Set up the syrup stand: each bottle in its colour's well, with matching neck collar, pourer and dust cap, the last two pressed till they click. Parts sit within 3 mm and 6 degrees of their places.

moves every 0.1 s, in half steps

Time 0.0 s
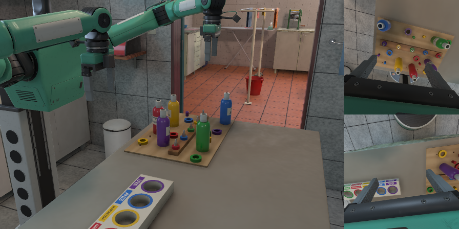C519 R447564480500600500533500594110e383522415 L539551563500600500467500406110e491510642

R498498502 L498498502
B502504506
B505513520
B510524537
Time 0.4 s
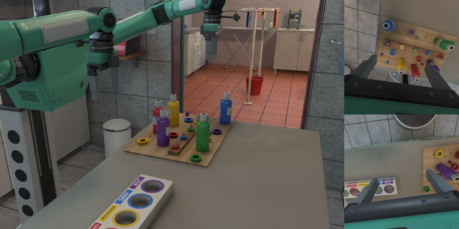C519 R452564485501600501529499596110e388522417 L541551571500600501471501404110e491510647

B513533552
B515538559
B515538558
B513532550
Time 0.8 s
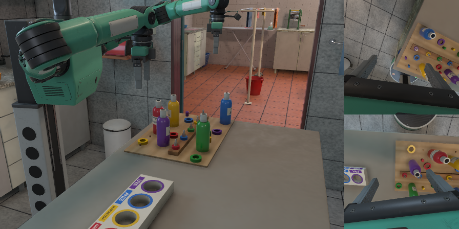C519 R478564518500600500512500599110e425521436 L551552618499600500488500401110e487510681

B509523537
B504511519
hold
hold
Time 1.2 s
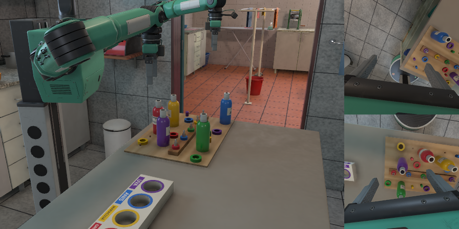C519 R483563526500600500507500600110e437522445 L550551630499600500492500400110e484509694

hold
hold
hold
hold
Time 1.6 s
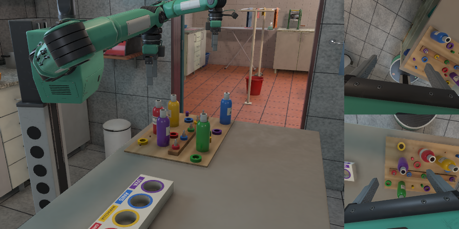C519 R483564526500600500507500600110e438522446 L551551630499600500492500400110e484510693

hold
hold
hold
R510504499500516500460 L468498527
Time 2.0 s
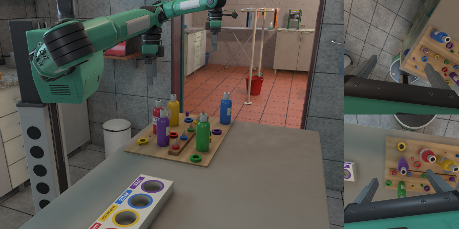C519 R483564525500600500509500600108e438522446 L550551630499600501492501400110e484510694

R522510496500532500460 L438500552
R526510496500538500460 L426498565
R526510496498538500464 L423498563e453504575
R533516491498538500500 L425498561e450504571
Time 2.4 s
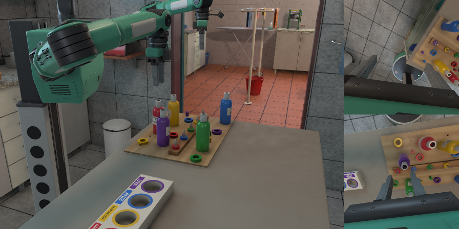C519 R489566524500600500536500593039e439522446 L535551643500600500492500400110e474511710

R539520488500538498500 L427498559e450510567
R543520488500540498500 L425500559e448514565
R541518488500538500500 L425498559
R541518490500538500500 L427498559
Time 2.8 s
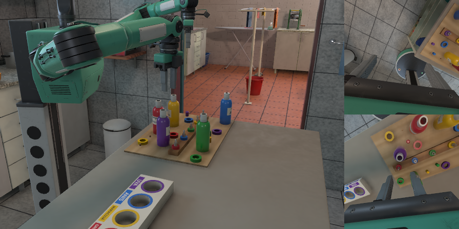C519 R499571521500600500562500579039e442523448 L519551656500600500492500400110e462513725

R541520490500538498500 L427498559
R541520488500538498500e517498513 L425500559
R541518486500538500500 L425500559
R541516488500538500500 L427498559
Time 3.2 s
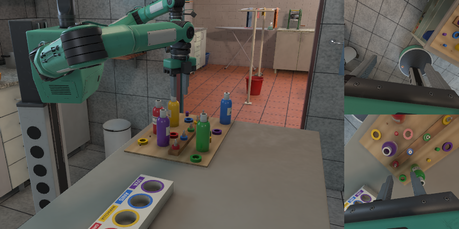C519 R509576519499600500582500557039e445523450 L504551668500600500492500400110e448519737

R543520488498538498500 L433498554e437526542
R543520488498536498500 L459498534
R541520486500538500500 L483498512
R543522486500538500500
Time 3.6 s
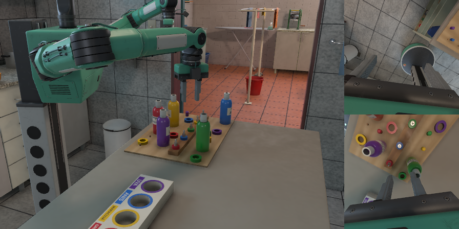C519 R518580517499600500595501531039e450525453 L496551675500600500492500400110e439523743

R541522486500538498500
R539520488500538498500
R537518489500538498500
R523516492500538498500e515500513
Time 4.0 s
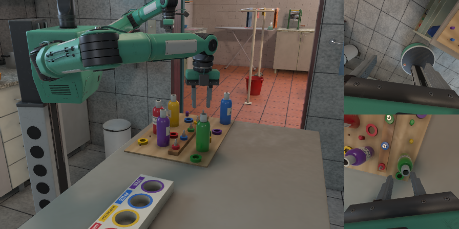C519 R527585514500600500600500503039e454526456 L496551675499600500492500400110e439523743

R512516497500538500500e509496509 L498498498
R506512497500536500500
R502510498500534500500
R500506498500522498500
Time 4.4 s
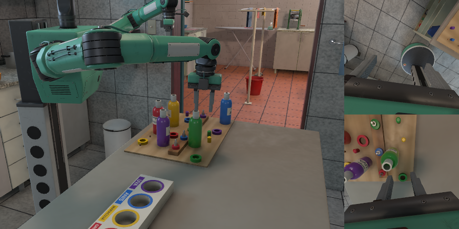C519 R529588514499600500597501477039e455526457 L496551675499600500492500400110e439523743

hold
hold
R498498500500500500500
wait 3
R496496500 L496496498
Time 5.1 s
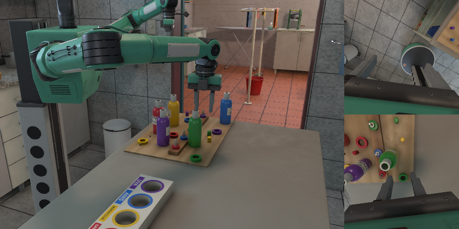C519 R529588514500600500597500475039e455526457 L496551674499600500492500400110e439523743

hold
hold
L496498500
hold
R487494513
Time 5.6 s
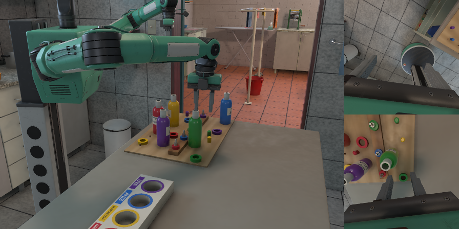C519 R528588514500600500597500475039e455526457 L496551675499600500492500400110e439523743

R471486539
R466488549
R473502537
R486510519
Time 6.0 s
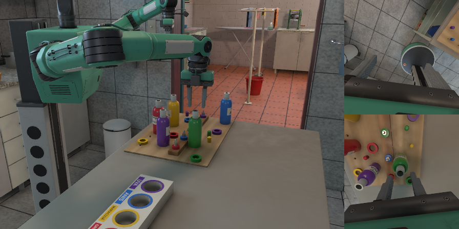C519 R523587523500600500597500475039e456525458 L496551675499600500492500400110e439523743

hold
hold
R496498498
hold
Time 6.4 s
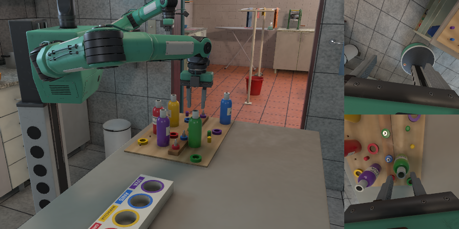C519 R523588523500600500597500475039e456525458 L496551675499600500492500400110e439523743

R496510500
R496532498
R496540498
R496530498
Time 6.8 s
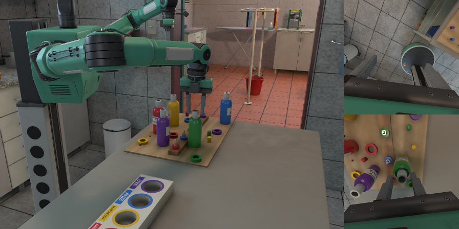C519 R522594523500600500597500475039e457528458 L496551675499600500492500400110e439523743

R498516500
hold
hold
R498498498500500500493
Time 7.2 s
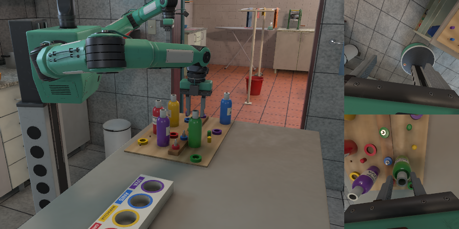C519 R522595523500600500597500475037e457529458 L496551675499600500492500400110e439523743

hold
R498498498500500500493
hold
R498498500500500500493
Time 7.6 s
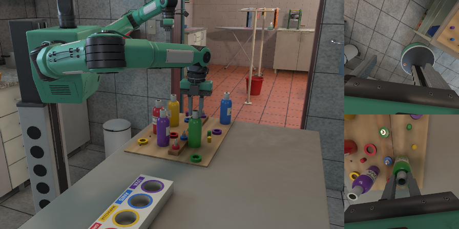C519 R522595523500600500597500475022e457529458 L496551675499600500492500400110e439523743

hold
R498498500500500500493
hold
R498498500500500500493
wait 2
R496468498
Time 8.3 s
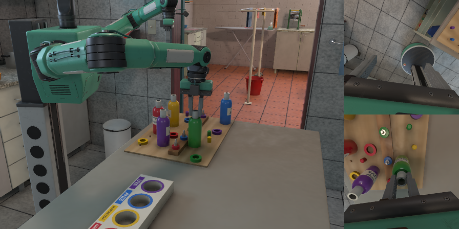C519 R522595523499600499597501475022e457529458 L496551675499600500492500400110e439523743

R493438493e488476495
R483428463502500498500e466470479
R470434430
R460452409
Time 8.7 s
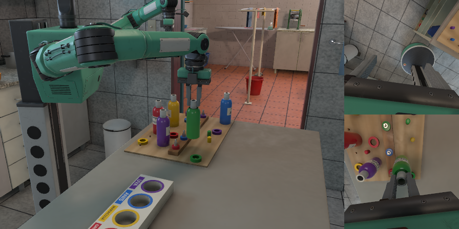C519 R520584518500600500597500475022e449524453 L496551675499600500492500400110e439523743

R457470399
R454488396
R454496394
R452500396e422522459
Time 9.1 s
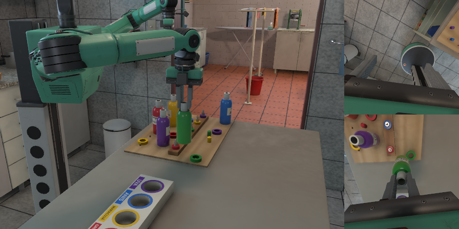C519 R510579493500600500597500475022e432528441 L496551674499600500492500400110e439523743

R453500398e427522466
R452498396e427526470
R454500396e427528474
R454500396
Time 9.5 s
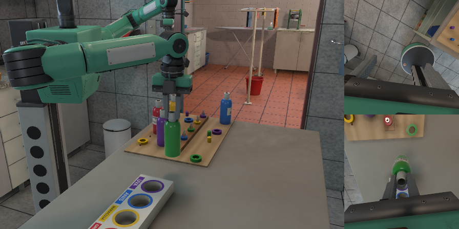C519 R500579470500600500597500475022e414534434 L496551674499600500492500400110e439523743

R454500396
R455498398
R454498396
R454498396
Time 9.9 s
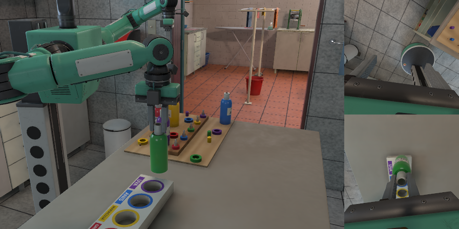C519 R490580447500600500597500475022e400541430 L496551674499600500492500400110e439523743

R452498396
R455498398
R455498398
R455500398
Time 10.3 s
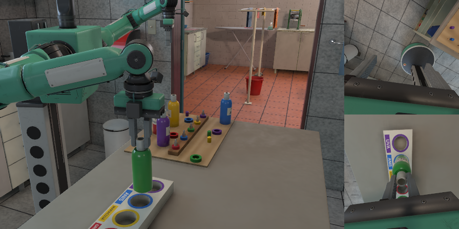C519 R481580424500600500597500475022e390546430 L496551674499600500492500400110e439523743

R455498398
R455498398
R454498396
R455498398
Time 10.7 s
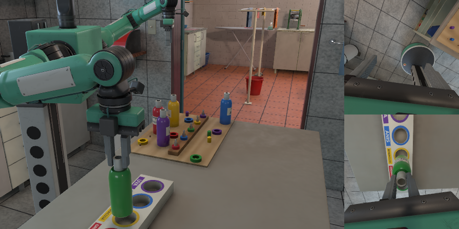C519 R472581404500600500597500475022e385548430 L496551674499600500492500400110e439523743

R457496399
R457496397
R457498401
R470504430
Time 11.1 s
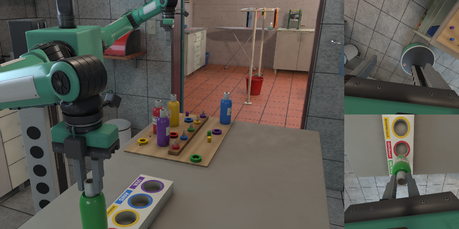C519 R461582378500600501597500475022e387547430 L496551674499600500492500400110e439523743

R484508461
R495504486
L498500504
hold
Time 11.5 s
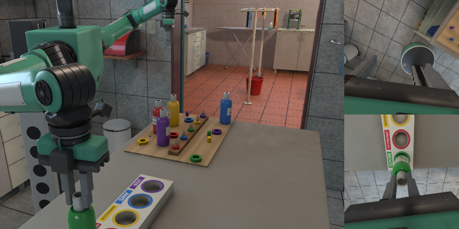C519 R459584373500600500597500475022e388547430 L496551674499600500492500400110e439523743

hold
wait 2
R500494504
R501494506
hold
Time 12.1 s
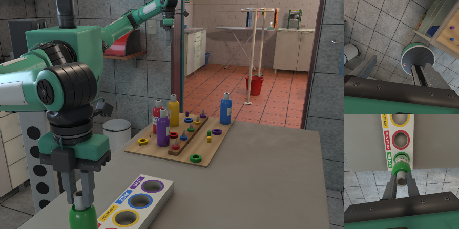C519 R460583373500600500597500475022e388547430 L496551674499600500492500400110e439523743

hold
hold
R496510502
R496524500
R496524500
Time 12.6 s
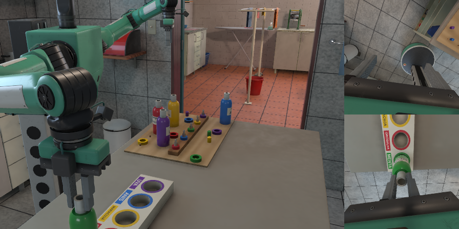C519 R459586373500600500597500475022e387547430 L496551674499600500492500400110e439523743

R496518500
R498518502
R498522504
R498522502
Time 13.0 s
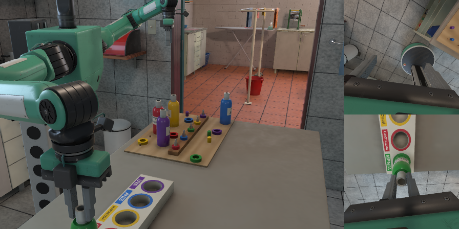C519 R459592373500600500597500475022e386548430 L496551674499600500492500400110e439523743

R496516502
R498506502
hold
hold
hold
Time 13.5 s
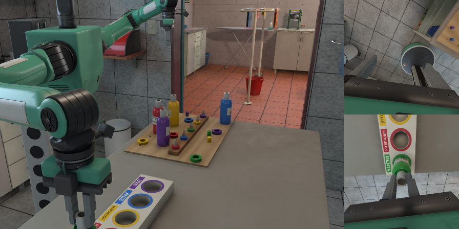C519 R459595373500600500597500475022e386548430 L496551674499600500492500400110e439523743

R498498502500500500511
hold
R498496502
hold
hold
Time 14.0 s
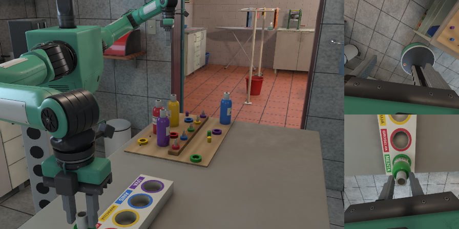C519 R459594373500600500597500475033e386548430 L496551674499600500492500400110e439523743

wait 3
R496498500
hold
R496496502
hold
hold
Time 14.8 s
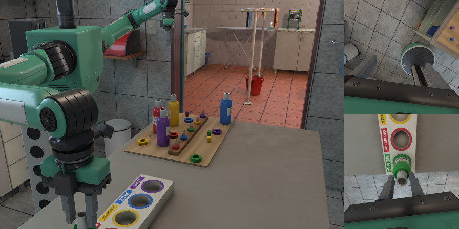C519 R459594373500600500597500475033e386548430 L496551674499600500492500400110e439523743

R498470504
R501448514
R507456552
R512474589500500500506
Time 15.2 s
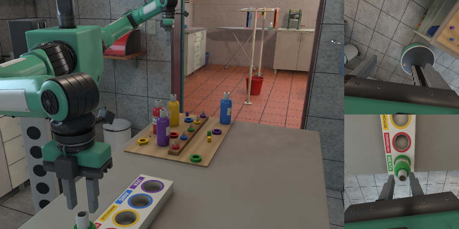C519 R460587377500600500597500475033e385548430 L496551674499600500492500400110e439523743

R514488609
R514494613
R516498613
R516498611e488508503
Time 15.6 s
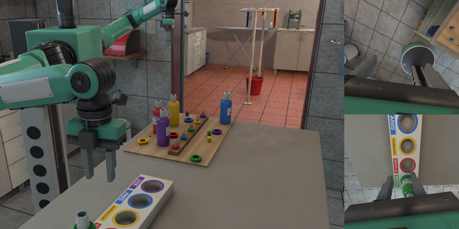C519 R463586401500600499597500475039e377550431 L496551674499600500492500400110e439523743

R514498613e494508503
R514498611e502508502
R516498613e508502499
R516498613e514494497
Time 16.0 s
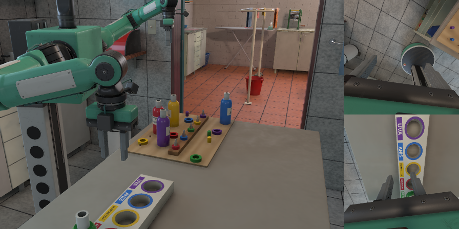C519 R467586424500600499597500475039e377552431 L496551674499600500492500400110e439523743

R516498615
R516498613
R516496613
R514498611
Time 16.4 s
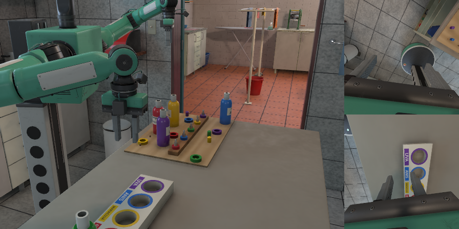C519 R471585448500600499597500475039e382549430 L496551674499600500492500400110e439523743

R514498611
R516498609
R516498611
R514498611
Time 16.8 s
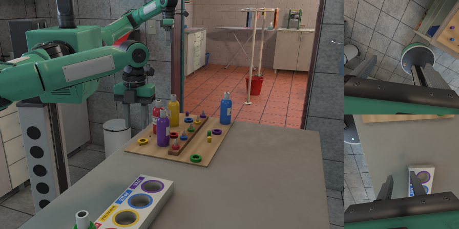C519 R474585469500600499597500475039e393546430 L496551674499600500492500400110e439523743

R514498611e579470509
R516496609e585466512
R516496609e590464518
R514498611
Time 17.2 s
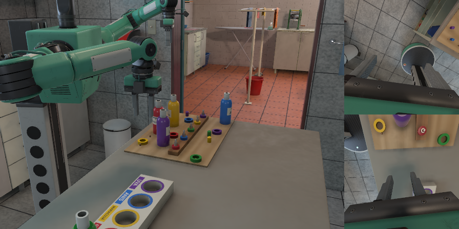C519 R478585496500600499597500475039e411539432 L496551674499600500492500400110e439523743

R514498609
R516498609
R516498609
R516496607e602468557
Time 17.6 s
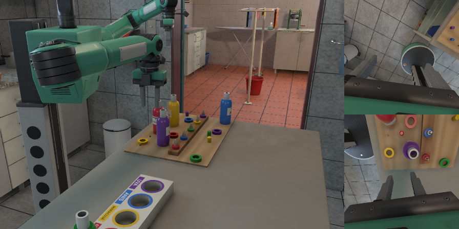C519 R482585520500600500597500475039e434533441 L496551674499600500492500400110e439523743

R514498607e598468563
R514498607e597474572
R514498607e593480578
R515502601e586486581
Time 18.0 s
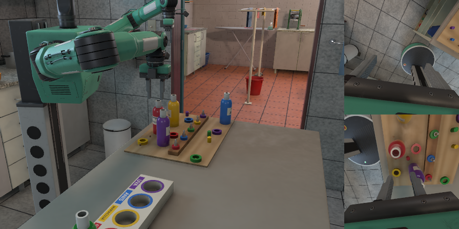C519 R485585544500600500597500475039e455526456 L496551675499600500492500400110e439523743

R508510570e557496557
R503516532
R499512508
hold
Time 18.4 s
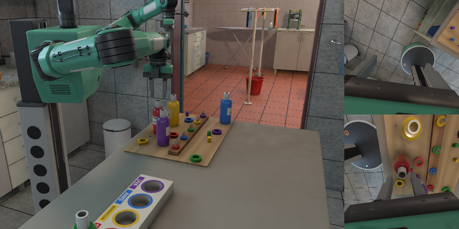C519 R487587554500600500597500475039e463526464 L496551675499600500492500400110e439523743

hold
hold
hold
hold
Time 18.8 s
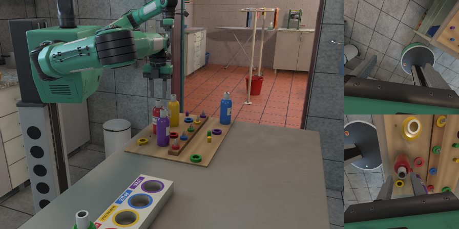C519 R487588554500600500597500475039e463526464 L496551675499600500492500400110e439523743

R498500496
R497500494
hold
hold
hold
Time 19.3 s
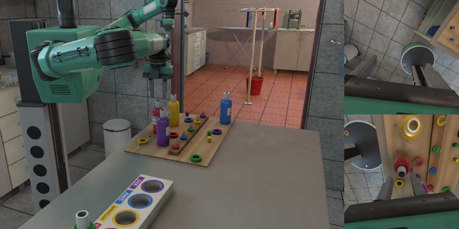C519 R487588553500600500597500475039e463526464 L496551675499600500492500400110e439523743

R498522500
R498540500
R498538498
R498522498
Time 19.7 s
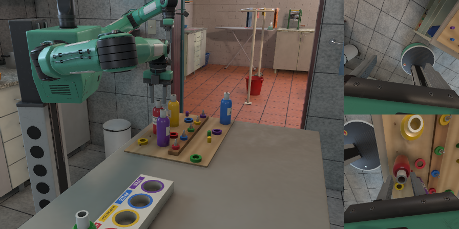C519 R487594553500600500597500475039e464530464 L496551675499600500492500400110e439523743

R496510498
hold
hold
R498498500500500500493
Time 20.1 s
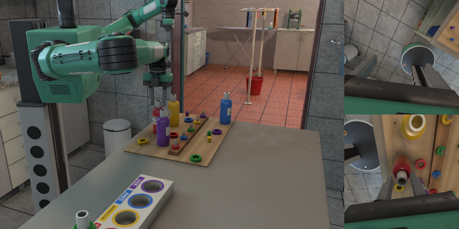C519 R487596553500600500597500475039e464531464 L496551675499600500492500400110e439523743

hold
R498498498500500500493
R498498498
R498498498500500500493
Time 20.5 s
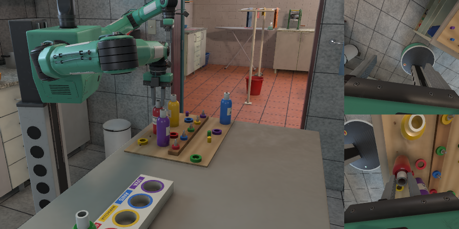C519 R487596553500600500597500475026e464530464 L496551675499600500492500400110e439523743

hold
R498498498500500500493
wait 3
R493476493
R484454479
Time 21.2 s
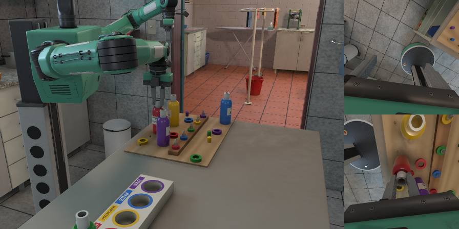C519 R487594553499600500597501475023e463530463 L496551675499600500492500400110e439523743

R463460449e450482454
R444476419
R439486401
R444492397
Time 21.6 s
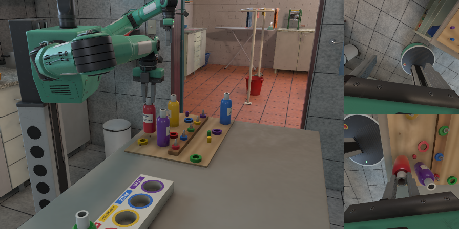C519 R477588538500600500597500475023e448529450 L496551675499600500492500400110e439523743

R452494392
R460492393
R466490391
R472492388
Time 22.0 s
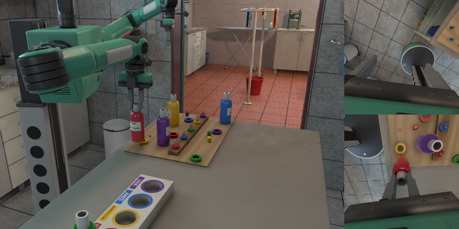C519 R468587514500600500597500475023e420537435 L496551674499600500492500400110e439523743

R478492388500500500500
R484492387
R490492386
R494492384
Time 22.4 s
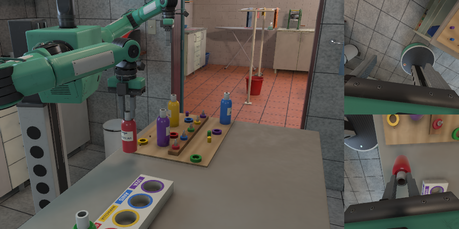C519 R464586490500600500597500475023e395545430 L496551674499600500492500400110e439523743

R498492386
R500492384
R502492383e452520504
R504492383e466518505
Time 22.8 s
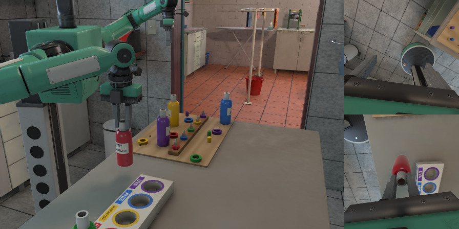C519 R464585465500600500597500475023e381549430 L496551674499600500492500400110e439523743

R508492385e478512504
R508490385e488504503
R508492385e496504502
R508492383
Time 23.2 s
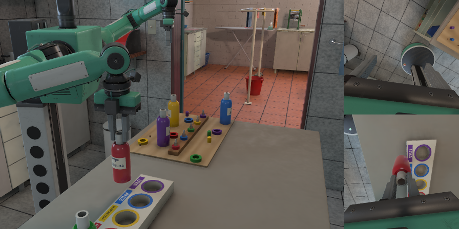C519 R466584443500600500597500475023e377552431 L496551674499600500492500400110e439523743

R506490385
R504490385
R502490385
R500490388
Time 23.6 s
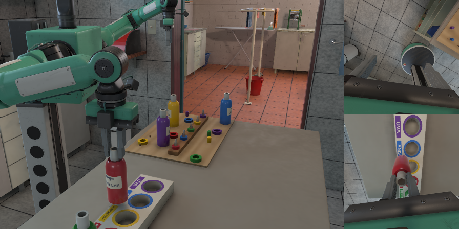C519 R467583418500600501597501475023e378550431 L496551674499600500492500400110e439523743

R498490384
R494492390
R494498416
R496506450
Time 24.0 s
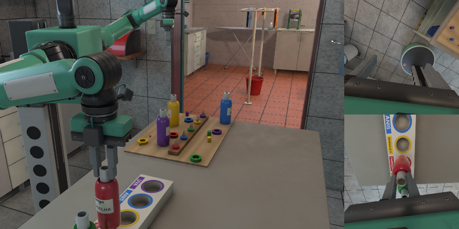C519 R466583393500600501597500475023e384548430 L496551674499600500492500400110e439523743

R496504478
hold
hold
hold
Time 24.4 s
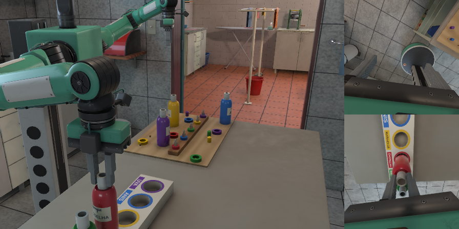C519 R466584390500600500597500475023e385548430 L496551674499600500492500400110e439523743

hold
hold
R498494504
R499494506
hold
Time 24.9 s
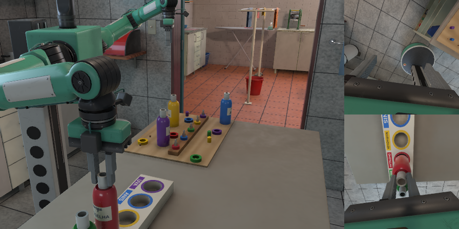C519 R466584390500600500597500475023e385548430 L496551674499600500492500400110e439523743

hold
R498494502
hold
R498502502
R498516500
R498524500
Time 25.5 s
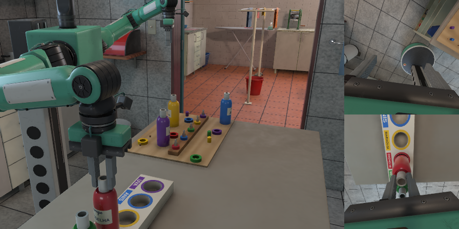C519 R466586390500600500597500475023e384548430 L496551674499600500492500400110e439523743

R498520502
R496516502
R496520502
R496522502
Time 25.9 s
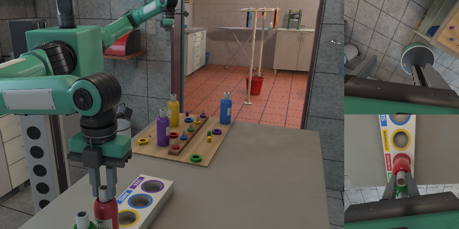C519 R466592390500600500597500475023e383549430 L496551674499600500492500400110e439523743

R498520502
R498512502
hold
hold
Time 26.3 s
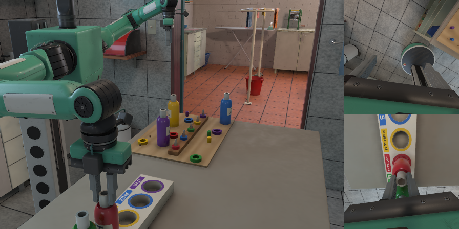C519 R466595390500600500597500475023e383549430 L496551674499600500492500400110e439523743

hold
R498498502500500500511
hold
hold
R498496502
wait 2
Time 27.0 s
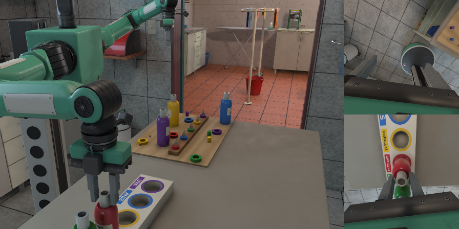C519 R466595390500600500597500475034e383549430 L496551674499600500492500400110e439523743

hold
R498470504
R501448514
R509456551
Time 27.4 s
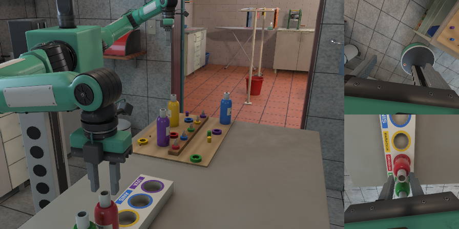C519 R467589391500600500597500475034e383548430 L496551674499600500492500400110e439523743

R516474591500500500506
R518488611
R520494615
R520498615e504504500
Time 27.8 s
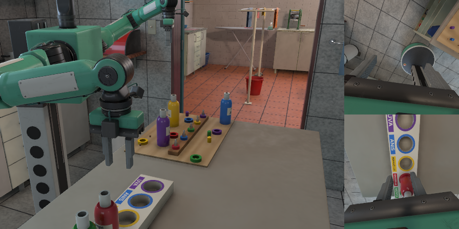C519 R471586415500600499597500475040e381549430 L496551674499600500492500400110e439523743

R520498615e512502499
R520496613
R520496615
R520498615
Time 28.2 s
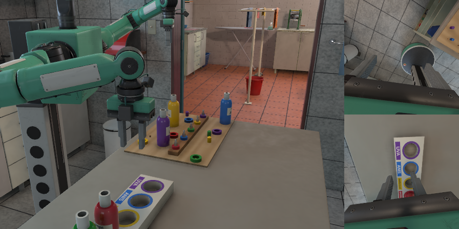C519 R476586440500600499597500475040e384548430 L496551674499600500492500400110e440524743

R520498615
R520498613e546484500
R520498615e554476501 Le498494500
R520498613
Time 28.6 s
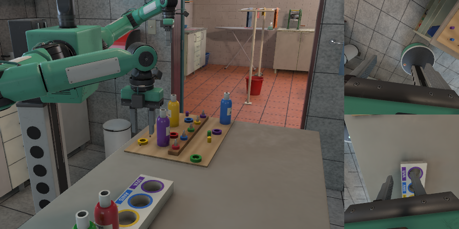C519 R481586463500600499597500475040e394545430 L496551674499600500492500400110e439523743

R520494615
R520496615
R520498613
R520498611e586472520
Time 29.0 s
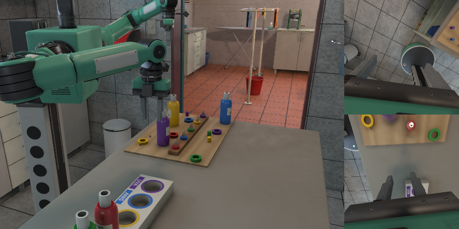C519 R485585488500600499597500475040e410540432 L496551674499600500492500400110e439523743

R520498611e589466526
R520496611
R520496613
R520498609
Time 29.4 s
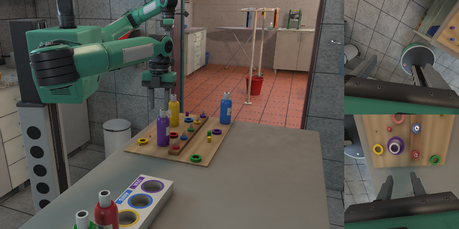C519 R490585513500600500597500475040e430534439 L496551674499600500492500400110e439523743

R520498611
R520498611e596472564
R520498611
R520496611
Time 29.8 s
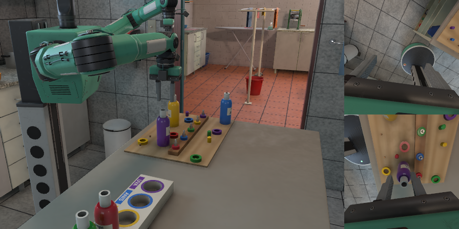C519 R495585537499600500597500475040e451528452 L496551675499600500492500400110e439523743

R520498609
R520498611e580484587
R518498611e575484594
R520498609e567488594
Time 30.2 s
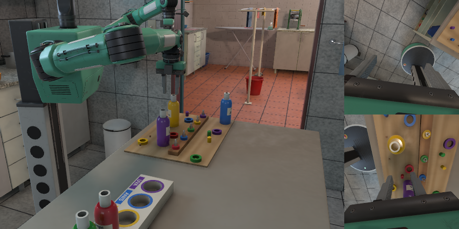C519 R500585561499600500597501475040e468525471 L496551675499600500492500400110e439523743

R519502603
R512510569
R503518530
R499512506
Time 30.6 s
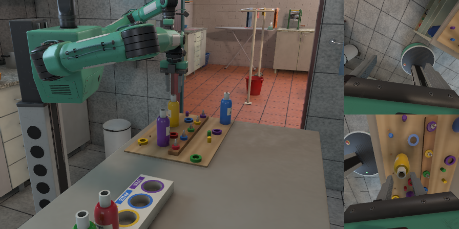C519 R502588575499600500597501475040e477525485 L496551675499600500492500400110e439523743

hold
hold
hold
hold
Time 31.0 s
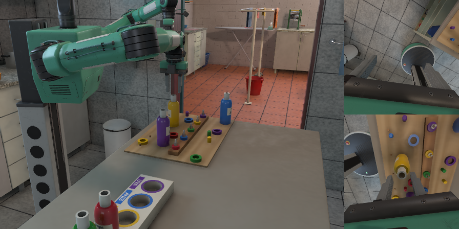C519 R502588575500600500597500475040e477525485 L496551675499600500492500400110e439523743

hold
R497500494
R497500492
hold
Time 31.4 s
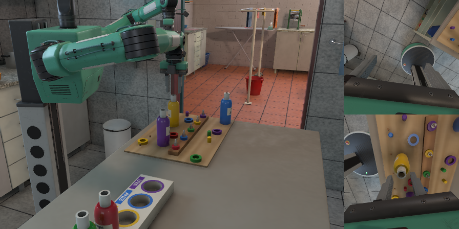C519 R502588574500600500597500476040e477525485 L496551675499600500492500400110e439523743

hold
hold
R496520500
R496540500
R498538498
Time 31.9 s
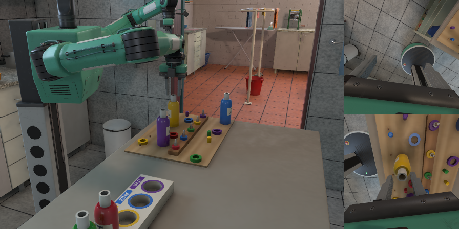C519 R502592574499600500597501475040e478528485 L496551675499600500492500400110e439523743

R498522498
R498508498
R498500498
R498498498500500500493
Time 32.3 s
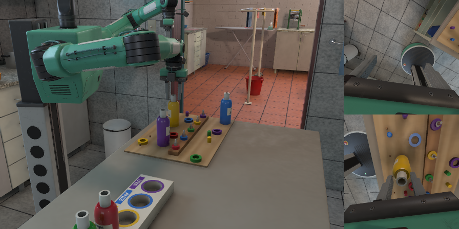C519 R502595574500600500597501475040e478529485 L496551675499600500492500400110e439523743

hold
R498498498500500500493
hold
R498498498500500498493
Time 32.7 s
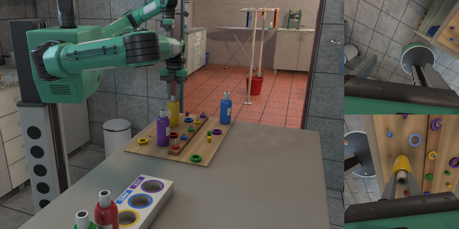C519 R502595574499600500597501475026e478529485 L496551675499600500492500400110e439523743

hold
R498500498500500500493
hold
R498498498500500500493
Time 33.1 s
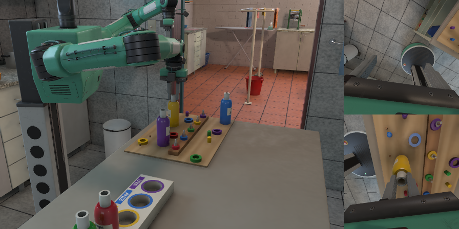C519 R502595574500600500597500475023e478529485 L496551675499600500492500400110e439523743

hold
hold
R501474492
R504452478
R515450444
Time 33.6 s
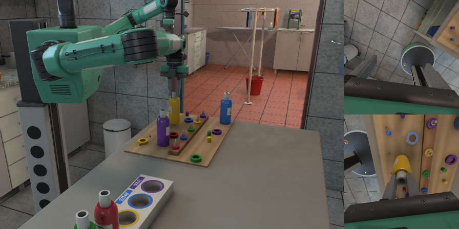C519 R503589571500600500597500476023e477527484 L496551675499600500492500400110e439523743

R522458412e458488436
R523466396e452492430
R518470390e448498430
R512472392e446504433
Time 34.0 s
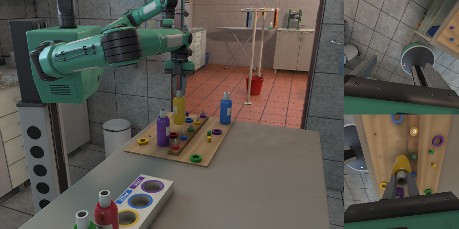C519 R508583549500600500597500475023e466526468 L496551674499600500492500400110e439523743

R506476393e442506435
R500484392e438508435
R494492388e436514439
R488496389e433516442
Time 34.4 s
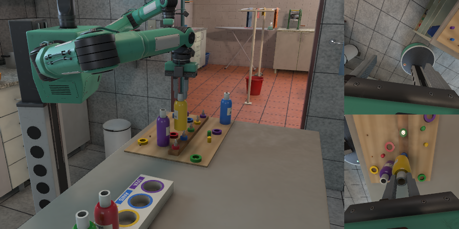C519 R509580525500600500597500476023e452527454 L496551675499600500492500400110e439523743

R484498389e429518444
R478498392e427520448
R472498392e423518453
R470498394
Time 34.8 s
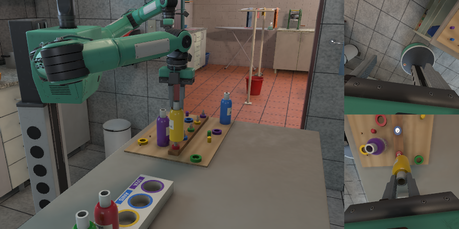C519 R504580501500600500597500475023e435532442 L496551674499600500492500400110e439523743

R466498395
R464498395
R463498397
R461498397
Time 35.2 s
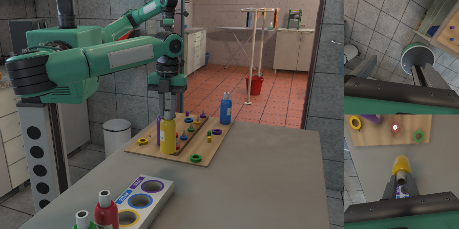C519 R496581478500600500597500475023e418537434 L496551674499600500492500400110e439523743

R459498397
R459498397
R459498397
R461498399
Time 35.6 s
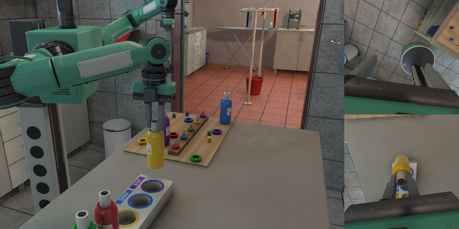C519 R489581458500600500597500475023e402543431 L496551674499600500492500400110e439523743

R461498397
R461498397
R461498397
R463498397
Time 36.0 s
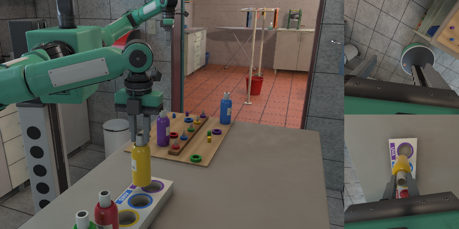C519 R480581432500600500597500475023e390547430 L496551674499600500492500400110e439523743

R466498395
R468500394
R473500400
R484504429
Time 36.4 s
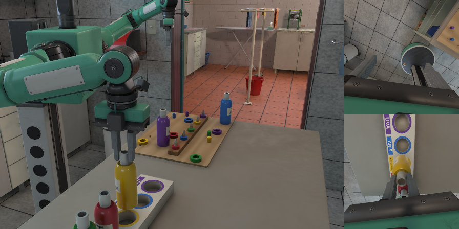C519 R473582410500600500597500475023e385548430 L496551674499600500492500400110e439523743

R493508463
R497506488
hold
hold
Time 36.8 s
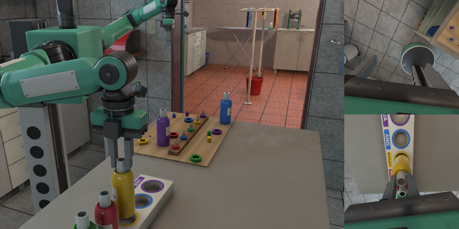C519 R473584407500600500597500475023e385548430 L496551674499600500492500400110e439523743

hold
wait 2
R500494504
R501494508
hold
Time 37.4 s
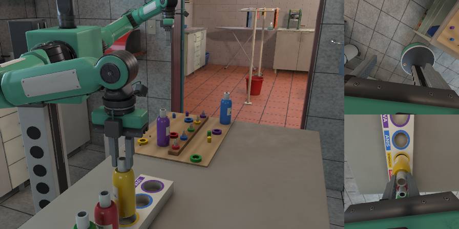C519 R473583407500600500597500475023e385548430 L496551674499600500492500400110e439523743

hold
hold
R498510500
R496524500
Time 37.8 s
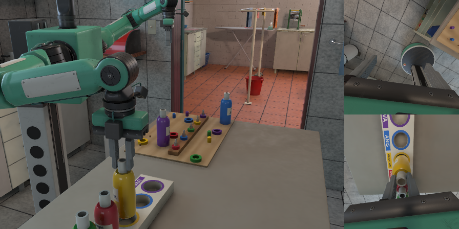C519 R473585407500600500597500475023e385548430 L496551674499600500492500400110e439523743

R496524502
R498518502
R498518502
R498522502
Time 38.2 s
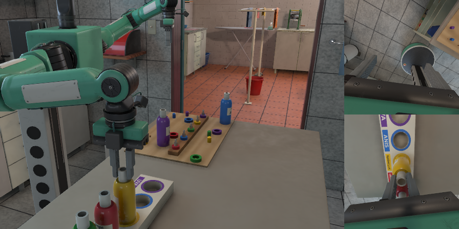C519 R473591407500600500597500475023e384548430 L496551674499600500492500400110e439523743

R496522502
R496518500
hold
R498498502
hold
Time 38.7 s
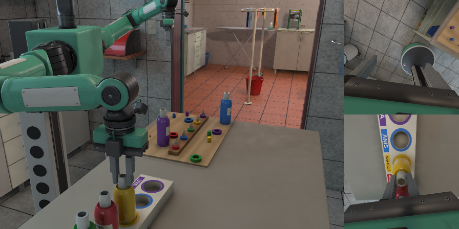C519 R473594407500600500597500475023e383549430 L496551674499600500492500400110e439523743

hold
R498498502500500500511
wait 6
R498496500
hold
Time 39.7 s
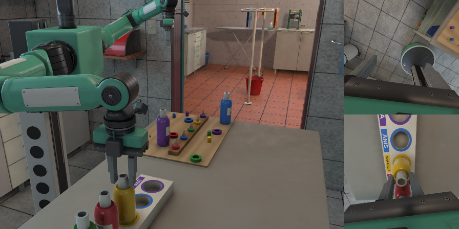C519 R473594407500600500597500475034e384549430 L496551674499600500492500400110e439523743

hold
hold
R498472504
R503448512
R520454546
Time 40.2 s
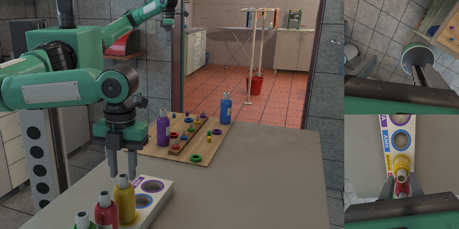C519 R473591408500600500597500475034e384548430 L496551674499600500492500400110e439523743

R537476581500500500506
R549488598
R547494598
R547496600
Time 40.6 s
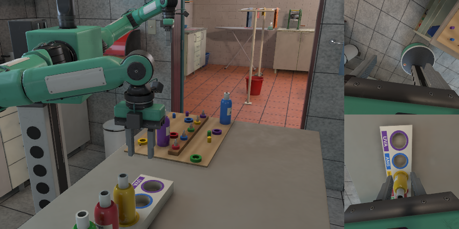C519 R483586427500600499597500475040e392547430 L496551674499600500492500400110e439523743

R547498602
R547498600e559486507
R547496598e565482508
R547496600
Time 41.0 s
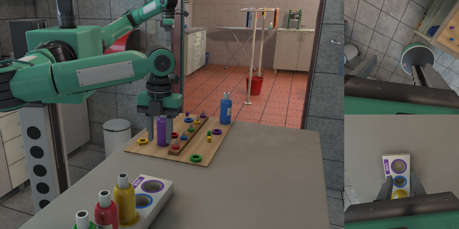C519 R493586446500600499597500475040e404544431 L496551674499600500492500400110e439523743

R547498598
R547498600
R547496598
R547496598
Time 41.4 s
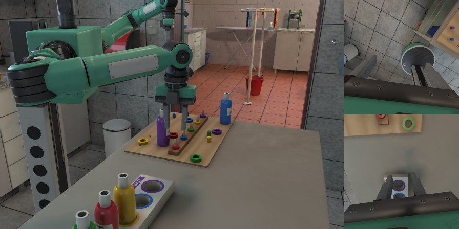C519 R505586470500600500597500475040e420542434 L496551674499600500492500400110e439523743

R547498598e581484531
R547498598e584484537
R547496598e582486541
R547498598e583486547
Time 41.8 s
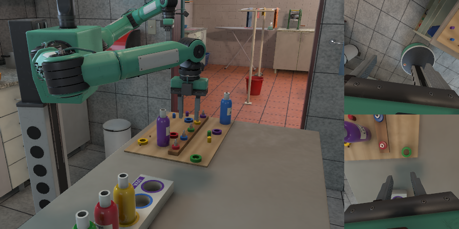C519 R516585492500600500597500475040e438539442 L496551674499600500492500400110e439523743

R547496598
R547498600
R547498598
R547498598
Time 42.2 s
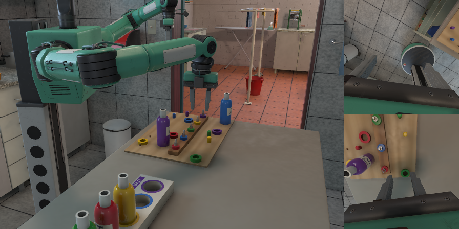C519 R526585513499600500597501475040e455537454 L496551675499600500492500400110e439523743

R547496598
R547498600
R547498596e566490582
R547498596
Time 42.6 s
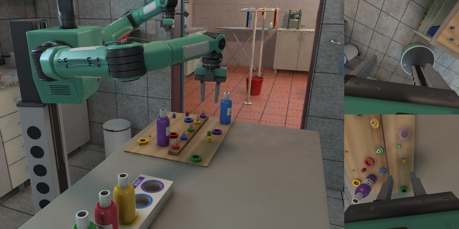C519 R536585533499600500597501475040e470535471 L496551675499600500492500400110e439523743

R547496596
R547498596
R547498596500500498500
R547496596
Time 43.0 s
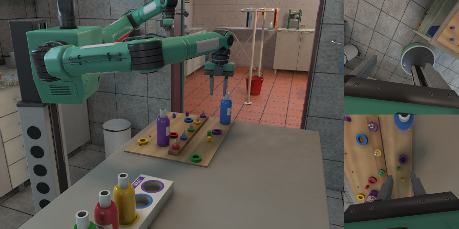C519 R548585557499600500597501475040e482535491 L496551675499600500492500400110e439523743

R547496596
R547498594
R544500588
R530508562
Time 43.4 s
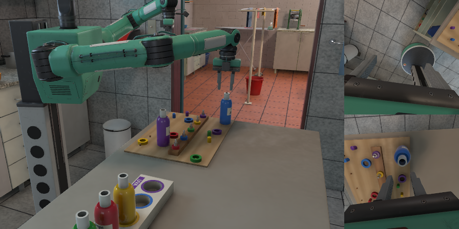C519 R558585578499600500597501475040e489535516 L496551675499600500492500400110e439523743

R515516529
R504512504
hold
hold
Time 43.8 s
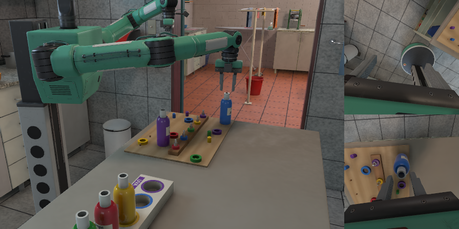C519 R561588582499600500597501475040e490537522 L496551674499600500492500400110e439523743

hold
hold
hold
R496498496
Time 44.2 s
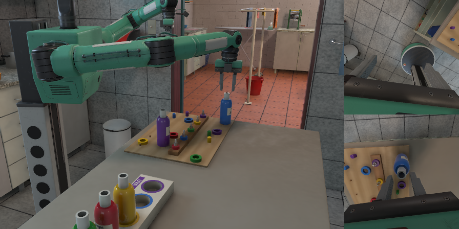C519 R561588582499600500597501475040e490537522 L496551675499600500492500400110e439523743

R495498494
hold
hold
hold
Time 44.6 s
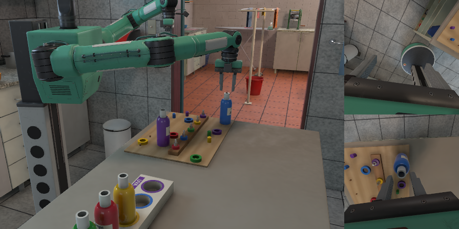C519 R561588582499600500597500475040e490537521 L496551675499600500492500400110e439523743

R498520500
R498540500
R496538498
R496522496
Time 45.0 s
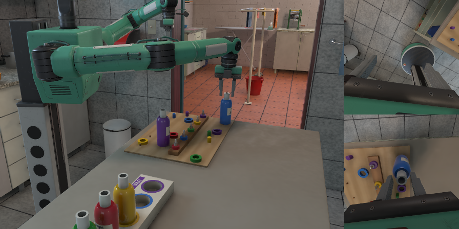C519 R561595582499600500597501475040e490540521 L496551675499600500492500400110e439523743

R496508498
R498500498
R498498498500500500493
hold
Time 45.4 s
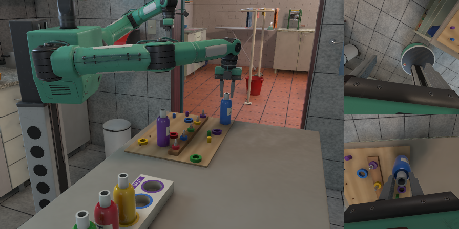C519 R561595582499600500597501475032e490541521 L496551675499600500492500400110e439523743

R496498498500500500493
hold
R498498498500500498493
hold
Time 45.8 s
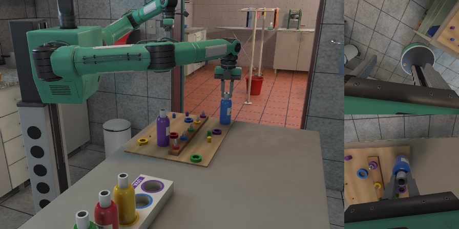C519 R561596582500600500597500475023e490541521 L496551675499600500492500400110e439523743

R498498498500500500493
hold
hold
hold
R493474489
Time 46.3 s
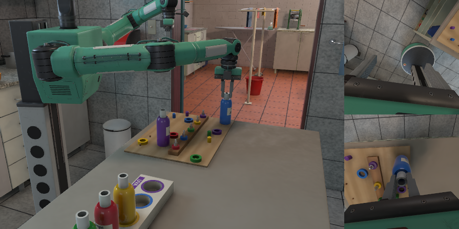C519 R561596582499600500597500475023e490541521 L496551675499600500492500400110e439523743

R486454475
R471458444
R454474414
R446482396
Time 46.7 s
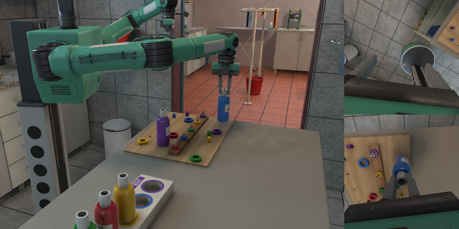C519 R555589571500600499597500475023e487537507 L496551675499600500492500400110e439523743

R444486397
R445490399
R447490400e455492406
R447492400
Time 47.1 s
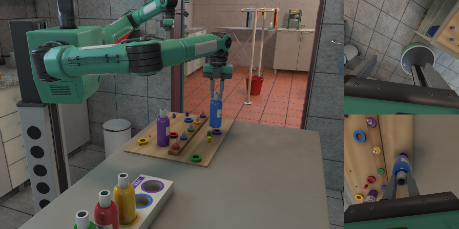C519 R544587549500600499597500475023e478535483 L496551675499600500492500400110e439523743

R446492396
R446494396
R446492396
R447492398
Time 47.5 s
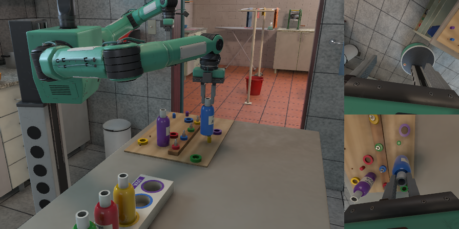C519 R533586527500600499597500475023e465536464 L496551675499600500492500400110e439523743

R445492399
R445492399500500502500
R447492398
R449492400e425504447
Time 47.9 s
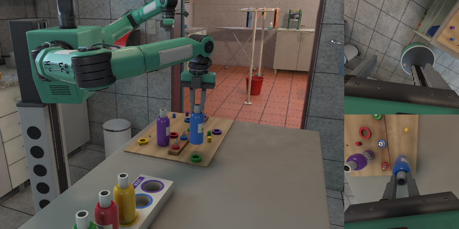C519 R521585505500600500597500475023e448538449 L496551674499600500492500400110e439523743

R447492400500500500500e419506449
R447492400e420508455
R447492400e420508461
R447492402
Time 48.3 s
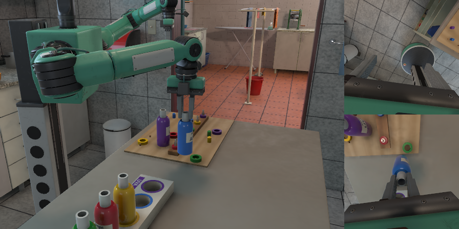C519 R512584486500600500597500475023e429539438 L496551674499600500492500400110e439523743

R449492402
R449492400
R447492402
R447492404
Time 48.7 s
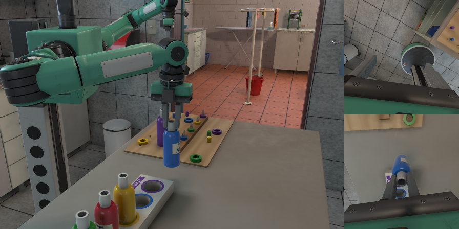C519 R499583461500600500597500475023e412542432 L496551674499600500492500400110e439523743

R447492400500500500500
R447492402
R447492400
R447494404
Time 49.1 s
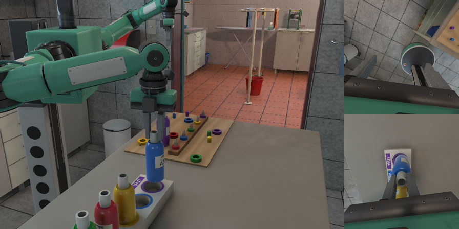C519 R489582442500600500597500475023e397545430 L496551674499600500492500400110e439523743

R450494408
R464500437
R481508466
R493506489
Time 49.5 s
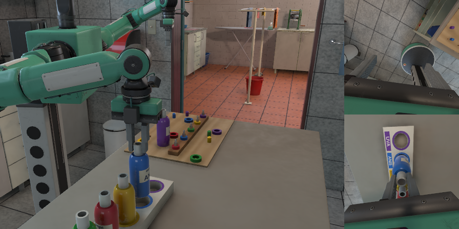C519 R480583424500600500597500475023e389547430 L496551674499600500492500400110e439523743

hold
hold
hold
hold
hold
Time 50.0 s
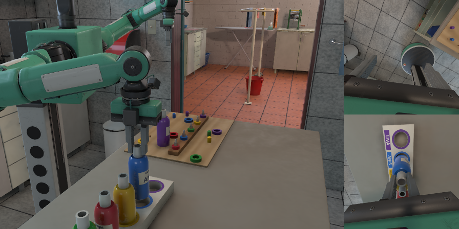C519 R480583424500600500597500475023e389547430 L496551674499600500492500400110e439523743

hold
R499494506
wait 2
R498496502
hold
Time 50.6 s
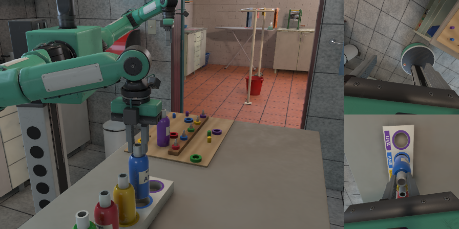C519 R480583424500600500597500475023e389547430 L496551674499600500492500400110e439523743

R498504500
R498516500
R498524500
R496520500
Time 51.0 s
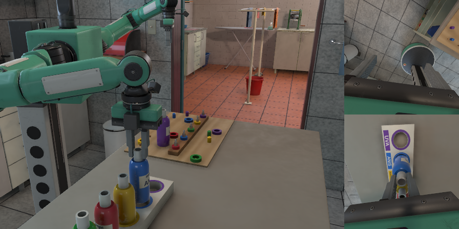C519 R480587424500600500597500475023e389547430 L496551674499600500492500400110e439523743

R498516500
R498520502
R498524504
R498520502
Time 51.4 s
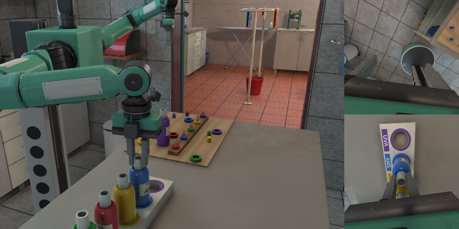C519 R480593424500600500597500475023e388548430 L496551674499600500492500400110e439523743

R496512502
hold
R498498502
hold
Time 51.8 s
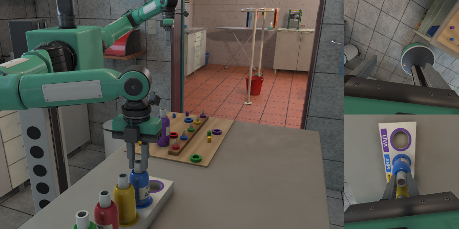C519 R480594424500600500597500475023e388548430 L496551674499600500492500400110e439523743

hold
R498498502500500500511
hold
hold
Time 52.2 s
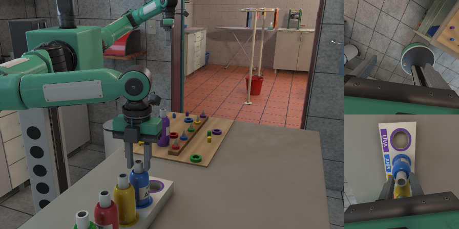C519 R480594424500600500597500475034e388548430 L496551674499600500492500400110e439523743

hold
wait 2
R498470504
R499446514
R505454552
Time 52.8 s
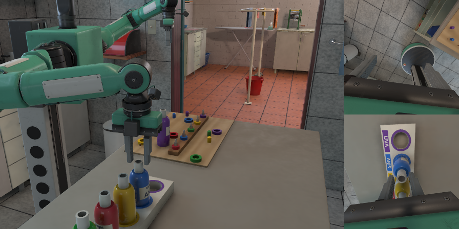C519 R480589425500600500597500475034e389547430 L496551674499600500492500400110e439523743

R510474589500500500506
R512488611
R512494613
R512496613e536488501 Le502502500
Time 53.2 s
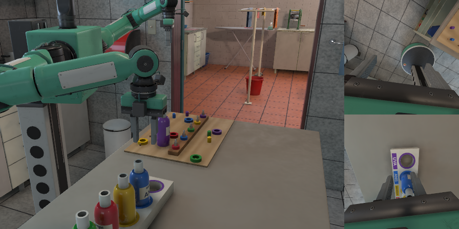C519 R483586447500600499597500475040e393547430 L496551674499600500492500400110e439523743

R510496614
R510494616
R510498616
R512498615
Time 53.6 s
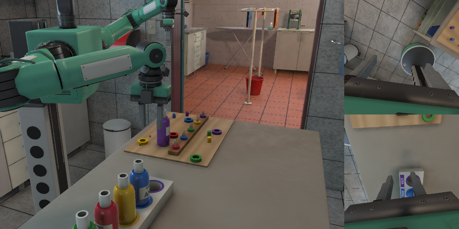C519 R486585472500600499597500475040e404544431 L496551674499600500492500400110e439523743

R512498613e572482514
R512496611e578480519
R512494613e585480525
R510496616e589480530
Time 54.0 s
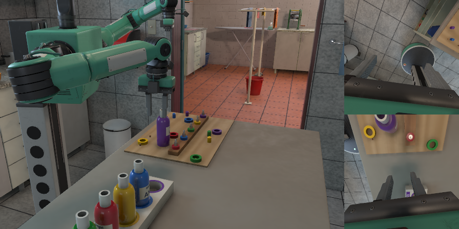C519 R489585496500600499597500475040e421540435 L496551674499600500492500400110e439523743

R512498611e590480536
R512500611
R510502606
R506508572
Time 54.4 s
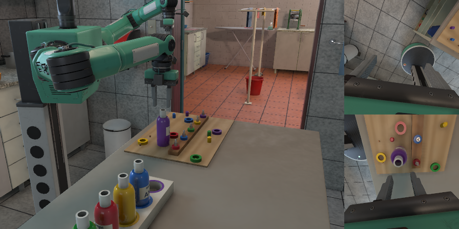C519 R492585521500600499597500475040e440536444 L496551675499600500492500400110e439523743

R503516534
R499512508
hold
hold
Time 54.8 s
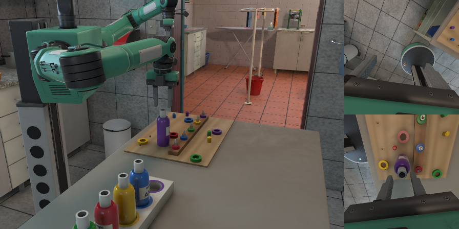C519 R492588525500600500597500475040e444537446 L496551674499600500492500400110e439523743

hold
hold
hold
R498500498
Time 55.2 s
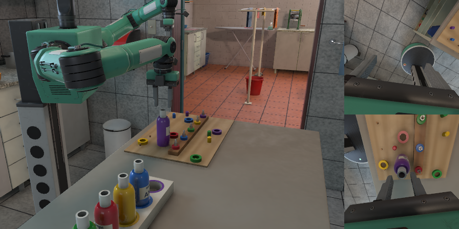C519 R492588525500600500597500475040e444537446 L496551675499600500492500400110e439523743

R498500496
hold
hold
hold
R498520500
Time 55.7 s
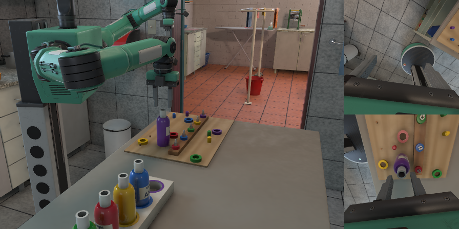C519 R492588525500600500597500475040e444537446 L496551675499600500492500400110e439523743

R498540500
R498538500
R496524500
hold
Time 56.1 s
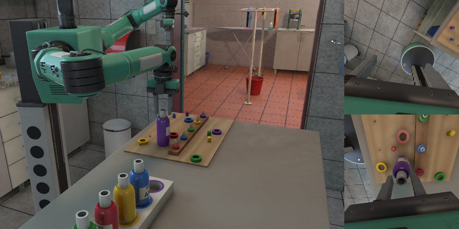C519 R492595525500600500597500475040e444540446 L496551674499600500492500400110e439523743

hold
R498498498500500500493
hold
R498500500500500500493
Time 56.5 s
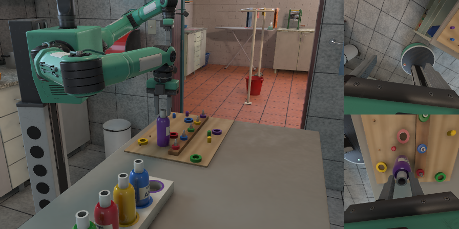C519 R492595525500600500597500475033e444540446 L496551675499600500492500400110e439523743

hold
R498498500500500500493
hold
R498498498500500500493
hold
R498498498500500500493
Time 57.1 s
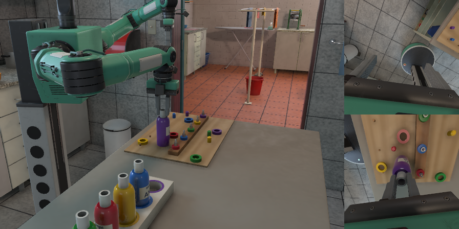C519 R492596525500600500597501475023e444541446 L496551675499600500492500400110e439523743

hold
R498498500
R498494498e500490500
R497474492
R496452480
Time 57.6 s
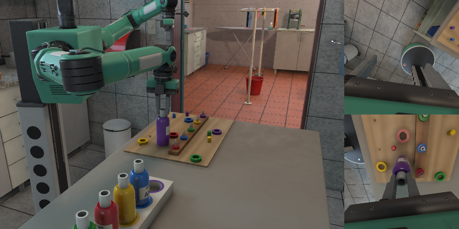C519 R492595525499600500597501475023e443539445 L496551675499600500492500400110e439523743

R495452446
R492464414
R491480396
R491488396
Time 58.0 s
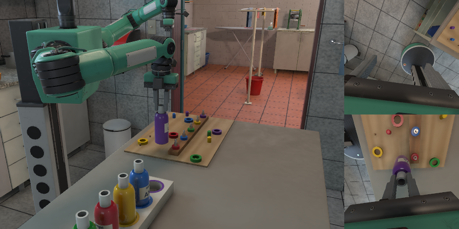C519 R491586511499600500597501475023e430539438 L496551675499600500492500400110e439523743

R493490398
R493490398e434508478
R491490398e436506482
R491490398e440506485
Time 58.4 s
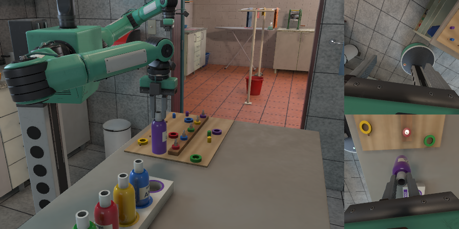C519 R490585485499600500597501475023e414541433 L496551674499600500492500400110e439523743

R491490398
R493490400
R493490400
R491490398
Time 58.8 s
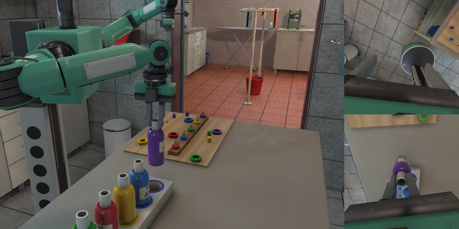C519 R489583463499600500597501475023e403544431 L496551674499600500492500400110e439523743

R491490398
R491490402
R494498430
R497506462
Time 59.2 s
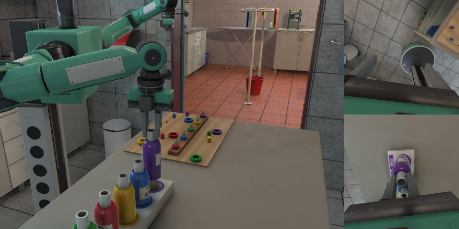C519 R487582443499600500597501475023e397545430 L496551674499600500492500400110e439523743

R499506488
hold
R498496502
hold
hold
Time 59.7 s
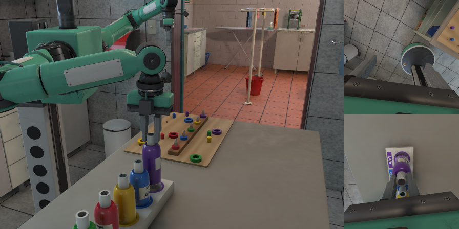C519 R487584441499600500597501475023e397546430 L496551674499600500492500400110e439523743

hold
R498496504
R499494506
hold
R498496502
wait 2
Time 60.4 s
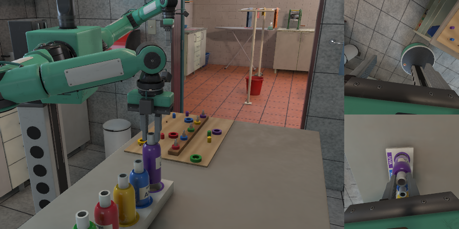C519 R487583442499600500597501475023e397546430 L496551674499600500492500400110e439523743

R498512500
R498526500
R498524500
R498518500
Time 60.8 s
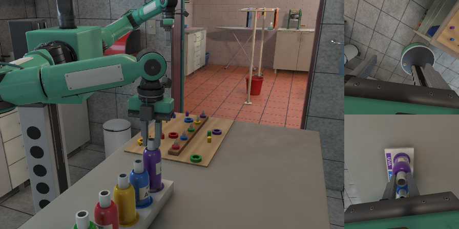C519 R487588441499600500597501475023e396546430 L496551674499600500492500400110e439523743

R496520500
R496524502
R496524502
R498516502
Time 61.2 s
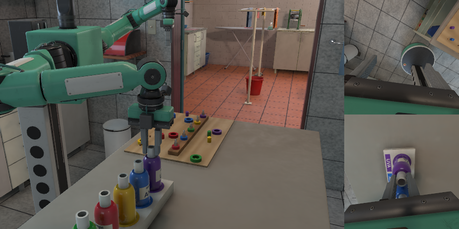C519 R487594441499600500597501475023e396547430 L496551674499600500492500400110e439523743

R498506500
hold
hold
R498500502500500500511
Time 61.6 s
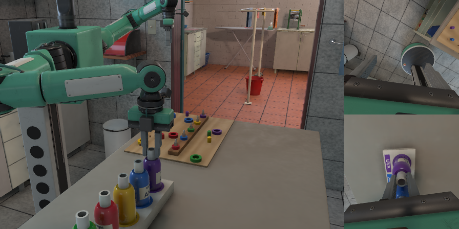C519 R487595441500600500597500475023e395547430 L496551674499600500492500400110e439523743

R498498502
hold
hold
hold
hold
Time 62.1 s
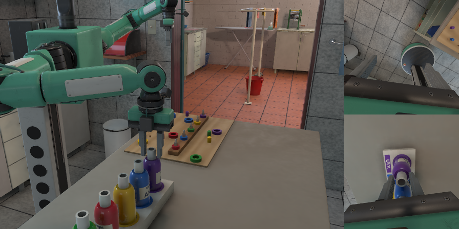C519 R487595441499600500597501475034e395547430 L496551674499600500492500400110e439523743

R500470502
R505448510
R524458540
R542486570500500500518e557484507
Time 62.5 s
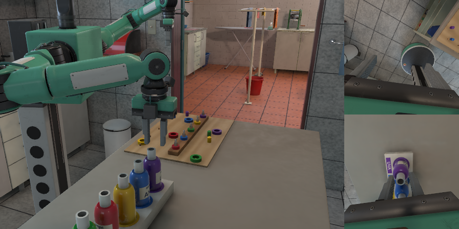C519 R491587447500600500597500475034e399546430 L496551674499600500492500400110e439523743

R552514584e569482510
R552534584
R547548578
R547552576
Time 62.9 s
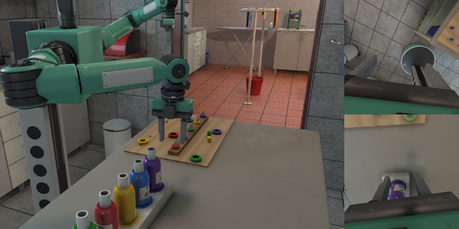C519 R502596465499600500597501475052e413544433 L496551674499600500492500400110e439523743

R547552576500500498500
R547552576
R547552576
R547552576
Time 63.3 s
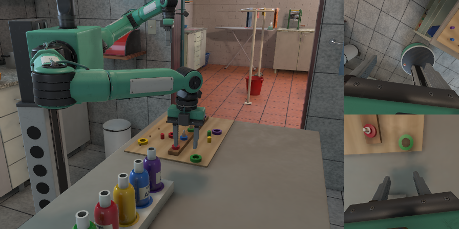C519 R513607481499600500597500475052e429546438 L496551674499600500492500400110e439523743

R545552574e578512537
R542554570e572510538
R528544546
R510530521
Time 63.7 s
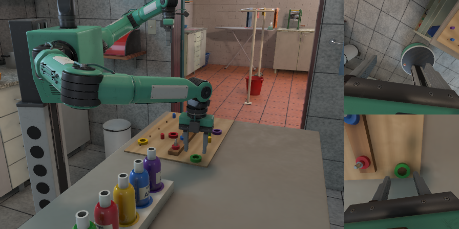C519 R521618494499600500597501475052e443548445 L496551675499600500492500400110e439523743

R501514506
hold
hold
hold
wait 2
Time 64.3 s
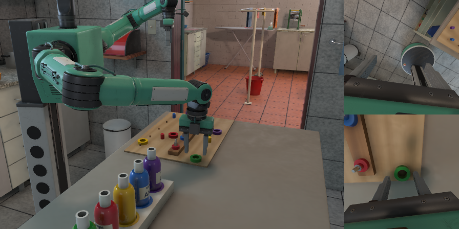C519 R521620494500600500597500475052e444549445 L496551675499600500492500400110e439523743

R498498498
R498498496
hold
hold
hold
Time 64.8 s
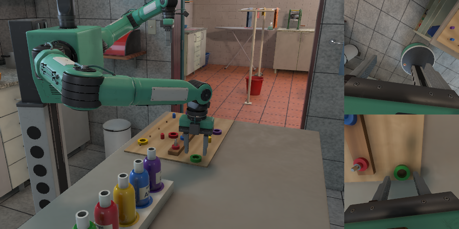C519 R521619494500600500597500475052e443549445 L496551674499600500492500400110e439523743

R500514502
R500530502
R498530502
R498518500
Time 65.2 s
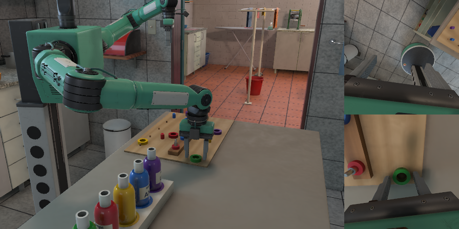C519 R522624494500600500597500475052e444551445 L496551674499600500492500400110e439523743

R498508500
hold
hold
R498498500500500500493
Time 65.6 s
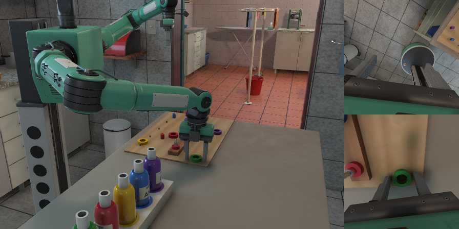C519 R522626494500600500597500475052e444551445 L496551674499600500492500400110e439523743

hold
hold
R498498500500500500493
hold
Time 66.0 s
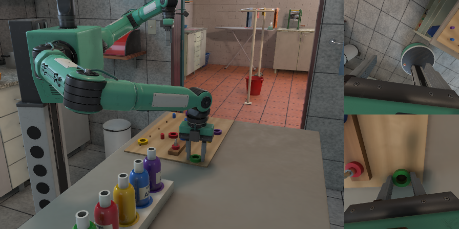C519 R522626494500600500597500475039e444551446 L496551674499600500492500400110e439523743

R498498500500500500493
hold
R498498500500500500493
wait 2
R497472492
R494448480
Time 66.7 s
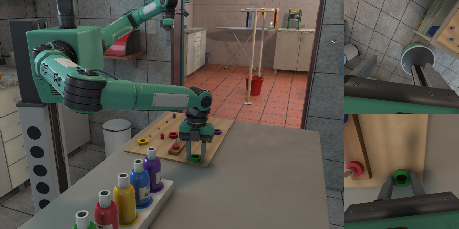C519 R522624493499600500597501475038e444551445 L496551674499600500492500400110e439523743

R487440449
R478448416
R475450400
R473452400e446484475
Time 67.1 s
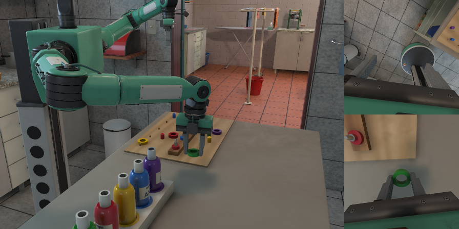C519 R518612478500600500597500475038e434547439 L496551674499600500492500400110e439523743

R471452400e444482477
R467454403
R463452403
R463452403
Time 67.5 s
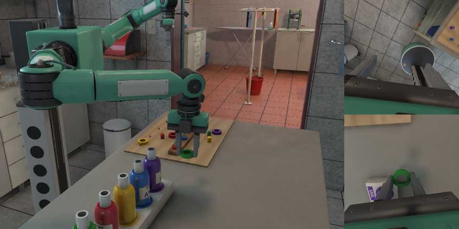C519 R511602456500600500597500475038e421545434 L496551674499600500492500400110e439523743

R461454405
R457456405
R453464404
R451472402
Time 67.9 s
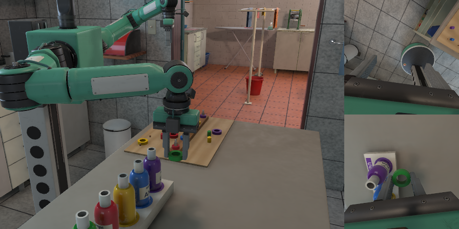C519 R502593434500600500597501475038e410545432 L496551674499600500492500400110e439523743

R447476402
R445478405
R441478403
R439478407
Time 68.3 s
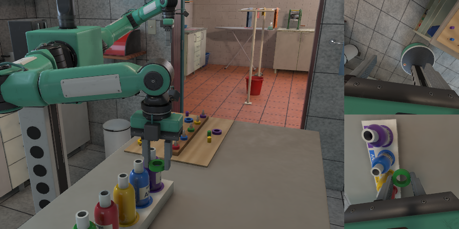C519 R491588413500600500597500475038e400546430 L496551674499600500492500400110e439523743

R435482407
R432488410
R430492410
R430492412
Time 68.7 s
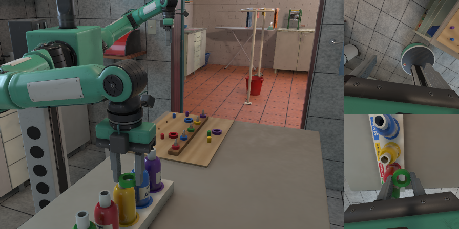C519 R478586395500600501597500475038e393547430 L496551674499600500492500400110e439523743

R426492416
R427496422
R442502439
R460508459
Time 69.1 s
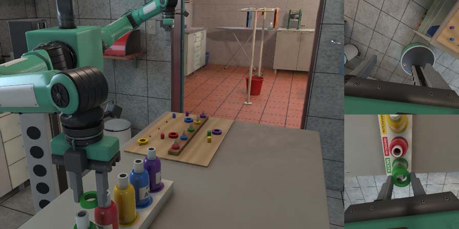C519 R462586375500600501597500475038e388547430 L496551674499600500492500400110e439523743

R480506482
hold
hold
hold
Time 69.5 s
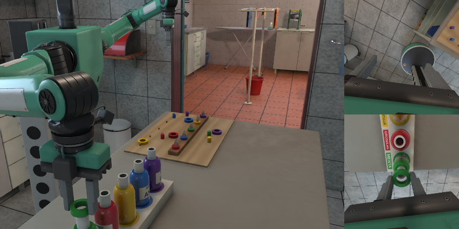C519 R460587373499600500597501475038e388547430 L496551674499600500492500400110e439523743

hold
hold
R498496504
R499496506
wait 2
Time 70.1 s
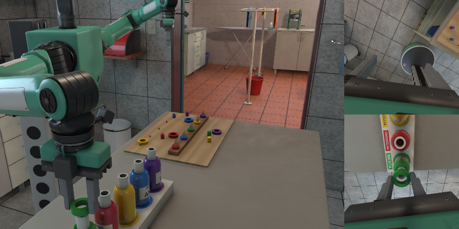C519 R460587373500600500597500475038e388547430 L496551674499600500492500400110e439523743

hold
R498500502
R498504500
R496506500
R496508500
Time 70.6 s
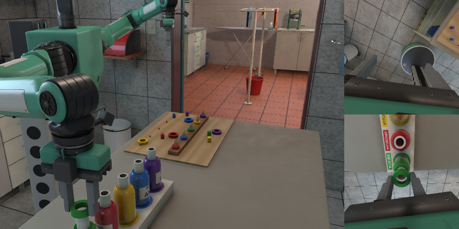C519 R459588373499600500597501475038e387548430 L496551674499600500492500400110e439523743

R496508502
R498508502
R498508502
R498508502
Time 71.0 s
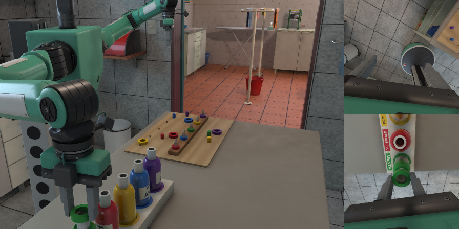C519 R459591373499600500597501475038e387548430 L496551674499600500492500400110e439523743

R496508502
R496508502
R498508502
R498508502
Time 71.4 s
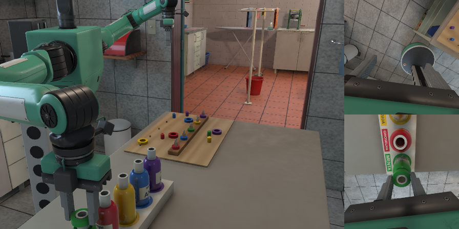C519 R459593373500600500597500475038e386548430 L496551674499600500492500400110e439523743

R498510502
R498510502
R498508502
R498506502
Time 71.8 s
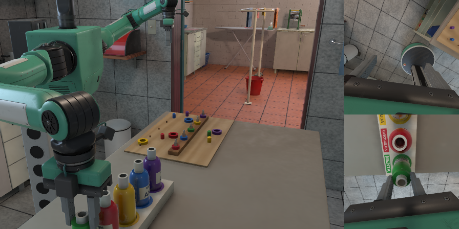C519 R459596373499600500597501475038e386548430 L496551674499600500492500400110e439523743

hold
hold
R498498502500500500511
hold
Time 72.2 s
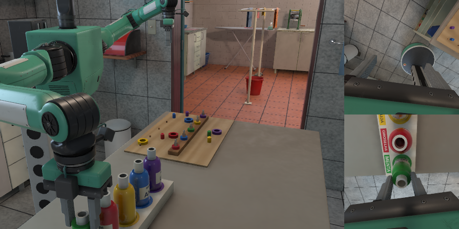C519 R459596373499600500597501475049e386548430 L496551674499600500492500400110e439523743

hold
R498496502
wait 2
R498464504
R501436512
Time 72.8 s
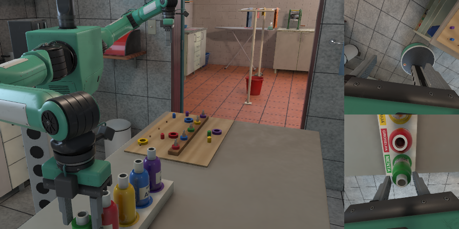C519 R459594373499600500597501475049e386548430 L496551674499600501492500400110e439523743

R510446549500506498500
R518470587500512500503
R519486603500514500500
R520496609500514500500
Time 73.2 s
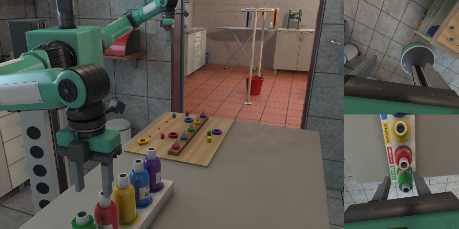C519 R463586388500600500595500468052e381548430 L496551674499600500492500400110e439523743

R518500611500514500500
R516498613502516500500
R516498613502516500500
R516500613502514500500
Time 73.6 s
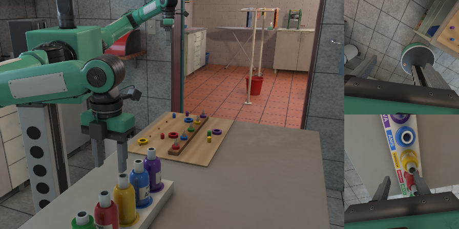C519 R467586412500600499591500458052e377548431 L496551674499600500492500400110e439523743

R516498613502514500500
R514498613502516500500
R514500613502516500500
R514502613502514500500
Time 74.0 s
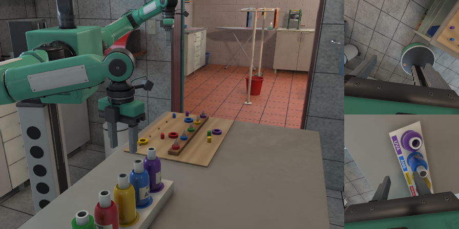C519 R470586436500600499585500448052e379548430 L496551674499600500492500400110e439523743

R516508609502514500500
R516516609502514500500
R516524609502514502500
R516528607500516502500
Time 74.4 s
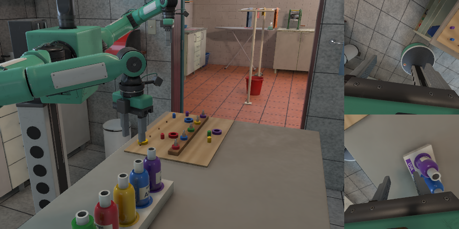C519 R474589459500600500579500439052e387548430 L496551674499600500492500400110e439523743

R517530605500516500500e560498501
R517530605502514498500e566494502 Le500494498
R520530607502514500500
R521528603500514500500
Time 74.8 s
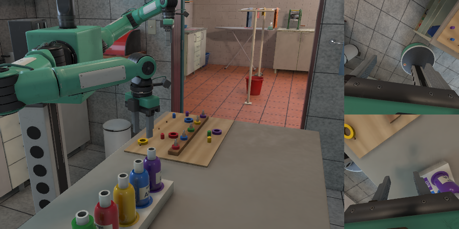C519 R479596482500600500572500430052e402547430 L496551674499600500492500400110e439523743

R523530600500514500500
R525530602500516498500
R527528600502516500500e601502527
R529528600502514500500e604500537 Le504504500
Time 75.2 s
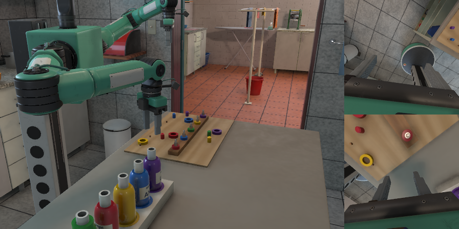C519 R485603504499600500563500423052e423548435 L496551674499600500492500400110e439522743

R533530599500514500500
R535530597500514498500
R539530597500514498500
R540528593500514500500
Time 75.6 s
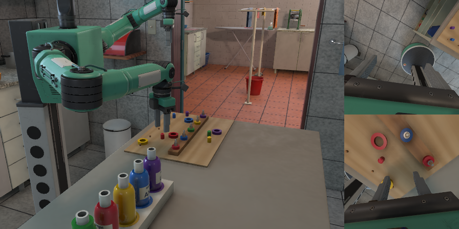C519 R493610526499600500555500416052e446550446 L496551675499600500492500400110e439523743

R542530593502514500500e591512570
R542532585502514498500
R529530556
R512526525
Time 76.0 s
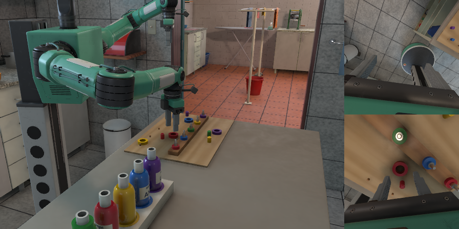C519 R501616542499600500547500412052e462554460 L496551675499600500492500400110e439523743

R503514506
hold
hold
R498500498
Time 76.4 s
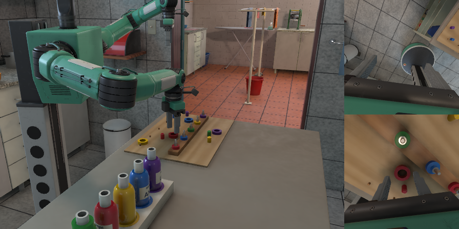C519 R502619544500600500547500412052e463555461 L496551675499600500492500400110e439523743

R498502498500502500500
R498516498
R500528496
R500528498
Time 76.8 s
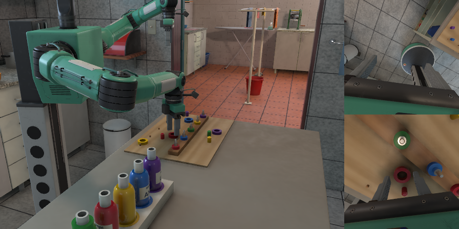C519 R502622544500600500546500411052e463556461 L496551675499600500492500400110e439523743

R498520498
R498510498
hold
hold
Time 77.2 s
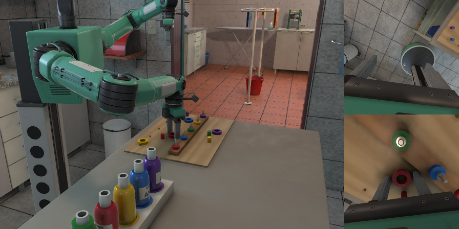C519 R502626544500600500546500411052e462558461 L496551675499600500492500400110e439523743

R498498500500500500493
hold
R498498498500500500493
hold
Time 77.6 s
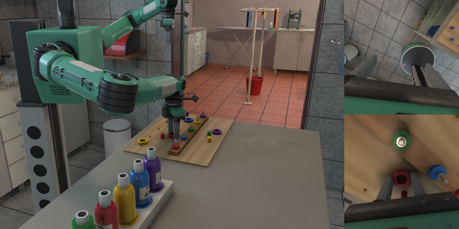C519 R502626544499600500546500411040e463558461 L496551675499600500492500400110e439523743

R498498498500500500493
hold
R498500500500500498493
hold
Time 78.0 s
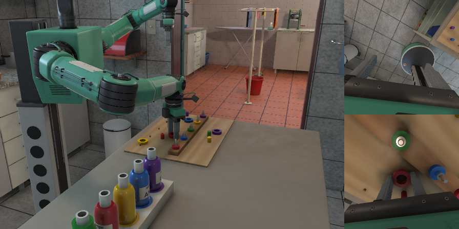C519 R502626544500600500546500411039e463558461 L496551675499600500492500400110e439523743

hold
hold
R498470498
R493440491
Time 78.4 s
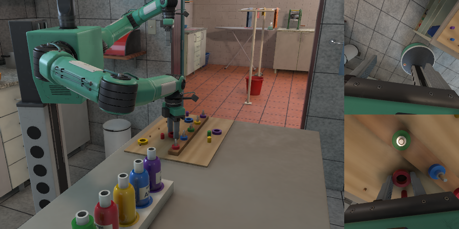C519 R502623544500600500546500411039e462557461 L496551675499600500492500400110e439523743

R478434460
R461444427
R454456408
R455462402500500502500e412476434
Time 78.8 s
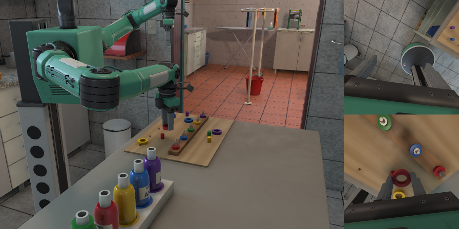C519 R496611531501600500546500411039e450551449 L496551675499600500492500400110e439523743

R459464399
R461464399
R465464399
R469464396
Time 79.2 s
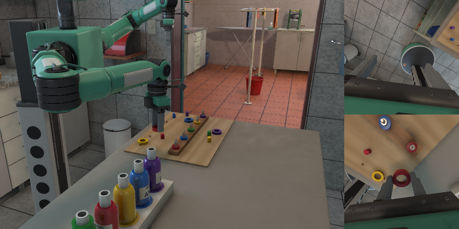C519 R487604509500600500546500411039e428548437 L496551674499600500492500400110e439524743

R470464394
R473466396
R474466394e412494482
R479464396e421494487
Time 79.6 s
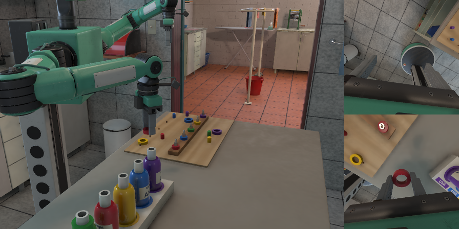C519 R482596485500600500546500411039e406547431 L496551674499600500492500400110e439523743

R481464395e431498492
R480466393
R483466395
R485466395
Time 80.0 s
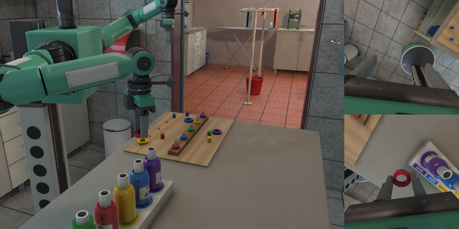C519 R478589462500600500546500411039e392547430 L496551674499600500492500400110e439523743

R484472391
R484482389
R484492389
R484496389
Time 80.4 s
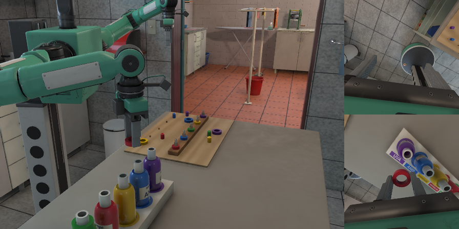C519 R474585438499600500546501411039e384548430 L496551674499600500492500400110e439523743

R482498391
R482500391
R482498389
R482498389
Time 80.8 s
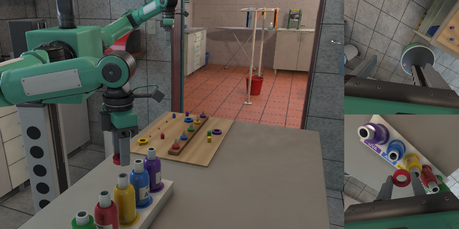C519 R471585416499600501546501411039e381548430 L496551674499600500492500400110e439523743

R480500391
R479500397
R483504427
R491510463
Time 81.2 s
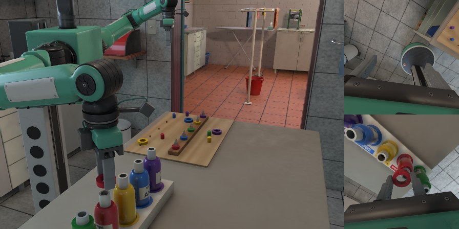C519 R467586392500600501546501411039e384547430 L496551674499600500492500400110e439523743

R497508488
hold
hold
hold
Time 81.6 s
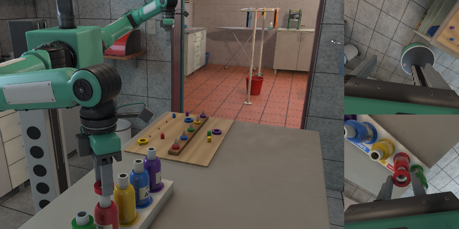C519 R466587390500600500546500411039e384547430 L496551674499600500492500400110e439523743

hold
R498502502
R496506502
R496508500
R498508500
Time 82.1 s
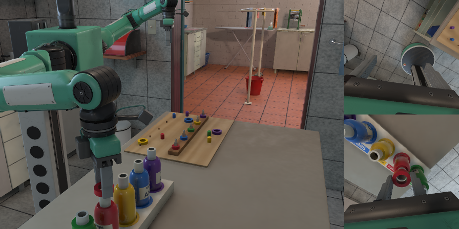C519 R466588390500600500546500411039e384548430 L496551674499600500492500400110e439523743

R498508502
R498508502
R498508502
R498508502
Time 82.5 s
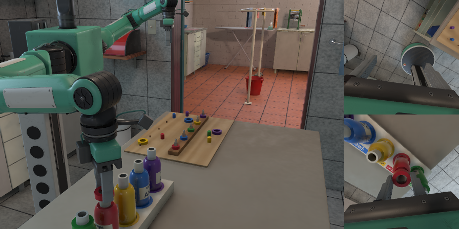C519 R466591390499600500546500411039e383548430 L496551674499600500492500400110e439523743

R496510502
R496510502
R498508502
R498508502
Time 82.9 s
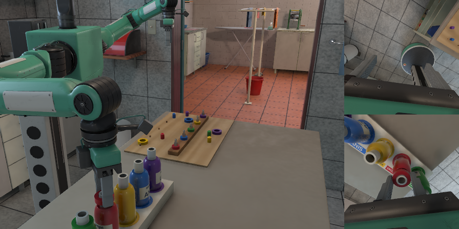C519 R466593390500600500546500411039e383548430 L496551674499600500492500400110e439523743

R498508502
R498508502
R498506502
R498502502
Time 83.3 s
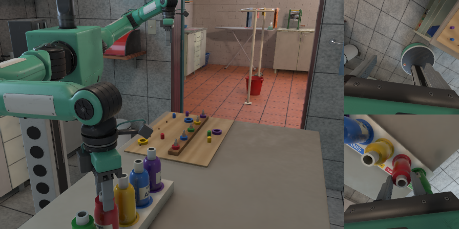C519 R466596390499600500546500411039e383548430 L496551674499600500492500400110e439523743

hold
hold
R498496502500500500511
hold
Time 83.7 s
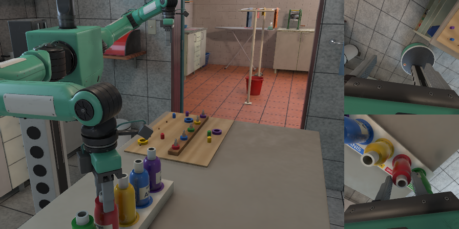C519 R466596390499600500546500411043e383548430 L496551674499600500492500400110e439523743

hold
hold
R498464502
R499436510
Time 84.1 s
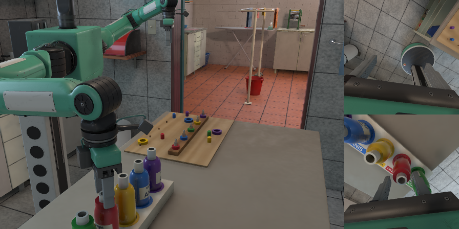C519 R466591390500600500546500411050e383548430 L496551674499600500492500400110e439523743

R500444548500498500500
R504468586500496500500
R503484604
R502494610500498500500
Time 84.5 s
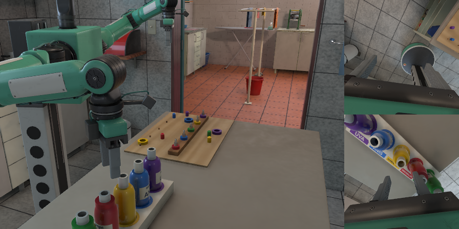C519 R467585408500600499548500412050e379547430 L496551674499600500492500400110e439523743

R502498612502496500500
R504500614502496500500
R502500612
R502504612502498500500
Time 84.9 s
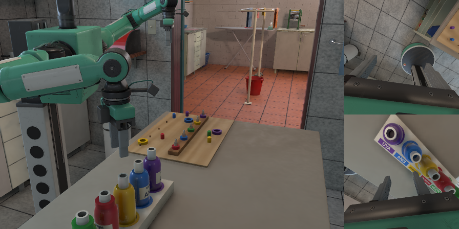C519 R468585432500600499550500413050e377547431 L496551674499600500492500400110e439523743

R504514610502496500500
R504526608
R502532606502498500500
R502534606502496500500
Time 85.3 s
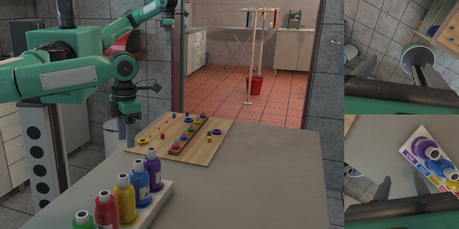C519 R469591455500600499552500415050e379547430 L496551674499600500492500400110e439523743

R502534606
R504534606502496500500
R503534604
R503532604500498500500
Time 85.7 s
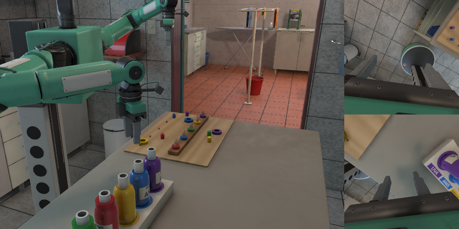C519 R470599477500600500554500416050e389548430 L496551674499600500492500400110e439523743

R501534604500496500500e574508501 Le502502500
R503534604e581506505
R503530600500498500500e587510510
R501534604502496500500e594516516
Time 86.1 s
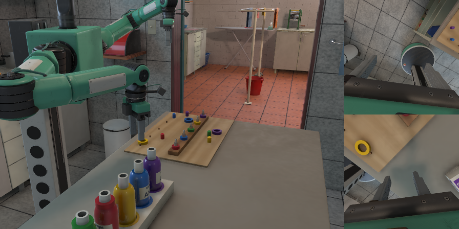C519 R471607500500600499556500417050e406550431 L496551674499600500492500400110e439523743

R503532602502496500500e598518521
R503532600
R503534602500498500500
R500536594500496500500
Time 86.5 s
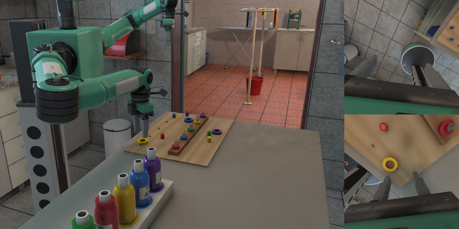C519 R472614522499600500558500418050e429555438 L496551674499600500492500400110e439524743

R500532564
R499526530
R497514508
R496504500
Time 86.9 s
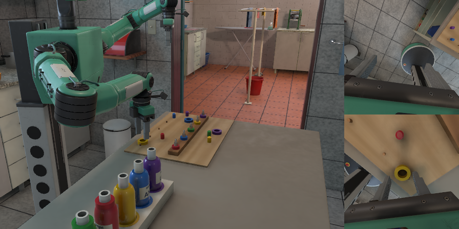C519 R472619529499600500558500419050e438559443 L496551675499600500492500400110e439524743

hold
hold
hold
hold
R498500496
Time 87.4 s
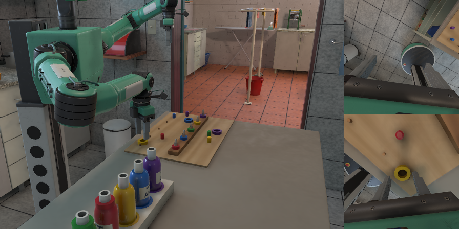C519 R472619529499600500558500419050e438559443 L496551675499600500492500400110e439524743

hold
hold
R498498498
hold
hold
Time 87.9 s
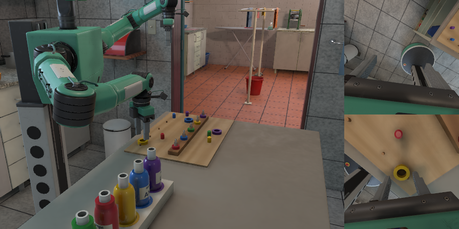C519 R472619528499600500558500419050e438559442 L496551675499600500492500400110e439524743

R498516500
R500532500
R500530500
R500520498
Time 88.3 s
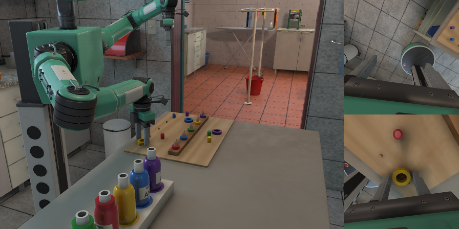C519 R472625528499600500558500419050e438562443 L496551674499600500492500400110e439524743

hold
R498502500
hold
R498498500500500500493
hold
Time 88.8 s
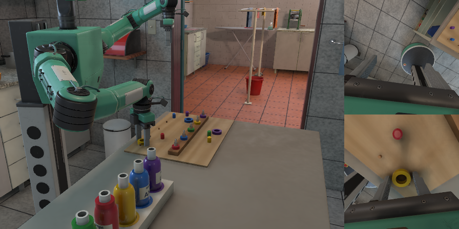C519 R472626528499600500558500419050e438562443 L496551675499600500492500400110e439524743

R498498500500500498493
hold
R498500498500500500493
hold
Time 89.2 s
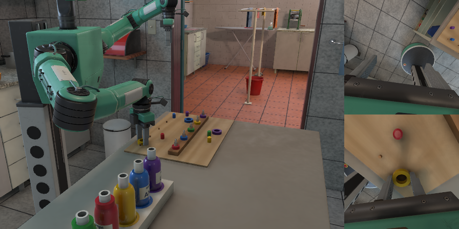C519 R472626528500600500558500419037e438562443 L496551675499600500492500400110e439524743

R498500500500500500493
hold
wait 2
R497474492
R498450480e481470486
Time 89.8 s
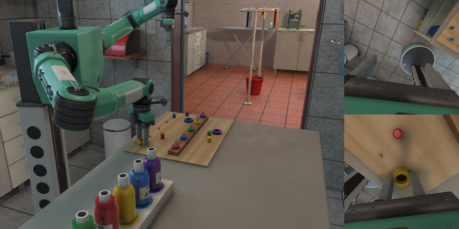C519 R472624528500600500558500419037e437561442 L496551675499600500492500400110e439524743

R499446446e449462472
R498452412e414464460
R499458396e398472459
R500458394e401476469
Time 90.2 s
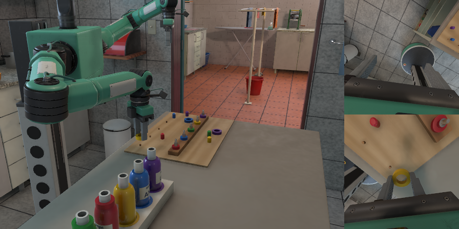C519 R473613511500600500558500419037e420554434 L496551675499600500492500400110e439524743

R500460394
R499462396
R499460396500500500500
R501458396
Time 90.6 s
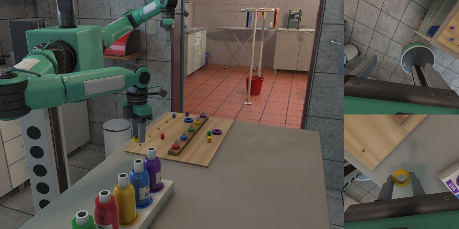C519 R473605488500600500559500419037e400549430 L496551674499600500492500400110e439523743

R499460396
R499460396
R501460396
R501460398
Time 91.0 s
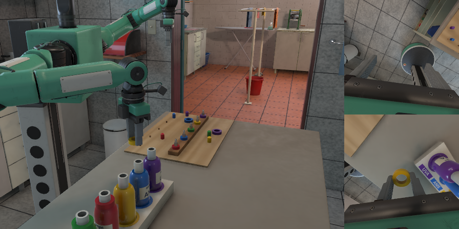C519 R473596465500600501559501419037e387547430 L496551674499600500492500400110e439523743

R499460398e476502502
R499462398e482504502
R498466394e490502499
R500474394e496498498
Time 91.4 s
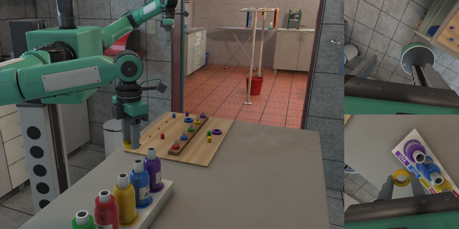C519 R473588442500600501559501419037e382547430 L496551674499600500492500400110e439524743

R500484392e502500498
R500488390e508500499
R500492390e514502499
R499496398
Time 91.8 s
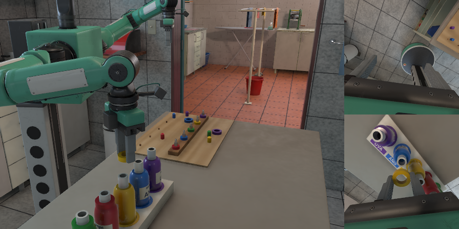C519 R473585418500600501559501419037e383547430 L496551674499600500492500400110e439523743

R499502426
R498508460
R499506486
hold
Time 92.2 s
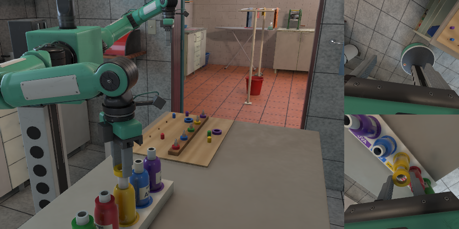C519 R473587407500600501559501419037e385548430 L496551674499600500492500400110e439524743

hold
R500498502
R500500502
R496504502
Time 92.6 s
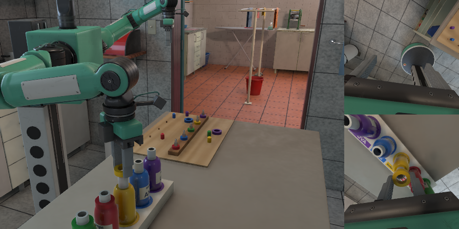C519 R473587407500600500559500419037e385548430 L496551674499600500492500400110e439524743

R494506503
R494506501
R496508500
R498510502
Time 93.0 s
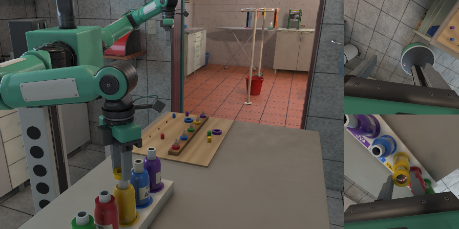C519 R473589407500600500559500419037e384548430 L496551674499600500492500400110e439524743

R498510502
R498512502
R498498500
R500498500
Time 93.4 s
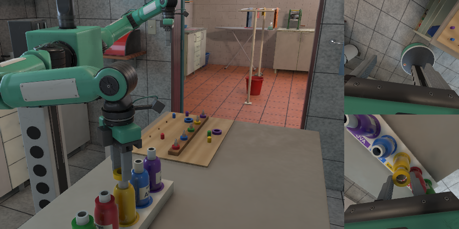C519 R473589407500600500559500419037e384548430 L496551675499600500492500400110e439524743

hold
hold
hold
hold
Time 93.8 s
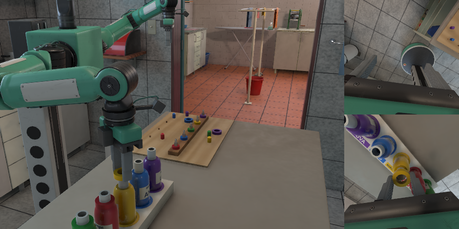C519 R473589407500600500559500419037e384548430 L496551674499600500492500400110e439524743

hold
R498496502
R498498502
R498502502
R498508502
R498512502
R498498500
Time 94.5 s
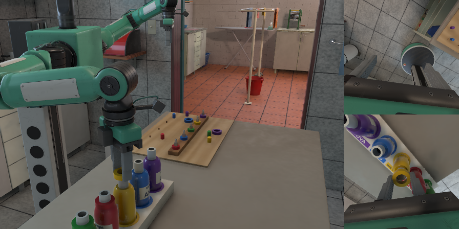C519 R473589407500600500559500419037e384547430 L496551675499600500492500400110e439523743

hold
hold
hold
hold
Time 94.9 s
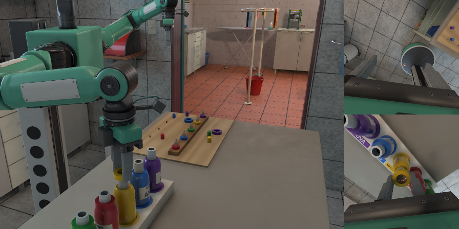C519 R473589407500600500559500419037e384548430 L496551674499600500492500400110e439524743

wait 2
R498496502
hold
R498500502
R498506502
R498510502
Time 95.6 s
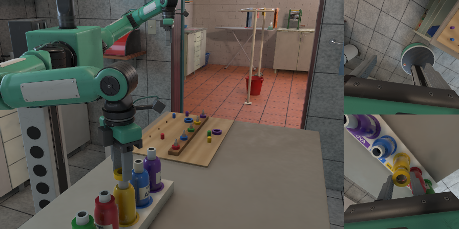C519 R473589407500600500559500419037e384547430 L496551674499600500492500400110e439523743

R498514500
R498498500
hold
hold
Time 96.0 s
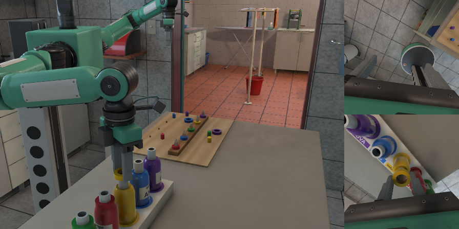C519 R473590407500600500559501419037e384548430 L496551674499600500492500400110e439524743

hold
hold
hold
R498490500
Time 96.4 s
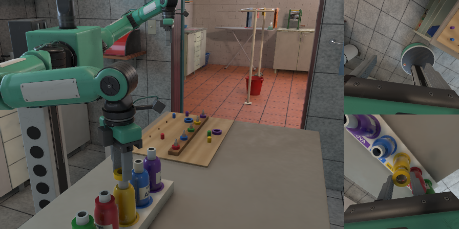C519 R473589407500600500559500419037e384547430 L496551674499600500492500400110e439524743

R498486500
R498488502
R498494502
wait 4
R498496504
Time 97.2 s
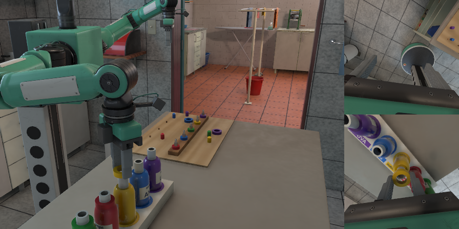C519 R473588407500600500559500419037e384547430 L496551674499600500492500400110e439524743

hold
hold
hold
R498500502
R498504502
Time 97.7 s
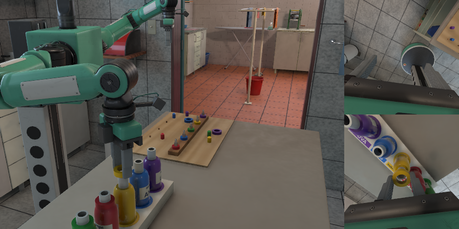C519 R473588407500600500559500419037e384547430 L496551674499600500492500400110e439524743

R498506500
R498506500
R496508502
R496510502
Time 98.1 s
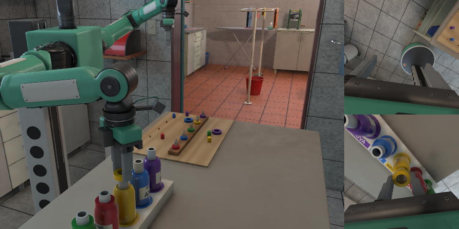C519 R473590407500600500559500419037e384547430 L496551674499600500492500400110e439524743

R498508502
R498508502
R498510502
R498510500
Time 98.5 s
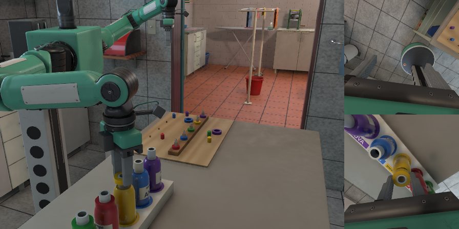C519 R473593407500600500559500419037e384547430 L496551674499600500492500400110e439524743

R498508500
R498508502
R498508502
R496508502
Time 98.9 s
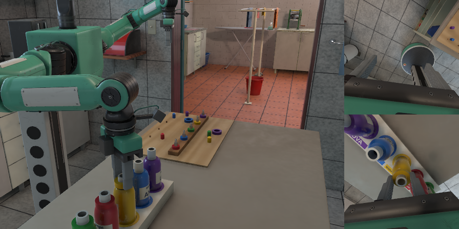C519 R473595407500600500559500419037e383548430 L496551674499600500492500400110e439524743

R496506502
R498502502
hold
hold
R498498500500500500511
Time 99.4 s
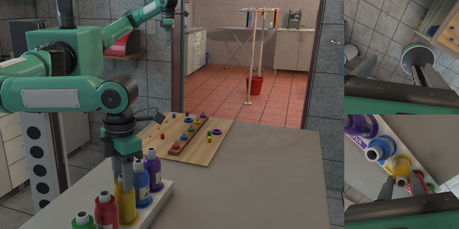C519 R473596407500600500559500419037e383547430 L496551674499600500492500400110e439524743

hold
R498496502
hold
hold
hold
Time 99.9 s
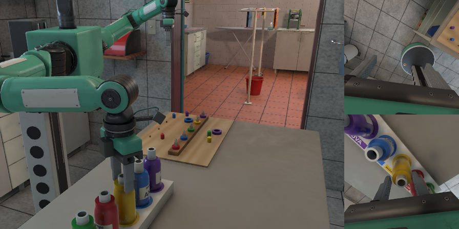C519 R473596407500600500559501419048e383548430 L496551674499600500492500400110e439524743

R498466504
R501440512
R510448549500502500500
R522472588500504500504
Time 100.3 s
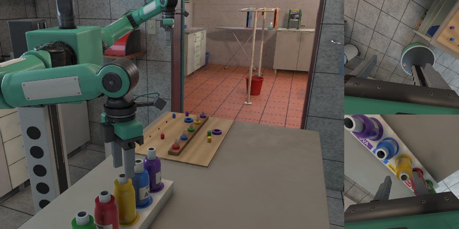C519 R474587411500600500558500418048e384547430 L496551674499600500492500400110e439524743

R528488608500504500500
R528494612500506500500
R526498612500506500500
R526498612500504500500
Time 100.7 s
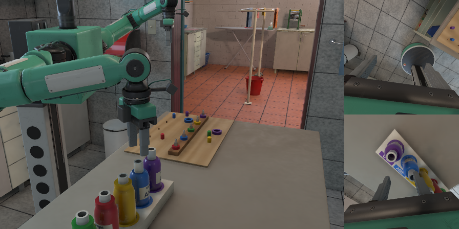C519 R480586435500600500555500416052e389548430 L496551674499600500492500400110e439524743

R526498614500504500500
R526500612502506500500
R526506612502506500500e560502503
R526512608500504500500e565502506
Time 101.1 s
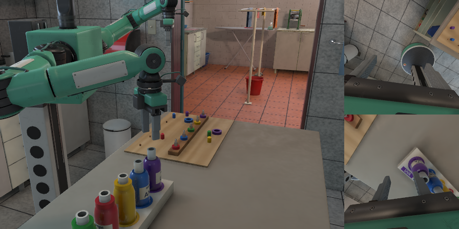C519 R486587459500600500551500414052e400549430 L496551674499600500492500400110e439523743

R526516608500504500500e571504508
R526520608502504500500
R528518610502504500500
R526518608500504500500
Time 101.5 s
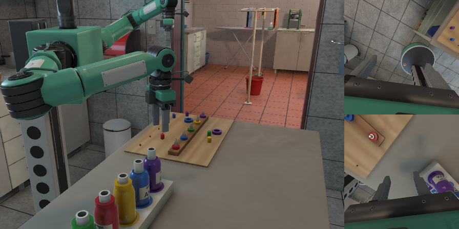C519 R492590480499600500549500413052e416551433 L496551674499600500492500400110e439523743

R526520608500506500500
R526520610e589512534
R526520610500504498500e592508542
R526520606500506498500e591512548
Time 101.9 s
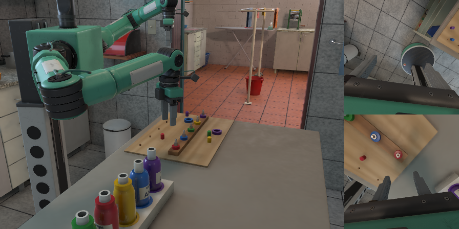C519 R499596507500600499545500411052e436553441 L496551674499600500492500400110e439523743

R526518606e589512552
R526518606502504500500
R526518608500506500500
R526520608500506500500
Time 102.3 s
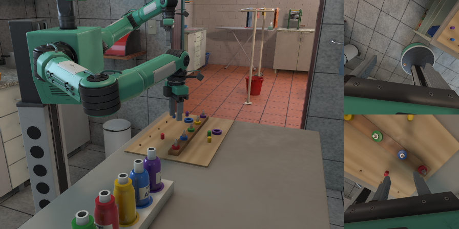C519 R505600531499600500542500409052e455556454 L496551674499600500492500400110e439524743

R524520606
R526520608502504498500
R526520608500506498500
R526520608500506500500
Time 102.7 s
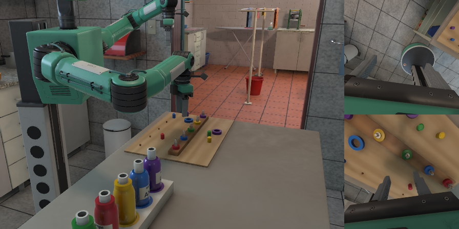C519 R511605554499600500538500408052e471559471 L496551675499600500492500400110e439524743

R526518606
R525520604502504498500
R525530602502506498500
R522542592
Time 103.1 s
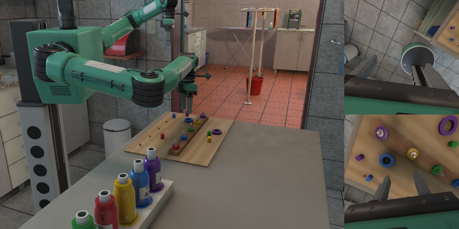C519 R517610578499600500535500406052e482563492 L496551675499600500492500400110e439524743

R514548561500502498500
R507544532
R503526508
hold
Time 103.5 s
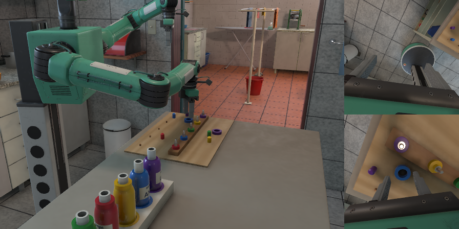C519 R520619587500600499534500406052e485567501 L496551675499600500492500400110e439524743

hold
hold
R498498500
hold
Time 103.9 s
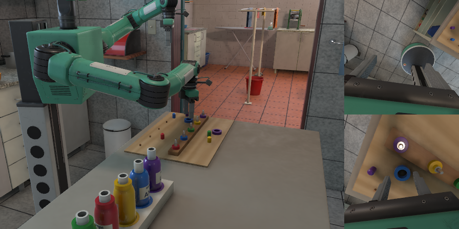C519 R520619587500600500534500406052e485567501 L496551675499600500492500400110e439524743

R498498496
hold
hold
hold
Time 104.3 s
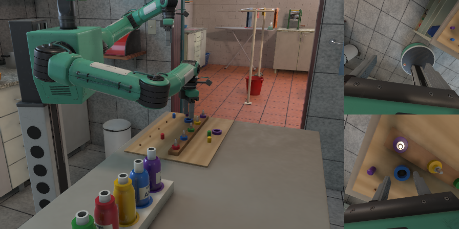C519 R520619587500600500534500406052e485567501 L496551675499600500492500400110e439524743

R498514498
R498530496
R498530496
R500518496
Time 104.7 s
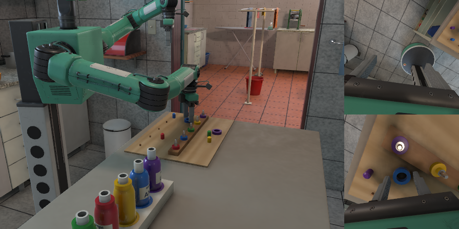C519 R520624587500600500534500406052e484569501 L496551675499600500492500400110e439524743

R498508498
R498502498
hold
R498498498500500500493
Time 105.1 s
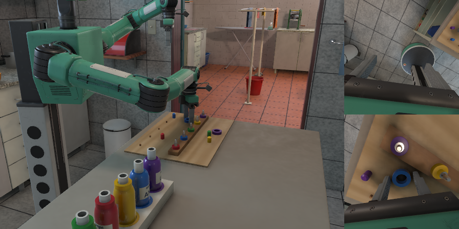C519 R520626587500600500534500406052e484570501 L496551675499600500492500400110e439524743

hold
R498498498500500500493
hold
R498498498502500500493
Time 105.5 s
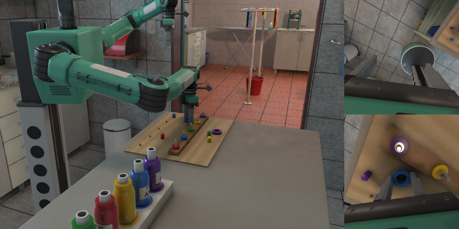C519 R520626587500600500534500406039e484570501 L496551675499600500492500400110e439524743

hold
R498498498500500500493
hold
hold
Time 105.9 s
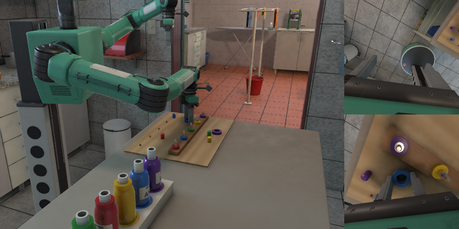C519 R520626587500600500534500406038e484570501 L496551675499600500492500400110e439524743

R497472494
R494446482
R488434455
R479434428
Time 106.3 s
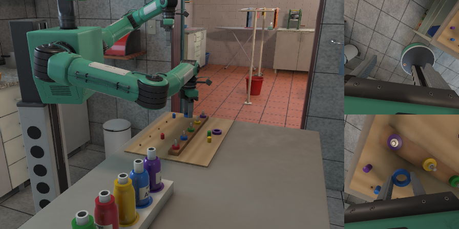C519 R519616582500600500534500406038e483566496 L496551675499600500492500400110e439524743

R476450408e468470417
R475464398
R472474394
R472478394
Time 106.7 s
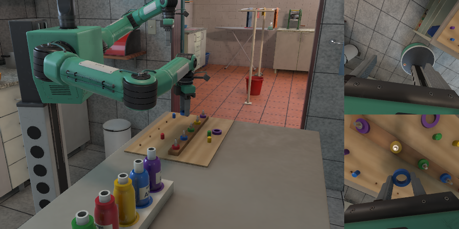C519 R514608561500600500534500406038e475560477 L496551675499600500492500400110e439523743

R472478394
R473478396
R472476394
R472478394
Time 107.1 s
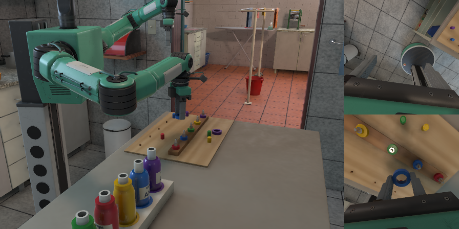C519 R508603538500600500534500406038e460558459 L496551675499600500492500400110e439524743

R472478394
R475478396
R475478396
R473478396
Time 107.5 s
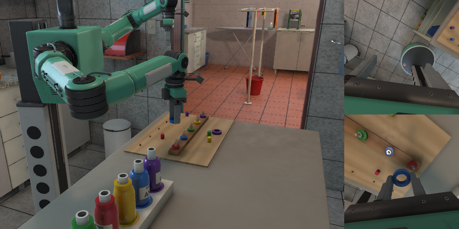C519 R503599515500600500534500406038e443555445 L496551675499600500492500400110e439524743

R472478394e418482455
R473478396e422480463
R473478396
R473478396
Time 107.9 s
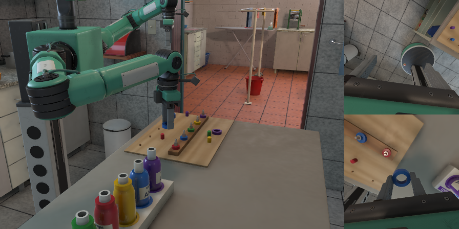C519 R497594492500600500534500406038e424552436 L496551674499600500492500400110e439524743

R475476396
R473478396
R473478396
R473478396500500500500
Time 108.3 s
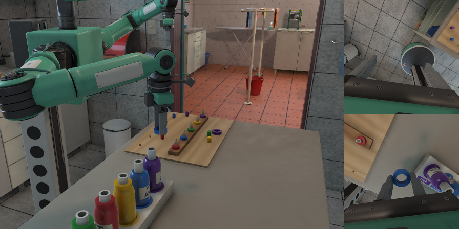C519 R491590469500600500534500406038e408550431 L496551674499600500492500400110e439524743

R475480396
R475482396
R473486396
R473490396
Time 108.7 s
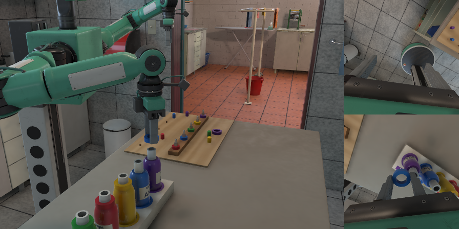C519 R486586446500600501534501406038e396549430 L496551674499600500492500400110e439524743

R473492396
R473494402
R480502430
R488508461
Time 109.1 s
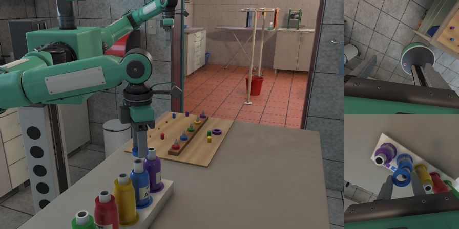C519 R481586426500600501534501406038e390548430 L496551674499600500492500400110e439524743

R497506486
hold
hold
hold
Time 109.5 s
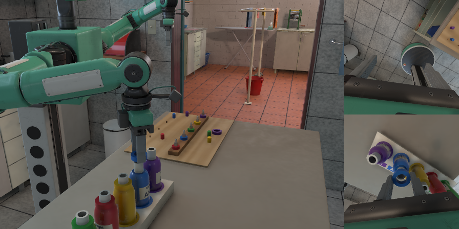C519 R481587424500600500534500406038e389548430 L496551674499600500492500400110e440524743

hold
hold
hold
R498496504
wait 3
R496500500
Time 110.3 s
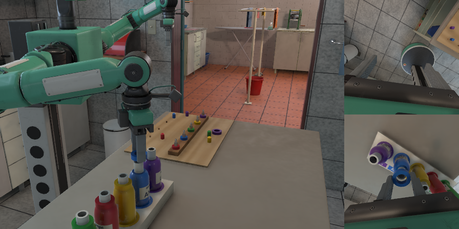C519 R481586424500600500534500406038e389548430 L496551674499600500492500400110e439524743

R494506501
R494508501
R496508502
R498510502
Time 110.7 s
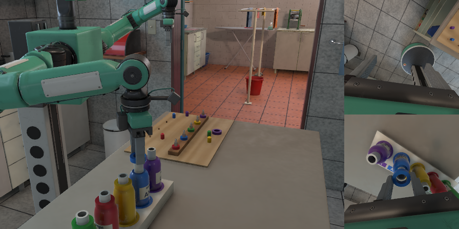C519 R480588424500600500534500406038e388548430 L496551674499600500492500400110e439524743

R498510502
R498510502
R498510502
R498508500
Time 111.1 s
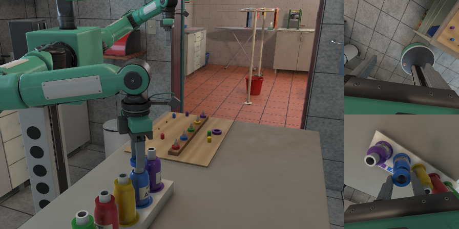C519 R480591424500600500534500406038e388548430 L496551674499600500492500400110e439524743

R498508500
R498508502
R496510502
R496510502
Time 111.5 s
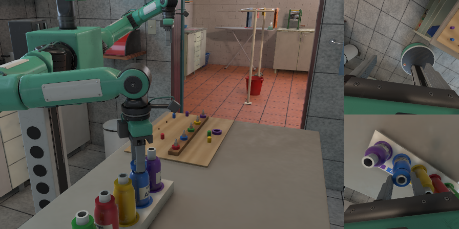C519 R480593424500600500534500406038e388548430 L496551674499600500492500400110e439524743

R498508502
R498508500
R498506500
hold
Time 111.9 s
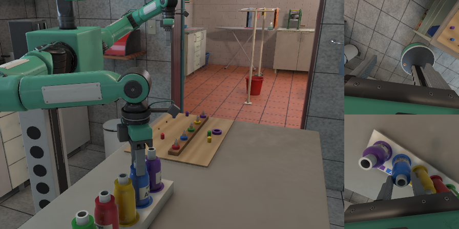C519 R480596424500600500534500406038e387549430 L496551674499600500492500400110e439524743

hold
R498498502
hold
R498498502500500500511
hold
R498496500
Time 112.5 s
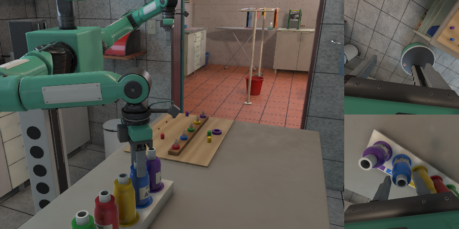C519 R480596424500600500534500406049e387549430 L496551674499600500492500400110e439524743

hold
hold
R498498502
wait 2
R498466504
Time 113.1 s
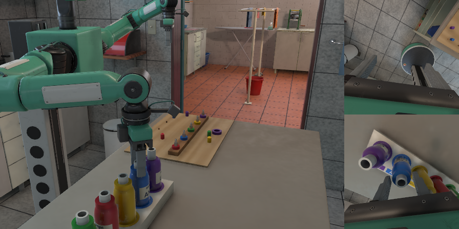C519 R480595424500600500534500406049e387549430 L496551674499600500492500400110e439524743

R503438512
R522446544
R541472581500500500503e550500499
R549490596e560500501
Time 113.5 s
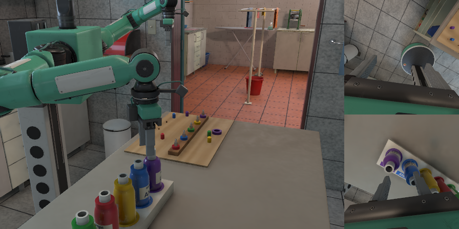C519 R486586436500600500534500406052e394549430 L496551674499600500492500400110e439523743

R549496600e567502504
R549502602e573504505
R549506602e577504509
R551514600
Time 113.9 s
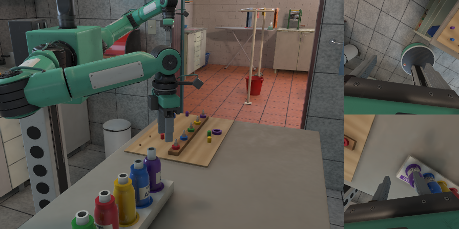C519 R498587458500600500534500406052e408549431 L496551674499600500492500400110e439523743

R549522596
R549528596
R547528596
R547528598
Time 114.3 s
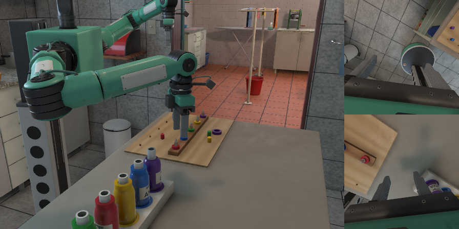C519 R509593479500600500534500406052e425552436 L496551674499600500492500400110e439523743

R547528598e581510535
R549528596
R549526594
R547528596500500500500
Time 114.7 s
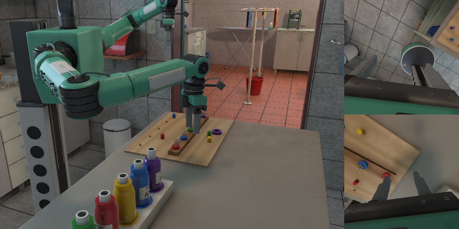C519 R520600500499600500534500406052e442555444 L496551674499600500492500400110e439524743

R549528596
R549528596
R549528596
R549528596500500498500
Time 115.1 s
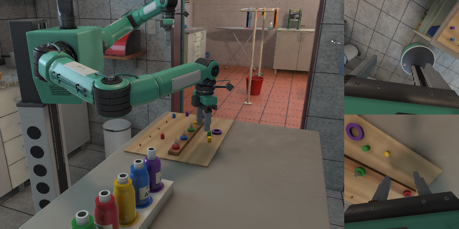C519 R531607521499600500534500406052e460559458 L496551675499600500492500400110e439524743

R547526594
R547528596
R547528594e560506583
R549530594e556508589
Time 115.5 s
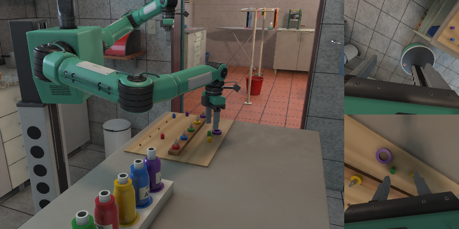C519 R540612540499600500534500406052e473561475 L496551675499600500492500400110e439524743

R544528586
R529528560
R512524525
R500514504
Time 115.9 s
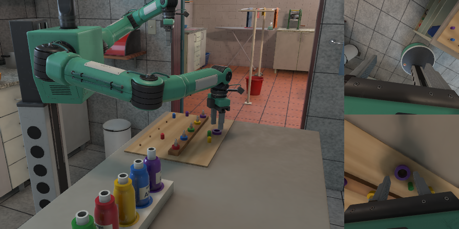C519 R547619553499600500534500406052e480564488 L496551675499600500492500400110e439524743

hold
hold
R500498498
R500500498
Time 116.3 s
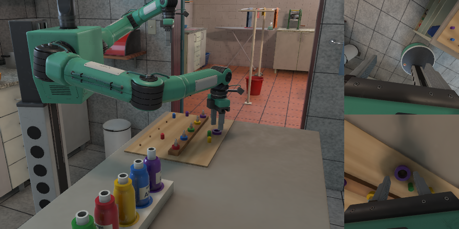C519 R548619553499600500534500406052e480564489 L496551675499600500492500400110e439524743

R500514496
R498528496
R498528496
R498518498
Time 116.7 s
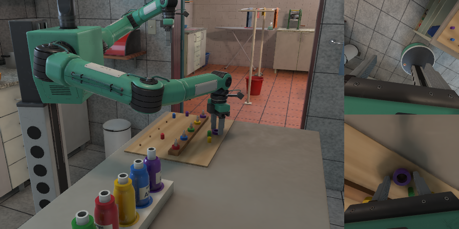C519 R548625553499600500534500406052e480566489 L496551675499600500492500400110e439524743

R498508498
hold
hold
R498498498500500500493
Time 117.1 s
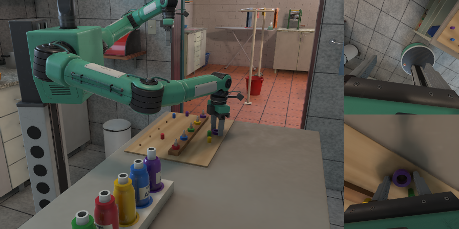C519 R548626553499600500534500406052e480567489 L496551675499600500492500400110e439524743

hold
hold
R498498498500500498493
hold
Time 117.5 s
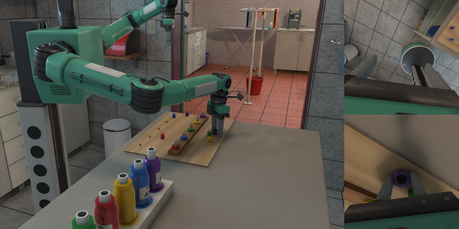C519 R548626553500600500534500406040e480567489 L496551675499600500492500400110e439524743

R498498498500500500493
hold
R498498498500500500493
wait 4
R498498496
hold
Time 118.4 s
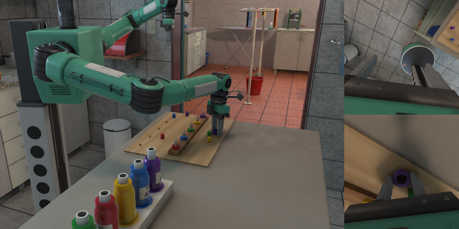C519 R548626553500600500534500406039e480567489 L496551675499600500492500400110e439524743

hold
hold
R496468496
R493440491
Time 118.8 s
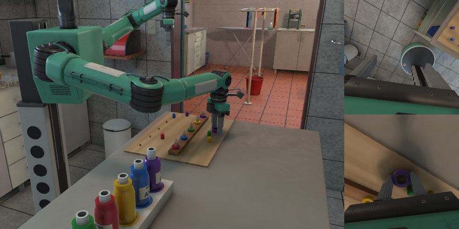C519 R548621552500600500534500406039e480566488 L496551675499600500492500400110e439524743

R478436460
R457450426
R447460406
R447466402
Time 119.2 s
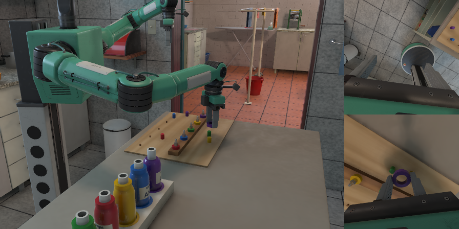C519 R539611536501600500534500406039e473561474 L496551674499600500492500400110e439524743

R447468400
R445470403500500502500
R445470403
R445470405
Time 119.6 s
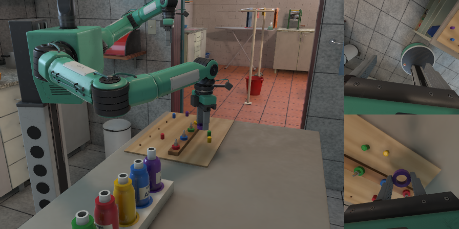C519 R528604515500600500534500406039e459558457 L496551675499600500492500400110e439524743

R445470403
R447470402
R447468402
R445468405
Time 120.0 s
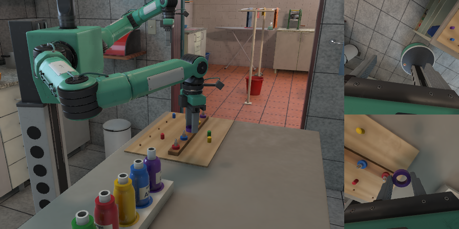C519 R516598494500600500534500406039e442555444 L496551674499600500492500400110e439524743

R445468403
R445468403
R447470404
R447470404
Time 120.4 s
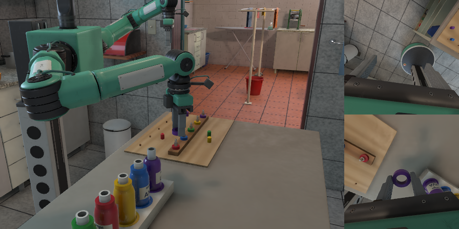C519 R505592472500600500534500406039e423552435 L496551674499600500492500400110e439524743

R447470404
R445470405
R445472403
R447478406500500500500
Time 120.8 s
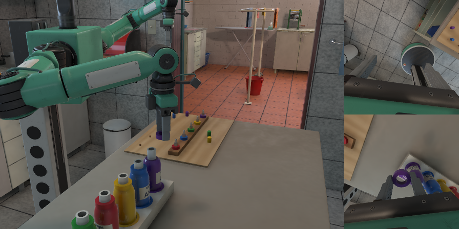C519 R493586451500600500534500406039e406550431 L496551674499600500492500400110e439524743

R455494422
R465508441
R481508468
hold
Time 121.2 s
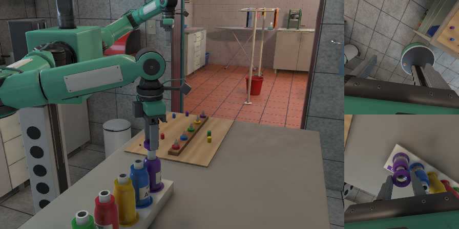C519 R487587441500600500534500406039e397549430 L496551674499600500492500400110e439524743

hold
hold
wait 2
R498498502
R498498504
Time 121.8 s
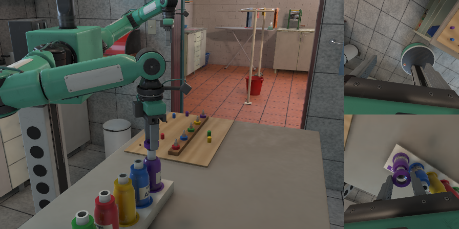C519 R487587441500600500534500406039e397549430 L496551674499600500492500400110e439524743

hold
hold
hold
R498500502
R496504502
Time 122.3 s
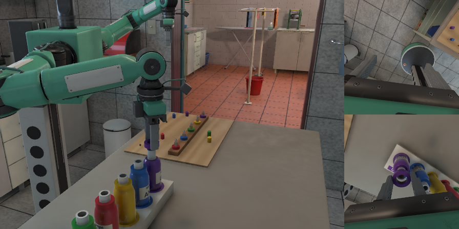C519 R487587441500600500534500406039e397549430 L496551674499600500492500400110e439524743

R494508503
R496510500
R498510500
R498510500
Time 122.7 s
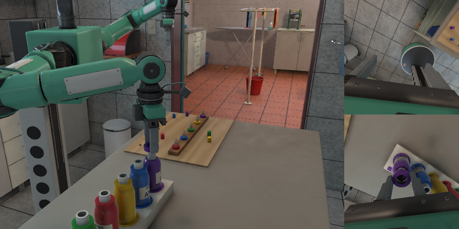C519 R487589441500600500534500406039e396549430 L496551674499600500492500400110e439524743

R496510502
R496508502
R498508500
R498510500
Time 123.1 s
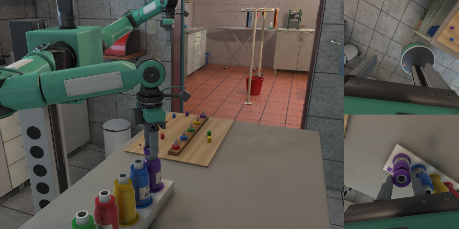C519 R487592441500600500534500406039e396549430 L496551674499600500492500400110e439524743

R498510502
R498508502
R498508500
R498510500
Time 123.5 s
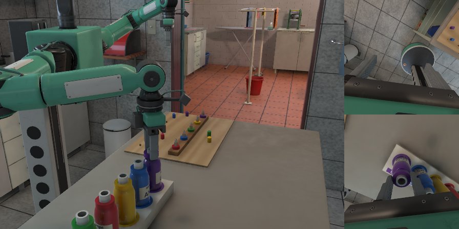C519 R487594441500600500534500406039e395549430 L496551674499600500492500400110e439524743

R498510502
R498508502
hold
hold
R498498500500500500511
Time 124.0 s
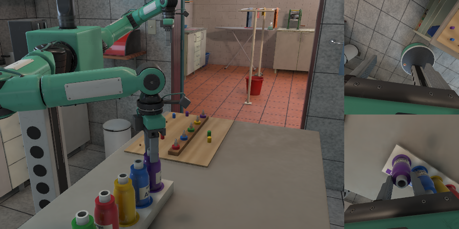C519 R487596441500600500534500406039e395550430 L496551674499600500492500400110e439523743

hold
hold
hold
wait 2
R498464504
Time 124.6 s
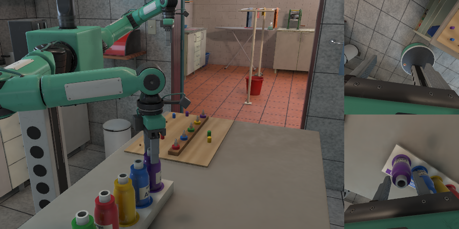C519 R487596441500600500534500406050e395550430 L496551674499600500492500400110e439524743

R501434512
R512444547
R524470584500500500493e551496503 Le504500498
R531496604
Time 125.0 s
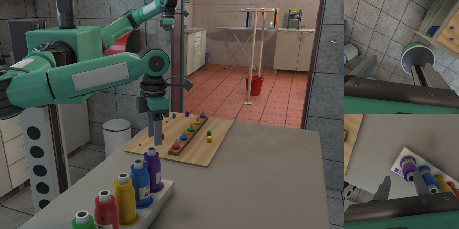C519 R490586451500600500534500406048e401549430 L496551674499600500492500400110e439524743

R532512608
R530522610500500500493
R530522606
R530524606502500500493
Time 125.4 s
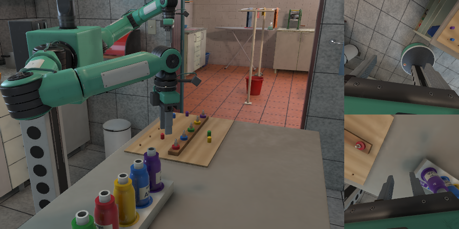C519 R496589471500600499534499406036e415551433 L496551674499600500492500400110e439524743

R530524606e576508523
R530524606500500500497
R530524608
R530524608
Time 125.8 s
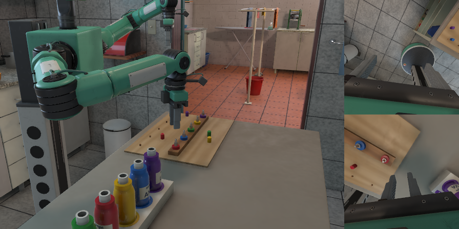C519 R504596497500600499534500406026e433553439 L496551674499600500492500400110e439524743

R530524608
R529524604
R530526606e581512557
R532526606
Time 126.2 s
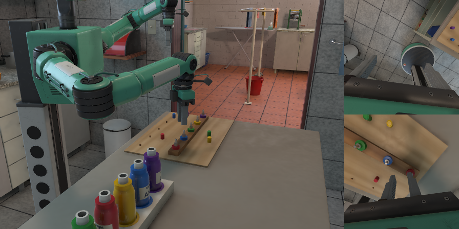C519 R511602521499600500534500406026e451556451 L496551674499600500492500400110e439524743

R531522604
R530524606
R529524600
R521528576
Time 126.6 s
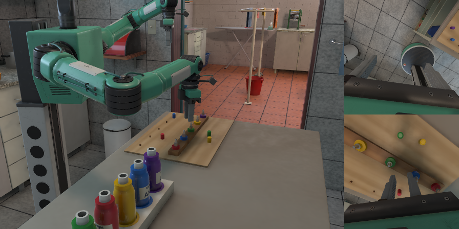C519 R518607544499600500534500406026e467560467 L496551675499600500492500400110e439524743

R510530547
R504520520
hold
hold
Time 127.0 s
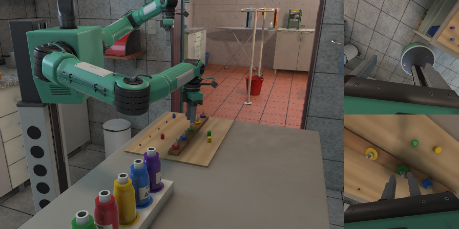C519 R520612550499600500534500406026e471562472 L496551675499600500492500400110e439524743

R498498498
hold
hold
R498498496
hold
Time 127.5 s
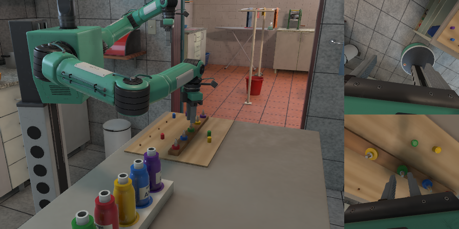C519 R520612550500600500534500406026e471562472 L496551675499600500492500400110e439524743

hold
hold
R500520496
R499538494
R500536496
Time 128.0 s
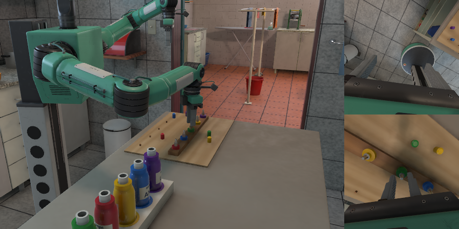C519 R520616550500600500534500406026e470564471 L496551675499600500492500400110e439524743

R498522498
R498510498
hold
hold
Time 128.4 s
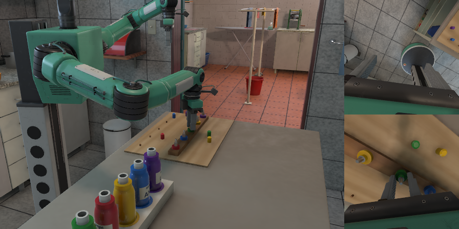C519 R521619549500600500534500406026e470566471 L496551675499600500492500400110e439524743

R498498498500500500493
hold
R498498500500500500493
hold
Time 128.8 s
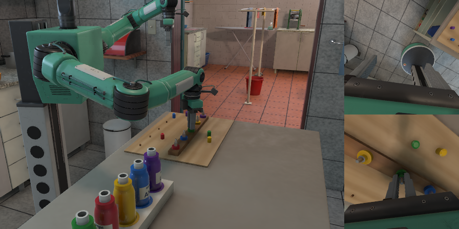C519 R521619549499600500534500406013e470566472 L496551675499600500492500400110e439524743

R498498498500500500495
hold
R498498498500500498495
hold
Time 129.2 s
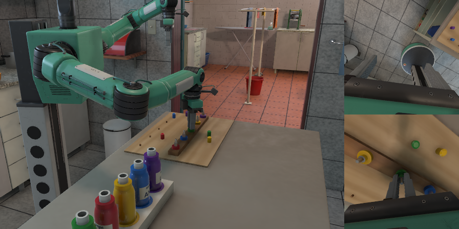C519 R521619549500600500534500406012e470566471 L496551675499600500492500400110e439524743

R498498498500500500500
hold
hold
R496472498
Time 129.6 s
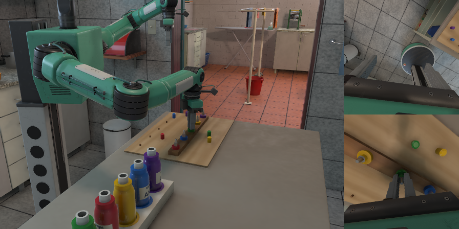C519 R521619549500600500534500406012e470566471 L496551675499600500492500400110e439524743

R493446491
R484436457
R473442422
R465452403
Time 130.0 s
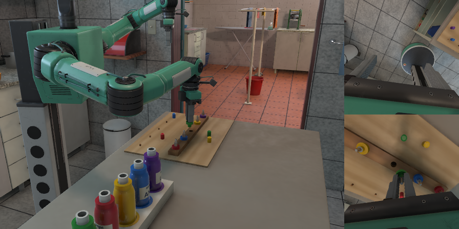C519 R518607541500600500534500406012e465560464 L496551675499600500492500400110e439524743

R463462397e433474430
R463466397
R463468397
R463470397
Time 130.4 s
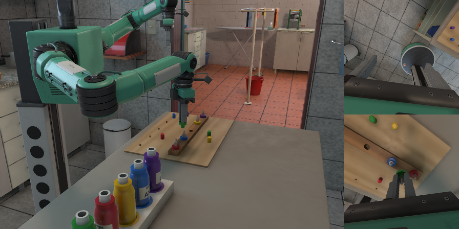C519 R510600518500600500534500406012e449555449 L496551675499600500492500400110e439524743

R462470395
R462470395
R463470397
R463468397
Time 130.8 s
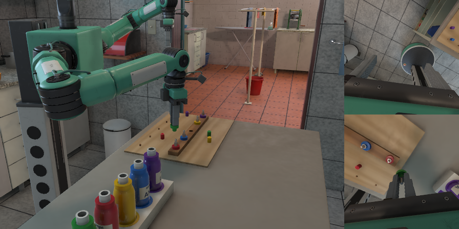C519 R503594498500600500534500406012e430553438 L496551674499600500492500400110e439524743

R463468397
R463470397500500500500
R463470399
R463470397
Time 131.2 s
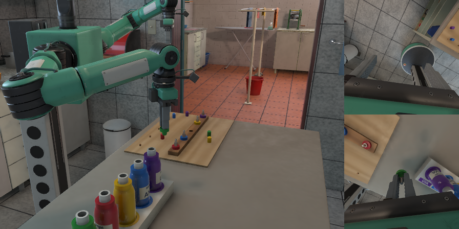C519 R494587473500600500534500406012e412550432 L496551674499600500492500400110e439524743

R463468397
R462470395
R460474395
R460484395
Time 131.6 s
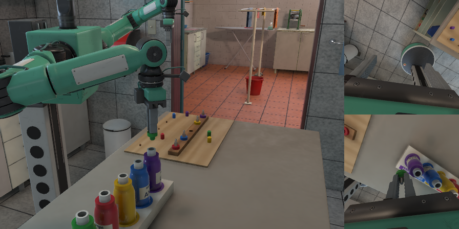C519 R486581450500600500534500406012e398548430 L496551674499600500492500400110e439524743

R460492395
R460492393
R462492393
R460494393
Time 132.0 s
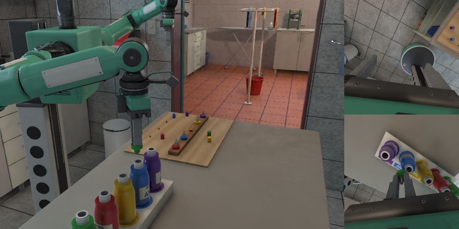C519 R478579426500600500534500406012e388547430 L496551674499600500492500400110e439524743

R460496395
R460494393
R462492395
R462492395
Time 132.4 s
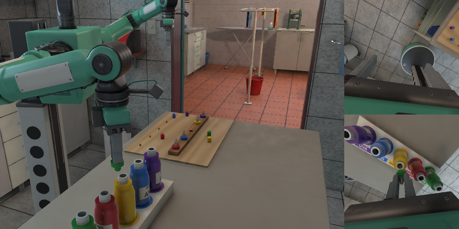C519 R470578403500600501534501406012e384547430 L496551674499600500492500400110e440524743

R462494395
R460494393
R463494399
R473502422
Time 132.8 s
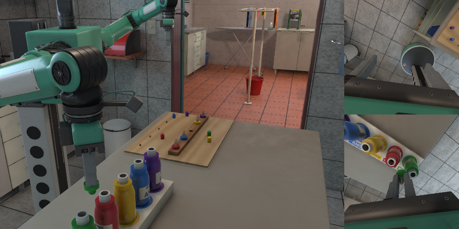C519 R461578379500600501534501406012e387547430 L496551674499600500492500400110e440524743

R482508451
R492506479
hold
hold
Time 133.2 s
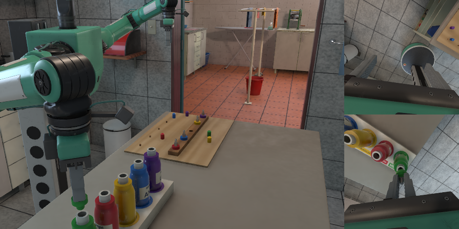C519 R459579372500600500534500406012e390547430 L496551674499600500492500400110e439524743

hold
R498498502
hold
hold
R499496506
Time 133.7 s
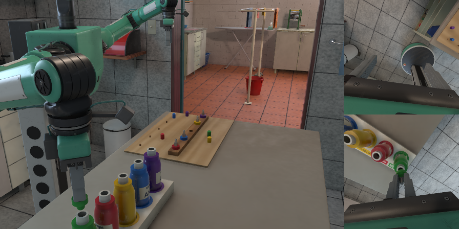C519 R459579373500600500534500406012e390547430 L496551674499600500492500400110e440524743

hold
hold
hold
R498510502
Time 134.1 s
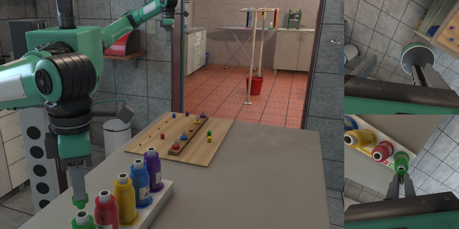C519 R459580373500600500534500406012e389547430 L496551674499600500492500400110e440524743

R496520502
R496520502
R498516502
R498514504
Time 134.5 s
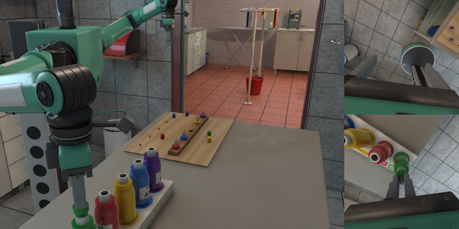C519 R459584373500600500534500406012e388547430 L496551674499600500492500400110e440524743

R498516504
R498520502
R496520502
R498526502
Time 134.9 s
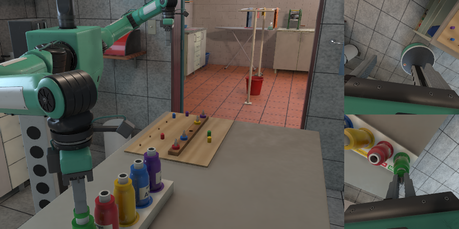C519 R459587374500600499534499406012e387547430 L496551675499600500492500400110e440524743

R498534498
R498536498
hold
R500536496
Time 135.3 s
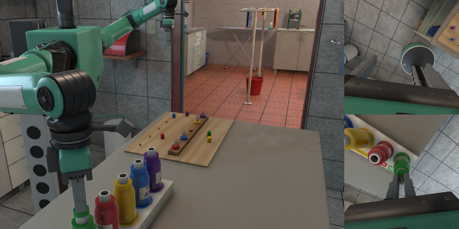C519 R459587374501600498534498406012e386547430 L496551675499600500492500400110e440524743

hold
hold
R500518498
R500502498502500502511
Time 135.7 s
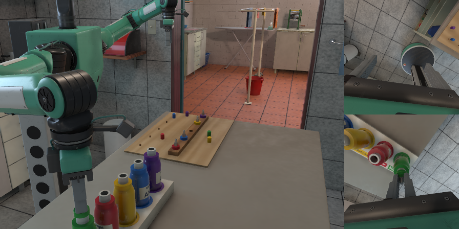C519 R459587373500600499534499406014e387547430 L496551675499600500492500400110e440524743

R498496498
R496490500
hold
hold
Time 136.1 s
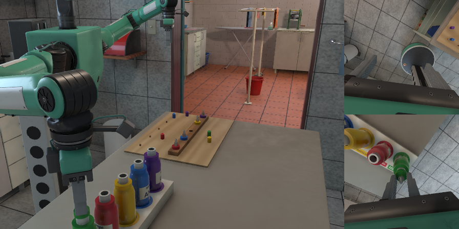C519 R459586373500600500534500406023e387547430 L496551674499600500492500400110e440524743

hold
hold
R498468504
R501444512
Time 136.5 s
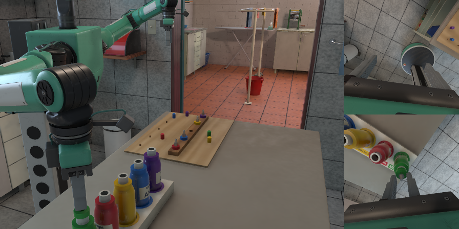C519 R459582373500600500534500406023e388547430 L496551674499600501492500400110e440524743

R514456547
R528480584500500500504
R531498604
R532508610
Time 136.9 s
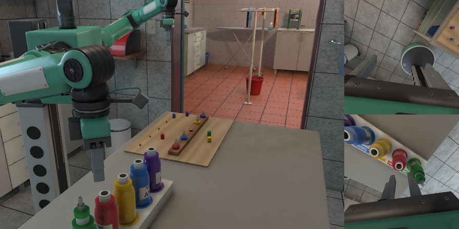C519 R465578391500600499534499406027e384546430 L496551674499600500492500400110e440524743

R532514608
R532514608
R534512609
R534512609502500500500
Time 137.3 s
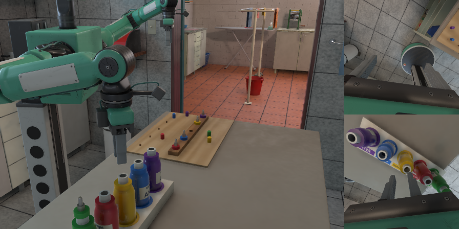C519 R473581414500600499534499406027e383546430 L496551674499600500492500400110e440524743

R534512609
R534512607
R534512607
R534512607
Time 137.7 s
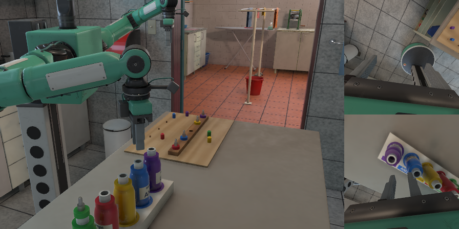C519 R479584434500600499534499406027e388548430 L496551674499600500492500400110e440524743

R534512607
R534514607e556512501
R531522604e560510503
R531532602e563514506
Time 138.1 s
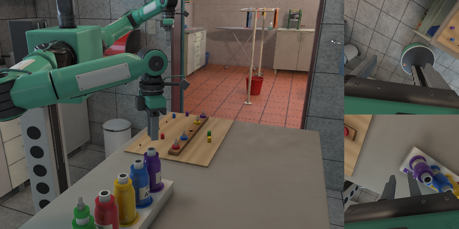C519 R487588457500600500534500406027e400550430 L496551674499600500492500400110e439523743

R531536600e567520510
R531536600e572524514
R529538600e574524517
R529538602e580524523
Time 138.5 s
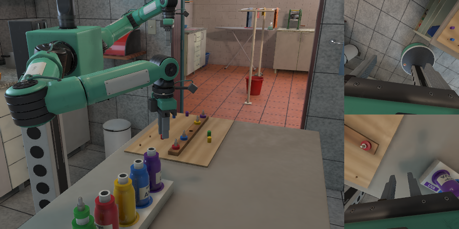C519 R495598482500600500534500406027e415555433 L496551674499600500492500400110e439524743

R531536600e581524527
R531538600
R529540598
R526540592
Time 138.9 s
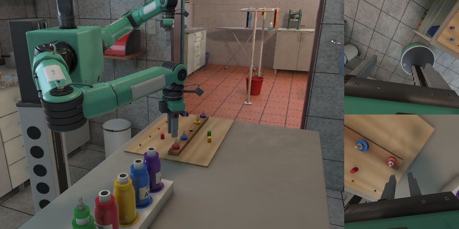C519 R501605501500600500534500406027e432561440 L496551674499600500492500400110e439524743

R518534561
R508526527
R501516508
hold
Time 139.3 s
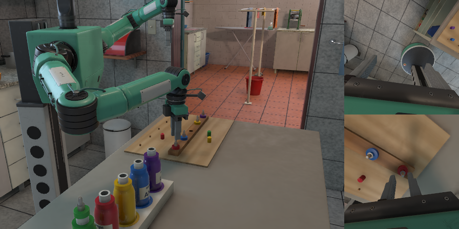C519 R504612510500600500533500406027e439565444 L496551674499600500492500400110e439524743

hold
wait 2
R498498498
R498498496
R498498496
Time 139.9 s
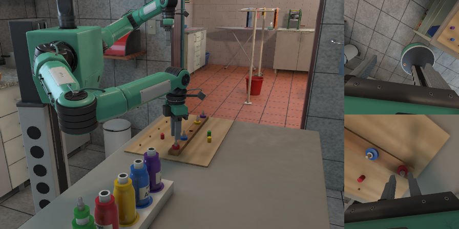C519 R504612509500600500534500406027e439565444 L496551675499600500492500400110e439524743

hold
R498498498
hold
hold
R498518498
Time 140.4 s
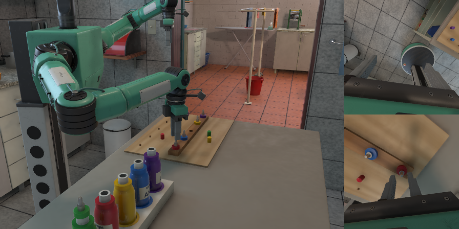C519 R504612509500600500534500406027e439565444 L496551675499600500492500400110e439524743

R498538498
R498536498
R498522500
R498510500
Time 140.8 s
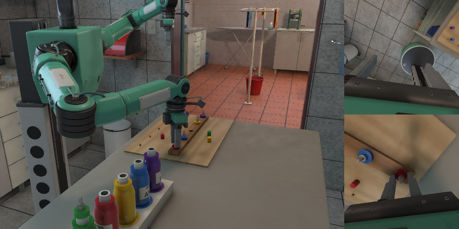C519 R504619509500600500534500406027e438567444 L496551674499600500492500400110e439524743

hold
hold
R498498500500500500493
hold
hold
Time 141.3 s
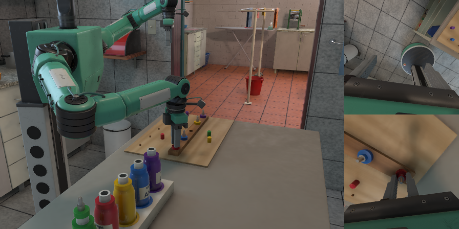C519 R504619509500600500534500406020e438567444 L496551674499600500492500400110e439524743

R498498500500500500493
hold
R498498500500500500495
hold
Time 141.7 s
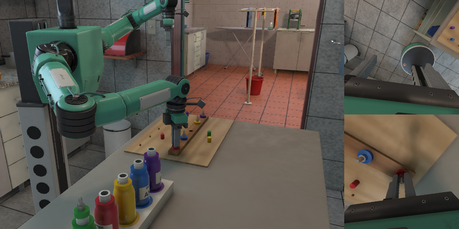C519 R504619509500600500534500406012e438567444 L496551674499600500492500400110e439524743

hold
hold
R498498500500500500495
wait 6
R498472498
R495446490
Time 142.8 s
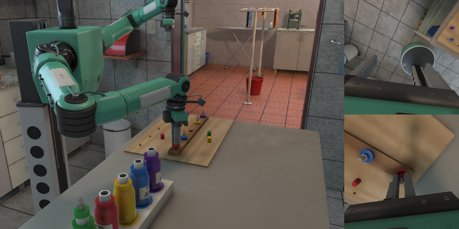C519 R504615508500600500534500406012e438567444 L496551674499600500492500400110e439524743

R486436461
R476440432
R470444414
R468450409
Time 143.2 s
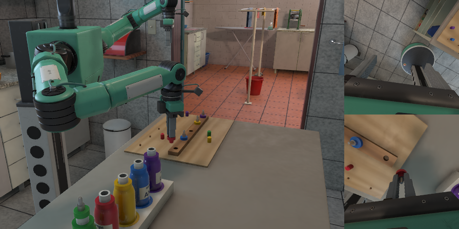C519 R499603494500600500534500406012e428560438 L496551674499600500492500400110e439524743

R469452406
R469450406
R470450410
R470452408
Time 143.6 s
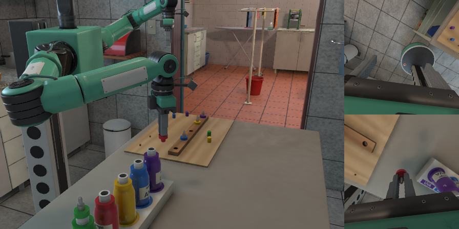C519 R493592473500600500534500406012e413555433 L496551674499600500492500400110e439524743

R470452408
R468452409
R467452407
R467458407
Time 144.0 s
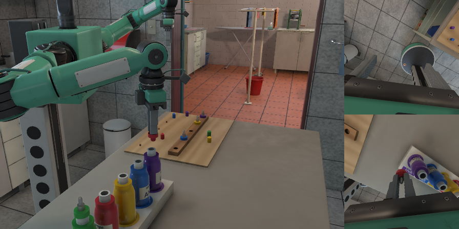C519 R486582453500600500534500406012e401550430 L496551674499600500492500400110e439524743

R467472403
R467486401
R465492401
R465492399
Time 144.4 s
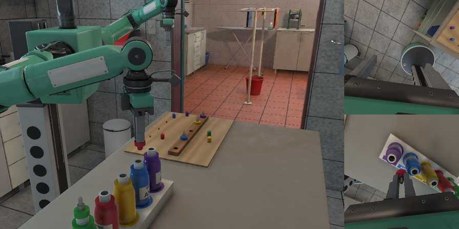C519 R479579431499600500534501406012e391548430 L496551674499600500492500400110e439524743

R467492401
R467492401
R465492399
R463494399
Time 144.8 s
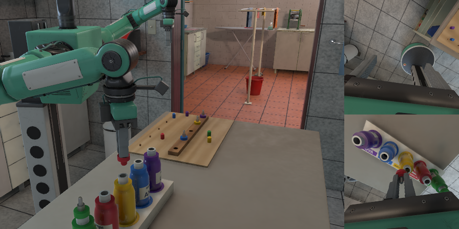C519 R472578409499600500534501406012e385547430 L496551674499600500492500400110e439524743

R465494399
R467494405
R478502434
R487508465
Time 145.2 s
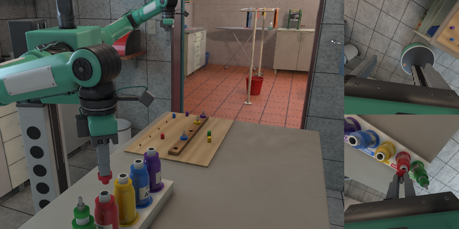C519 R466578391499600501534501406012e386546430 L496551674499600500492500400110e439524743

R495506488
hold
hold
R498496502
R498498502
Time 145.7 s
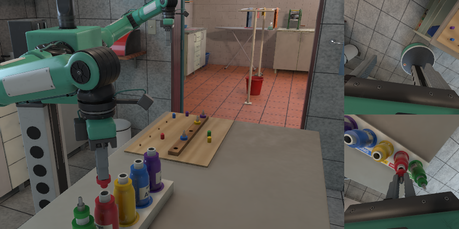C519 R466579390499600500534500406012e386547430 L496551674499600500492500400110e440524743

R496510502
R496520502
R496520502
R498516502
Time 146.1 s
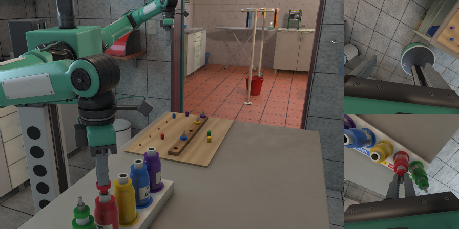C519 R466582390499600500534500406012e384546430 L496551674499600500492500400110e440524743

R498516502
R496518502
R496520500
R498522500
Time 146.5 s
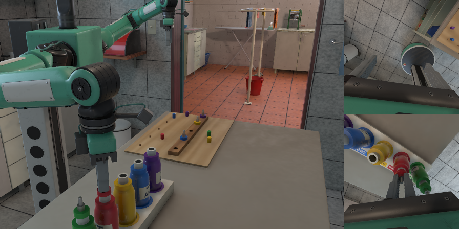C519 R466586390500600500534500406012e383546430 L496551674499600500492500400110e440524743

R498530500500500500500
R498538500
R500540498
hold
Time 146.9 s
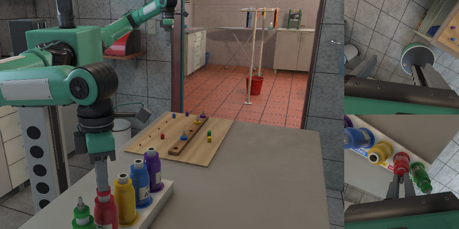C519 R466586390501600499533499406012e383546430 L496551676499600500492500400110e440524743

hold
hold
R498540498
R498538498
R498520498
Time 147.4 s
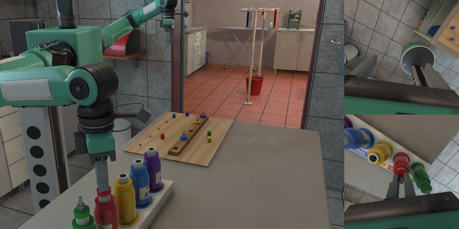C519 R466586390501600499533499406012e383546430 L496551675499600500492500400110e440524743

R500502498502500504511
R498496498
R496490500
hold
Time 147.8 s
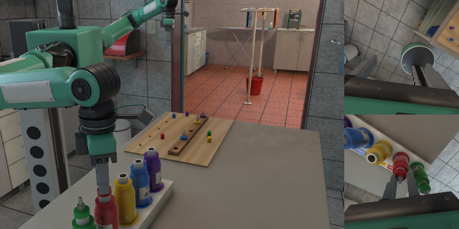C519 R466586389499600500533500406023e384546430 L496551674499600501492500400110e440524743

hold
hold
hold
hold
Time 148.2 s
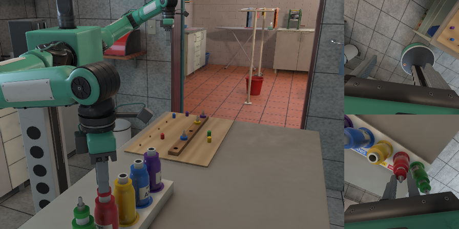C519 R466586390499600500533500406023e384546430 L496551674499600500492500400110e439524743

R498498502
R498498504
hold
hold
hold
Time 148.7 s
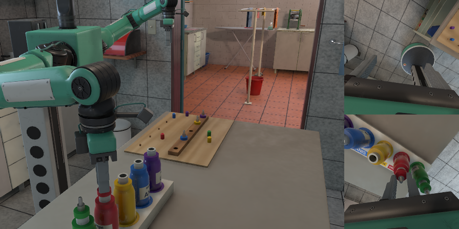C519 R466586390499600500533500406023e384546430 L496551674499600500492500400110e440524743

R498468504
R501444512
R514454547
R526484584500500500504
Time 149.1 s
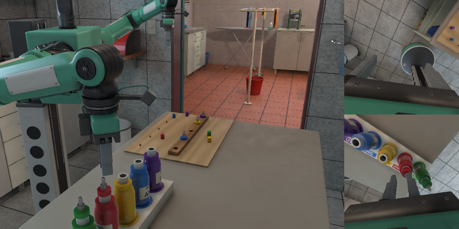C519 R468578396500600500533500406023e385546430 L496551674499600501492500400110e440524743

R533502601
R533512603
R533516603
R534516605
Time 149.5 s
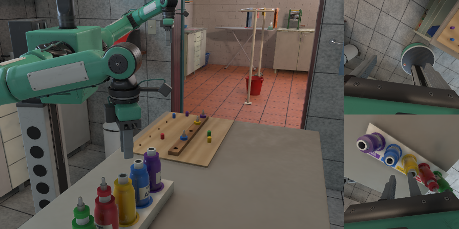C519 R476581419499600500533500406027e386546430 L496551674499600500492500400110e440524743

R534516607
R534516605
R534516605
R533516603
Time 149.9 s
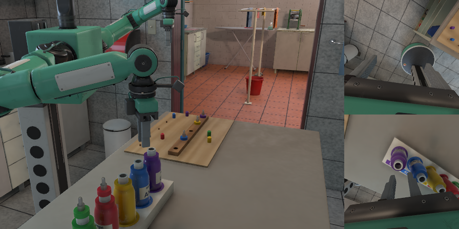C519 R483584438499600500533500406027e392549430 L496551674499600500492500400110e440524743

R533516603e556516501
R533516601
R533514601
R533518603
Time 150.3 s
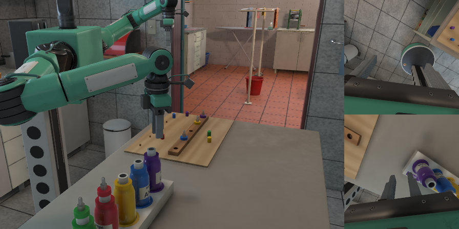C519 R490588461499600500533500406027e405553431 L496551674499600500492500400110e439524743

R533518603
R533518603
R533516603
R533516603e585518530
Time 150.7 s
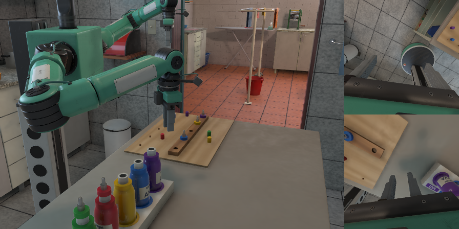C519 R499593486499600500533500406027e422559435 L496551674499600500492500400110e439524743

R533518603
R533516601
R533518601
R533518601
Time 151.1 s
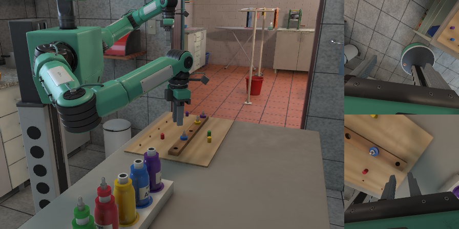C519 R506597505499600500533500406027e440563444 L496551674499600500492500400110e439524743

R533516603e581506555
R531516602500498498500e577494557
R531516602e576500563
R533518601
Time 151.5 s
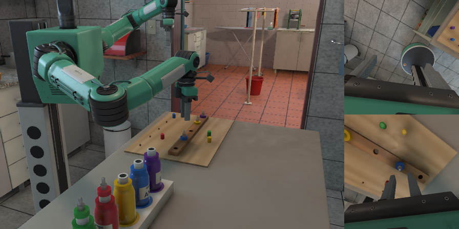C519 R514601531500600500534500406027e457564457 L496551675499600500492500400110e439524743

R533518601
R533518601
R533518601
R533516599
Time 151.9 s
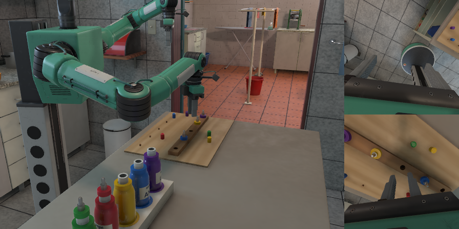C519 R522605553499600500534500406027e472567474 L496551675499600500492500400110e439524743

R533518599
R531520594
R518522563
R509522529
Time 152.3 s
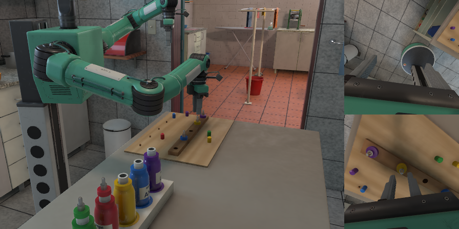C519 R528610570499600500534500406027e480569491 L496551675499600500492500400110e439524743

R503514506
hold
hold
hold
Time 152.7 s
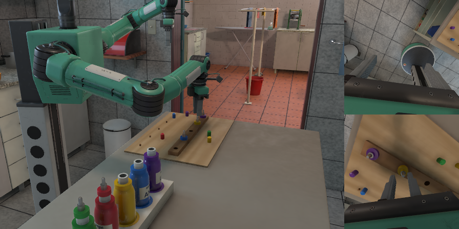C519 R528612571500600500534500406027e481570492 L496551675499600500492500400110e439524743

hold
hold
R495498494
R495498492
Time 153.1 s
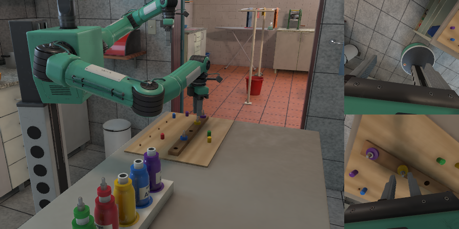C519 R528612570500600500534500406027e481570492 L496551675499600500492500400110e439524743

hold
hold
hold
R500520498
R502538496
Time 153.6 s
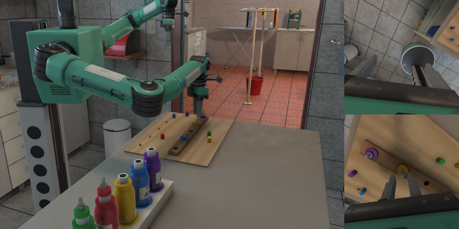C519 R528613570500600500534500406027e480571491 L496551675499600500492500400110e439524743

R500536496
R500522498
hold
hold
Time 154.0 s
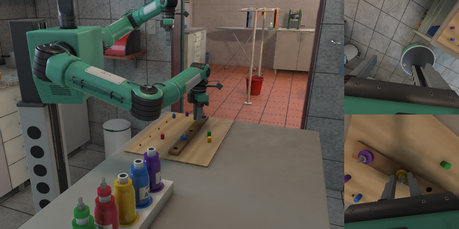C519 R529619570500600500534500406027e480573491 L496551675499600500492500400110e439524743

R498498498500500500493
hold
R498498498500500500493
hold
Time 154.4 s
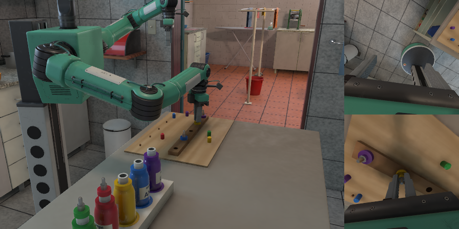C519 R529619570500600500534500406013e480573491 L496551675499600500492500400110e439524743

R498498498500500500495
hold
hold
hold
R496472496500500500496
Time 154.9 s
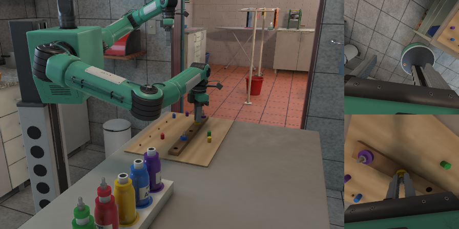C519 R529619570499600500534500406012e480573491 L496551675499600500492500400110e439524743

R493446487
R484444453
R471456418
R463464397
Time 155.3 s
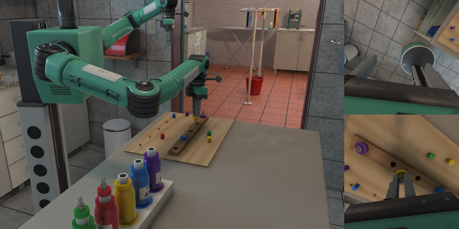C519 R525609561500600500534500406012e476569483 L496551675499600500492500400110e439524743

R462470393
R462472395
R463472397
R463472397
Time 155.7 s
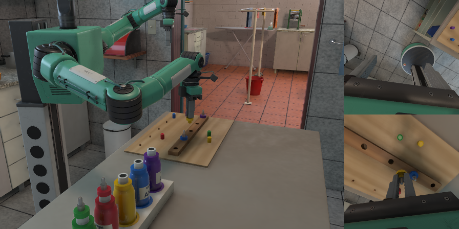C519 R518602538500600500534500406012e464566464 L496551675499600500492500400110e439524743

R464472395
R462472393
R462472393
R463472397
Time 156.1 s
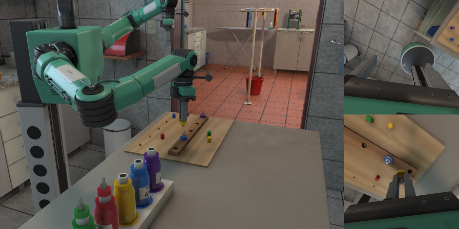C519 R510597515500600500534500406012e448562449 L496551674499600500492500400110e439524743

R465472397
R463472397
R463474399
R463472397
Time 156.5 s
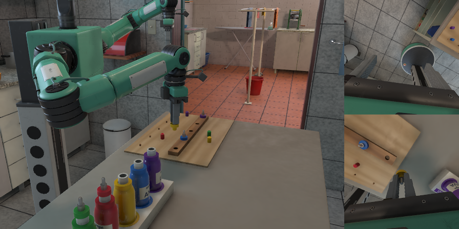C519 R502591492500600500534500406012e430558438 L496551674499600500492500400110e439524743

R464472395
R463472397
R463472397
R463474397500502500500
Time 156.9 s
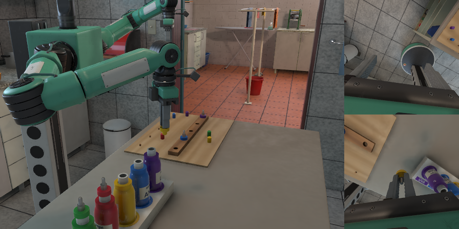C519 R494585470500600500534500406012e413554432 L496551674499600500492500400110e439524743

R462472395
R463476397500500500500
R462480395
R462486395
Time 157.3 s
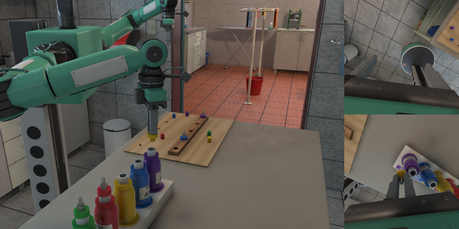C519 R487580446500600501534501406012e398550430 L496551674499600500492500400110e439524743

R463488397
R462490395
R462490393
R460490393
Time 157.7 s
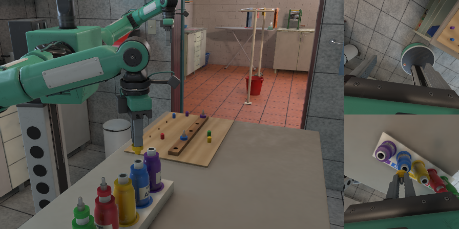C519 R480579426500600501534501406012e389548430 L496551674499600500492500400110e439524743

R463492401
R474500432
R485508463
R495506486
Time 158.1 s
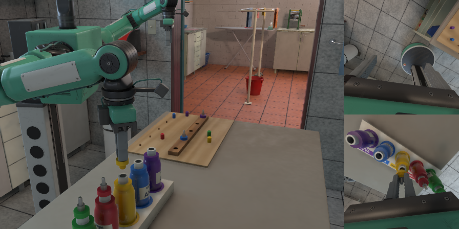C519 R473579407500600501534501406012e386547430 L496551674499600500492500400110e440524743

R498500498
hold
hold
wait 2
R498498504
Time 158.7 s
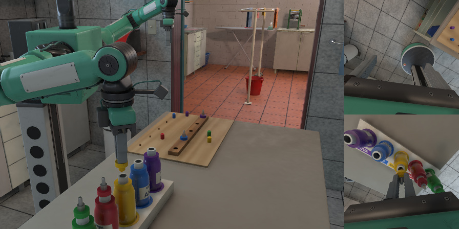C519 R473579407500600500534500406012e386547430 L496551674499600500492500400110e440524743

R499496506
hold
hold
R498498502
hold
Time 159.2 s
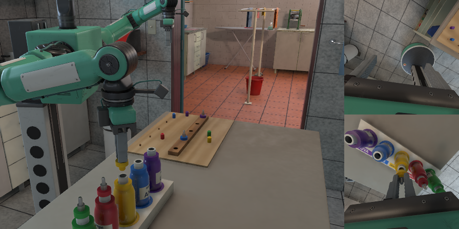C519 R473579407500600500534500406012e386547430 L496551674499600500492500400110e440524743

R498502502
R498514502
R498520502
R498518502
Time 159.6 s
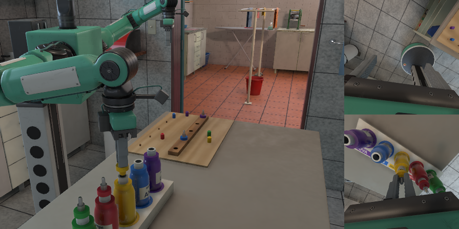C519 R473582407500600500534500406012e385547430 L496551674499600500492500400110e440524743

R498516502
R498518502
R498520502
R496522502
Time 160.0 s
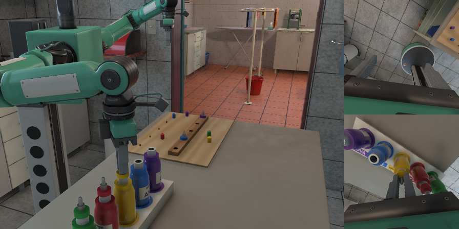C519 R473586407500600500534500406012e385546430 L496551674499600500492500400110e440524743

R496524502
R498534502
R498542500
hold
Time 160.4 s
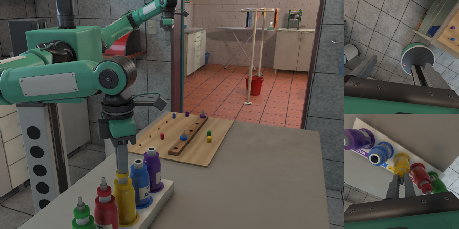C519 R473586408501600499534498406012e384546430 L496551676499600500492500400110e440524743

hold
hold
hold
R498518500
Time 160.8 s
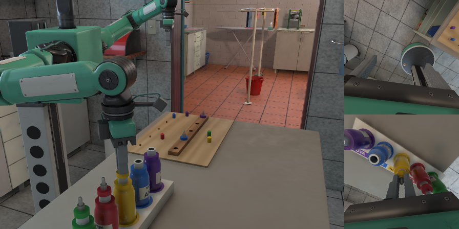C519 R473587408501600499534499406012e384546430 L496551675499600500492500400110e440524743

R498500500502500504511
R498494498
R496492500
hold
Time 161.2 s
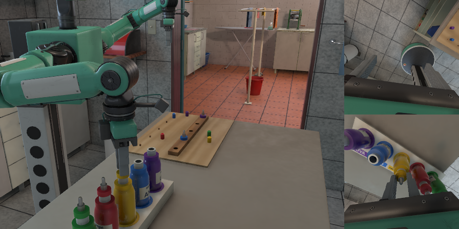C519 R473586407499600500534500406023e384547430 L496551674499600500492500400110e440524743

hold
R498496502
hold
hold
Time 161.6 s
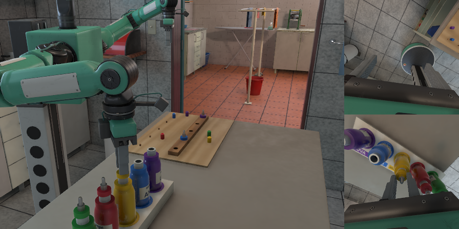C519 R473586407499600500534500406023e384546430 L496551674499600500492500400110e440524743

hold
R498468504
R501444512
R512456545
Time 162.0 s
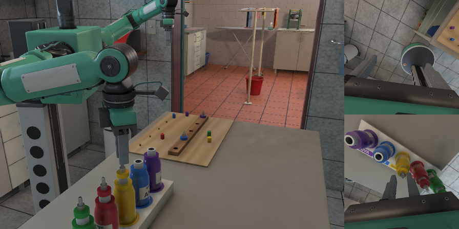C519 R474579409500600500533500406023e386547430 L496551674499600500492500400110e440524743

R525484582500500500504
R531504600
R529518602
R529524604
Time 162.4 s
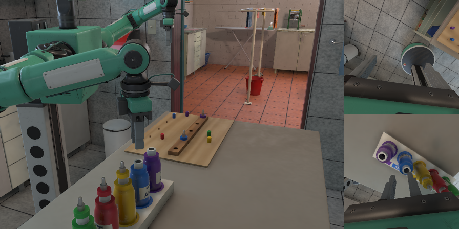C519 R481581430500600500533500406027e390548430 L496551674499600500492500400110e440524743

R529524602e536510499
R531522604e542508502 Le502496498
R531522604e550510501
R531524604e553514503
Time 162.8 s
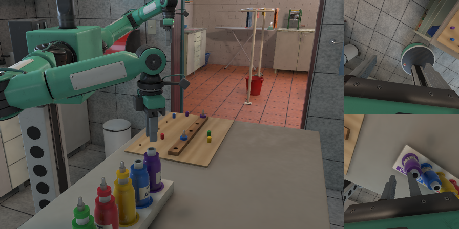C519 R488586453500600500533500406027e398550430 L496551674499600500492500400110e439523743

R529526602
R529526600
R529526600
R531528602
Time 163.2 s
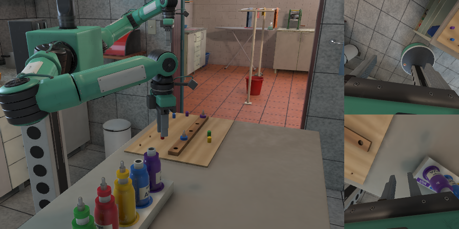C519 R495593474500600500533500406027e411554432 L496551674499600500492500400110e439523743

R531528602
R529526602
R529526602
R529528600500498500500
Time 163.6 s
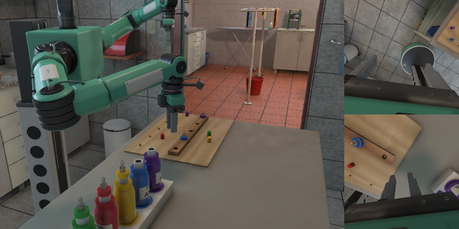C519 R502599497500600500533500406027e428559438 L496551674499600500492500400110e439523743

R529528600e582522543
R529526600e581518547
R529528602
R529530598
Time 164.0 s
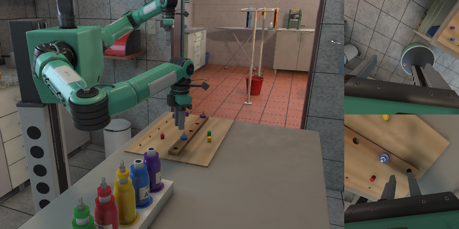C519 R508605518499600500534500406027e446564448 L496551675499600500492500400110e439523743

R528530592
R518528563
R507524530
R499514506
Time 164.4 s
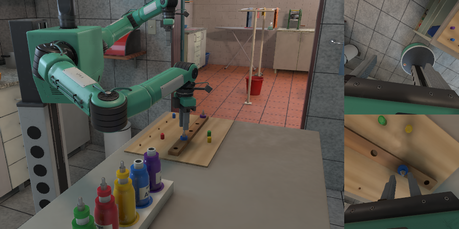C519 R512611530499600500534500406027e456569457 L496551675499600500492500400110e439523743

R498504498
hold
hold
hold
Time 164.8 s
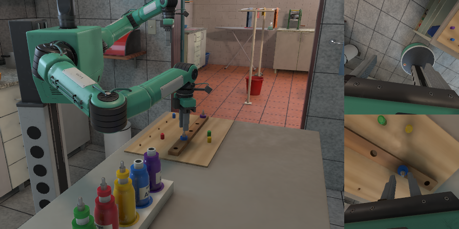C519 R512612530499600500534500406027e456569457 L496551675499600500492500400110e439523743

hold
R498498496
hold
hold
hold
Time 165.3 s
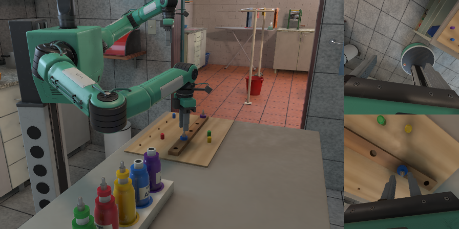C519 R512612530500600500534500406027e456569457 L496551675499600500492500400110e439523743

R498520496
R500538496
R500534496
R500522498
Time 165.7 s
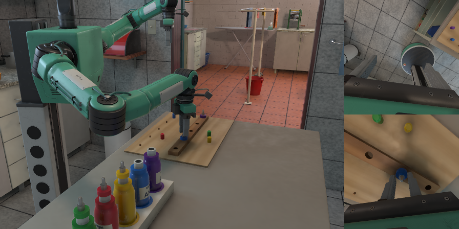C519 R513617529499600500534500406027e455571457 L496551675499600500492500400110e439523743

hold
hold
R496498500500500500493
hold
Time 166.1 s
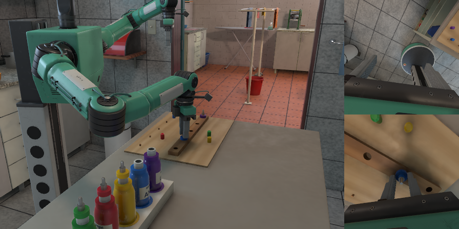C519 R513619529500600500534500406027e455572457 L496551675499600500492500400110e439523743

hold
R498498498500500498493
hold
R498498498500500500495
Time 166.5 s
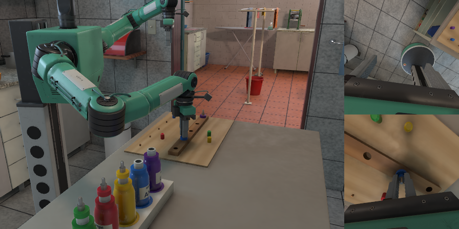C519 R512619529500600500534500406013e455572457 L496551675499600500492500400110e439523743

hold
R500498500500500500495
hold
hold
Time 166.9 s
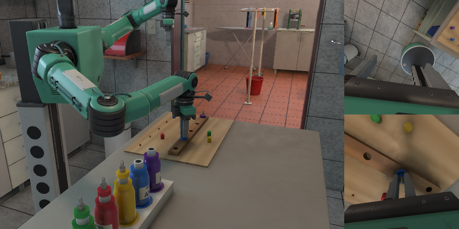C519 R513619529500600500534500406012e455572457 L496551675499600500492500400110e439523743

hold
R496472496
R495446488
R486440457
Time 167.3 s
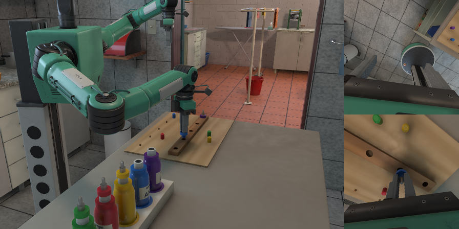C519 R512612527500600500534500406012e455570456 L496551675499600500492500400110e439523743

R473446422
R467452401
R467456397
R467458397
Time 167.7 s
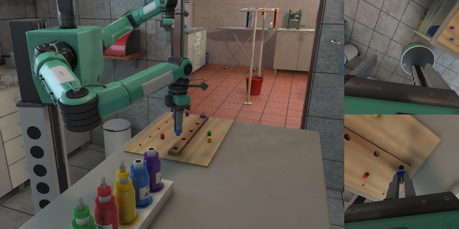C519 R505602506500600500534500406012e441563445 L496551674499600500492500400110e439523743

R467458399
R467458399
R467460397
R467460399
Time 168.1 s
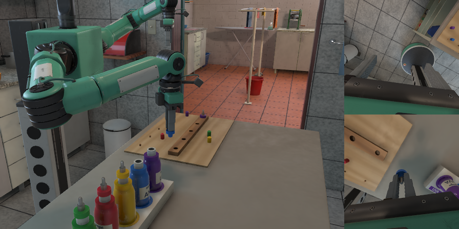C519 R499593484500600500534500406012e424557436 L496551674499600500492500400110e439523743

R467460399
R469460398
R467458397
R467460399
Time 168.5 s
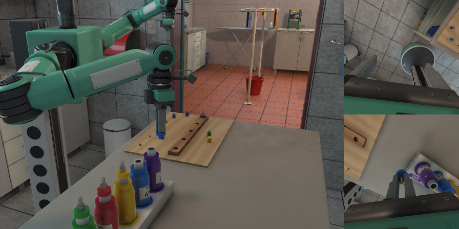C519 R492584461500600500534500406012e408553431 L496551674499600500492500400110e439523743

R467462399
R467470399
R466478395
R466484395
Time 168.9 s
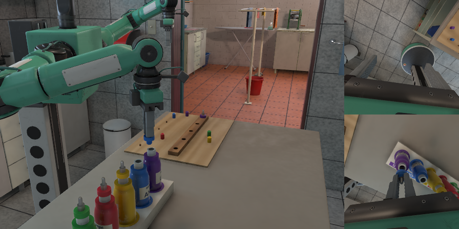C519 R485579438500600500534500406012e397549430 L496551674499600500492500400110e439523743

R467488397
R473498426
R484506457
R492504483
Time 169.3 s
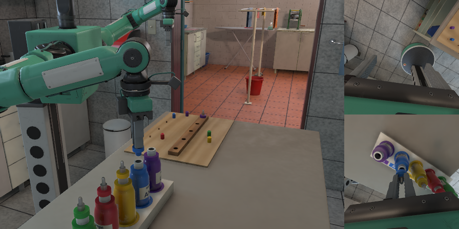C519 R480579424500600500534500406012e391548430 L496551674499600500492500400110e439523743

R498500496
hold
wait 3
R498498504
R499498506
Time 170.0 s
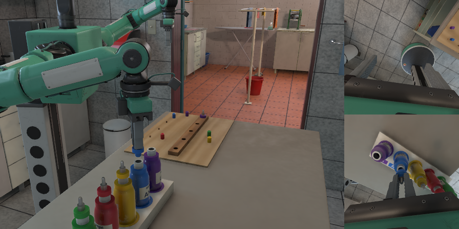C519 R480579424500600500534500406012e390548430 L496551674499600500492500400110e439523743

hold
hold
hold
R498510500
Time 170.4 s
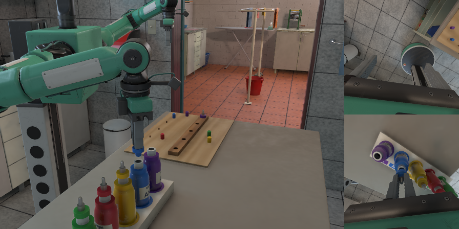C519 R480579424500600500534500406012e390548430 L496551674499600500492500400110e439523743

R496520502
R496520502
R496516500
R498516500
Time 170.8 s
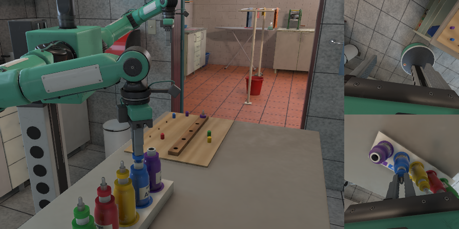C519 R480584424500600500534500406012e389548430 L496551674499600500492500400110e439523743

R498518502
R498522502
R496524502
R498534500
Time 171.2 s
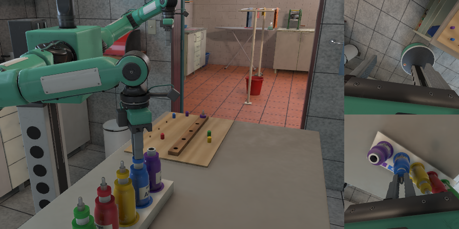C519 R480586424501600499534499406012e388547430 L496551675499600500492500400110e439523743

R498542500502500502500
R498544500
hold
hold
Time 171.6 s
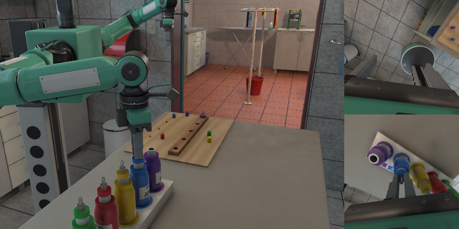C519 R480586425502600499534498406012e388547430 L496551675499600500492500400110e440523743

R500520500
R498502500502500504511
R498496500
R496494502
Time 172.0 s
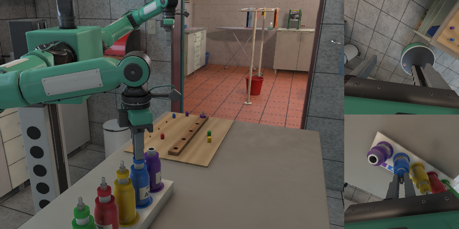C519 R480586424500600500534500406012e389548430 L497551674499600501492500400110e440523743

R496494502
hold
hold
hold
hold
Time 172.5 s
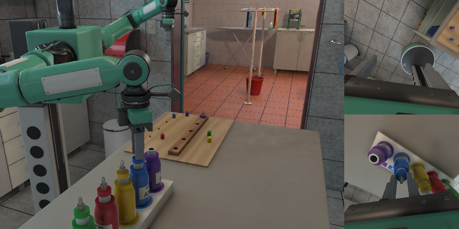C519 R480586424500600500534500406023e389548430 L496551674499600500492500400110e439523743

hold
hold
R498468504
R501444512
R514458547
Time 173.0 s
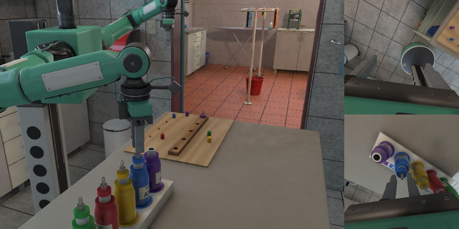C519 R480580425500600500534500406023e390548430 L496551674499600500492500400110e439523743

R526486584500500500503
R533506603e544508502 Le500500500
R534516607e549508504
R534518609e557510505
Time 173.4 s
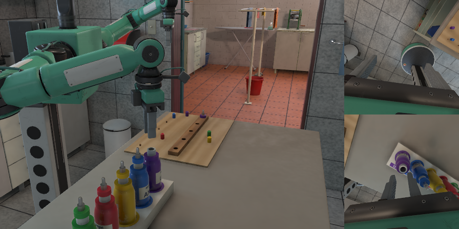C519 R487580445500600500533500406026e399550430 L496551674499600500492500400110e439523743

R534520609e563516508
R534518607e567512510
R534520607e570516514
R534518605e580518521
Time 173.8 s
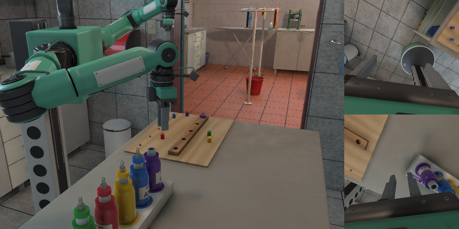C519 R495585469500600500533500406026e413552432 L496551674499600500492500400110e439523743

R534520607e583520525
R534520605e583516529
R532518606
R532518608
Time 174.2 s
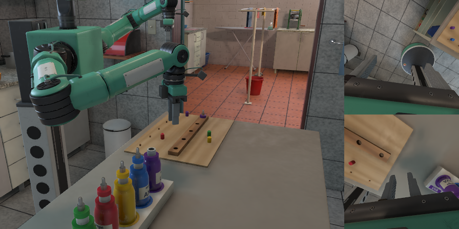C519 R503589492500600500533500406026e430556438 L496551674499600500492500400110e439523743

R534518605
R534520605
R533520603
R534520605
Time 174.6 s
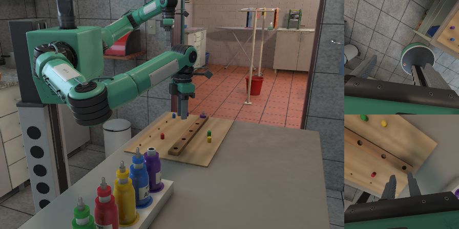C519 R511594515500600500533500406026e449561449 L496551674499600500492500400110e439523743

R534518605e581508569
R534518605e577488569
R534518605e573486574
R533518603e567500578
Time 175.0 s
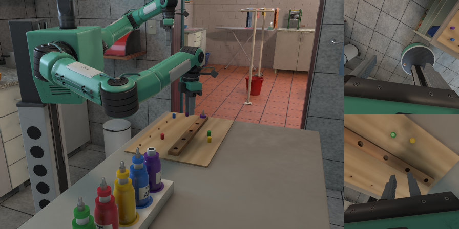C519 R519598538499600500533500406026e465560464 L496551675499600500492500400110e439523743

R533520603
R533520603
R533520603
R534518605500500498500
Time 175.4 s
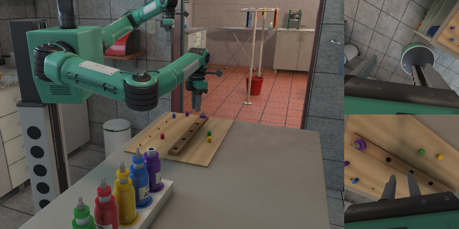C519 R527603562499600500533500406026e478562484 L496551675499600500492500400110e439523743

R531518604
R533518603
R533520599
R523524574
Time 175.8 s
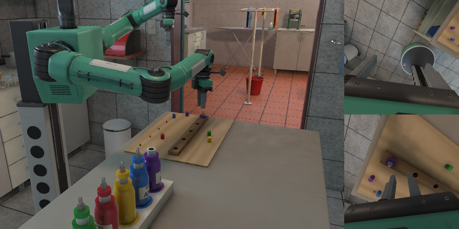C519 R534607585499600500533500406026e487563505 L496551675499600500492500400110e439523743

R514528545
R506518518
hold
hold
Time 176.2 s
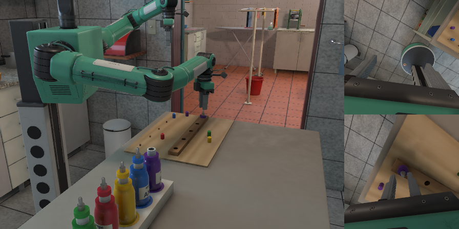C519 R536612591500600500533500406026e488564512 L496551675499600500492500400110e439523743

hold
hold
hold
R498498496
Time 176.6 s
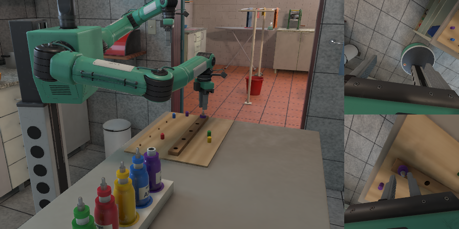C519 R536612591500600500533500406026e488564512 L496551675499600500492500400110e439523743

R497498494
hold
hold
hold
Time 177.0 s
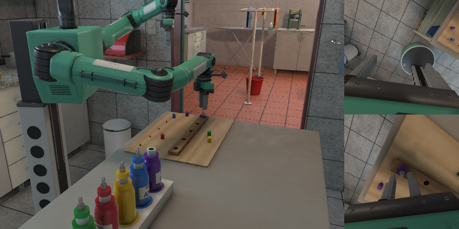C519 R536612591500600500533500406026e488564511 L496551675499600500492500400110e439523743

R500518496
R499538494
R500536496
R500522498
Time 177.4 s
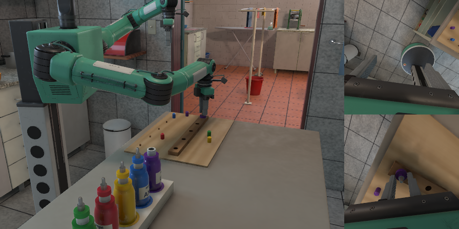C519 R537618590500600500533500406026e487567511 L496551675499600500492500400110e439523743

R498508498
hold
hold
R498498498500498500493
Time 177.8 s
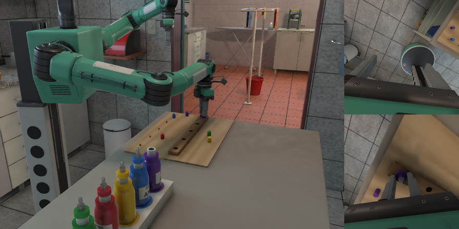C519 R537619590500600500533500406026e487568511 L496551675499600500492500400110e439523743

hold
R498498498500500500493
R498498498500502500493
R498498498500500500494
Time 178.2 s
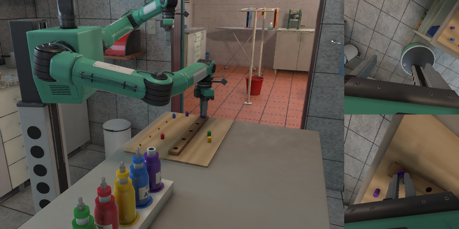C519 R537619590500600500533500406012e487568511 L496551675499600500492500400110e439523743

hold
hold
R496498498500500500495
hold
R498498498
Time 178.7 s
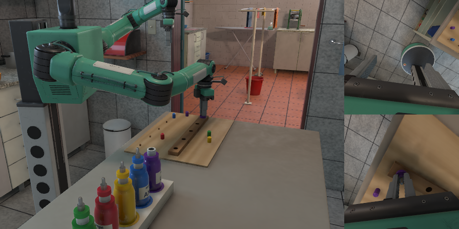C519 R537619590499600500534500406012e487568512 L496551675499600500492500400110e439523743

hold
R498492498
R498470496
R495448488
R484448455
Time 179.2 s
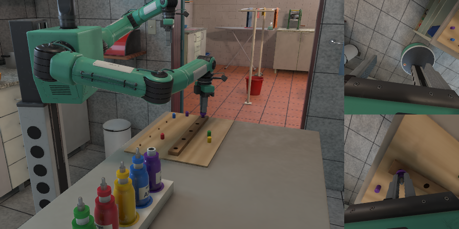C519 R536613589500600500534500406012e487565510 L496551675499600500492500400110e439523743

R470458416
R465468397
R464474395
R463476397
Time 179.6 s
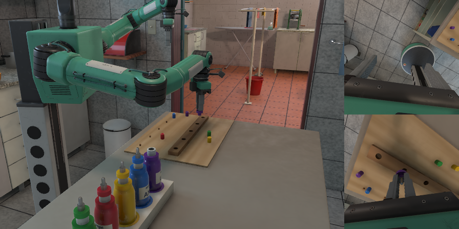C519 R530606570500600500534500406012e482563491 L496551674499600500492500400110e439523743

R463474397
R465476397
R464476395
R462476395
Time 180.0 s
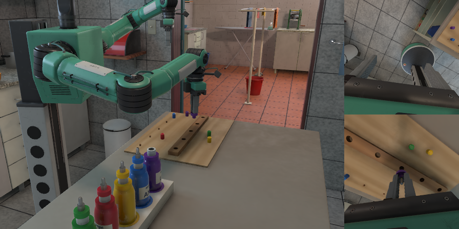C519 R522601547500600500534500406012e471560471 L496551675499600500492500400110e439523743

R463476397
R464476395
R464474395
R465474399
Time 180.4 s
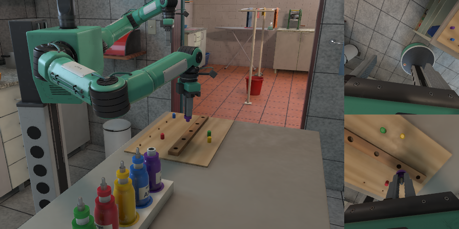C519 R515596525500600500534500406012e456558455 L496551675499600500492500400110e439523743

R465476399
R465476397
R463476397
R463476399
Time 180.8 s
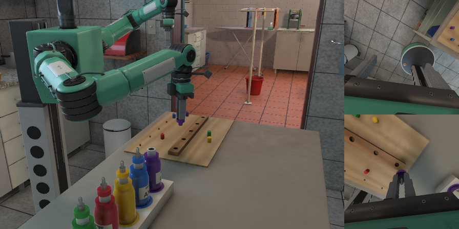C519 R507591502500600500534500406012e439555442 L496551674499600500492500400110e439523743

R465476397
R465476397
R465476397
R465474397500502500500
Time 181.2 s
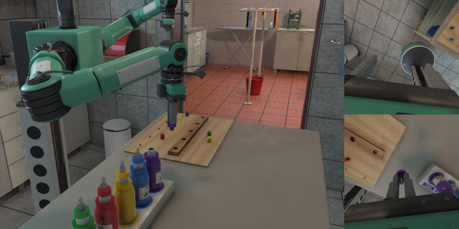C519 R500586479500600500534500406012e421552435 L496551674499600500492500400110e439523743

R465474399
R465474399500500500500
R463476399
R463476399
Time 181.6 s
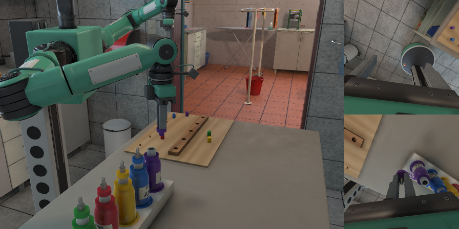C519 R492581457500600500534500406012e406550431 L496551674499600500492500400110e439523743

R467478405
R476490432
R484504461
R493504485
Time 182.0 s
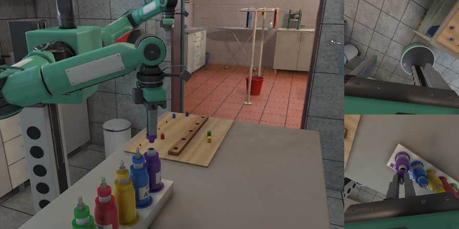C519 R487578442500600500534500406012e399549430 L496551674499600500492500400110e439523743

R498500496
hold
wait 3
R498498504
R499498506
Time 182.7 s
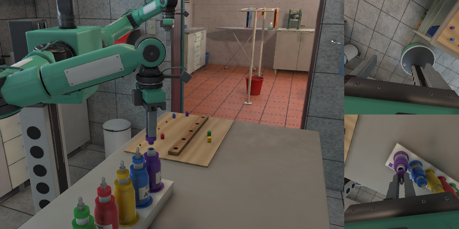C519 R487579441500600500534500406012e398549430 L496551674499600500492500400110e439523743

hold
hold
hold
R498510500
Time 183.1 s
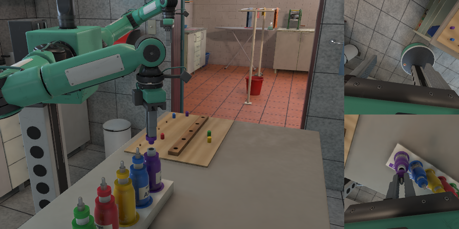C519 R487579441500600500534500406012e398549430 L496551674499600500492500400110e439523743

R498522500
R498522502
R496516502
R498516502
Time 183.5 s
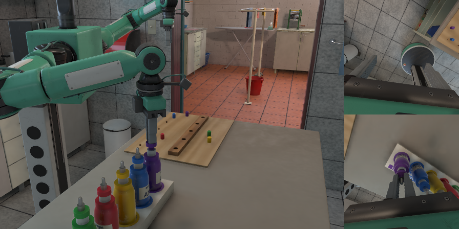C519 R487584441500600500534500406012e397549430 L496551674499600500492500400110e439523743

R498518500
R498522500
R498524500
R498532502
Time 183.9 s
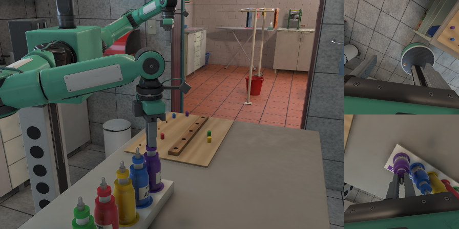C519 R487586441501600499534499406012e397549430 L496551675499600500492500400110e439523743

R498538500
R498540500
hold
R498542498
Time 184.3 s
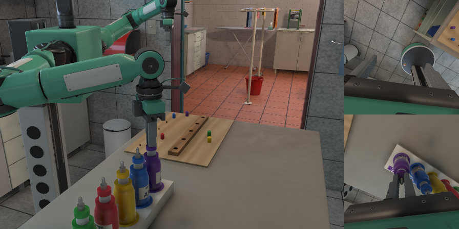C519 R487587442501600499533498406012e397549430 L496551675499600500492500400110e439523743

hold
hold
R498520498
R498502498502500504511
R498496500
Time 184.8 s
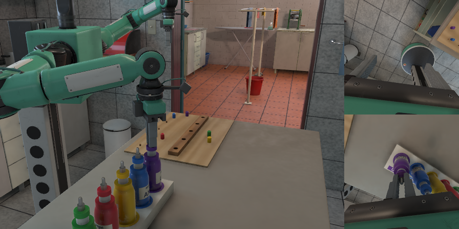C519 R488586441500600499533499406014e397550430 L496551675499600500492500400110e439523743

R496494502
hold
hold
hold
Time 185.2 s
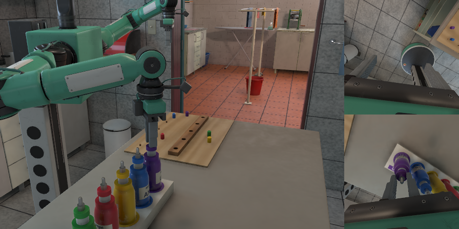C519 R487586442500600500533500406023e397550430 L496551674499600500492500400110e439523743

hold
hold
R498498500
hold
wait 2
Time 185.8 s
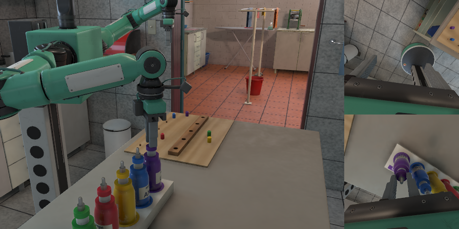C519 R487586441499600500533500406023e397550430 L496551674499600500492500400110e439523743

R498470502
R503446510
R518458545e538494503 Le502502500
R535486579500500500505
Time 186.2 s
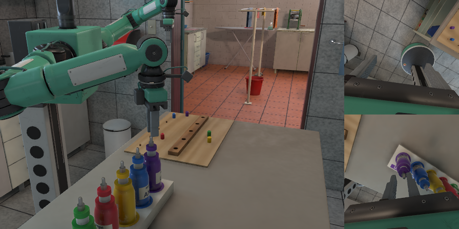C519 R488579443500600500533500406023e401549430 L496551674499600500492500400110e439523743

R545510594
R545530596
R545536596
R543534595
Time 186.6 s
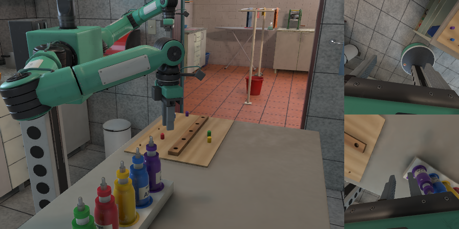C519 R499584465499600500533500406028e415551433 L496551674499600500492500400110e439523743

R543534595
R545534594
R545536596
R545536594
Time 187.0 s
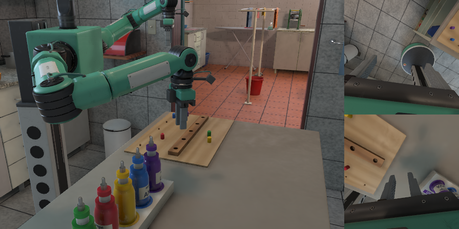C519 R509592486499600500533500406028e432555439 L496551674499600500492500400110e439523743

R544534592e578512541
R543534595
R542532593
R542534593
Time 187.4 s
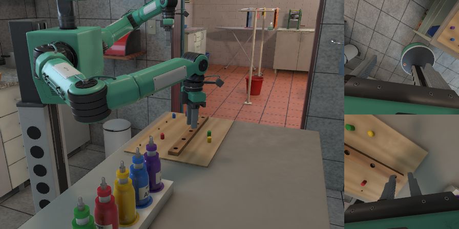C519 R519600507499600500533500406028e449559449 L496551674499600500492500400110e439524743

R542534593
R544534592
R545536594500498498500
R545536594
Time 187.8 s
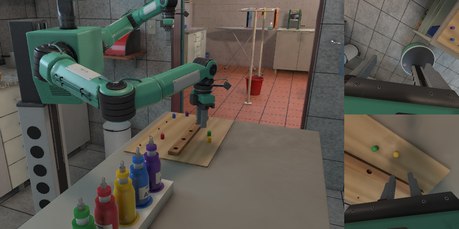C519 R530608528499600500534500406028e464563463 L496551675499600500492500400110e439524743

R542536591
R540536585
R525532556
R510526525
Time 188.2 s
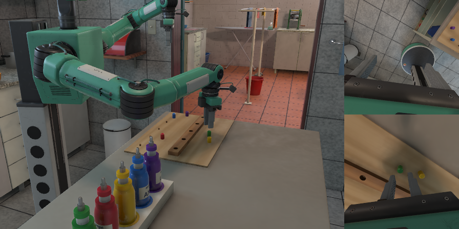C519 R538616545499600500534500406028e474567478 L496551675499600500492500400110e439524743

R501514506
hold
hold
R500498498
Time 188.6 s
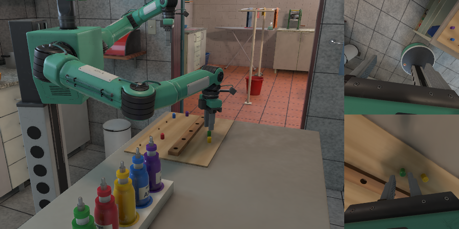C519 R538618546500600500534500406028e474568479 L496551675499600500492500400110e439524743

R500502498
R500516496
R499528494
R499528494
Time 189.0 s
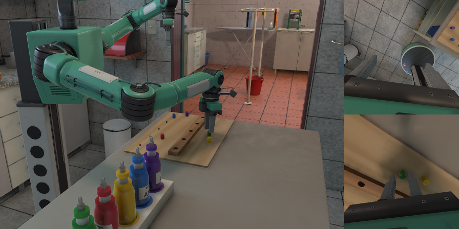C519 R539620546500600500534500406028e474570479 L496551675499600500492500400110e439524743

R498520496
R498510498
hold
hold
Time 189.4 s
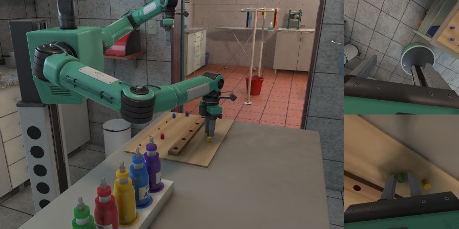C519 R539624545500600500534500406028e474571479 L496551675499600500492500400110e439524743

R498498500500500500493
hold
R498498498500500500493
hold
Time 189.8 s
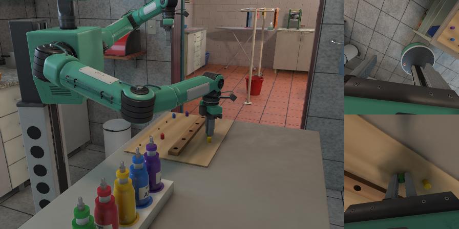C519 R539624545500600500534500406015e474571479 L496551675499600500492500400110e439524743

R498498498500500500494
hold
R498498498500500500494
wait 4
R498498496
hold
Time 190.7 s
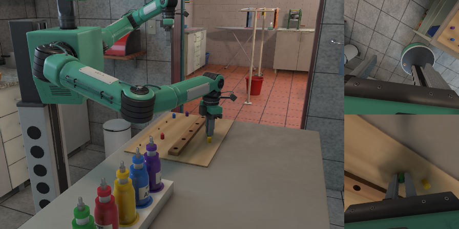C519 R539624545499600500534500406014e474571479 L496551675499600500492500400110e439524743

hold
hold
R495474494
R490450483
R478446452
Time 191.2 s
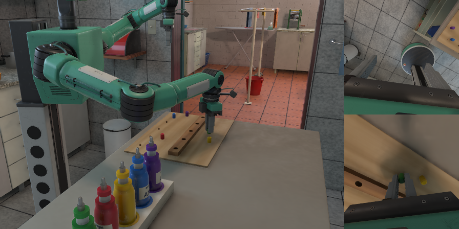C519 R538619544500600500534500406014e473568477 L496551675499600500492500400110e439524743

R463456421
R457464403
R457466399
R459466399
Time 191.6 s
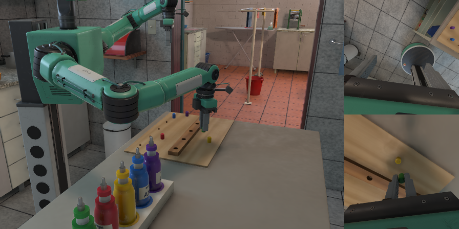C519 R530610524500600500534500406014e462564461 L496551674499600500492500400110e439524743

R461468403
R463468403
R463466401
R463466401
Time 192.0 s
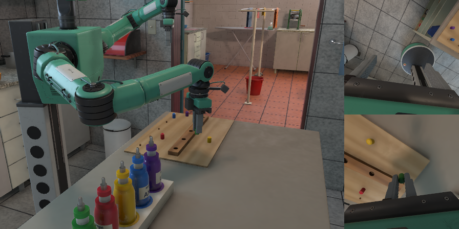C519 R522603503500600500534500406014e448561449 L496551675499600500492500400110e439524743

R463468399
R463468401e436476462
R463466399
R463466401
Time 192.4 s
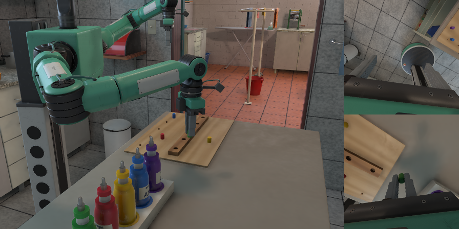C519 R515597481500600500534500406014e433556439 L496551674499600500492500400110e439523743

R463468401
R465468403
R463466401
R461468403
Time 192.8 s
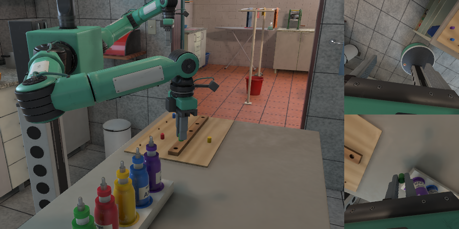C519 R507590459500600500534500406014e419553434 L496551674499600500492500400110e439523743

R461468403500502500500
R461468401
R459470403500500500500
R455476402
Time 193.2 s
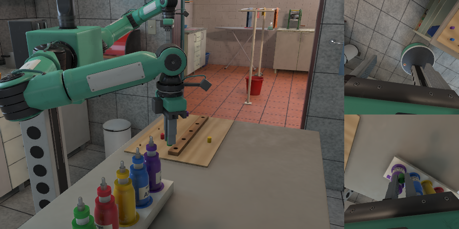C519 R499583438500600500534501406014e408550431 L496551674499600500492500400110e439523743

R453480404
R453482404
R451482404
R449482406
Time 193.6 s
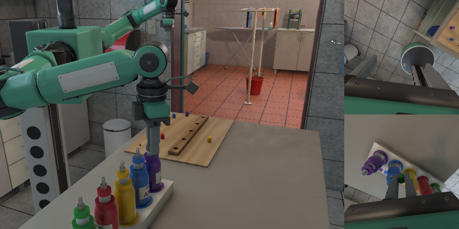C519 R488580416500600501534501406014e400549430 L496551674499600500492500400110e439523743

R448480408
R444482409
R442482409
R438482409
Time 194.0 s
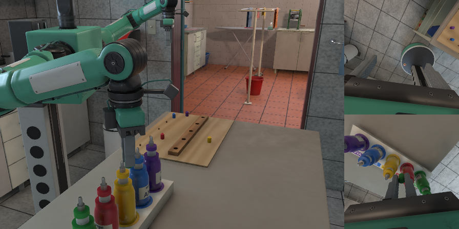C519 R477576395500600501534501406014e395548430 L496551674499600500492500400110e439523743

R436482413
R434484416
R435486424
R451496446
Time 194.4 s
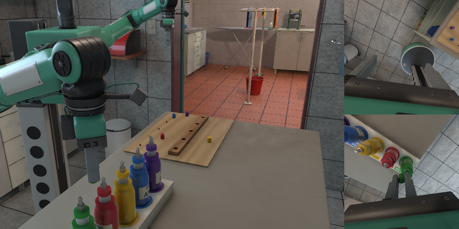C519 R463573377500600501534501406014e392547430 L496551674499600500492500400110e439523743

R471504470
R489504489
hold
hold
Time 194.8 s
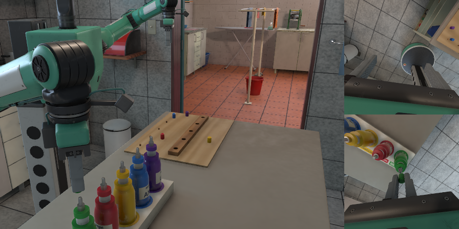C519 R459574372500600500534500406014e392547430 L496551674499600500492500400110e439523743

hold
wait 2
R498496504
R499496506
R499496506
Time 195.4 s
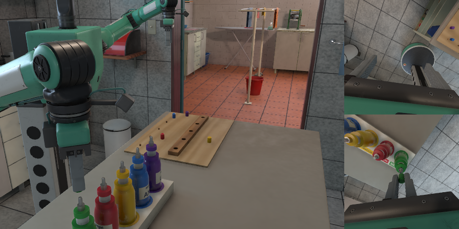C519 R459574373500600500534500406014e392547430 L496551674499600500492500400110e439523743

hold
hold
R498510504
R498522504
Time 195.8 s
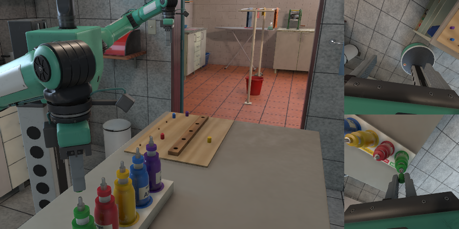C519 R460575373500600500534500406014e391547430 L496551674499600500492500400110e439523743

R496522504
R498516502
R496516502
R496520502
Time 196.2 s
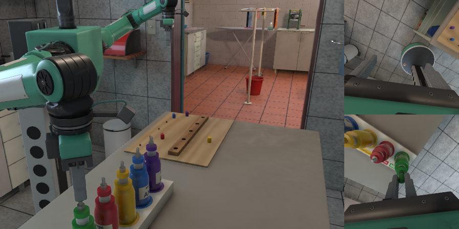C519 R460580373500600500534500406014e389547430 L496551674499600500492500400110e439523743

R498522502
R498522502
R498528502
R500534500
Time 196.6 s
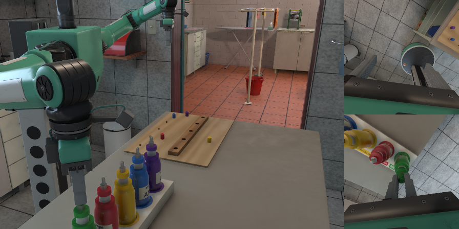C519 R459582374501600499534499406014e388547430 L496551675499600500492500400110e439523743

R500536498
hold
hold
hold
R500516496
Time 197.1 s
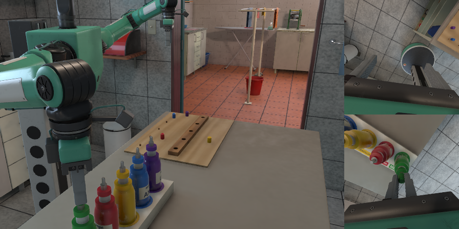C519 R459582374501600499533499406014e388547430 L496551675499600500492500400110e440523743

R500500496502500502511
R500496498
hold
hold
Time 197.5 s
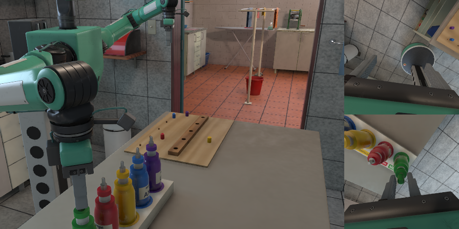C519 R460583373500600500533500406025e388547430 L496551674499600501492501400110e439523743

hold
hold
hold
hold
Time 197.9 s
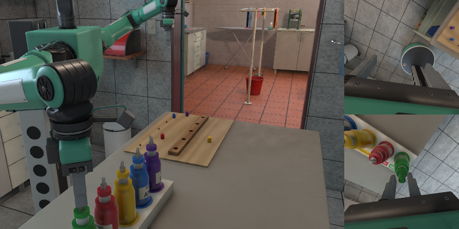C519 R460582373500600500533500406025e388547430 L496551674499600500492500400110e439523743

hold
R499470506
R502448518
R509460555
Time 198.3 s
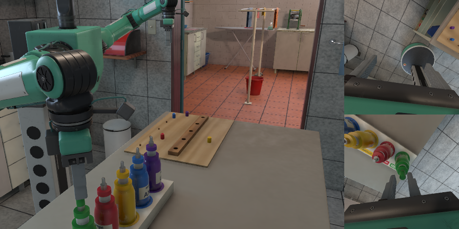C519 R460577375500600500534500406025e389547430 L496551674499600501492500400110e439523743

R514484593500500502503
R516498609
R518504613e470500501
R520506615e478502500
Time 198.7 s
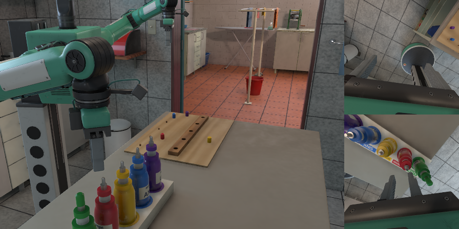C519 R464575396499600499534499406028e381546430 L496551674499600500492500400110e439524743

R520504613e488502499
R520504613e496500498
R518506615e502502500
R518512613e508502499
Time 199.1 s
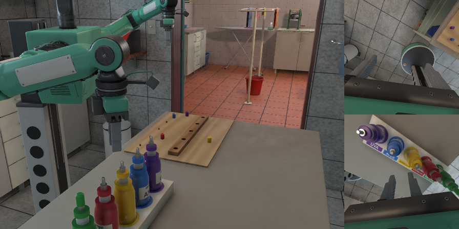C519 R468577420499600499534499406028e380546430 L496551674499600500492500400110e439523743

R518518615e516502499
R520524611e520504498
R520532609
R518536609
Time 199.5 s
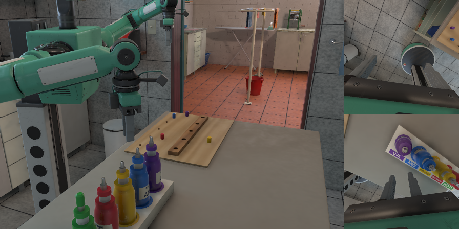C519 R473582444499600499534499406028e384547430 L496551674499600500492500400110e439523743

R518534607
R518532607
R517534605
R517534605e560510501
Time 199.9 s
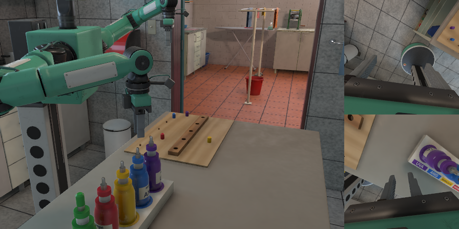C519 R477590467499600499534499406028e394549430 L496551674499600500492500400110e439523743

R517534605e571510504
R517534605e579510509
R519532605e586518514
R520532607e592522520
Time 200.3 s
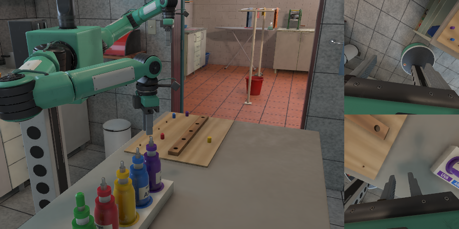C519 R482598490499600499534500406028e410552432 L496551674499600500492500400110e439523743

R517534605e593522526
R517534605
R517534605
R517534605
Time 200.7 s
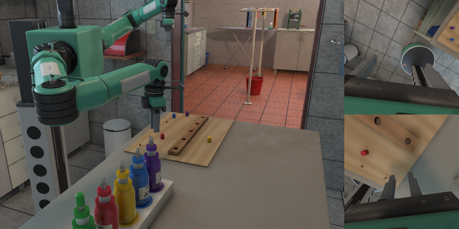C519 R486605510499600500533500406028e431557439 L496551674499600500492500400110e439523743

R517534605
R517534603e592524558
R515536597e584524561
R510532565
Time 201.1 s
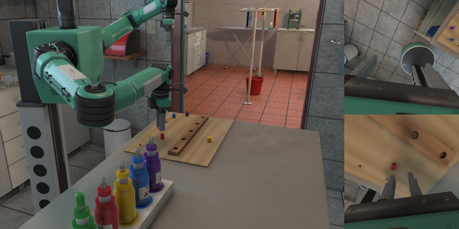C519 R490614535499600500533500406028e451563451 L496551675499600500492500400110e439523743

R503526530
R501514506
hold
hold
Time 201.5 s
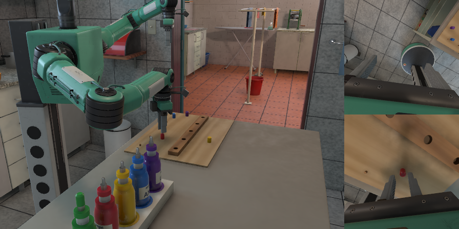C519 R491618539499600500533500406028e454566454 L496551674499600500492500400110e439523743

R498498500
R498500500
R500516496
R499530494
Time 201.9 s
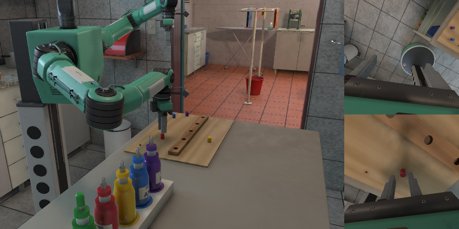C519 R491619539499600500534500406028e454566454 L496551675499600500492500400110e439523743

R500530496
R498520498
hold
hold
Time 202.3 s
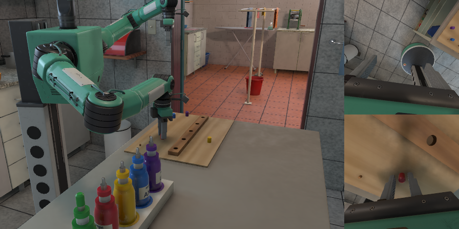C519 R491624539499600500533500406028e453569454 L496551675499600500492500400110e439523743

R498498498500500498493
hold
R498500500500500500493
R500498500500500500493
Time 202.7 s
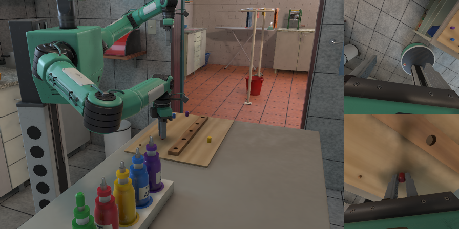C519 R491624539500600500533500406017e453569454 L496551675499600500492500400110e439523743

R498498500500500500493
hold
R498498498500500500494
hold
hold
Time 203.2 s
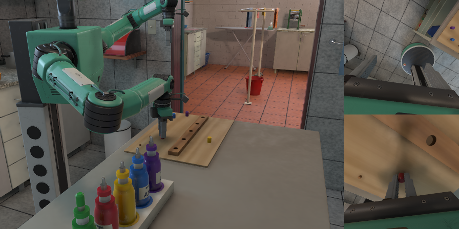C519 R491624539500600500533500406014e453569454 L496551675499600500492500400110e439523743

hold
hold
hold
R498500496
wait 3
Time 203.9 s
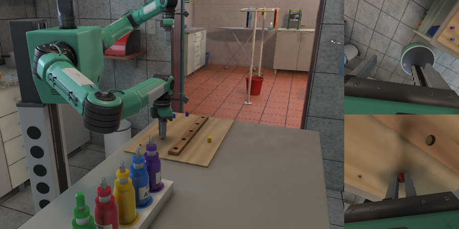C519 R491624538500600500533500406014e453569454 L496551675499600500492500400110e439523743

R497474494
R497448484
R490444451
R483454419
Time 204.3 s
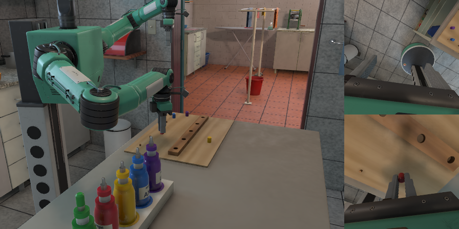C519 R491616534500600500534500406014e449564450 L496551675499600500492500400110e439523743

R481458399
R481462397
R481462399
R483462401
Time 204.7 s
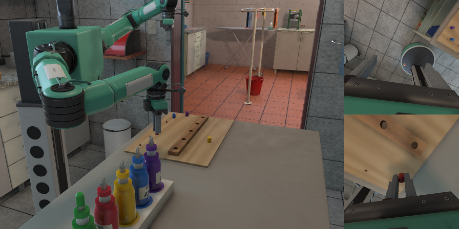C519 R487607512500600500534500406014e430558438 L496551674499600500492500400110e439523743

R483462401500500500500
R481462399
R481464399
R483464399
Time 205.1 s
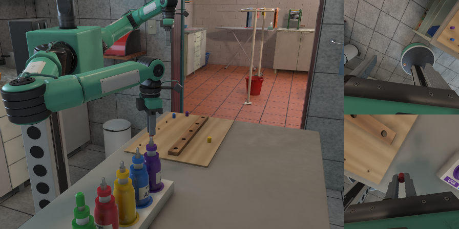C519 R483599490500600500534500406014e411553432 L496551674499600500492500400110e439523743

R481462399
R481462401
R481462401
R483462401
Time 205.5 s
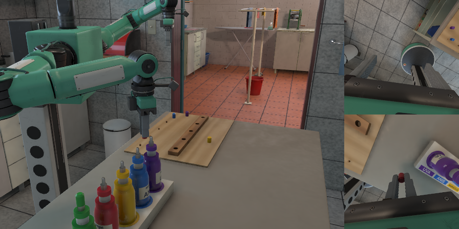C519 R480593471500600500534500406014e395549430 L496551674499600500492500400110e439523743

R483462401
R481462401
R481462401
R481464401
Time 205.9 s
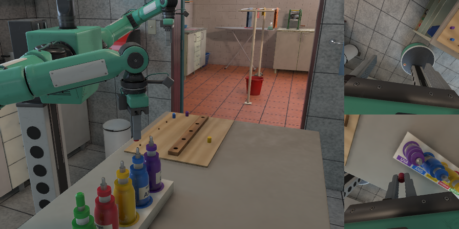C519 R476583446500600501534501406014e386547430 L496551674499600500492500400110e439523743

R481464399
R481468399
R481474397
R481482397
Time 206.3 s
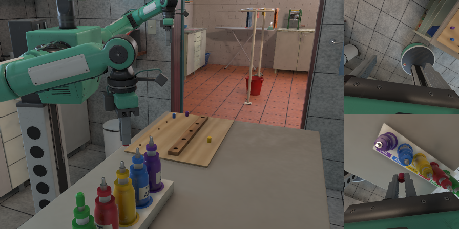C519 R472577423500600501534501406014e383546430 L496551674499600500492500400110e439523743

R481484397
R481484395
R481484395
R483486403
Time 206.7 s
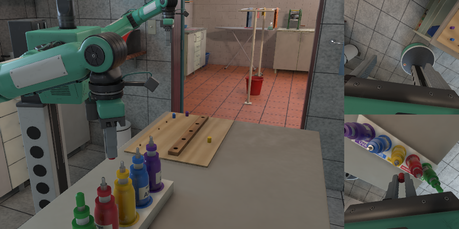C519 R468574400500600501534501406014e385546430 L496551674499600500492500400110e439523743

R488496431
R492504461
R497504486
R498500500
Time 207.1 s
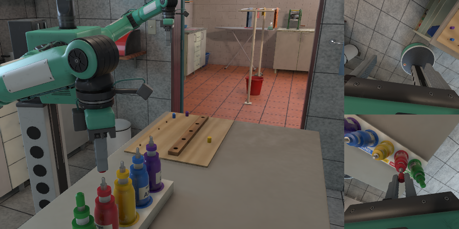C519 R466574389500600500534500406014e387547430 L496551674499600500492500400110e439523743

hold
hold
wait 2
R498496504
R499496506
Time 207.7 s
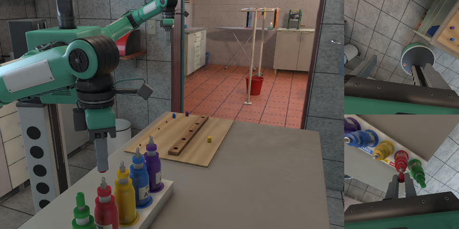C519 R466574390500600500534500406014e387547430 L496551674499600500492500400110e439523743

hold
hold
hold
R498510502
R496522502
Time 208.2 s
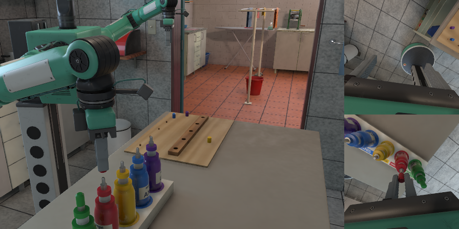C519 R466575390500600500534500406014e387547430 L496551674499600500492500400110e439523743

R496522502
R496516502
R498516502
R498520502
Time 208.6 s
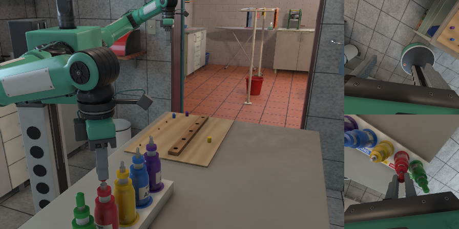C519 R466580390500600500534500406014e385547430 L496551674499600500492500400110e439523743

R498522502
R498522502
R498528502
R498536500
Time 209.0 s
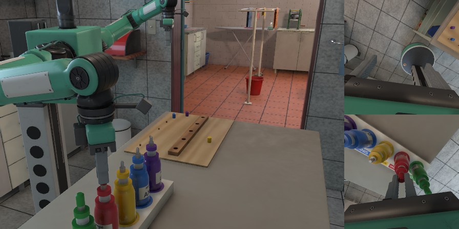C519 R466582390501600499533499406014e384546430 L496551675499600500492500400110e439523743

R500538498
hold
hold
R500518498
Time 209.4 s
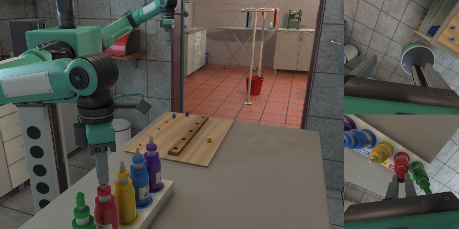C519 R466582391501600499533498406014e384546430 L496551675499600500492500400110e440523743

R500502498502498504511
R498498498502500502500
R496492500
hold
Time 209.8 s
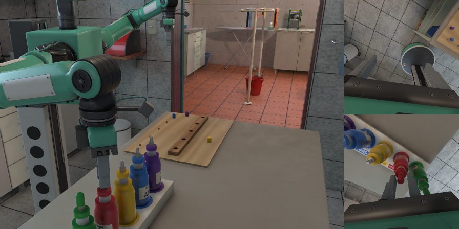C519 R466583390499600500533500406025e385547430 L496551674499600501492501400110e440523743

hold
hold
hold
hold
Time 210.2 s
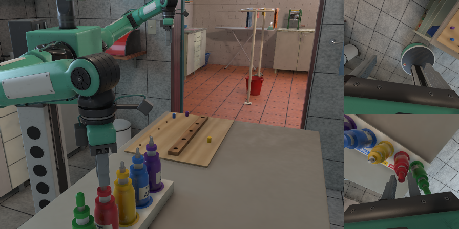C519 R466582390500600500533500406025e385547430 L496551674499600500492500400110e439523743

hold
R501470506
R506448518
R523460552
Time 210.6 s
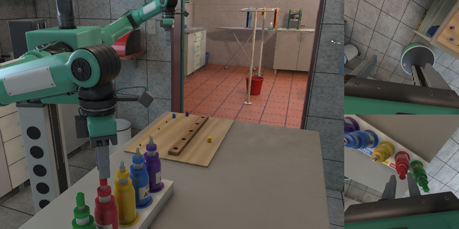C519 R467577391500600500534500406025e386547430 L496551674499600500492500400110e439523743

R540486585500500500503
R549498602
R550502604
R550504604
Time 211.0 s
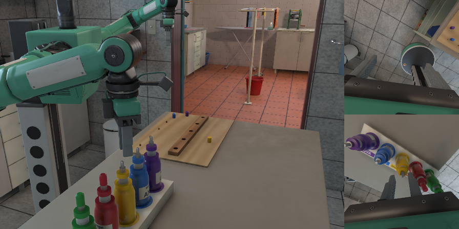C519 R477575411500600500534500406028e390548430 L496551674499600500492500400110e439523743

R550504604
R550504604
R549504602
R549504602e561510505
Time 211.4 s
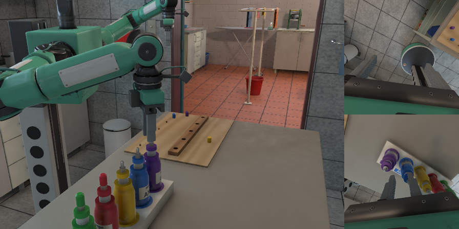C519 R488577433500600500533500406028e400550430 L496551674499600500492500400110e439523743

R549506602e563508508
R549516602e563512510
R547528598
R545536596
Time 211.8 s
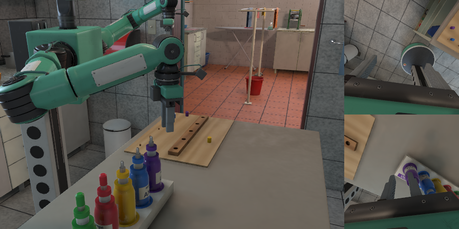C519 R499581455500600500533500406028e413553432 L496551674499600500492500400110e439524743

R545540596
R545542596
R545540594
R547542596
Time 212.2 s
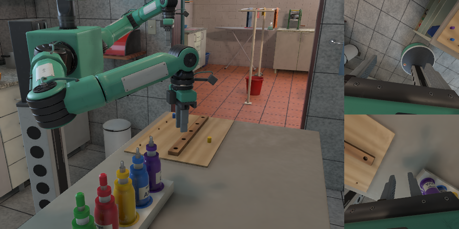C519 R508589473500600500533500406028e428558438 L496551674499600500492500400110e439523743

R547540594
R545540594
R545540594
R545542596e573522552
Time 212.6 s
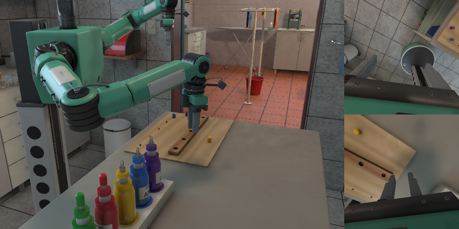C519 R520599497499600500533500406028e444564447 L496551674499600500492500400110e439523743

R545542594e571518556
R544538592
R545540594
R545542594
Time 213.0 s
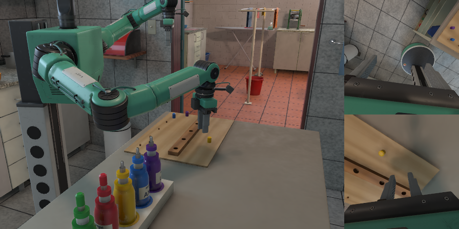C519 R530608518499600500533501406028e459568460 L496551675499600500492500400110e439523743

R542542585
R529538560500498498500
R513530529
R503514508500500498500
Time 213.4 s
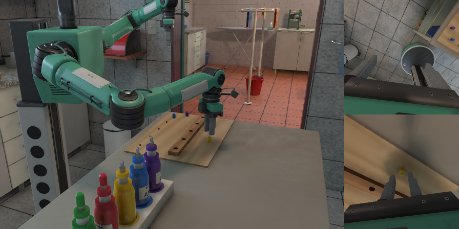C519 R537616531499600500534500406028e467572470 L496551675499600500492500400110e439523743

hold
hold
R498500498
hold
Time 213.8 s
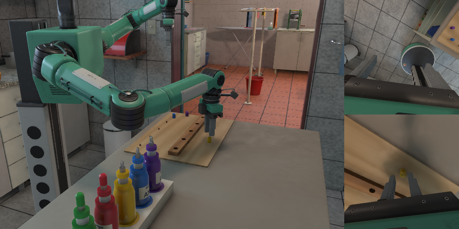C519 R537618531500600500534500406028e467573470 L496551675499600500492500400110e439523743

hold
R498498496
R495498494
hold
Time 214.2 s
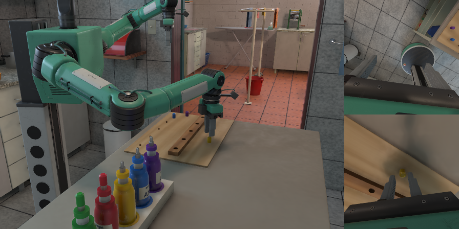C519 R537618531500600500534500406028e467573470 L496551675499600500492500400110e439523743

hold
hold
R500516498
R502530496
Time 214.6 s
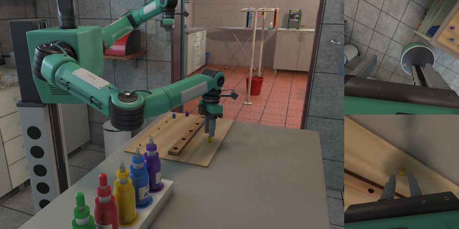C519 R537619531500600500534500406028e467573470 L496551675499600500492500400110e439523743

R500530496
R500518498
R498508498
hold
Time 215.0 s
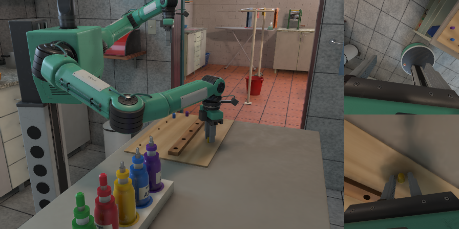C519 R538624530500600500534500406028e466575470 L496551675499600500492500400110e439523743

R496500498500500500493
hold
R498498500500500500493
R498498500500500500493
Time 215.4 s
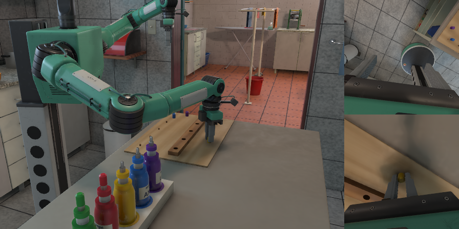C519 R537624530500600500534500406017e466575470 L496551675499600500492500400110e439523743

R498498500500500500493
hold
hold
R498498498500500500494
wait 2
R495472494
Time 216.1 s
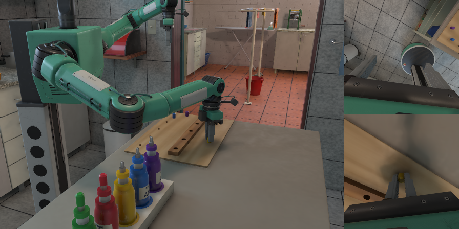C519 R537624530500600500534500406014e467575470 L496551675499600500492500400110e439523743

R493448485
R476440456
R459446427
R452452412
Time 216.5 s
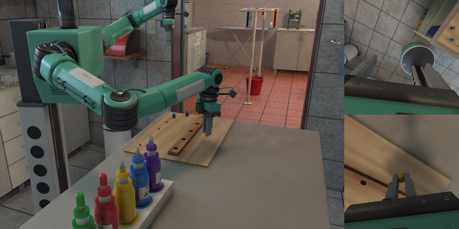C519 R533613521500600500534500406014e461570463 L496551675499600500492500400110e439523743

R452456410
R452456410
R452456410
R452454410
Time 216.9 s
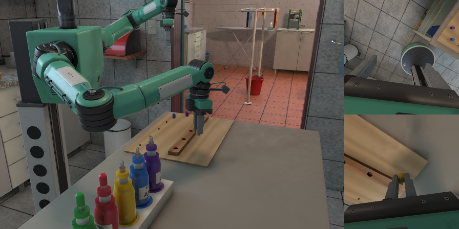C519 R523603502500600500534500406014e448565449 L496551675499600500492500400110e439523743

R452454410
R452456412
R452456412
R452456410
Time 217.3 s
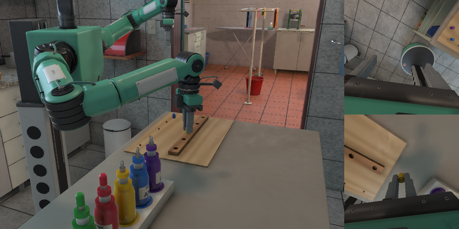C519 R514595485500600500534500406014e433560440 L496551674499600500492500400110e439523743

R452456410
R452456412
R452456412
R452454412
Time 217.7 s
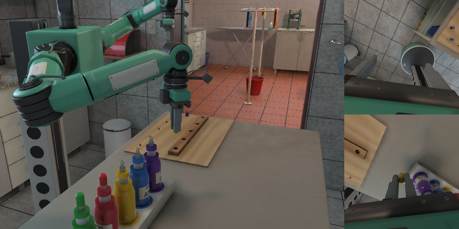C519 R502585463500600500534500406014e417555434 L496551674499600500492500400110e439523743

R452456412
R452460410
R452466408500500500500
R450474408
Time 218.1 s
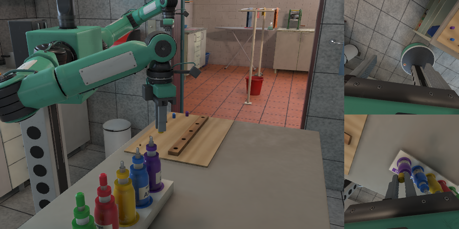C519 R492576443500600500534500406014e405551431 L496551674499600500492500400110e439523743

R449484406
R447490404
R447490406
R447490404
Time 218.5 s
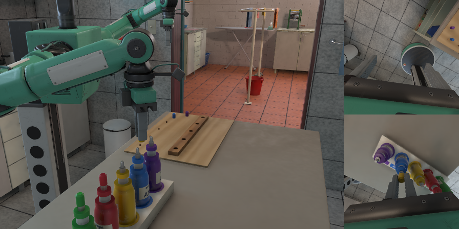C519 R481574422500600500534500406014e393548430 L496551674499600500492500400110e439523743

R450492408
R464500437
R479506466
R491506489
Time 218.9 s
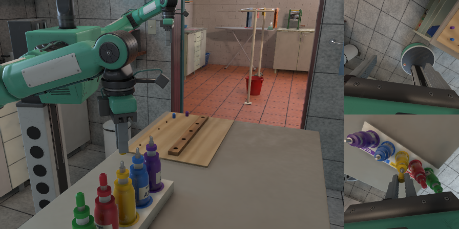C519 R473574407500600500534500406014e388547430 L496551674499600500492500400110e439523743

hold
hold
hold
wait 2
R498496504
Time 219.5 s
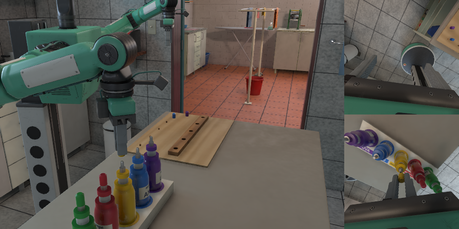C519 R473574407500600500534500406014e387547430 L496551674499600500492500400110e439523743

hold
R498496504
hold
hold
hold
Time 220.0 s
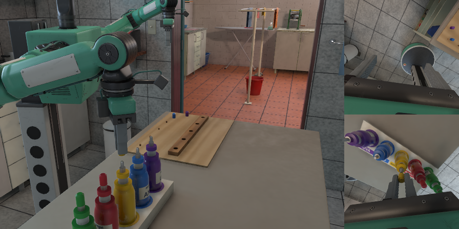C519 R473574407500600500534500406014e387547430 L496551674499600500492500400110e439523743

R498510502
R496522502
R496522502
R496516502
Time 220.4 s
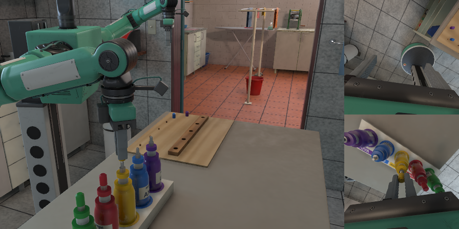C519 R473577407500600500534500406014e386547430 L496551674499600500492500400110e439523743

R498518502
R498520502
R498522502
R498524502
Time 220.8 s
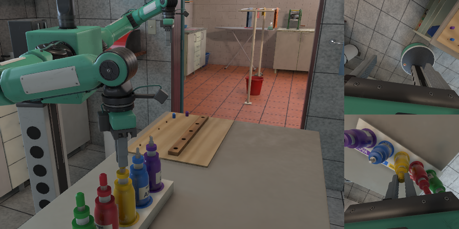C519 R473582407500600500534500406014e385546430 L496551674499600500492500400110e439523743

R498528502
R498536500
R500538498
hold
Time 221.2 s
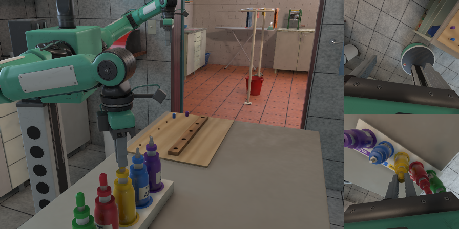C519 R473582408501600498534498406014e384546430 L496551675499600500492500400110e439523743

hold
hold
R498518498
R498502498502500504511
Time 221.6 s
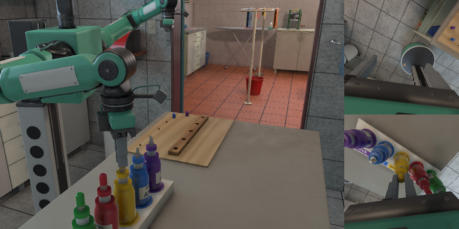C519 R473582408501600499534499406014e385546430 L496551675499600500492500400110e440523743

R498498498502500502500
hold
hold
R496494504
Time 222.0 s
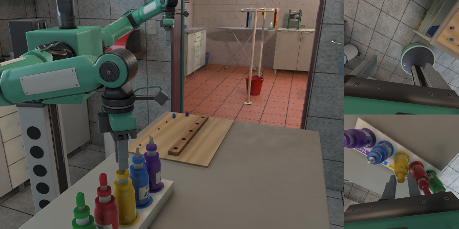C519 R473582407500600500534500406025e385546430 L496551674499600500492500400110e439523743

hold
R500498502
hold
hold
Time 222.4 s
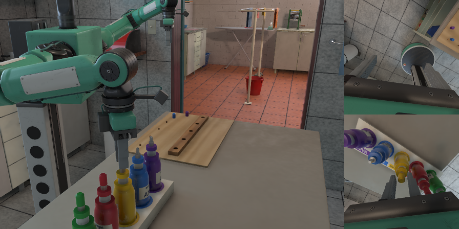C519 R473582407500600500534500406025e385546430 L496551674499600500492500400110e439523743

R499470506
R500450518
R507462556
R514486591500500500503
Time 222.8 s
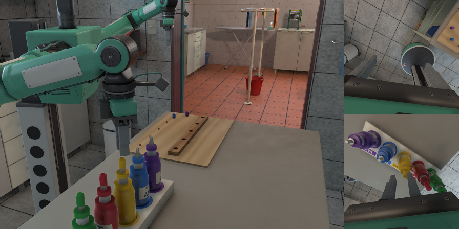C519 R474575413500600500534500406025e386546430 L496551674499600500492500400110e439523743

R516500609
R514504613
R514506613
R516508613
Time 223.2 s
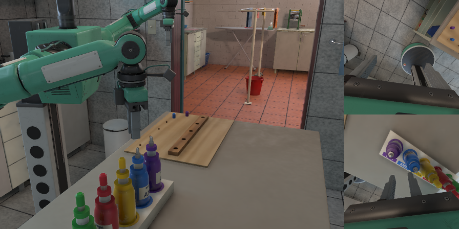C519 R478576436500600499534499406028e389547430 L496551674499600500492500400110e439523743

R516512613
R514516613
R514520609e546508502 Le500500500
R516522609
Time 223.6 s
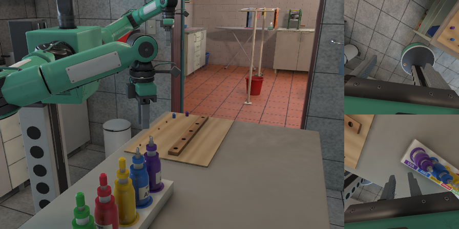C519 R481580460500600499534500406028e397550430 L496551674499600500492500400110e439523743

R516522607
R514526607
R514526607
R514526609
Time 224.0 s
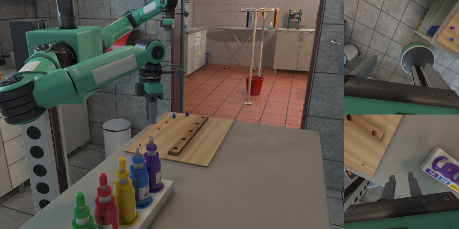C519 R484585481500600499534499406028e411553432 L496551674499600500492500400110e439523743

R516524609
R516524609
R514524605e590522538
R514526607e590518542
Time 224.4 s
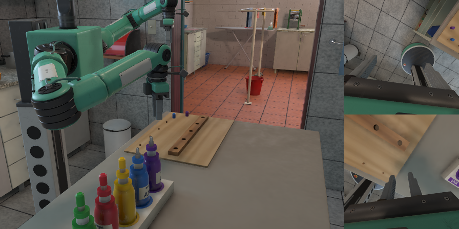C519 R488591505500600500534500406028e431559439 L496551674499600500492500400110e439523743

R514526607
R514526607
R514526607
R516524607e586500567
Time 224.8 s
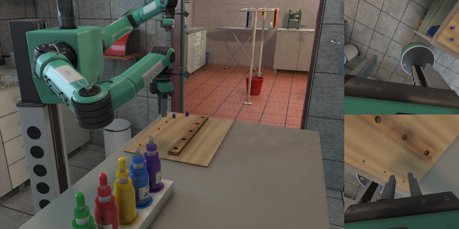C519 R492598531500600500534500406028e450564451 L496551675499600500492500400110e439523743

R516524607e583492571
R515524605e577504577
R514526607
R514524605
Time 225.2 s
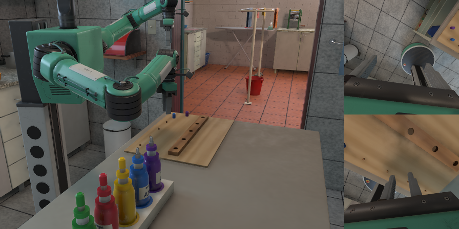C519 R496603554500600500534500406028e467564468 L496551675499600500492500400110e439523743

R514526605
R514526605
R514526605
R515524605
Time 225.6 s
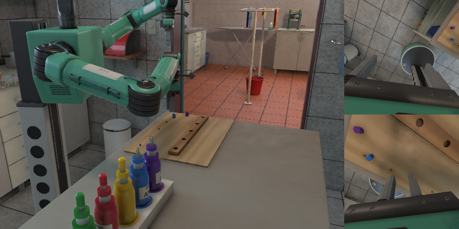C519 R500609578499600500534500406028e480569489 L496551675499600500492500400110e439523743

R515526603500500498500
R513528597
R508526564
R503524528
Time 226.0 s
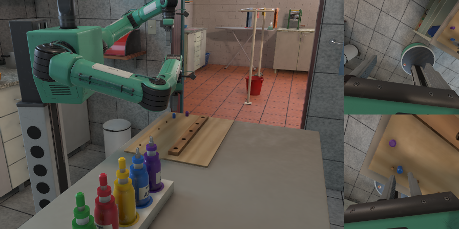C519 R502616598499600499534499406028e485571508 L496551675499600500492500400110e439523743

R500514504
hold
R498498498
hold
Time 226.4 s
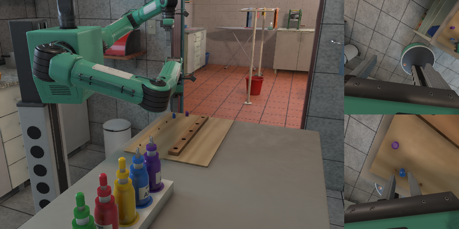C519 R503618599500600500534500406028e485572509 L496551675499600500492500400110e439523743

hold
hold
R499498494
R499498492
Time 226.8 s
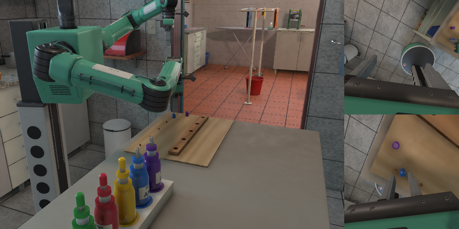C519 R503618599500600500534500406028e485572508 L496551675499600500492500400110e439523743

hold
hold
hold
R498516498
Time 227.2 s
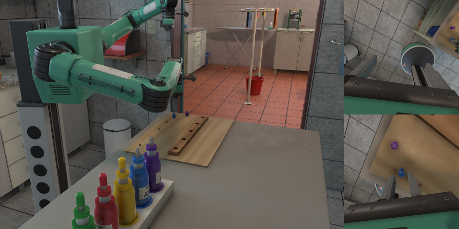C519 R503618599500600500534500406028e485572508 L496551675499600500492500400110e439523743

R500530498
R500530496
R498520498
hold
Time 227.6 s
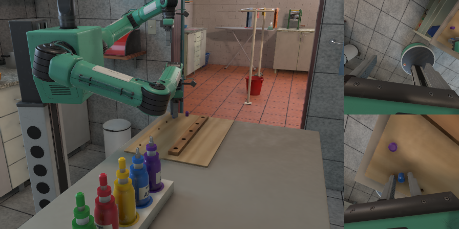C519 R503624598500600500534500406028e484575508 L496551675499600500492500400110e439523743

hold
R498498498500500500493
hold
R498498498500500500493
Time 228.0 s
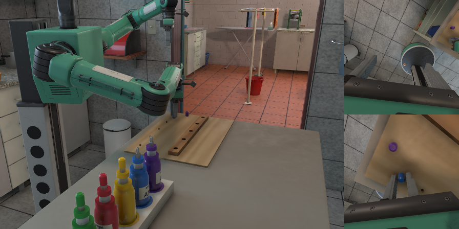C519 R503624598500600500534500406015e484575508 L496551675499600500492500400110e439523743

hold
R498498498500500500494
hold
R498498498500500500494
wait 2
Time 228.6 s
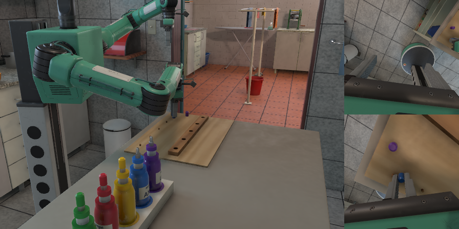C519 R503624598499600500534500406014e484575508 L496551675499600500492500400110e439523743

R497474492
R496448480
R491446447
R486458411
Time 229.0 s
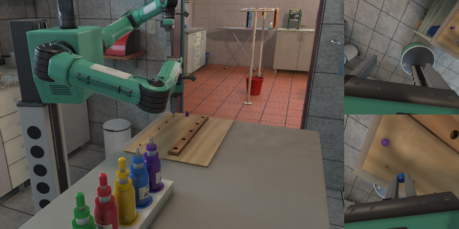C519 R502615591500600500534500406014e484571503 L496551675499600500492500400110e439523743

R484466391
R484468389
R484468389
R484468391500500500500
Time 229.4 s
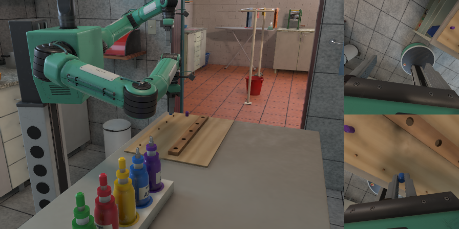C519 R499609570500600500534500406014e476568481 L496551675499600500492500400110e439523743

R484470389
R484470387
R484470389
R484468391
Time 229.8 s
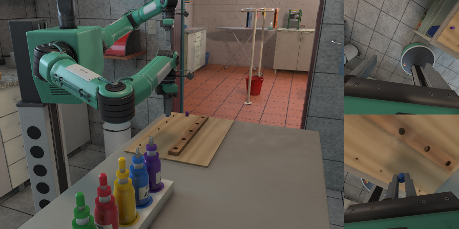C519 R496602542500600500534500406014e461564461 L496551675499600500492500400110e439523743

R484470393
R484470391
R484470391
R484468391
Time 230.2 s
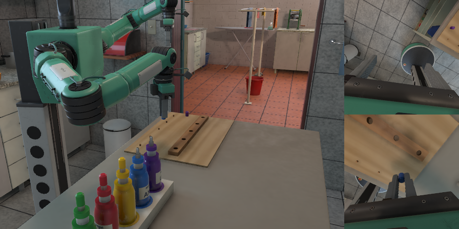C519 R493596522500600500534500406014e443559445 L496551675499600500492500400110e439523743

R484468391
R484470391
R484470393
R484470393
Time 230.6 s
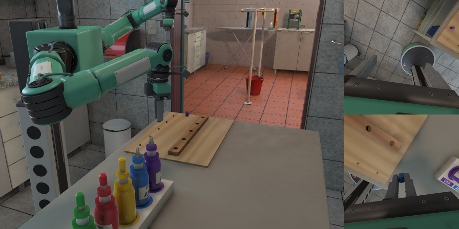C519 R489589495500600500534500406014e424555436 L496551674499600500492500400110e439523743

R484470391500500500500
R484470389
R484468391
R484468393
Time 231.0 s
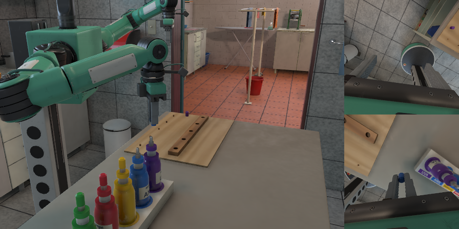C519 R487583474500600500534500406014e407551431 L496551674499600500492500400110e439523743

R484470393
R484470393
R484470389
R484472393
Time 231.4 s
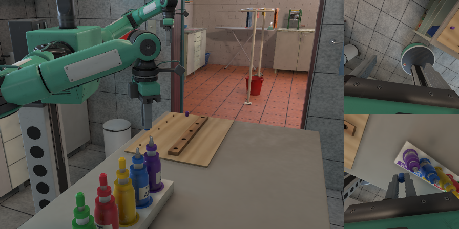C519 R483576447500600500534500406014e397549430 L496551674499600500492500400110e439523743

R484476393
R485482395
R486492415
R490502439
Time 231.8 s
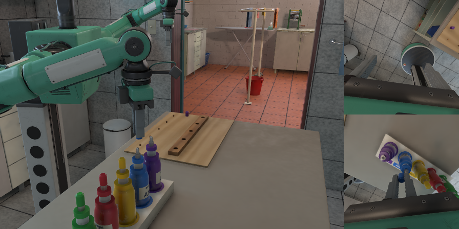C519 R480574426500600501534501406014e393548430 L496551674499600500492500400110e439523743

R495504468
hold
hold
hold
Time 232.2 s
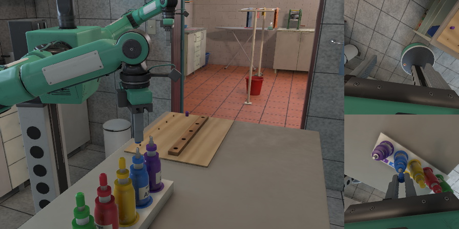C519 R480574424500600500534500406014e392548430 L496551674499600500492500400110e439523743

hold
hold
R498498504
R499498506
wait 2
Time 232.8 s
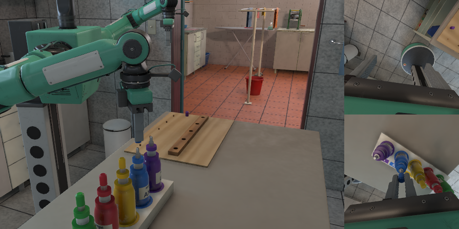C519 R480574424500600500534500406014e392548430 L496551674499600500492500400110e439523743

hold
R494510503
R494522503
R494522503
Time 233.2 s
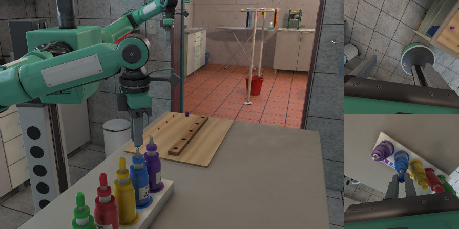C519 R480578424500600500534500406014e391548430 L496551674499600500492500400110e439523743

R496518502
R498518502
R498520500
R498522500
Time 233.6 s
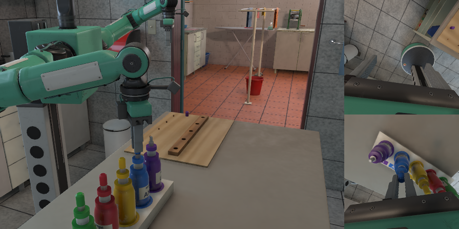C519 R480582424500600500534500406014e389548430 L496551674499600500492500400110e439523743

R498524502
R498530502
R498536500
R498538500
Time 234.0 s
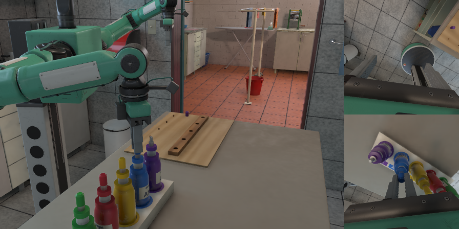C519 R480582425502600499534498406014e389547430 L496551675499600500492500400110e439523743

hold
hold
R498518500
R498502500502500504511
R498498500
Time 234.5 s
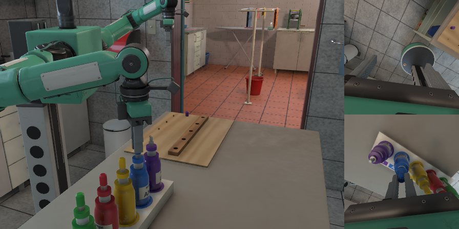C519 R480582425501600499534499406014e389548430 L496551675499600500492500400110e439523743

hold
hold
hold
hold
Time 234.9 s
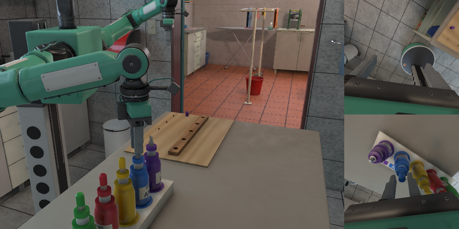C519 R480582425500600500533500406025e389548430 L496551674499600500492500400110e439523743

hold
hold
R498498500
hold
R498498500
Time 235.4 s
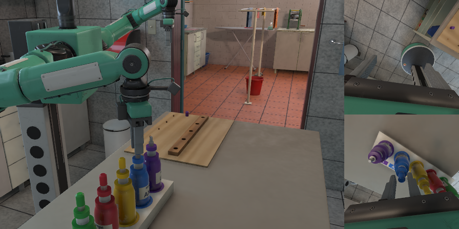C519 R480582424500600500534500406025e389548430 L496551674499600500492500400110e439523743

hold
R498498500
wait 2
R499472506
R502450518
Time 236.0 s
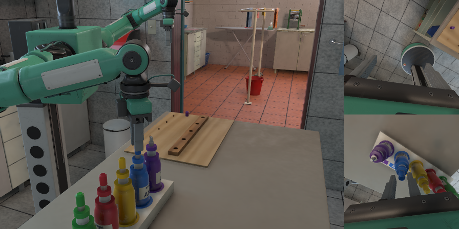C519 R480578425500600500533500406025e390548430 L496551674499600500492500400110e439523743

R509464553
R518490593500500500503
R522504610e534502501 Le500500500
R522510612e538500503
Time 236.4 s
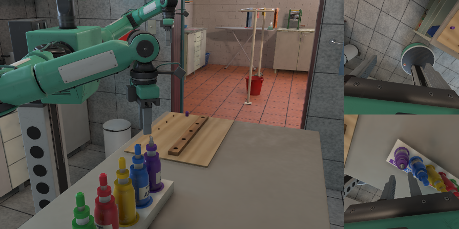C519 R483577441500600500533500406028e395548430 L496551674499600500492500400110e439523743

R522514612
R520520611
R520522609
R522524608
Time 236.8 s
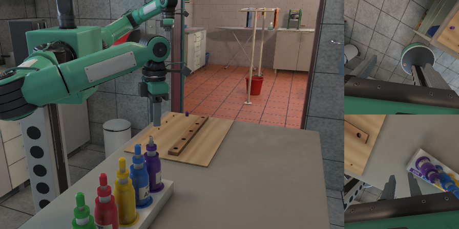C519 R489581468500600499533500406028e406550431 L496551674499600500492500400110e439523743

R522524610
R522524610
R522524610e580512523
R520524607e579510527
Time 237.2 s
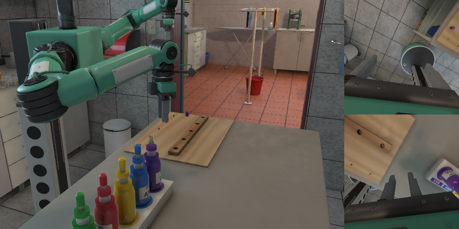C519 R494587492500600500533500406028e422553435 L496551674499600500492500400110e439523743

R520524609e585514534
R520526609
R522526608
R522524606
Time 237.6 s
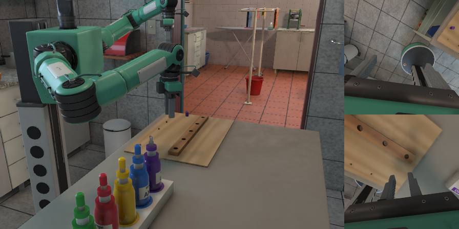C519 R499593516500600500533500406028e440557443 L496551674499600500492500400110e439523743

R520524609
R520524607
R522524606
R522526608500498500500e577516575
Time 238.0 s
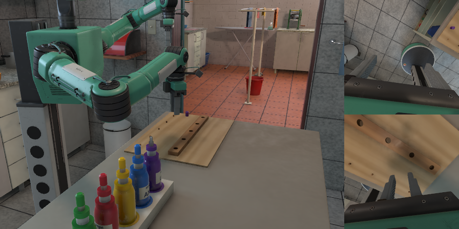C519 R505599539499600500533500406028e459561457 L496551675499600500492500400110e439523743

R522526608e574512582
R520524607
R520524607
R520526607
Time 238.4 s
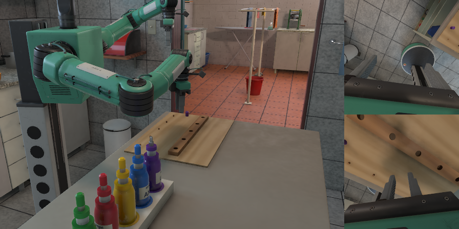C519 R509604563499600500534500406028e473564476 L496551675499600500492500400110e439523743

R522524606
R521524604
R522524606
R522524606
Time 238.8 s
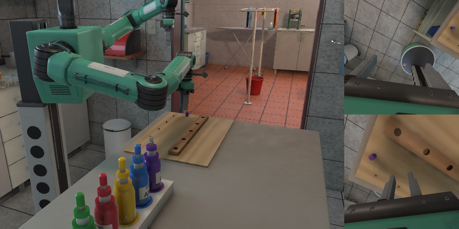C519 R515610587499600500534500406028e483567497 L496551675499600500492500400110e439523743

R522526606
R519526597
R512526565
R507524530
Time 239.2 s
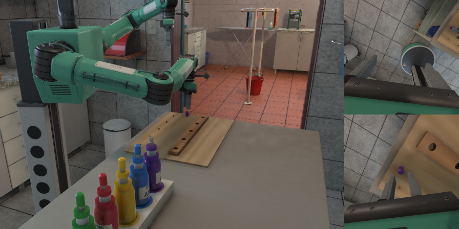C519 R518616605499600499534500406028e488569517 L496551675499600500492500400110e439523743

R503514506
R498504498502500498500
hold
hold
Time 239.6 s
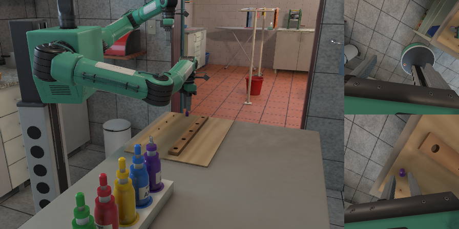C519 R518618605500600500534500406028e488570518 L496551675499600500492500400110e439523743

R500512498
R502528496
R499530494
R498520496
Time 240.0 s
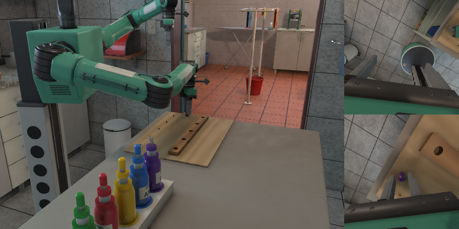C519 R519623605500600500534500406028e487572518 L496551675499600500492500400110e439523743

hold
hold
R498498498500500500493
hold
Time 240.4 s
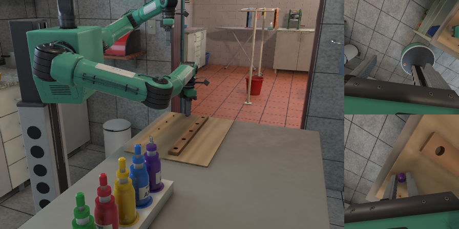C519 R519624605500600500534500406021e487573518 L496551675499600500492500400110e439523743

R498498498500500500493
hold
R498498498500500500494
hold
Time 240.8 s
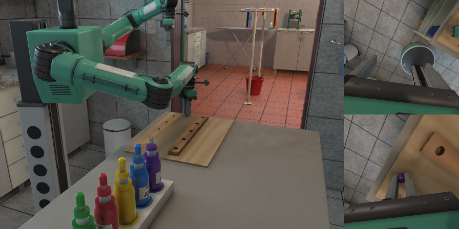C519 R519624605499600500534500406014e487573518 L496551675499600500492500400110e439523743

R498498498500500500494
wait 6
R497472492
R494448480
R487446447
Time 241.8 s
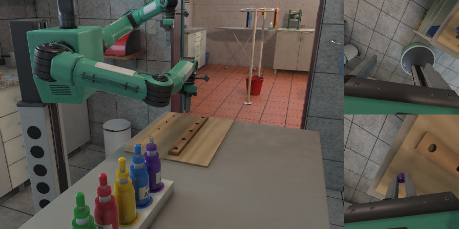C519 R518617602500600500534500406014e487570516 L496551675499600500492500400110e439523743

R482460413
R479466396
R478468392
R476470394
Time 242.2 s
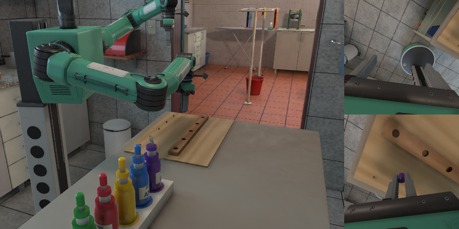C519 R514610580500600500534500406014e483567496 L496551674499600500492500400110e439523743

R476470394
R478470394
R478470394
R478470394
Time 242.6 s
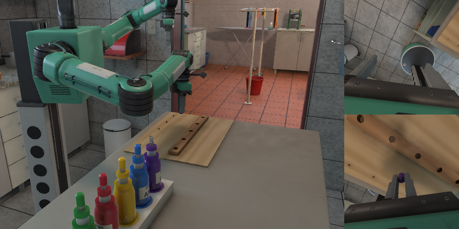C519 R510604557500600500534500406014e473564476 L496551675499600500492500400110e439523743

R477470396
R479470396
R479470396
R478470394
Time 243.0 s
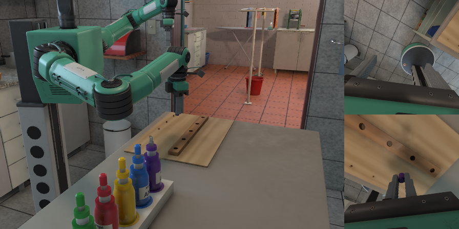C519 R506598537500600500534500406014e460561459 L496551675499600500492500400110e439523743

R476470394
R477470396
R479472397
R479472397
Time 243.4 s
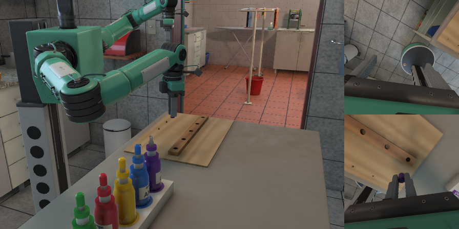C519 R501591512500600500534500406014e443557445 L496551674499600500492500400110e439523743

R479470396
R478468394
R479470396
R479470396
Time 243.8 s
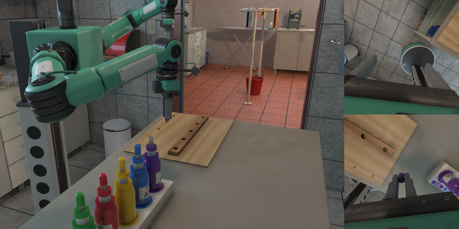C519 R496585489500600500534500406014e426554436 L496551674499600500492500400110e439523743

R479470396500500500500
R479470396
R479470399
R479470397
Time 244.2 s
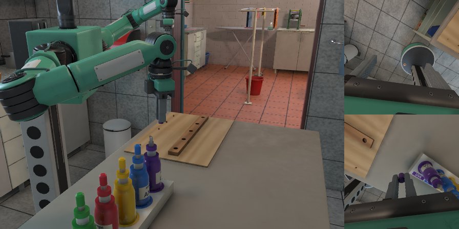C519 R492579466500600500534500406014e411551432 L496551674499600500492500400110e439523743

R477470396
R477470396
R479474403
R486488429
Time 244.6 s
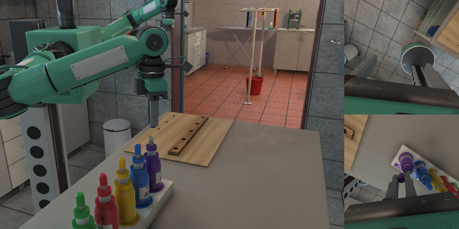C519 R488573444500600500534500406014e402549430 L496551674499600500492500400110e439523743

R490500461
R495504484
R498500498
hold
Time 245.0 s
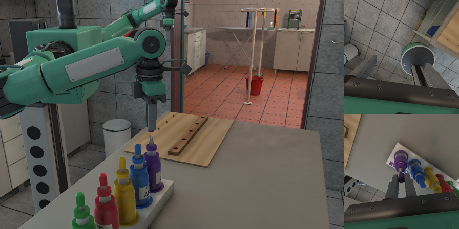C519 R487574441500600500534500406014e400549430 L496551674499600500492500400110e439523743

hold
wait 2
R498498504
hold
R498498504
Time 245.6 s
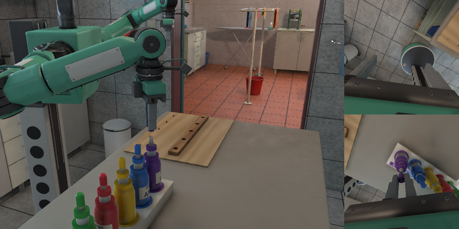C519 R487574441500600500534500406014e400549430 L496551674499600500492500400110e439523743

hold
hold
hold
R498512500
R496524502
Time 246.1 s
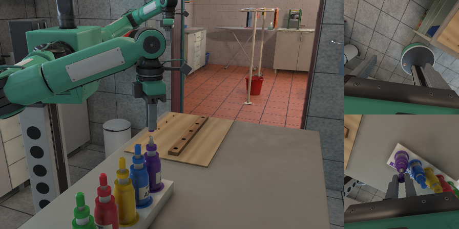C519 R487575441500600500534500406014e400549430 L496551674499600500492500400110e439523743

R496522502
R496518500
R498518500
R498520500
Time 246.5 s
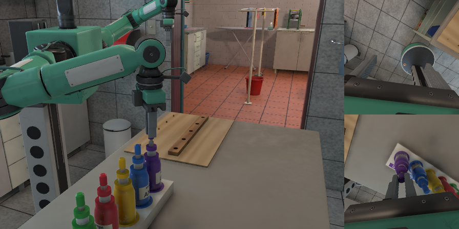C519 R487580441500600500534500406014e398549430 L496551674499600500492500400110e439523743

R498522502
R496524502
R496530500
R498536500
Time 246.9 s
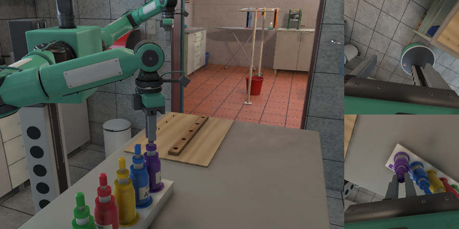C519 R487582442501600499534499406014e397549430 L496551675499600500492500400110e439523743

R500536500
R500538498502500504500
hold
hold
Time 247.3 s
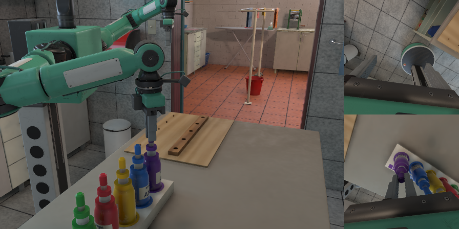C519 R487582442501600499534499406014e397549430 L496551675499600500492500400110e439523743

R498518500
R498502500502500502511
R498498500
hold
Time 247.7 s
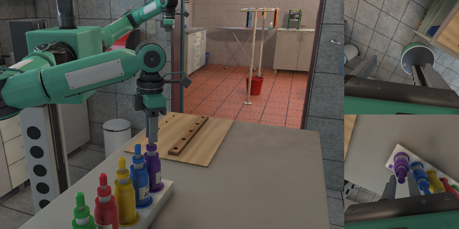C519 R487583441500600500534500406025e398550430 L497551674499600500492500400110e439523743

R494494503500500500500
hold
hold
hold
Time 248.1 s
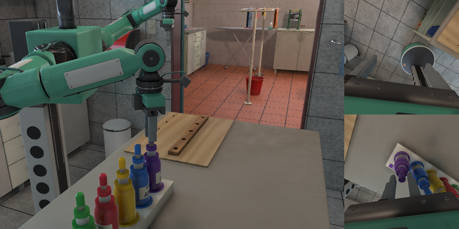C519 R487582442500600500534500406025e397549430 L496551674499600500492500400110e439523743

hold
hold
R498470502
R498440502500500500535
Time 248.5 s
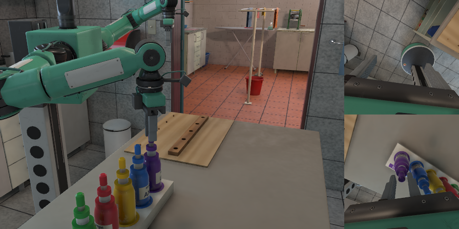C519 R487580441500600500534500406025e398549430 L496551674499600500492500400110e439523743

R500422502e526488502 Le502502500
R498414500
R498428500
R498452502e518482502 Le504500498
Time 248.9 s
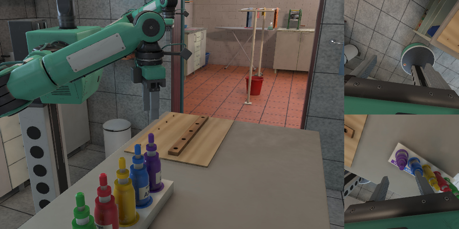C519 R487564441500600500534500406060e403547431 L496551674499600500492500400110e439523743

R498476500e508484501
R498490500e504492502
hold
hold
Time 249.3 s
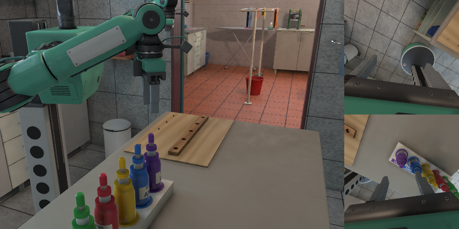C519 R487561441500600500534500406060e404545431 L496551674499600500492500400110e439523743

hold
hold
hold
hold
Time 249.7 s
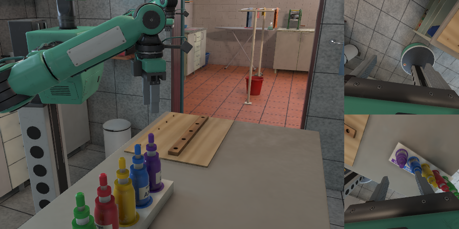C519 R487561441500600500534500406060e404545431 L496551674499600500492500400110e439523743

hold
hold
hold
hold
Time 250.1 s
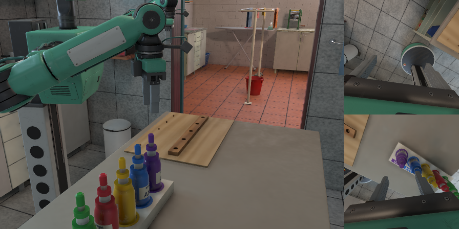C519 R487561441500600500534500406060e404545431 L496551674499600500492500400110e439523743

done
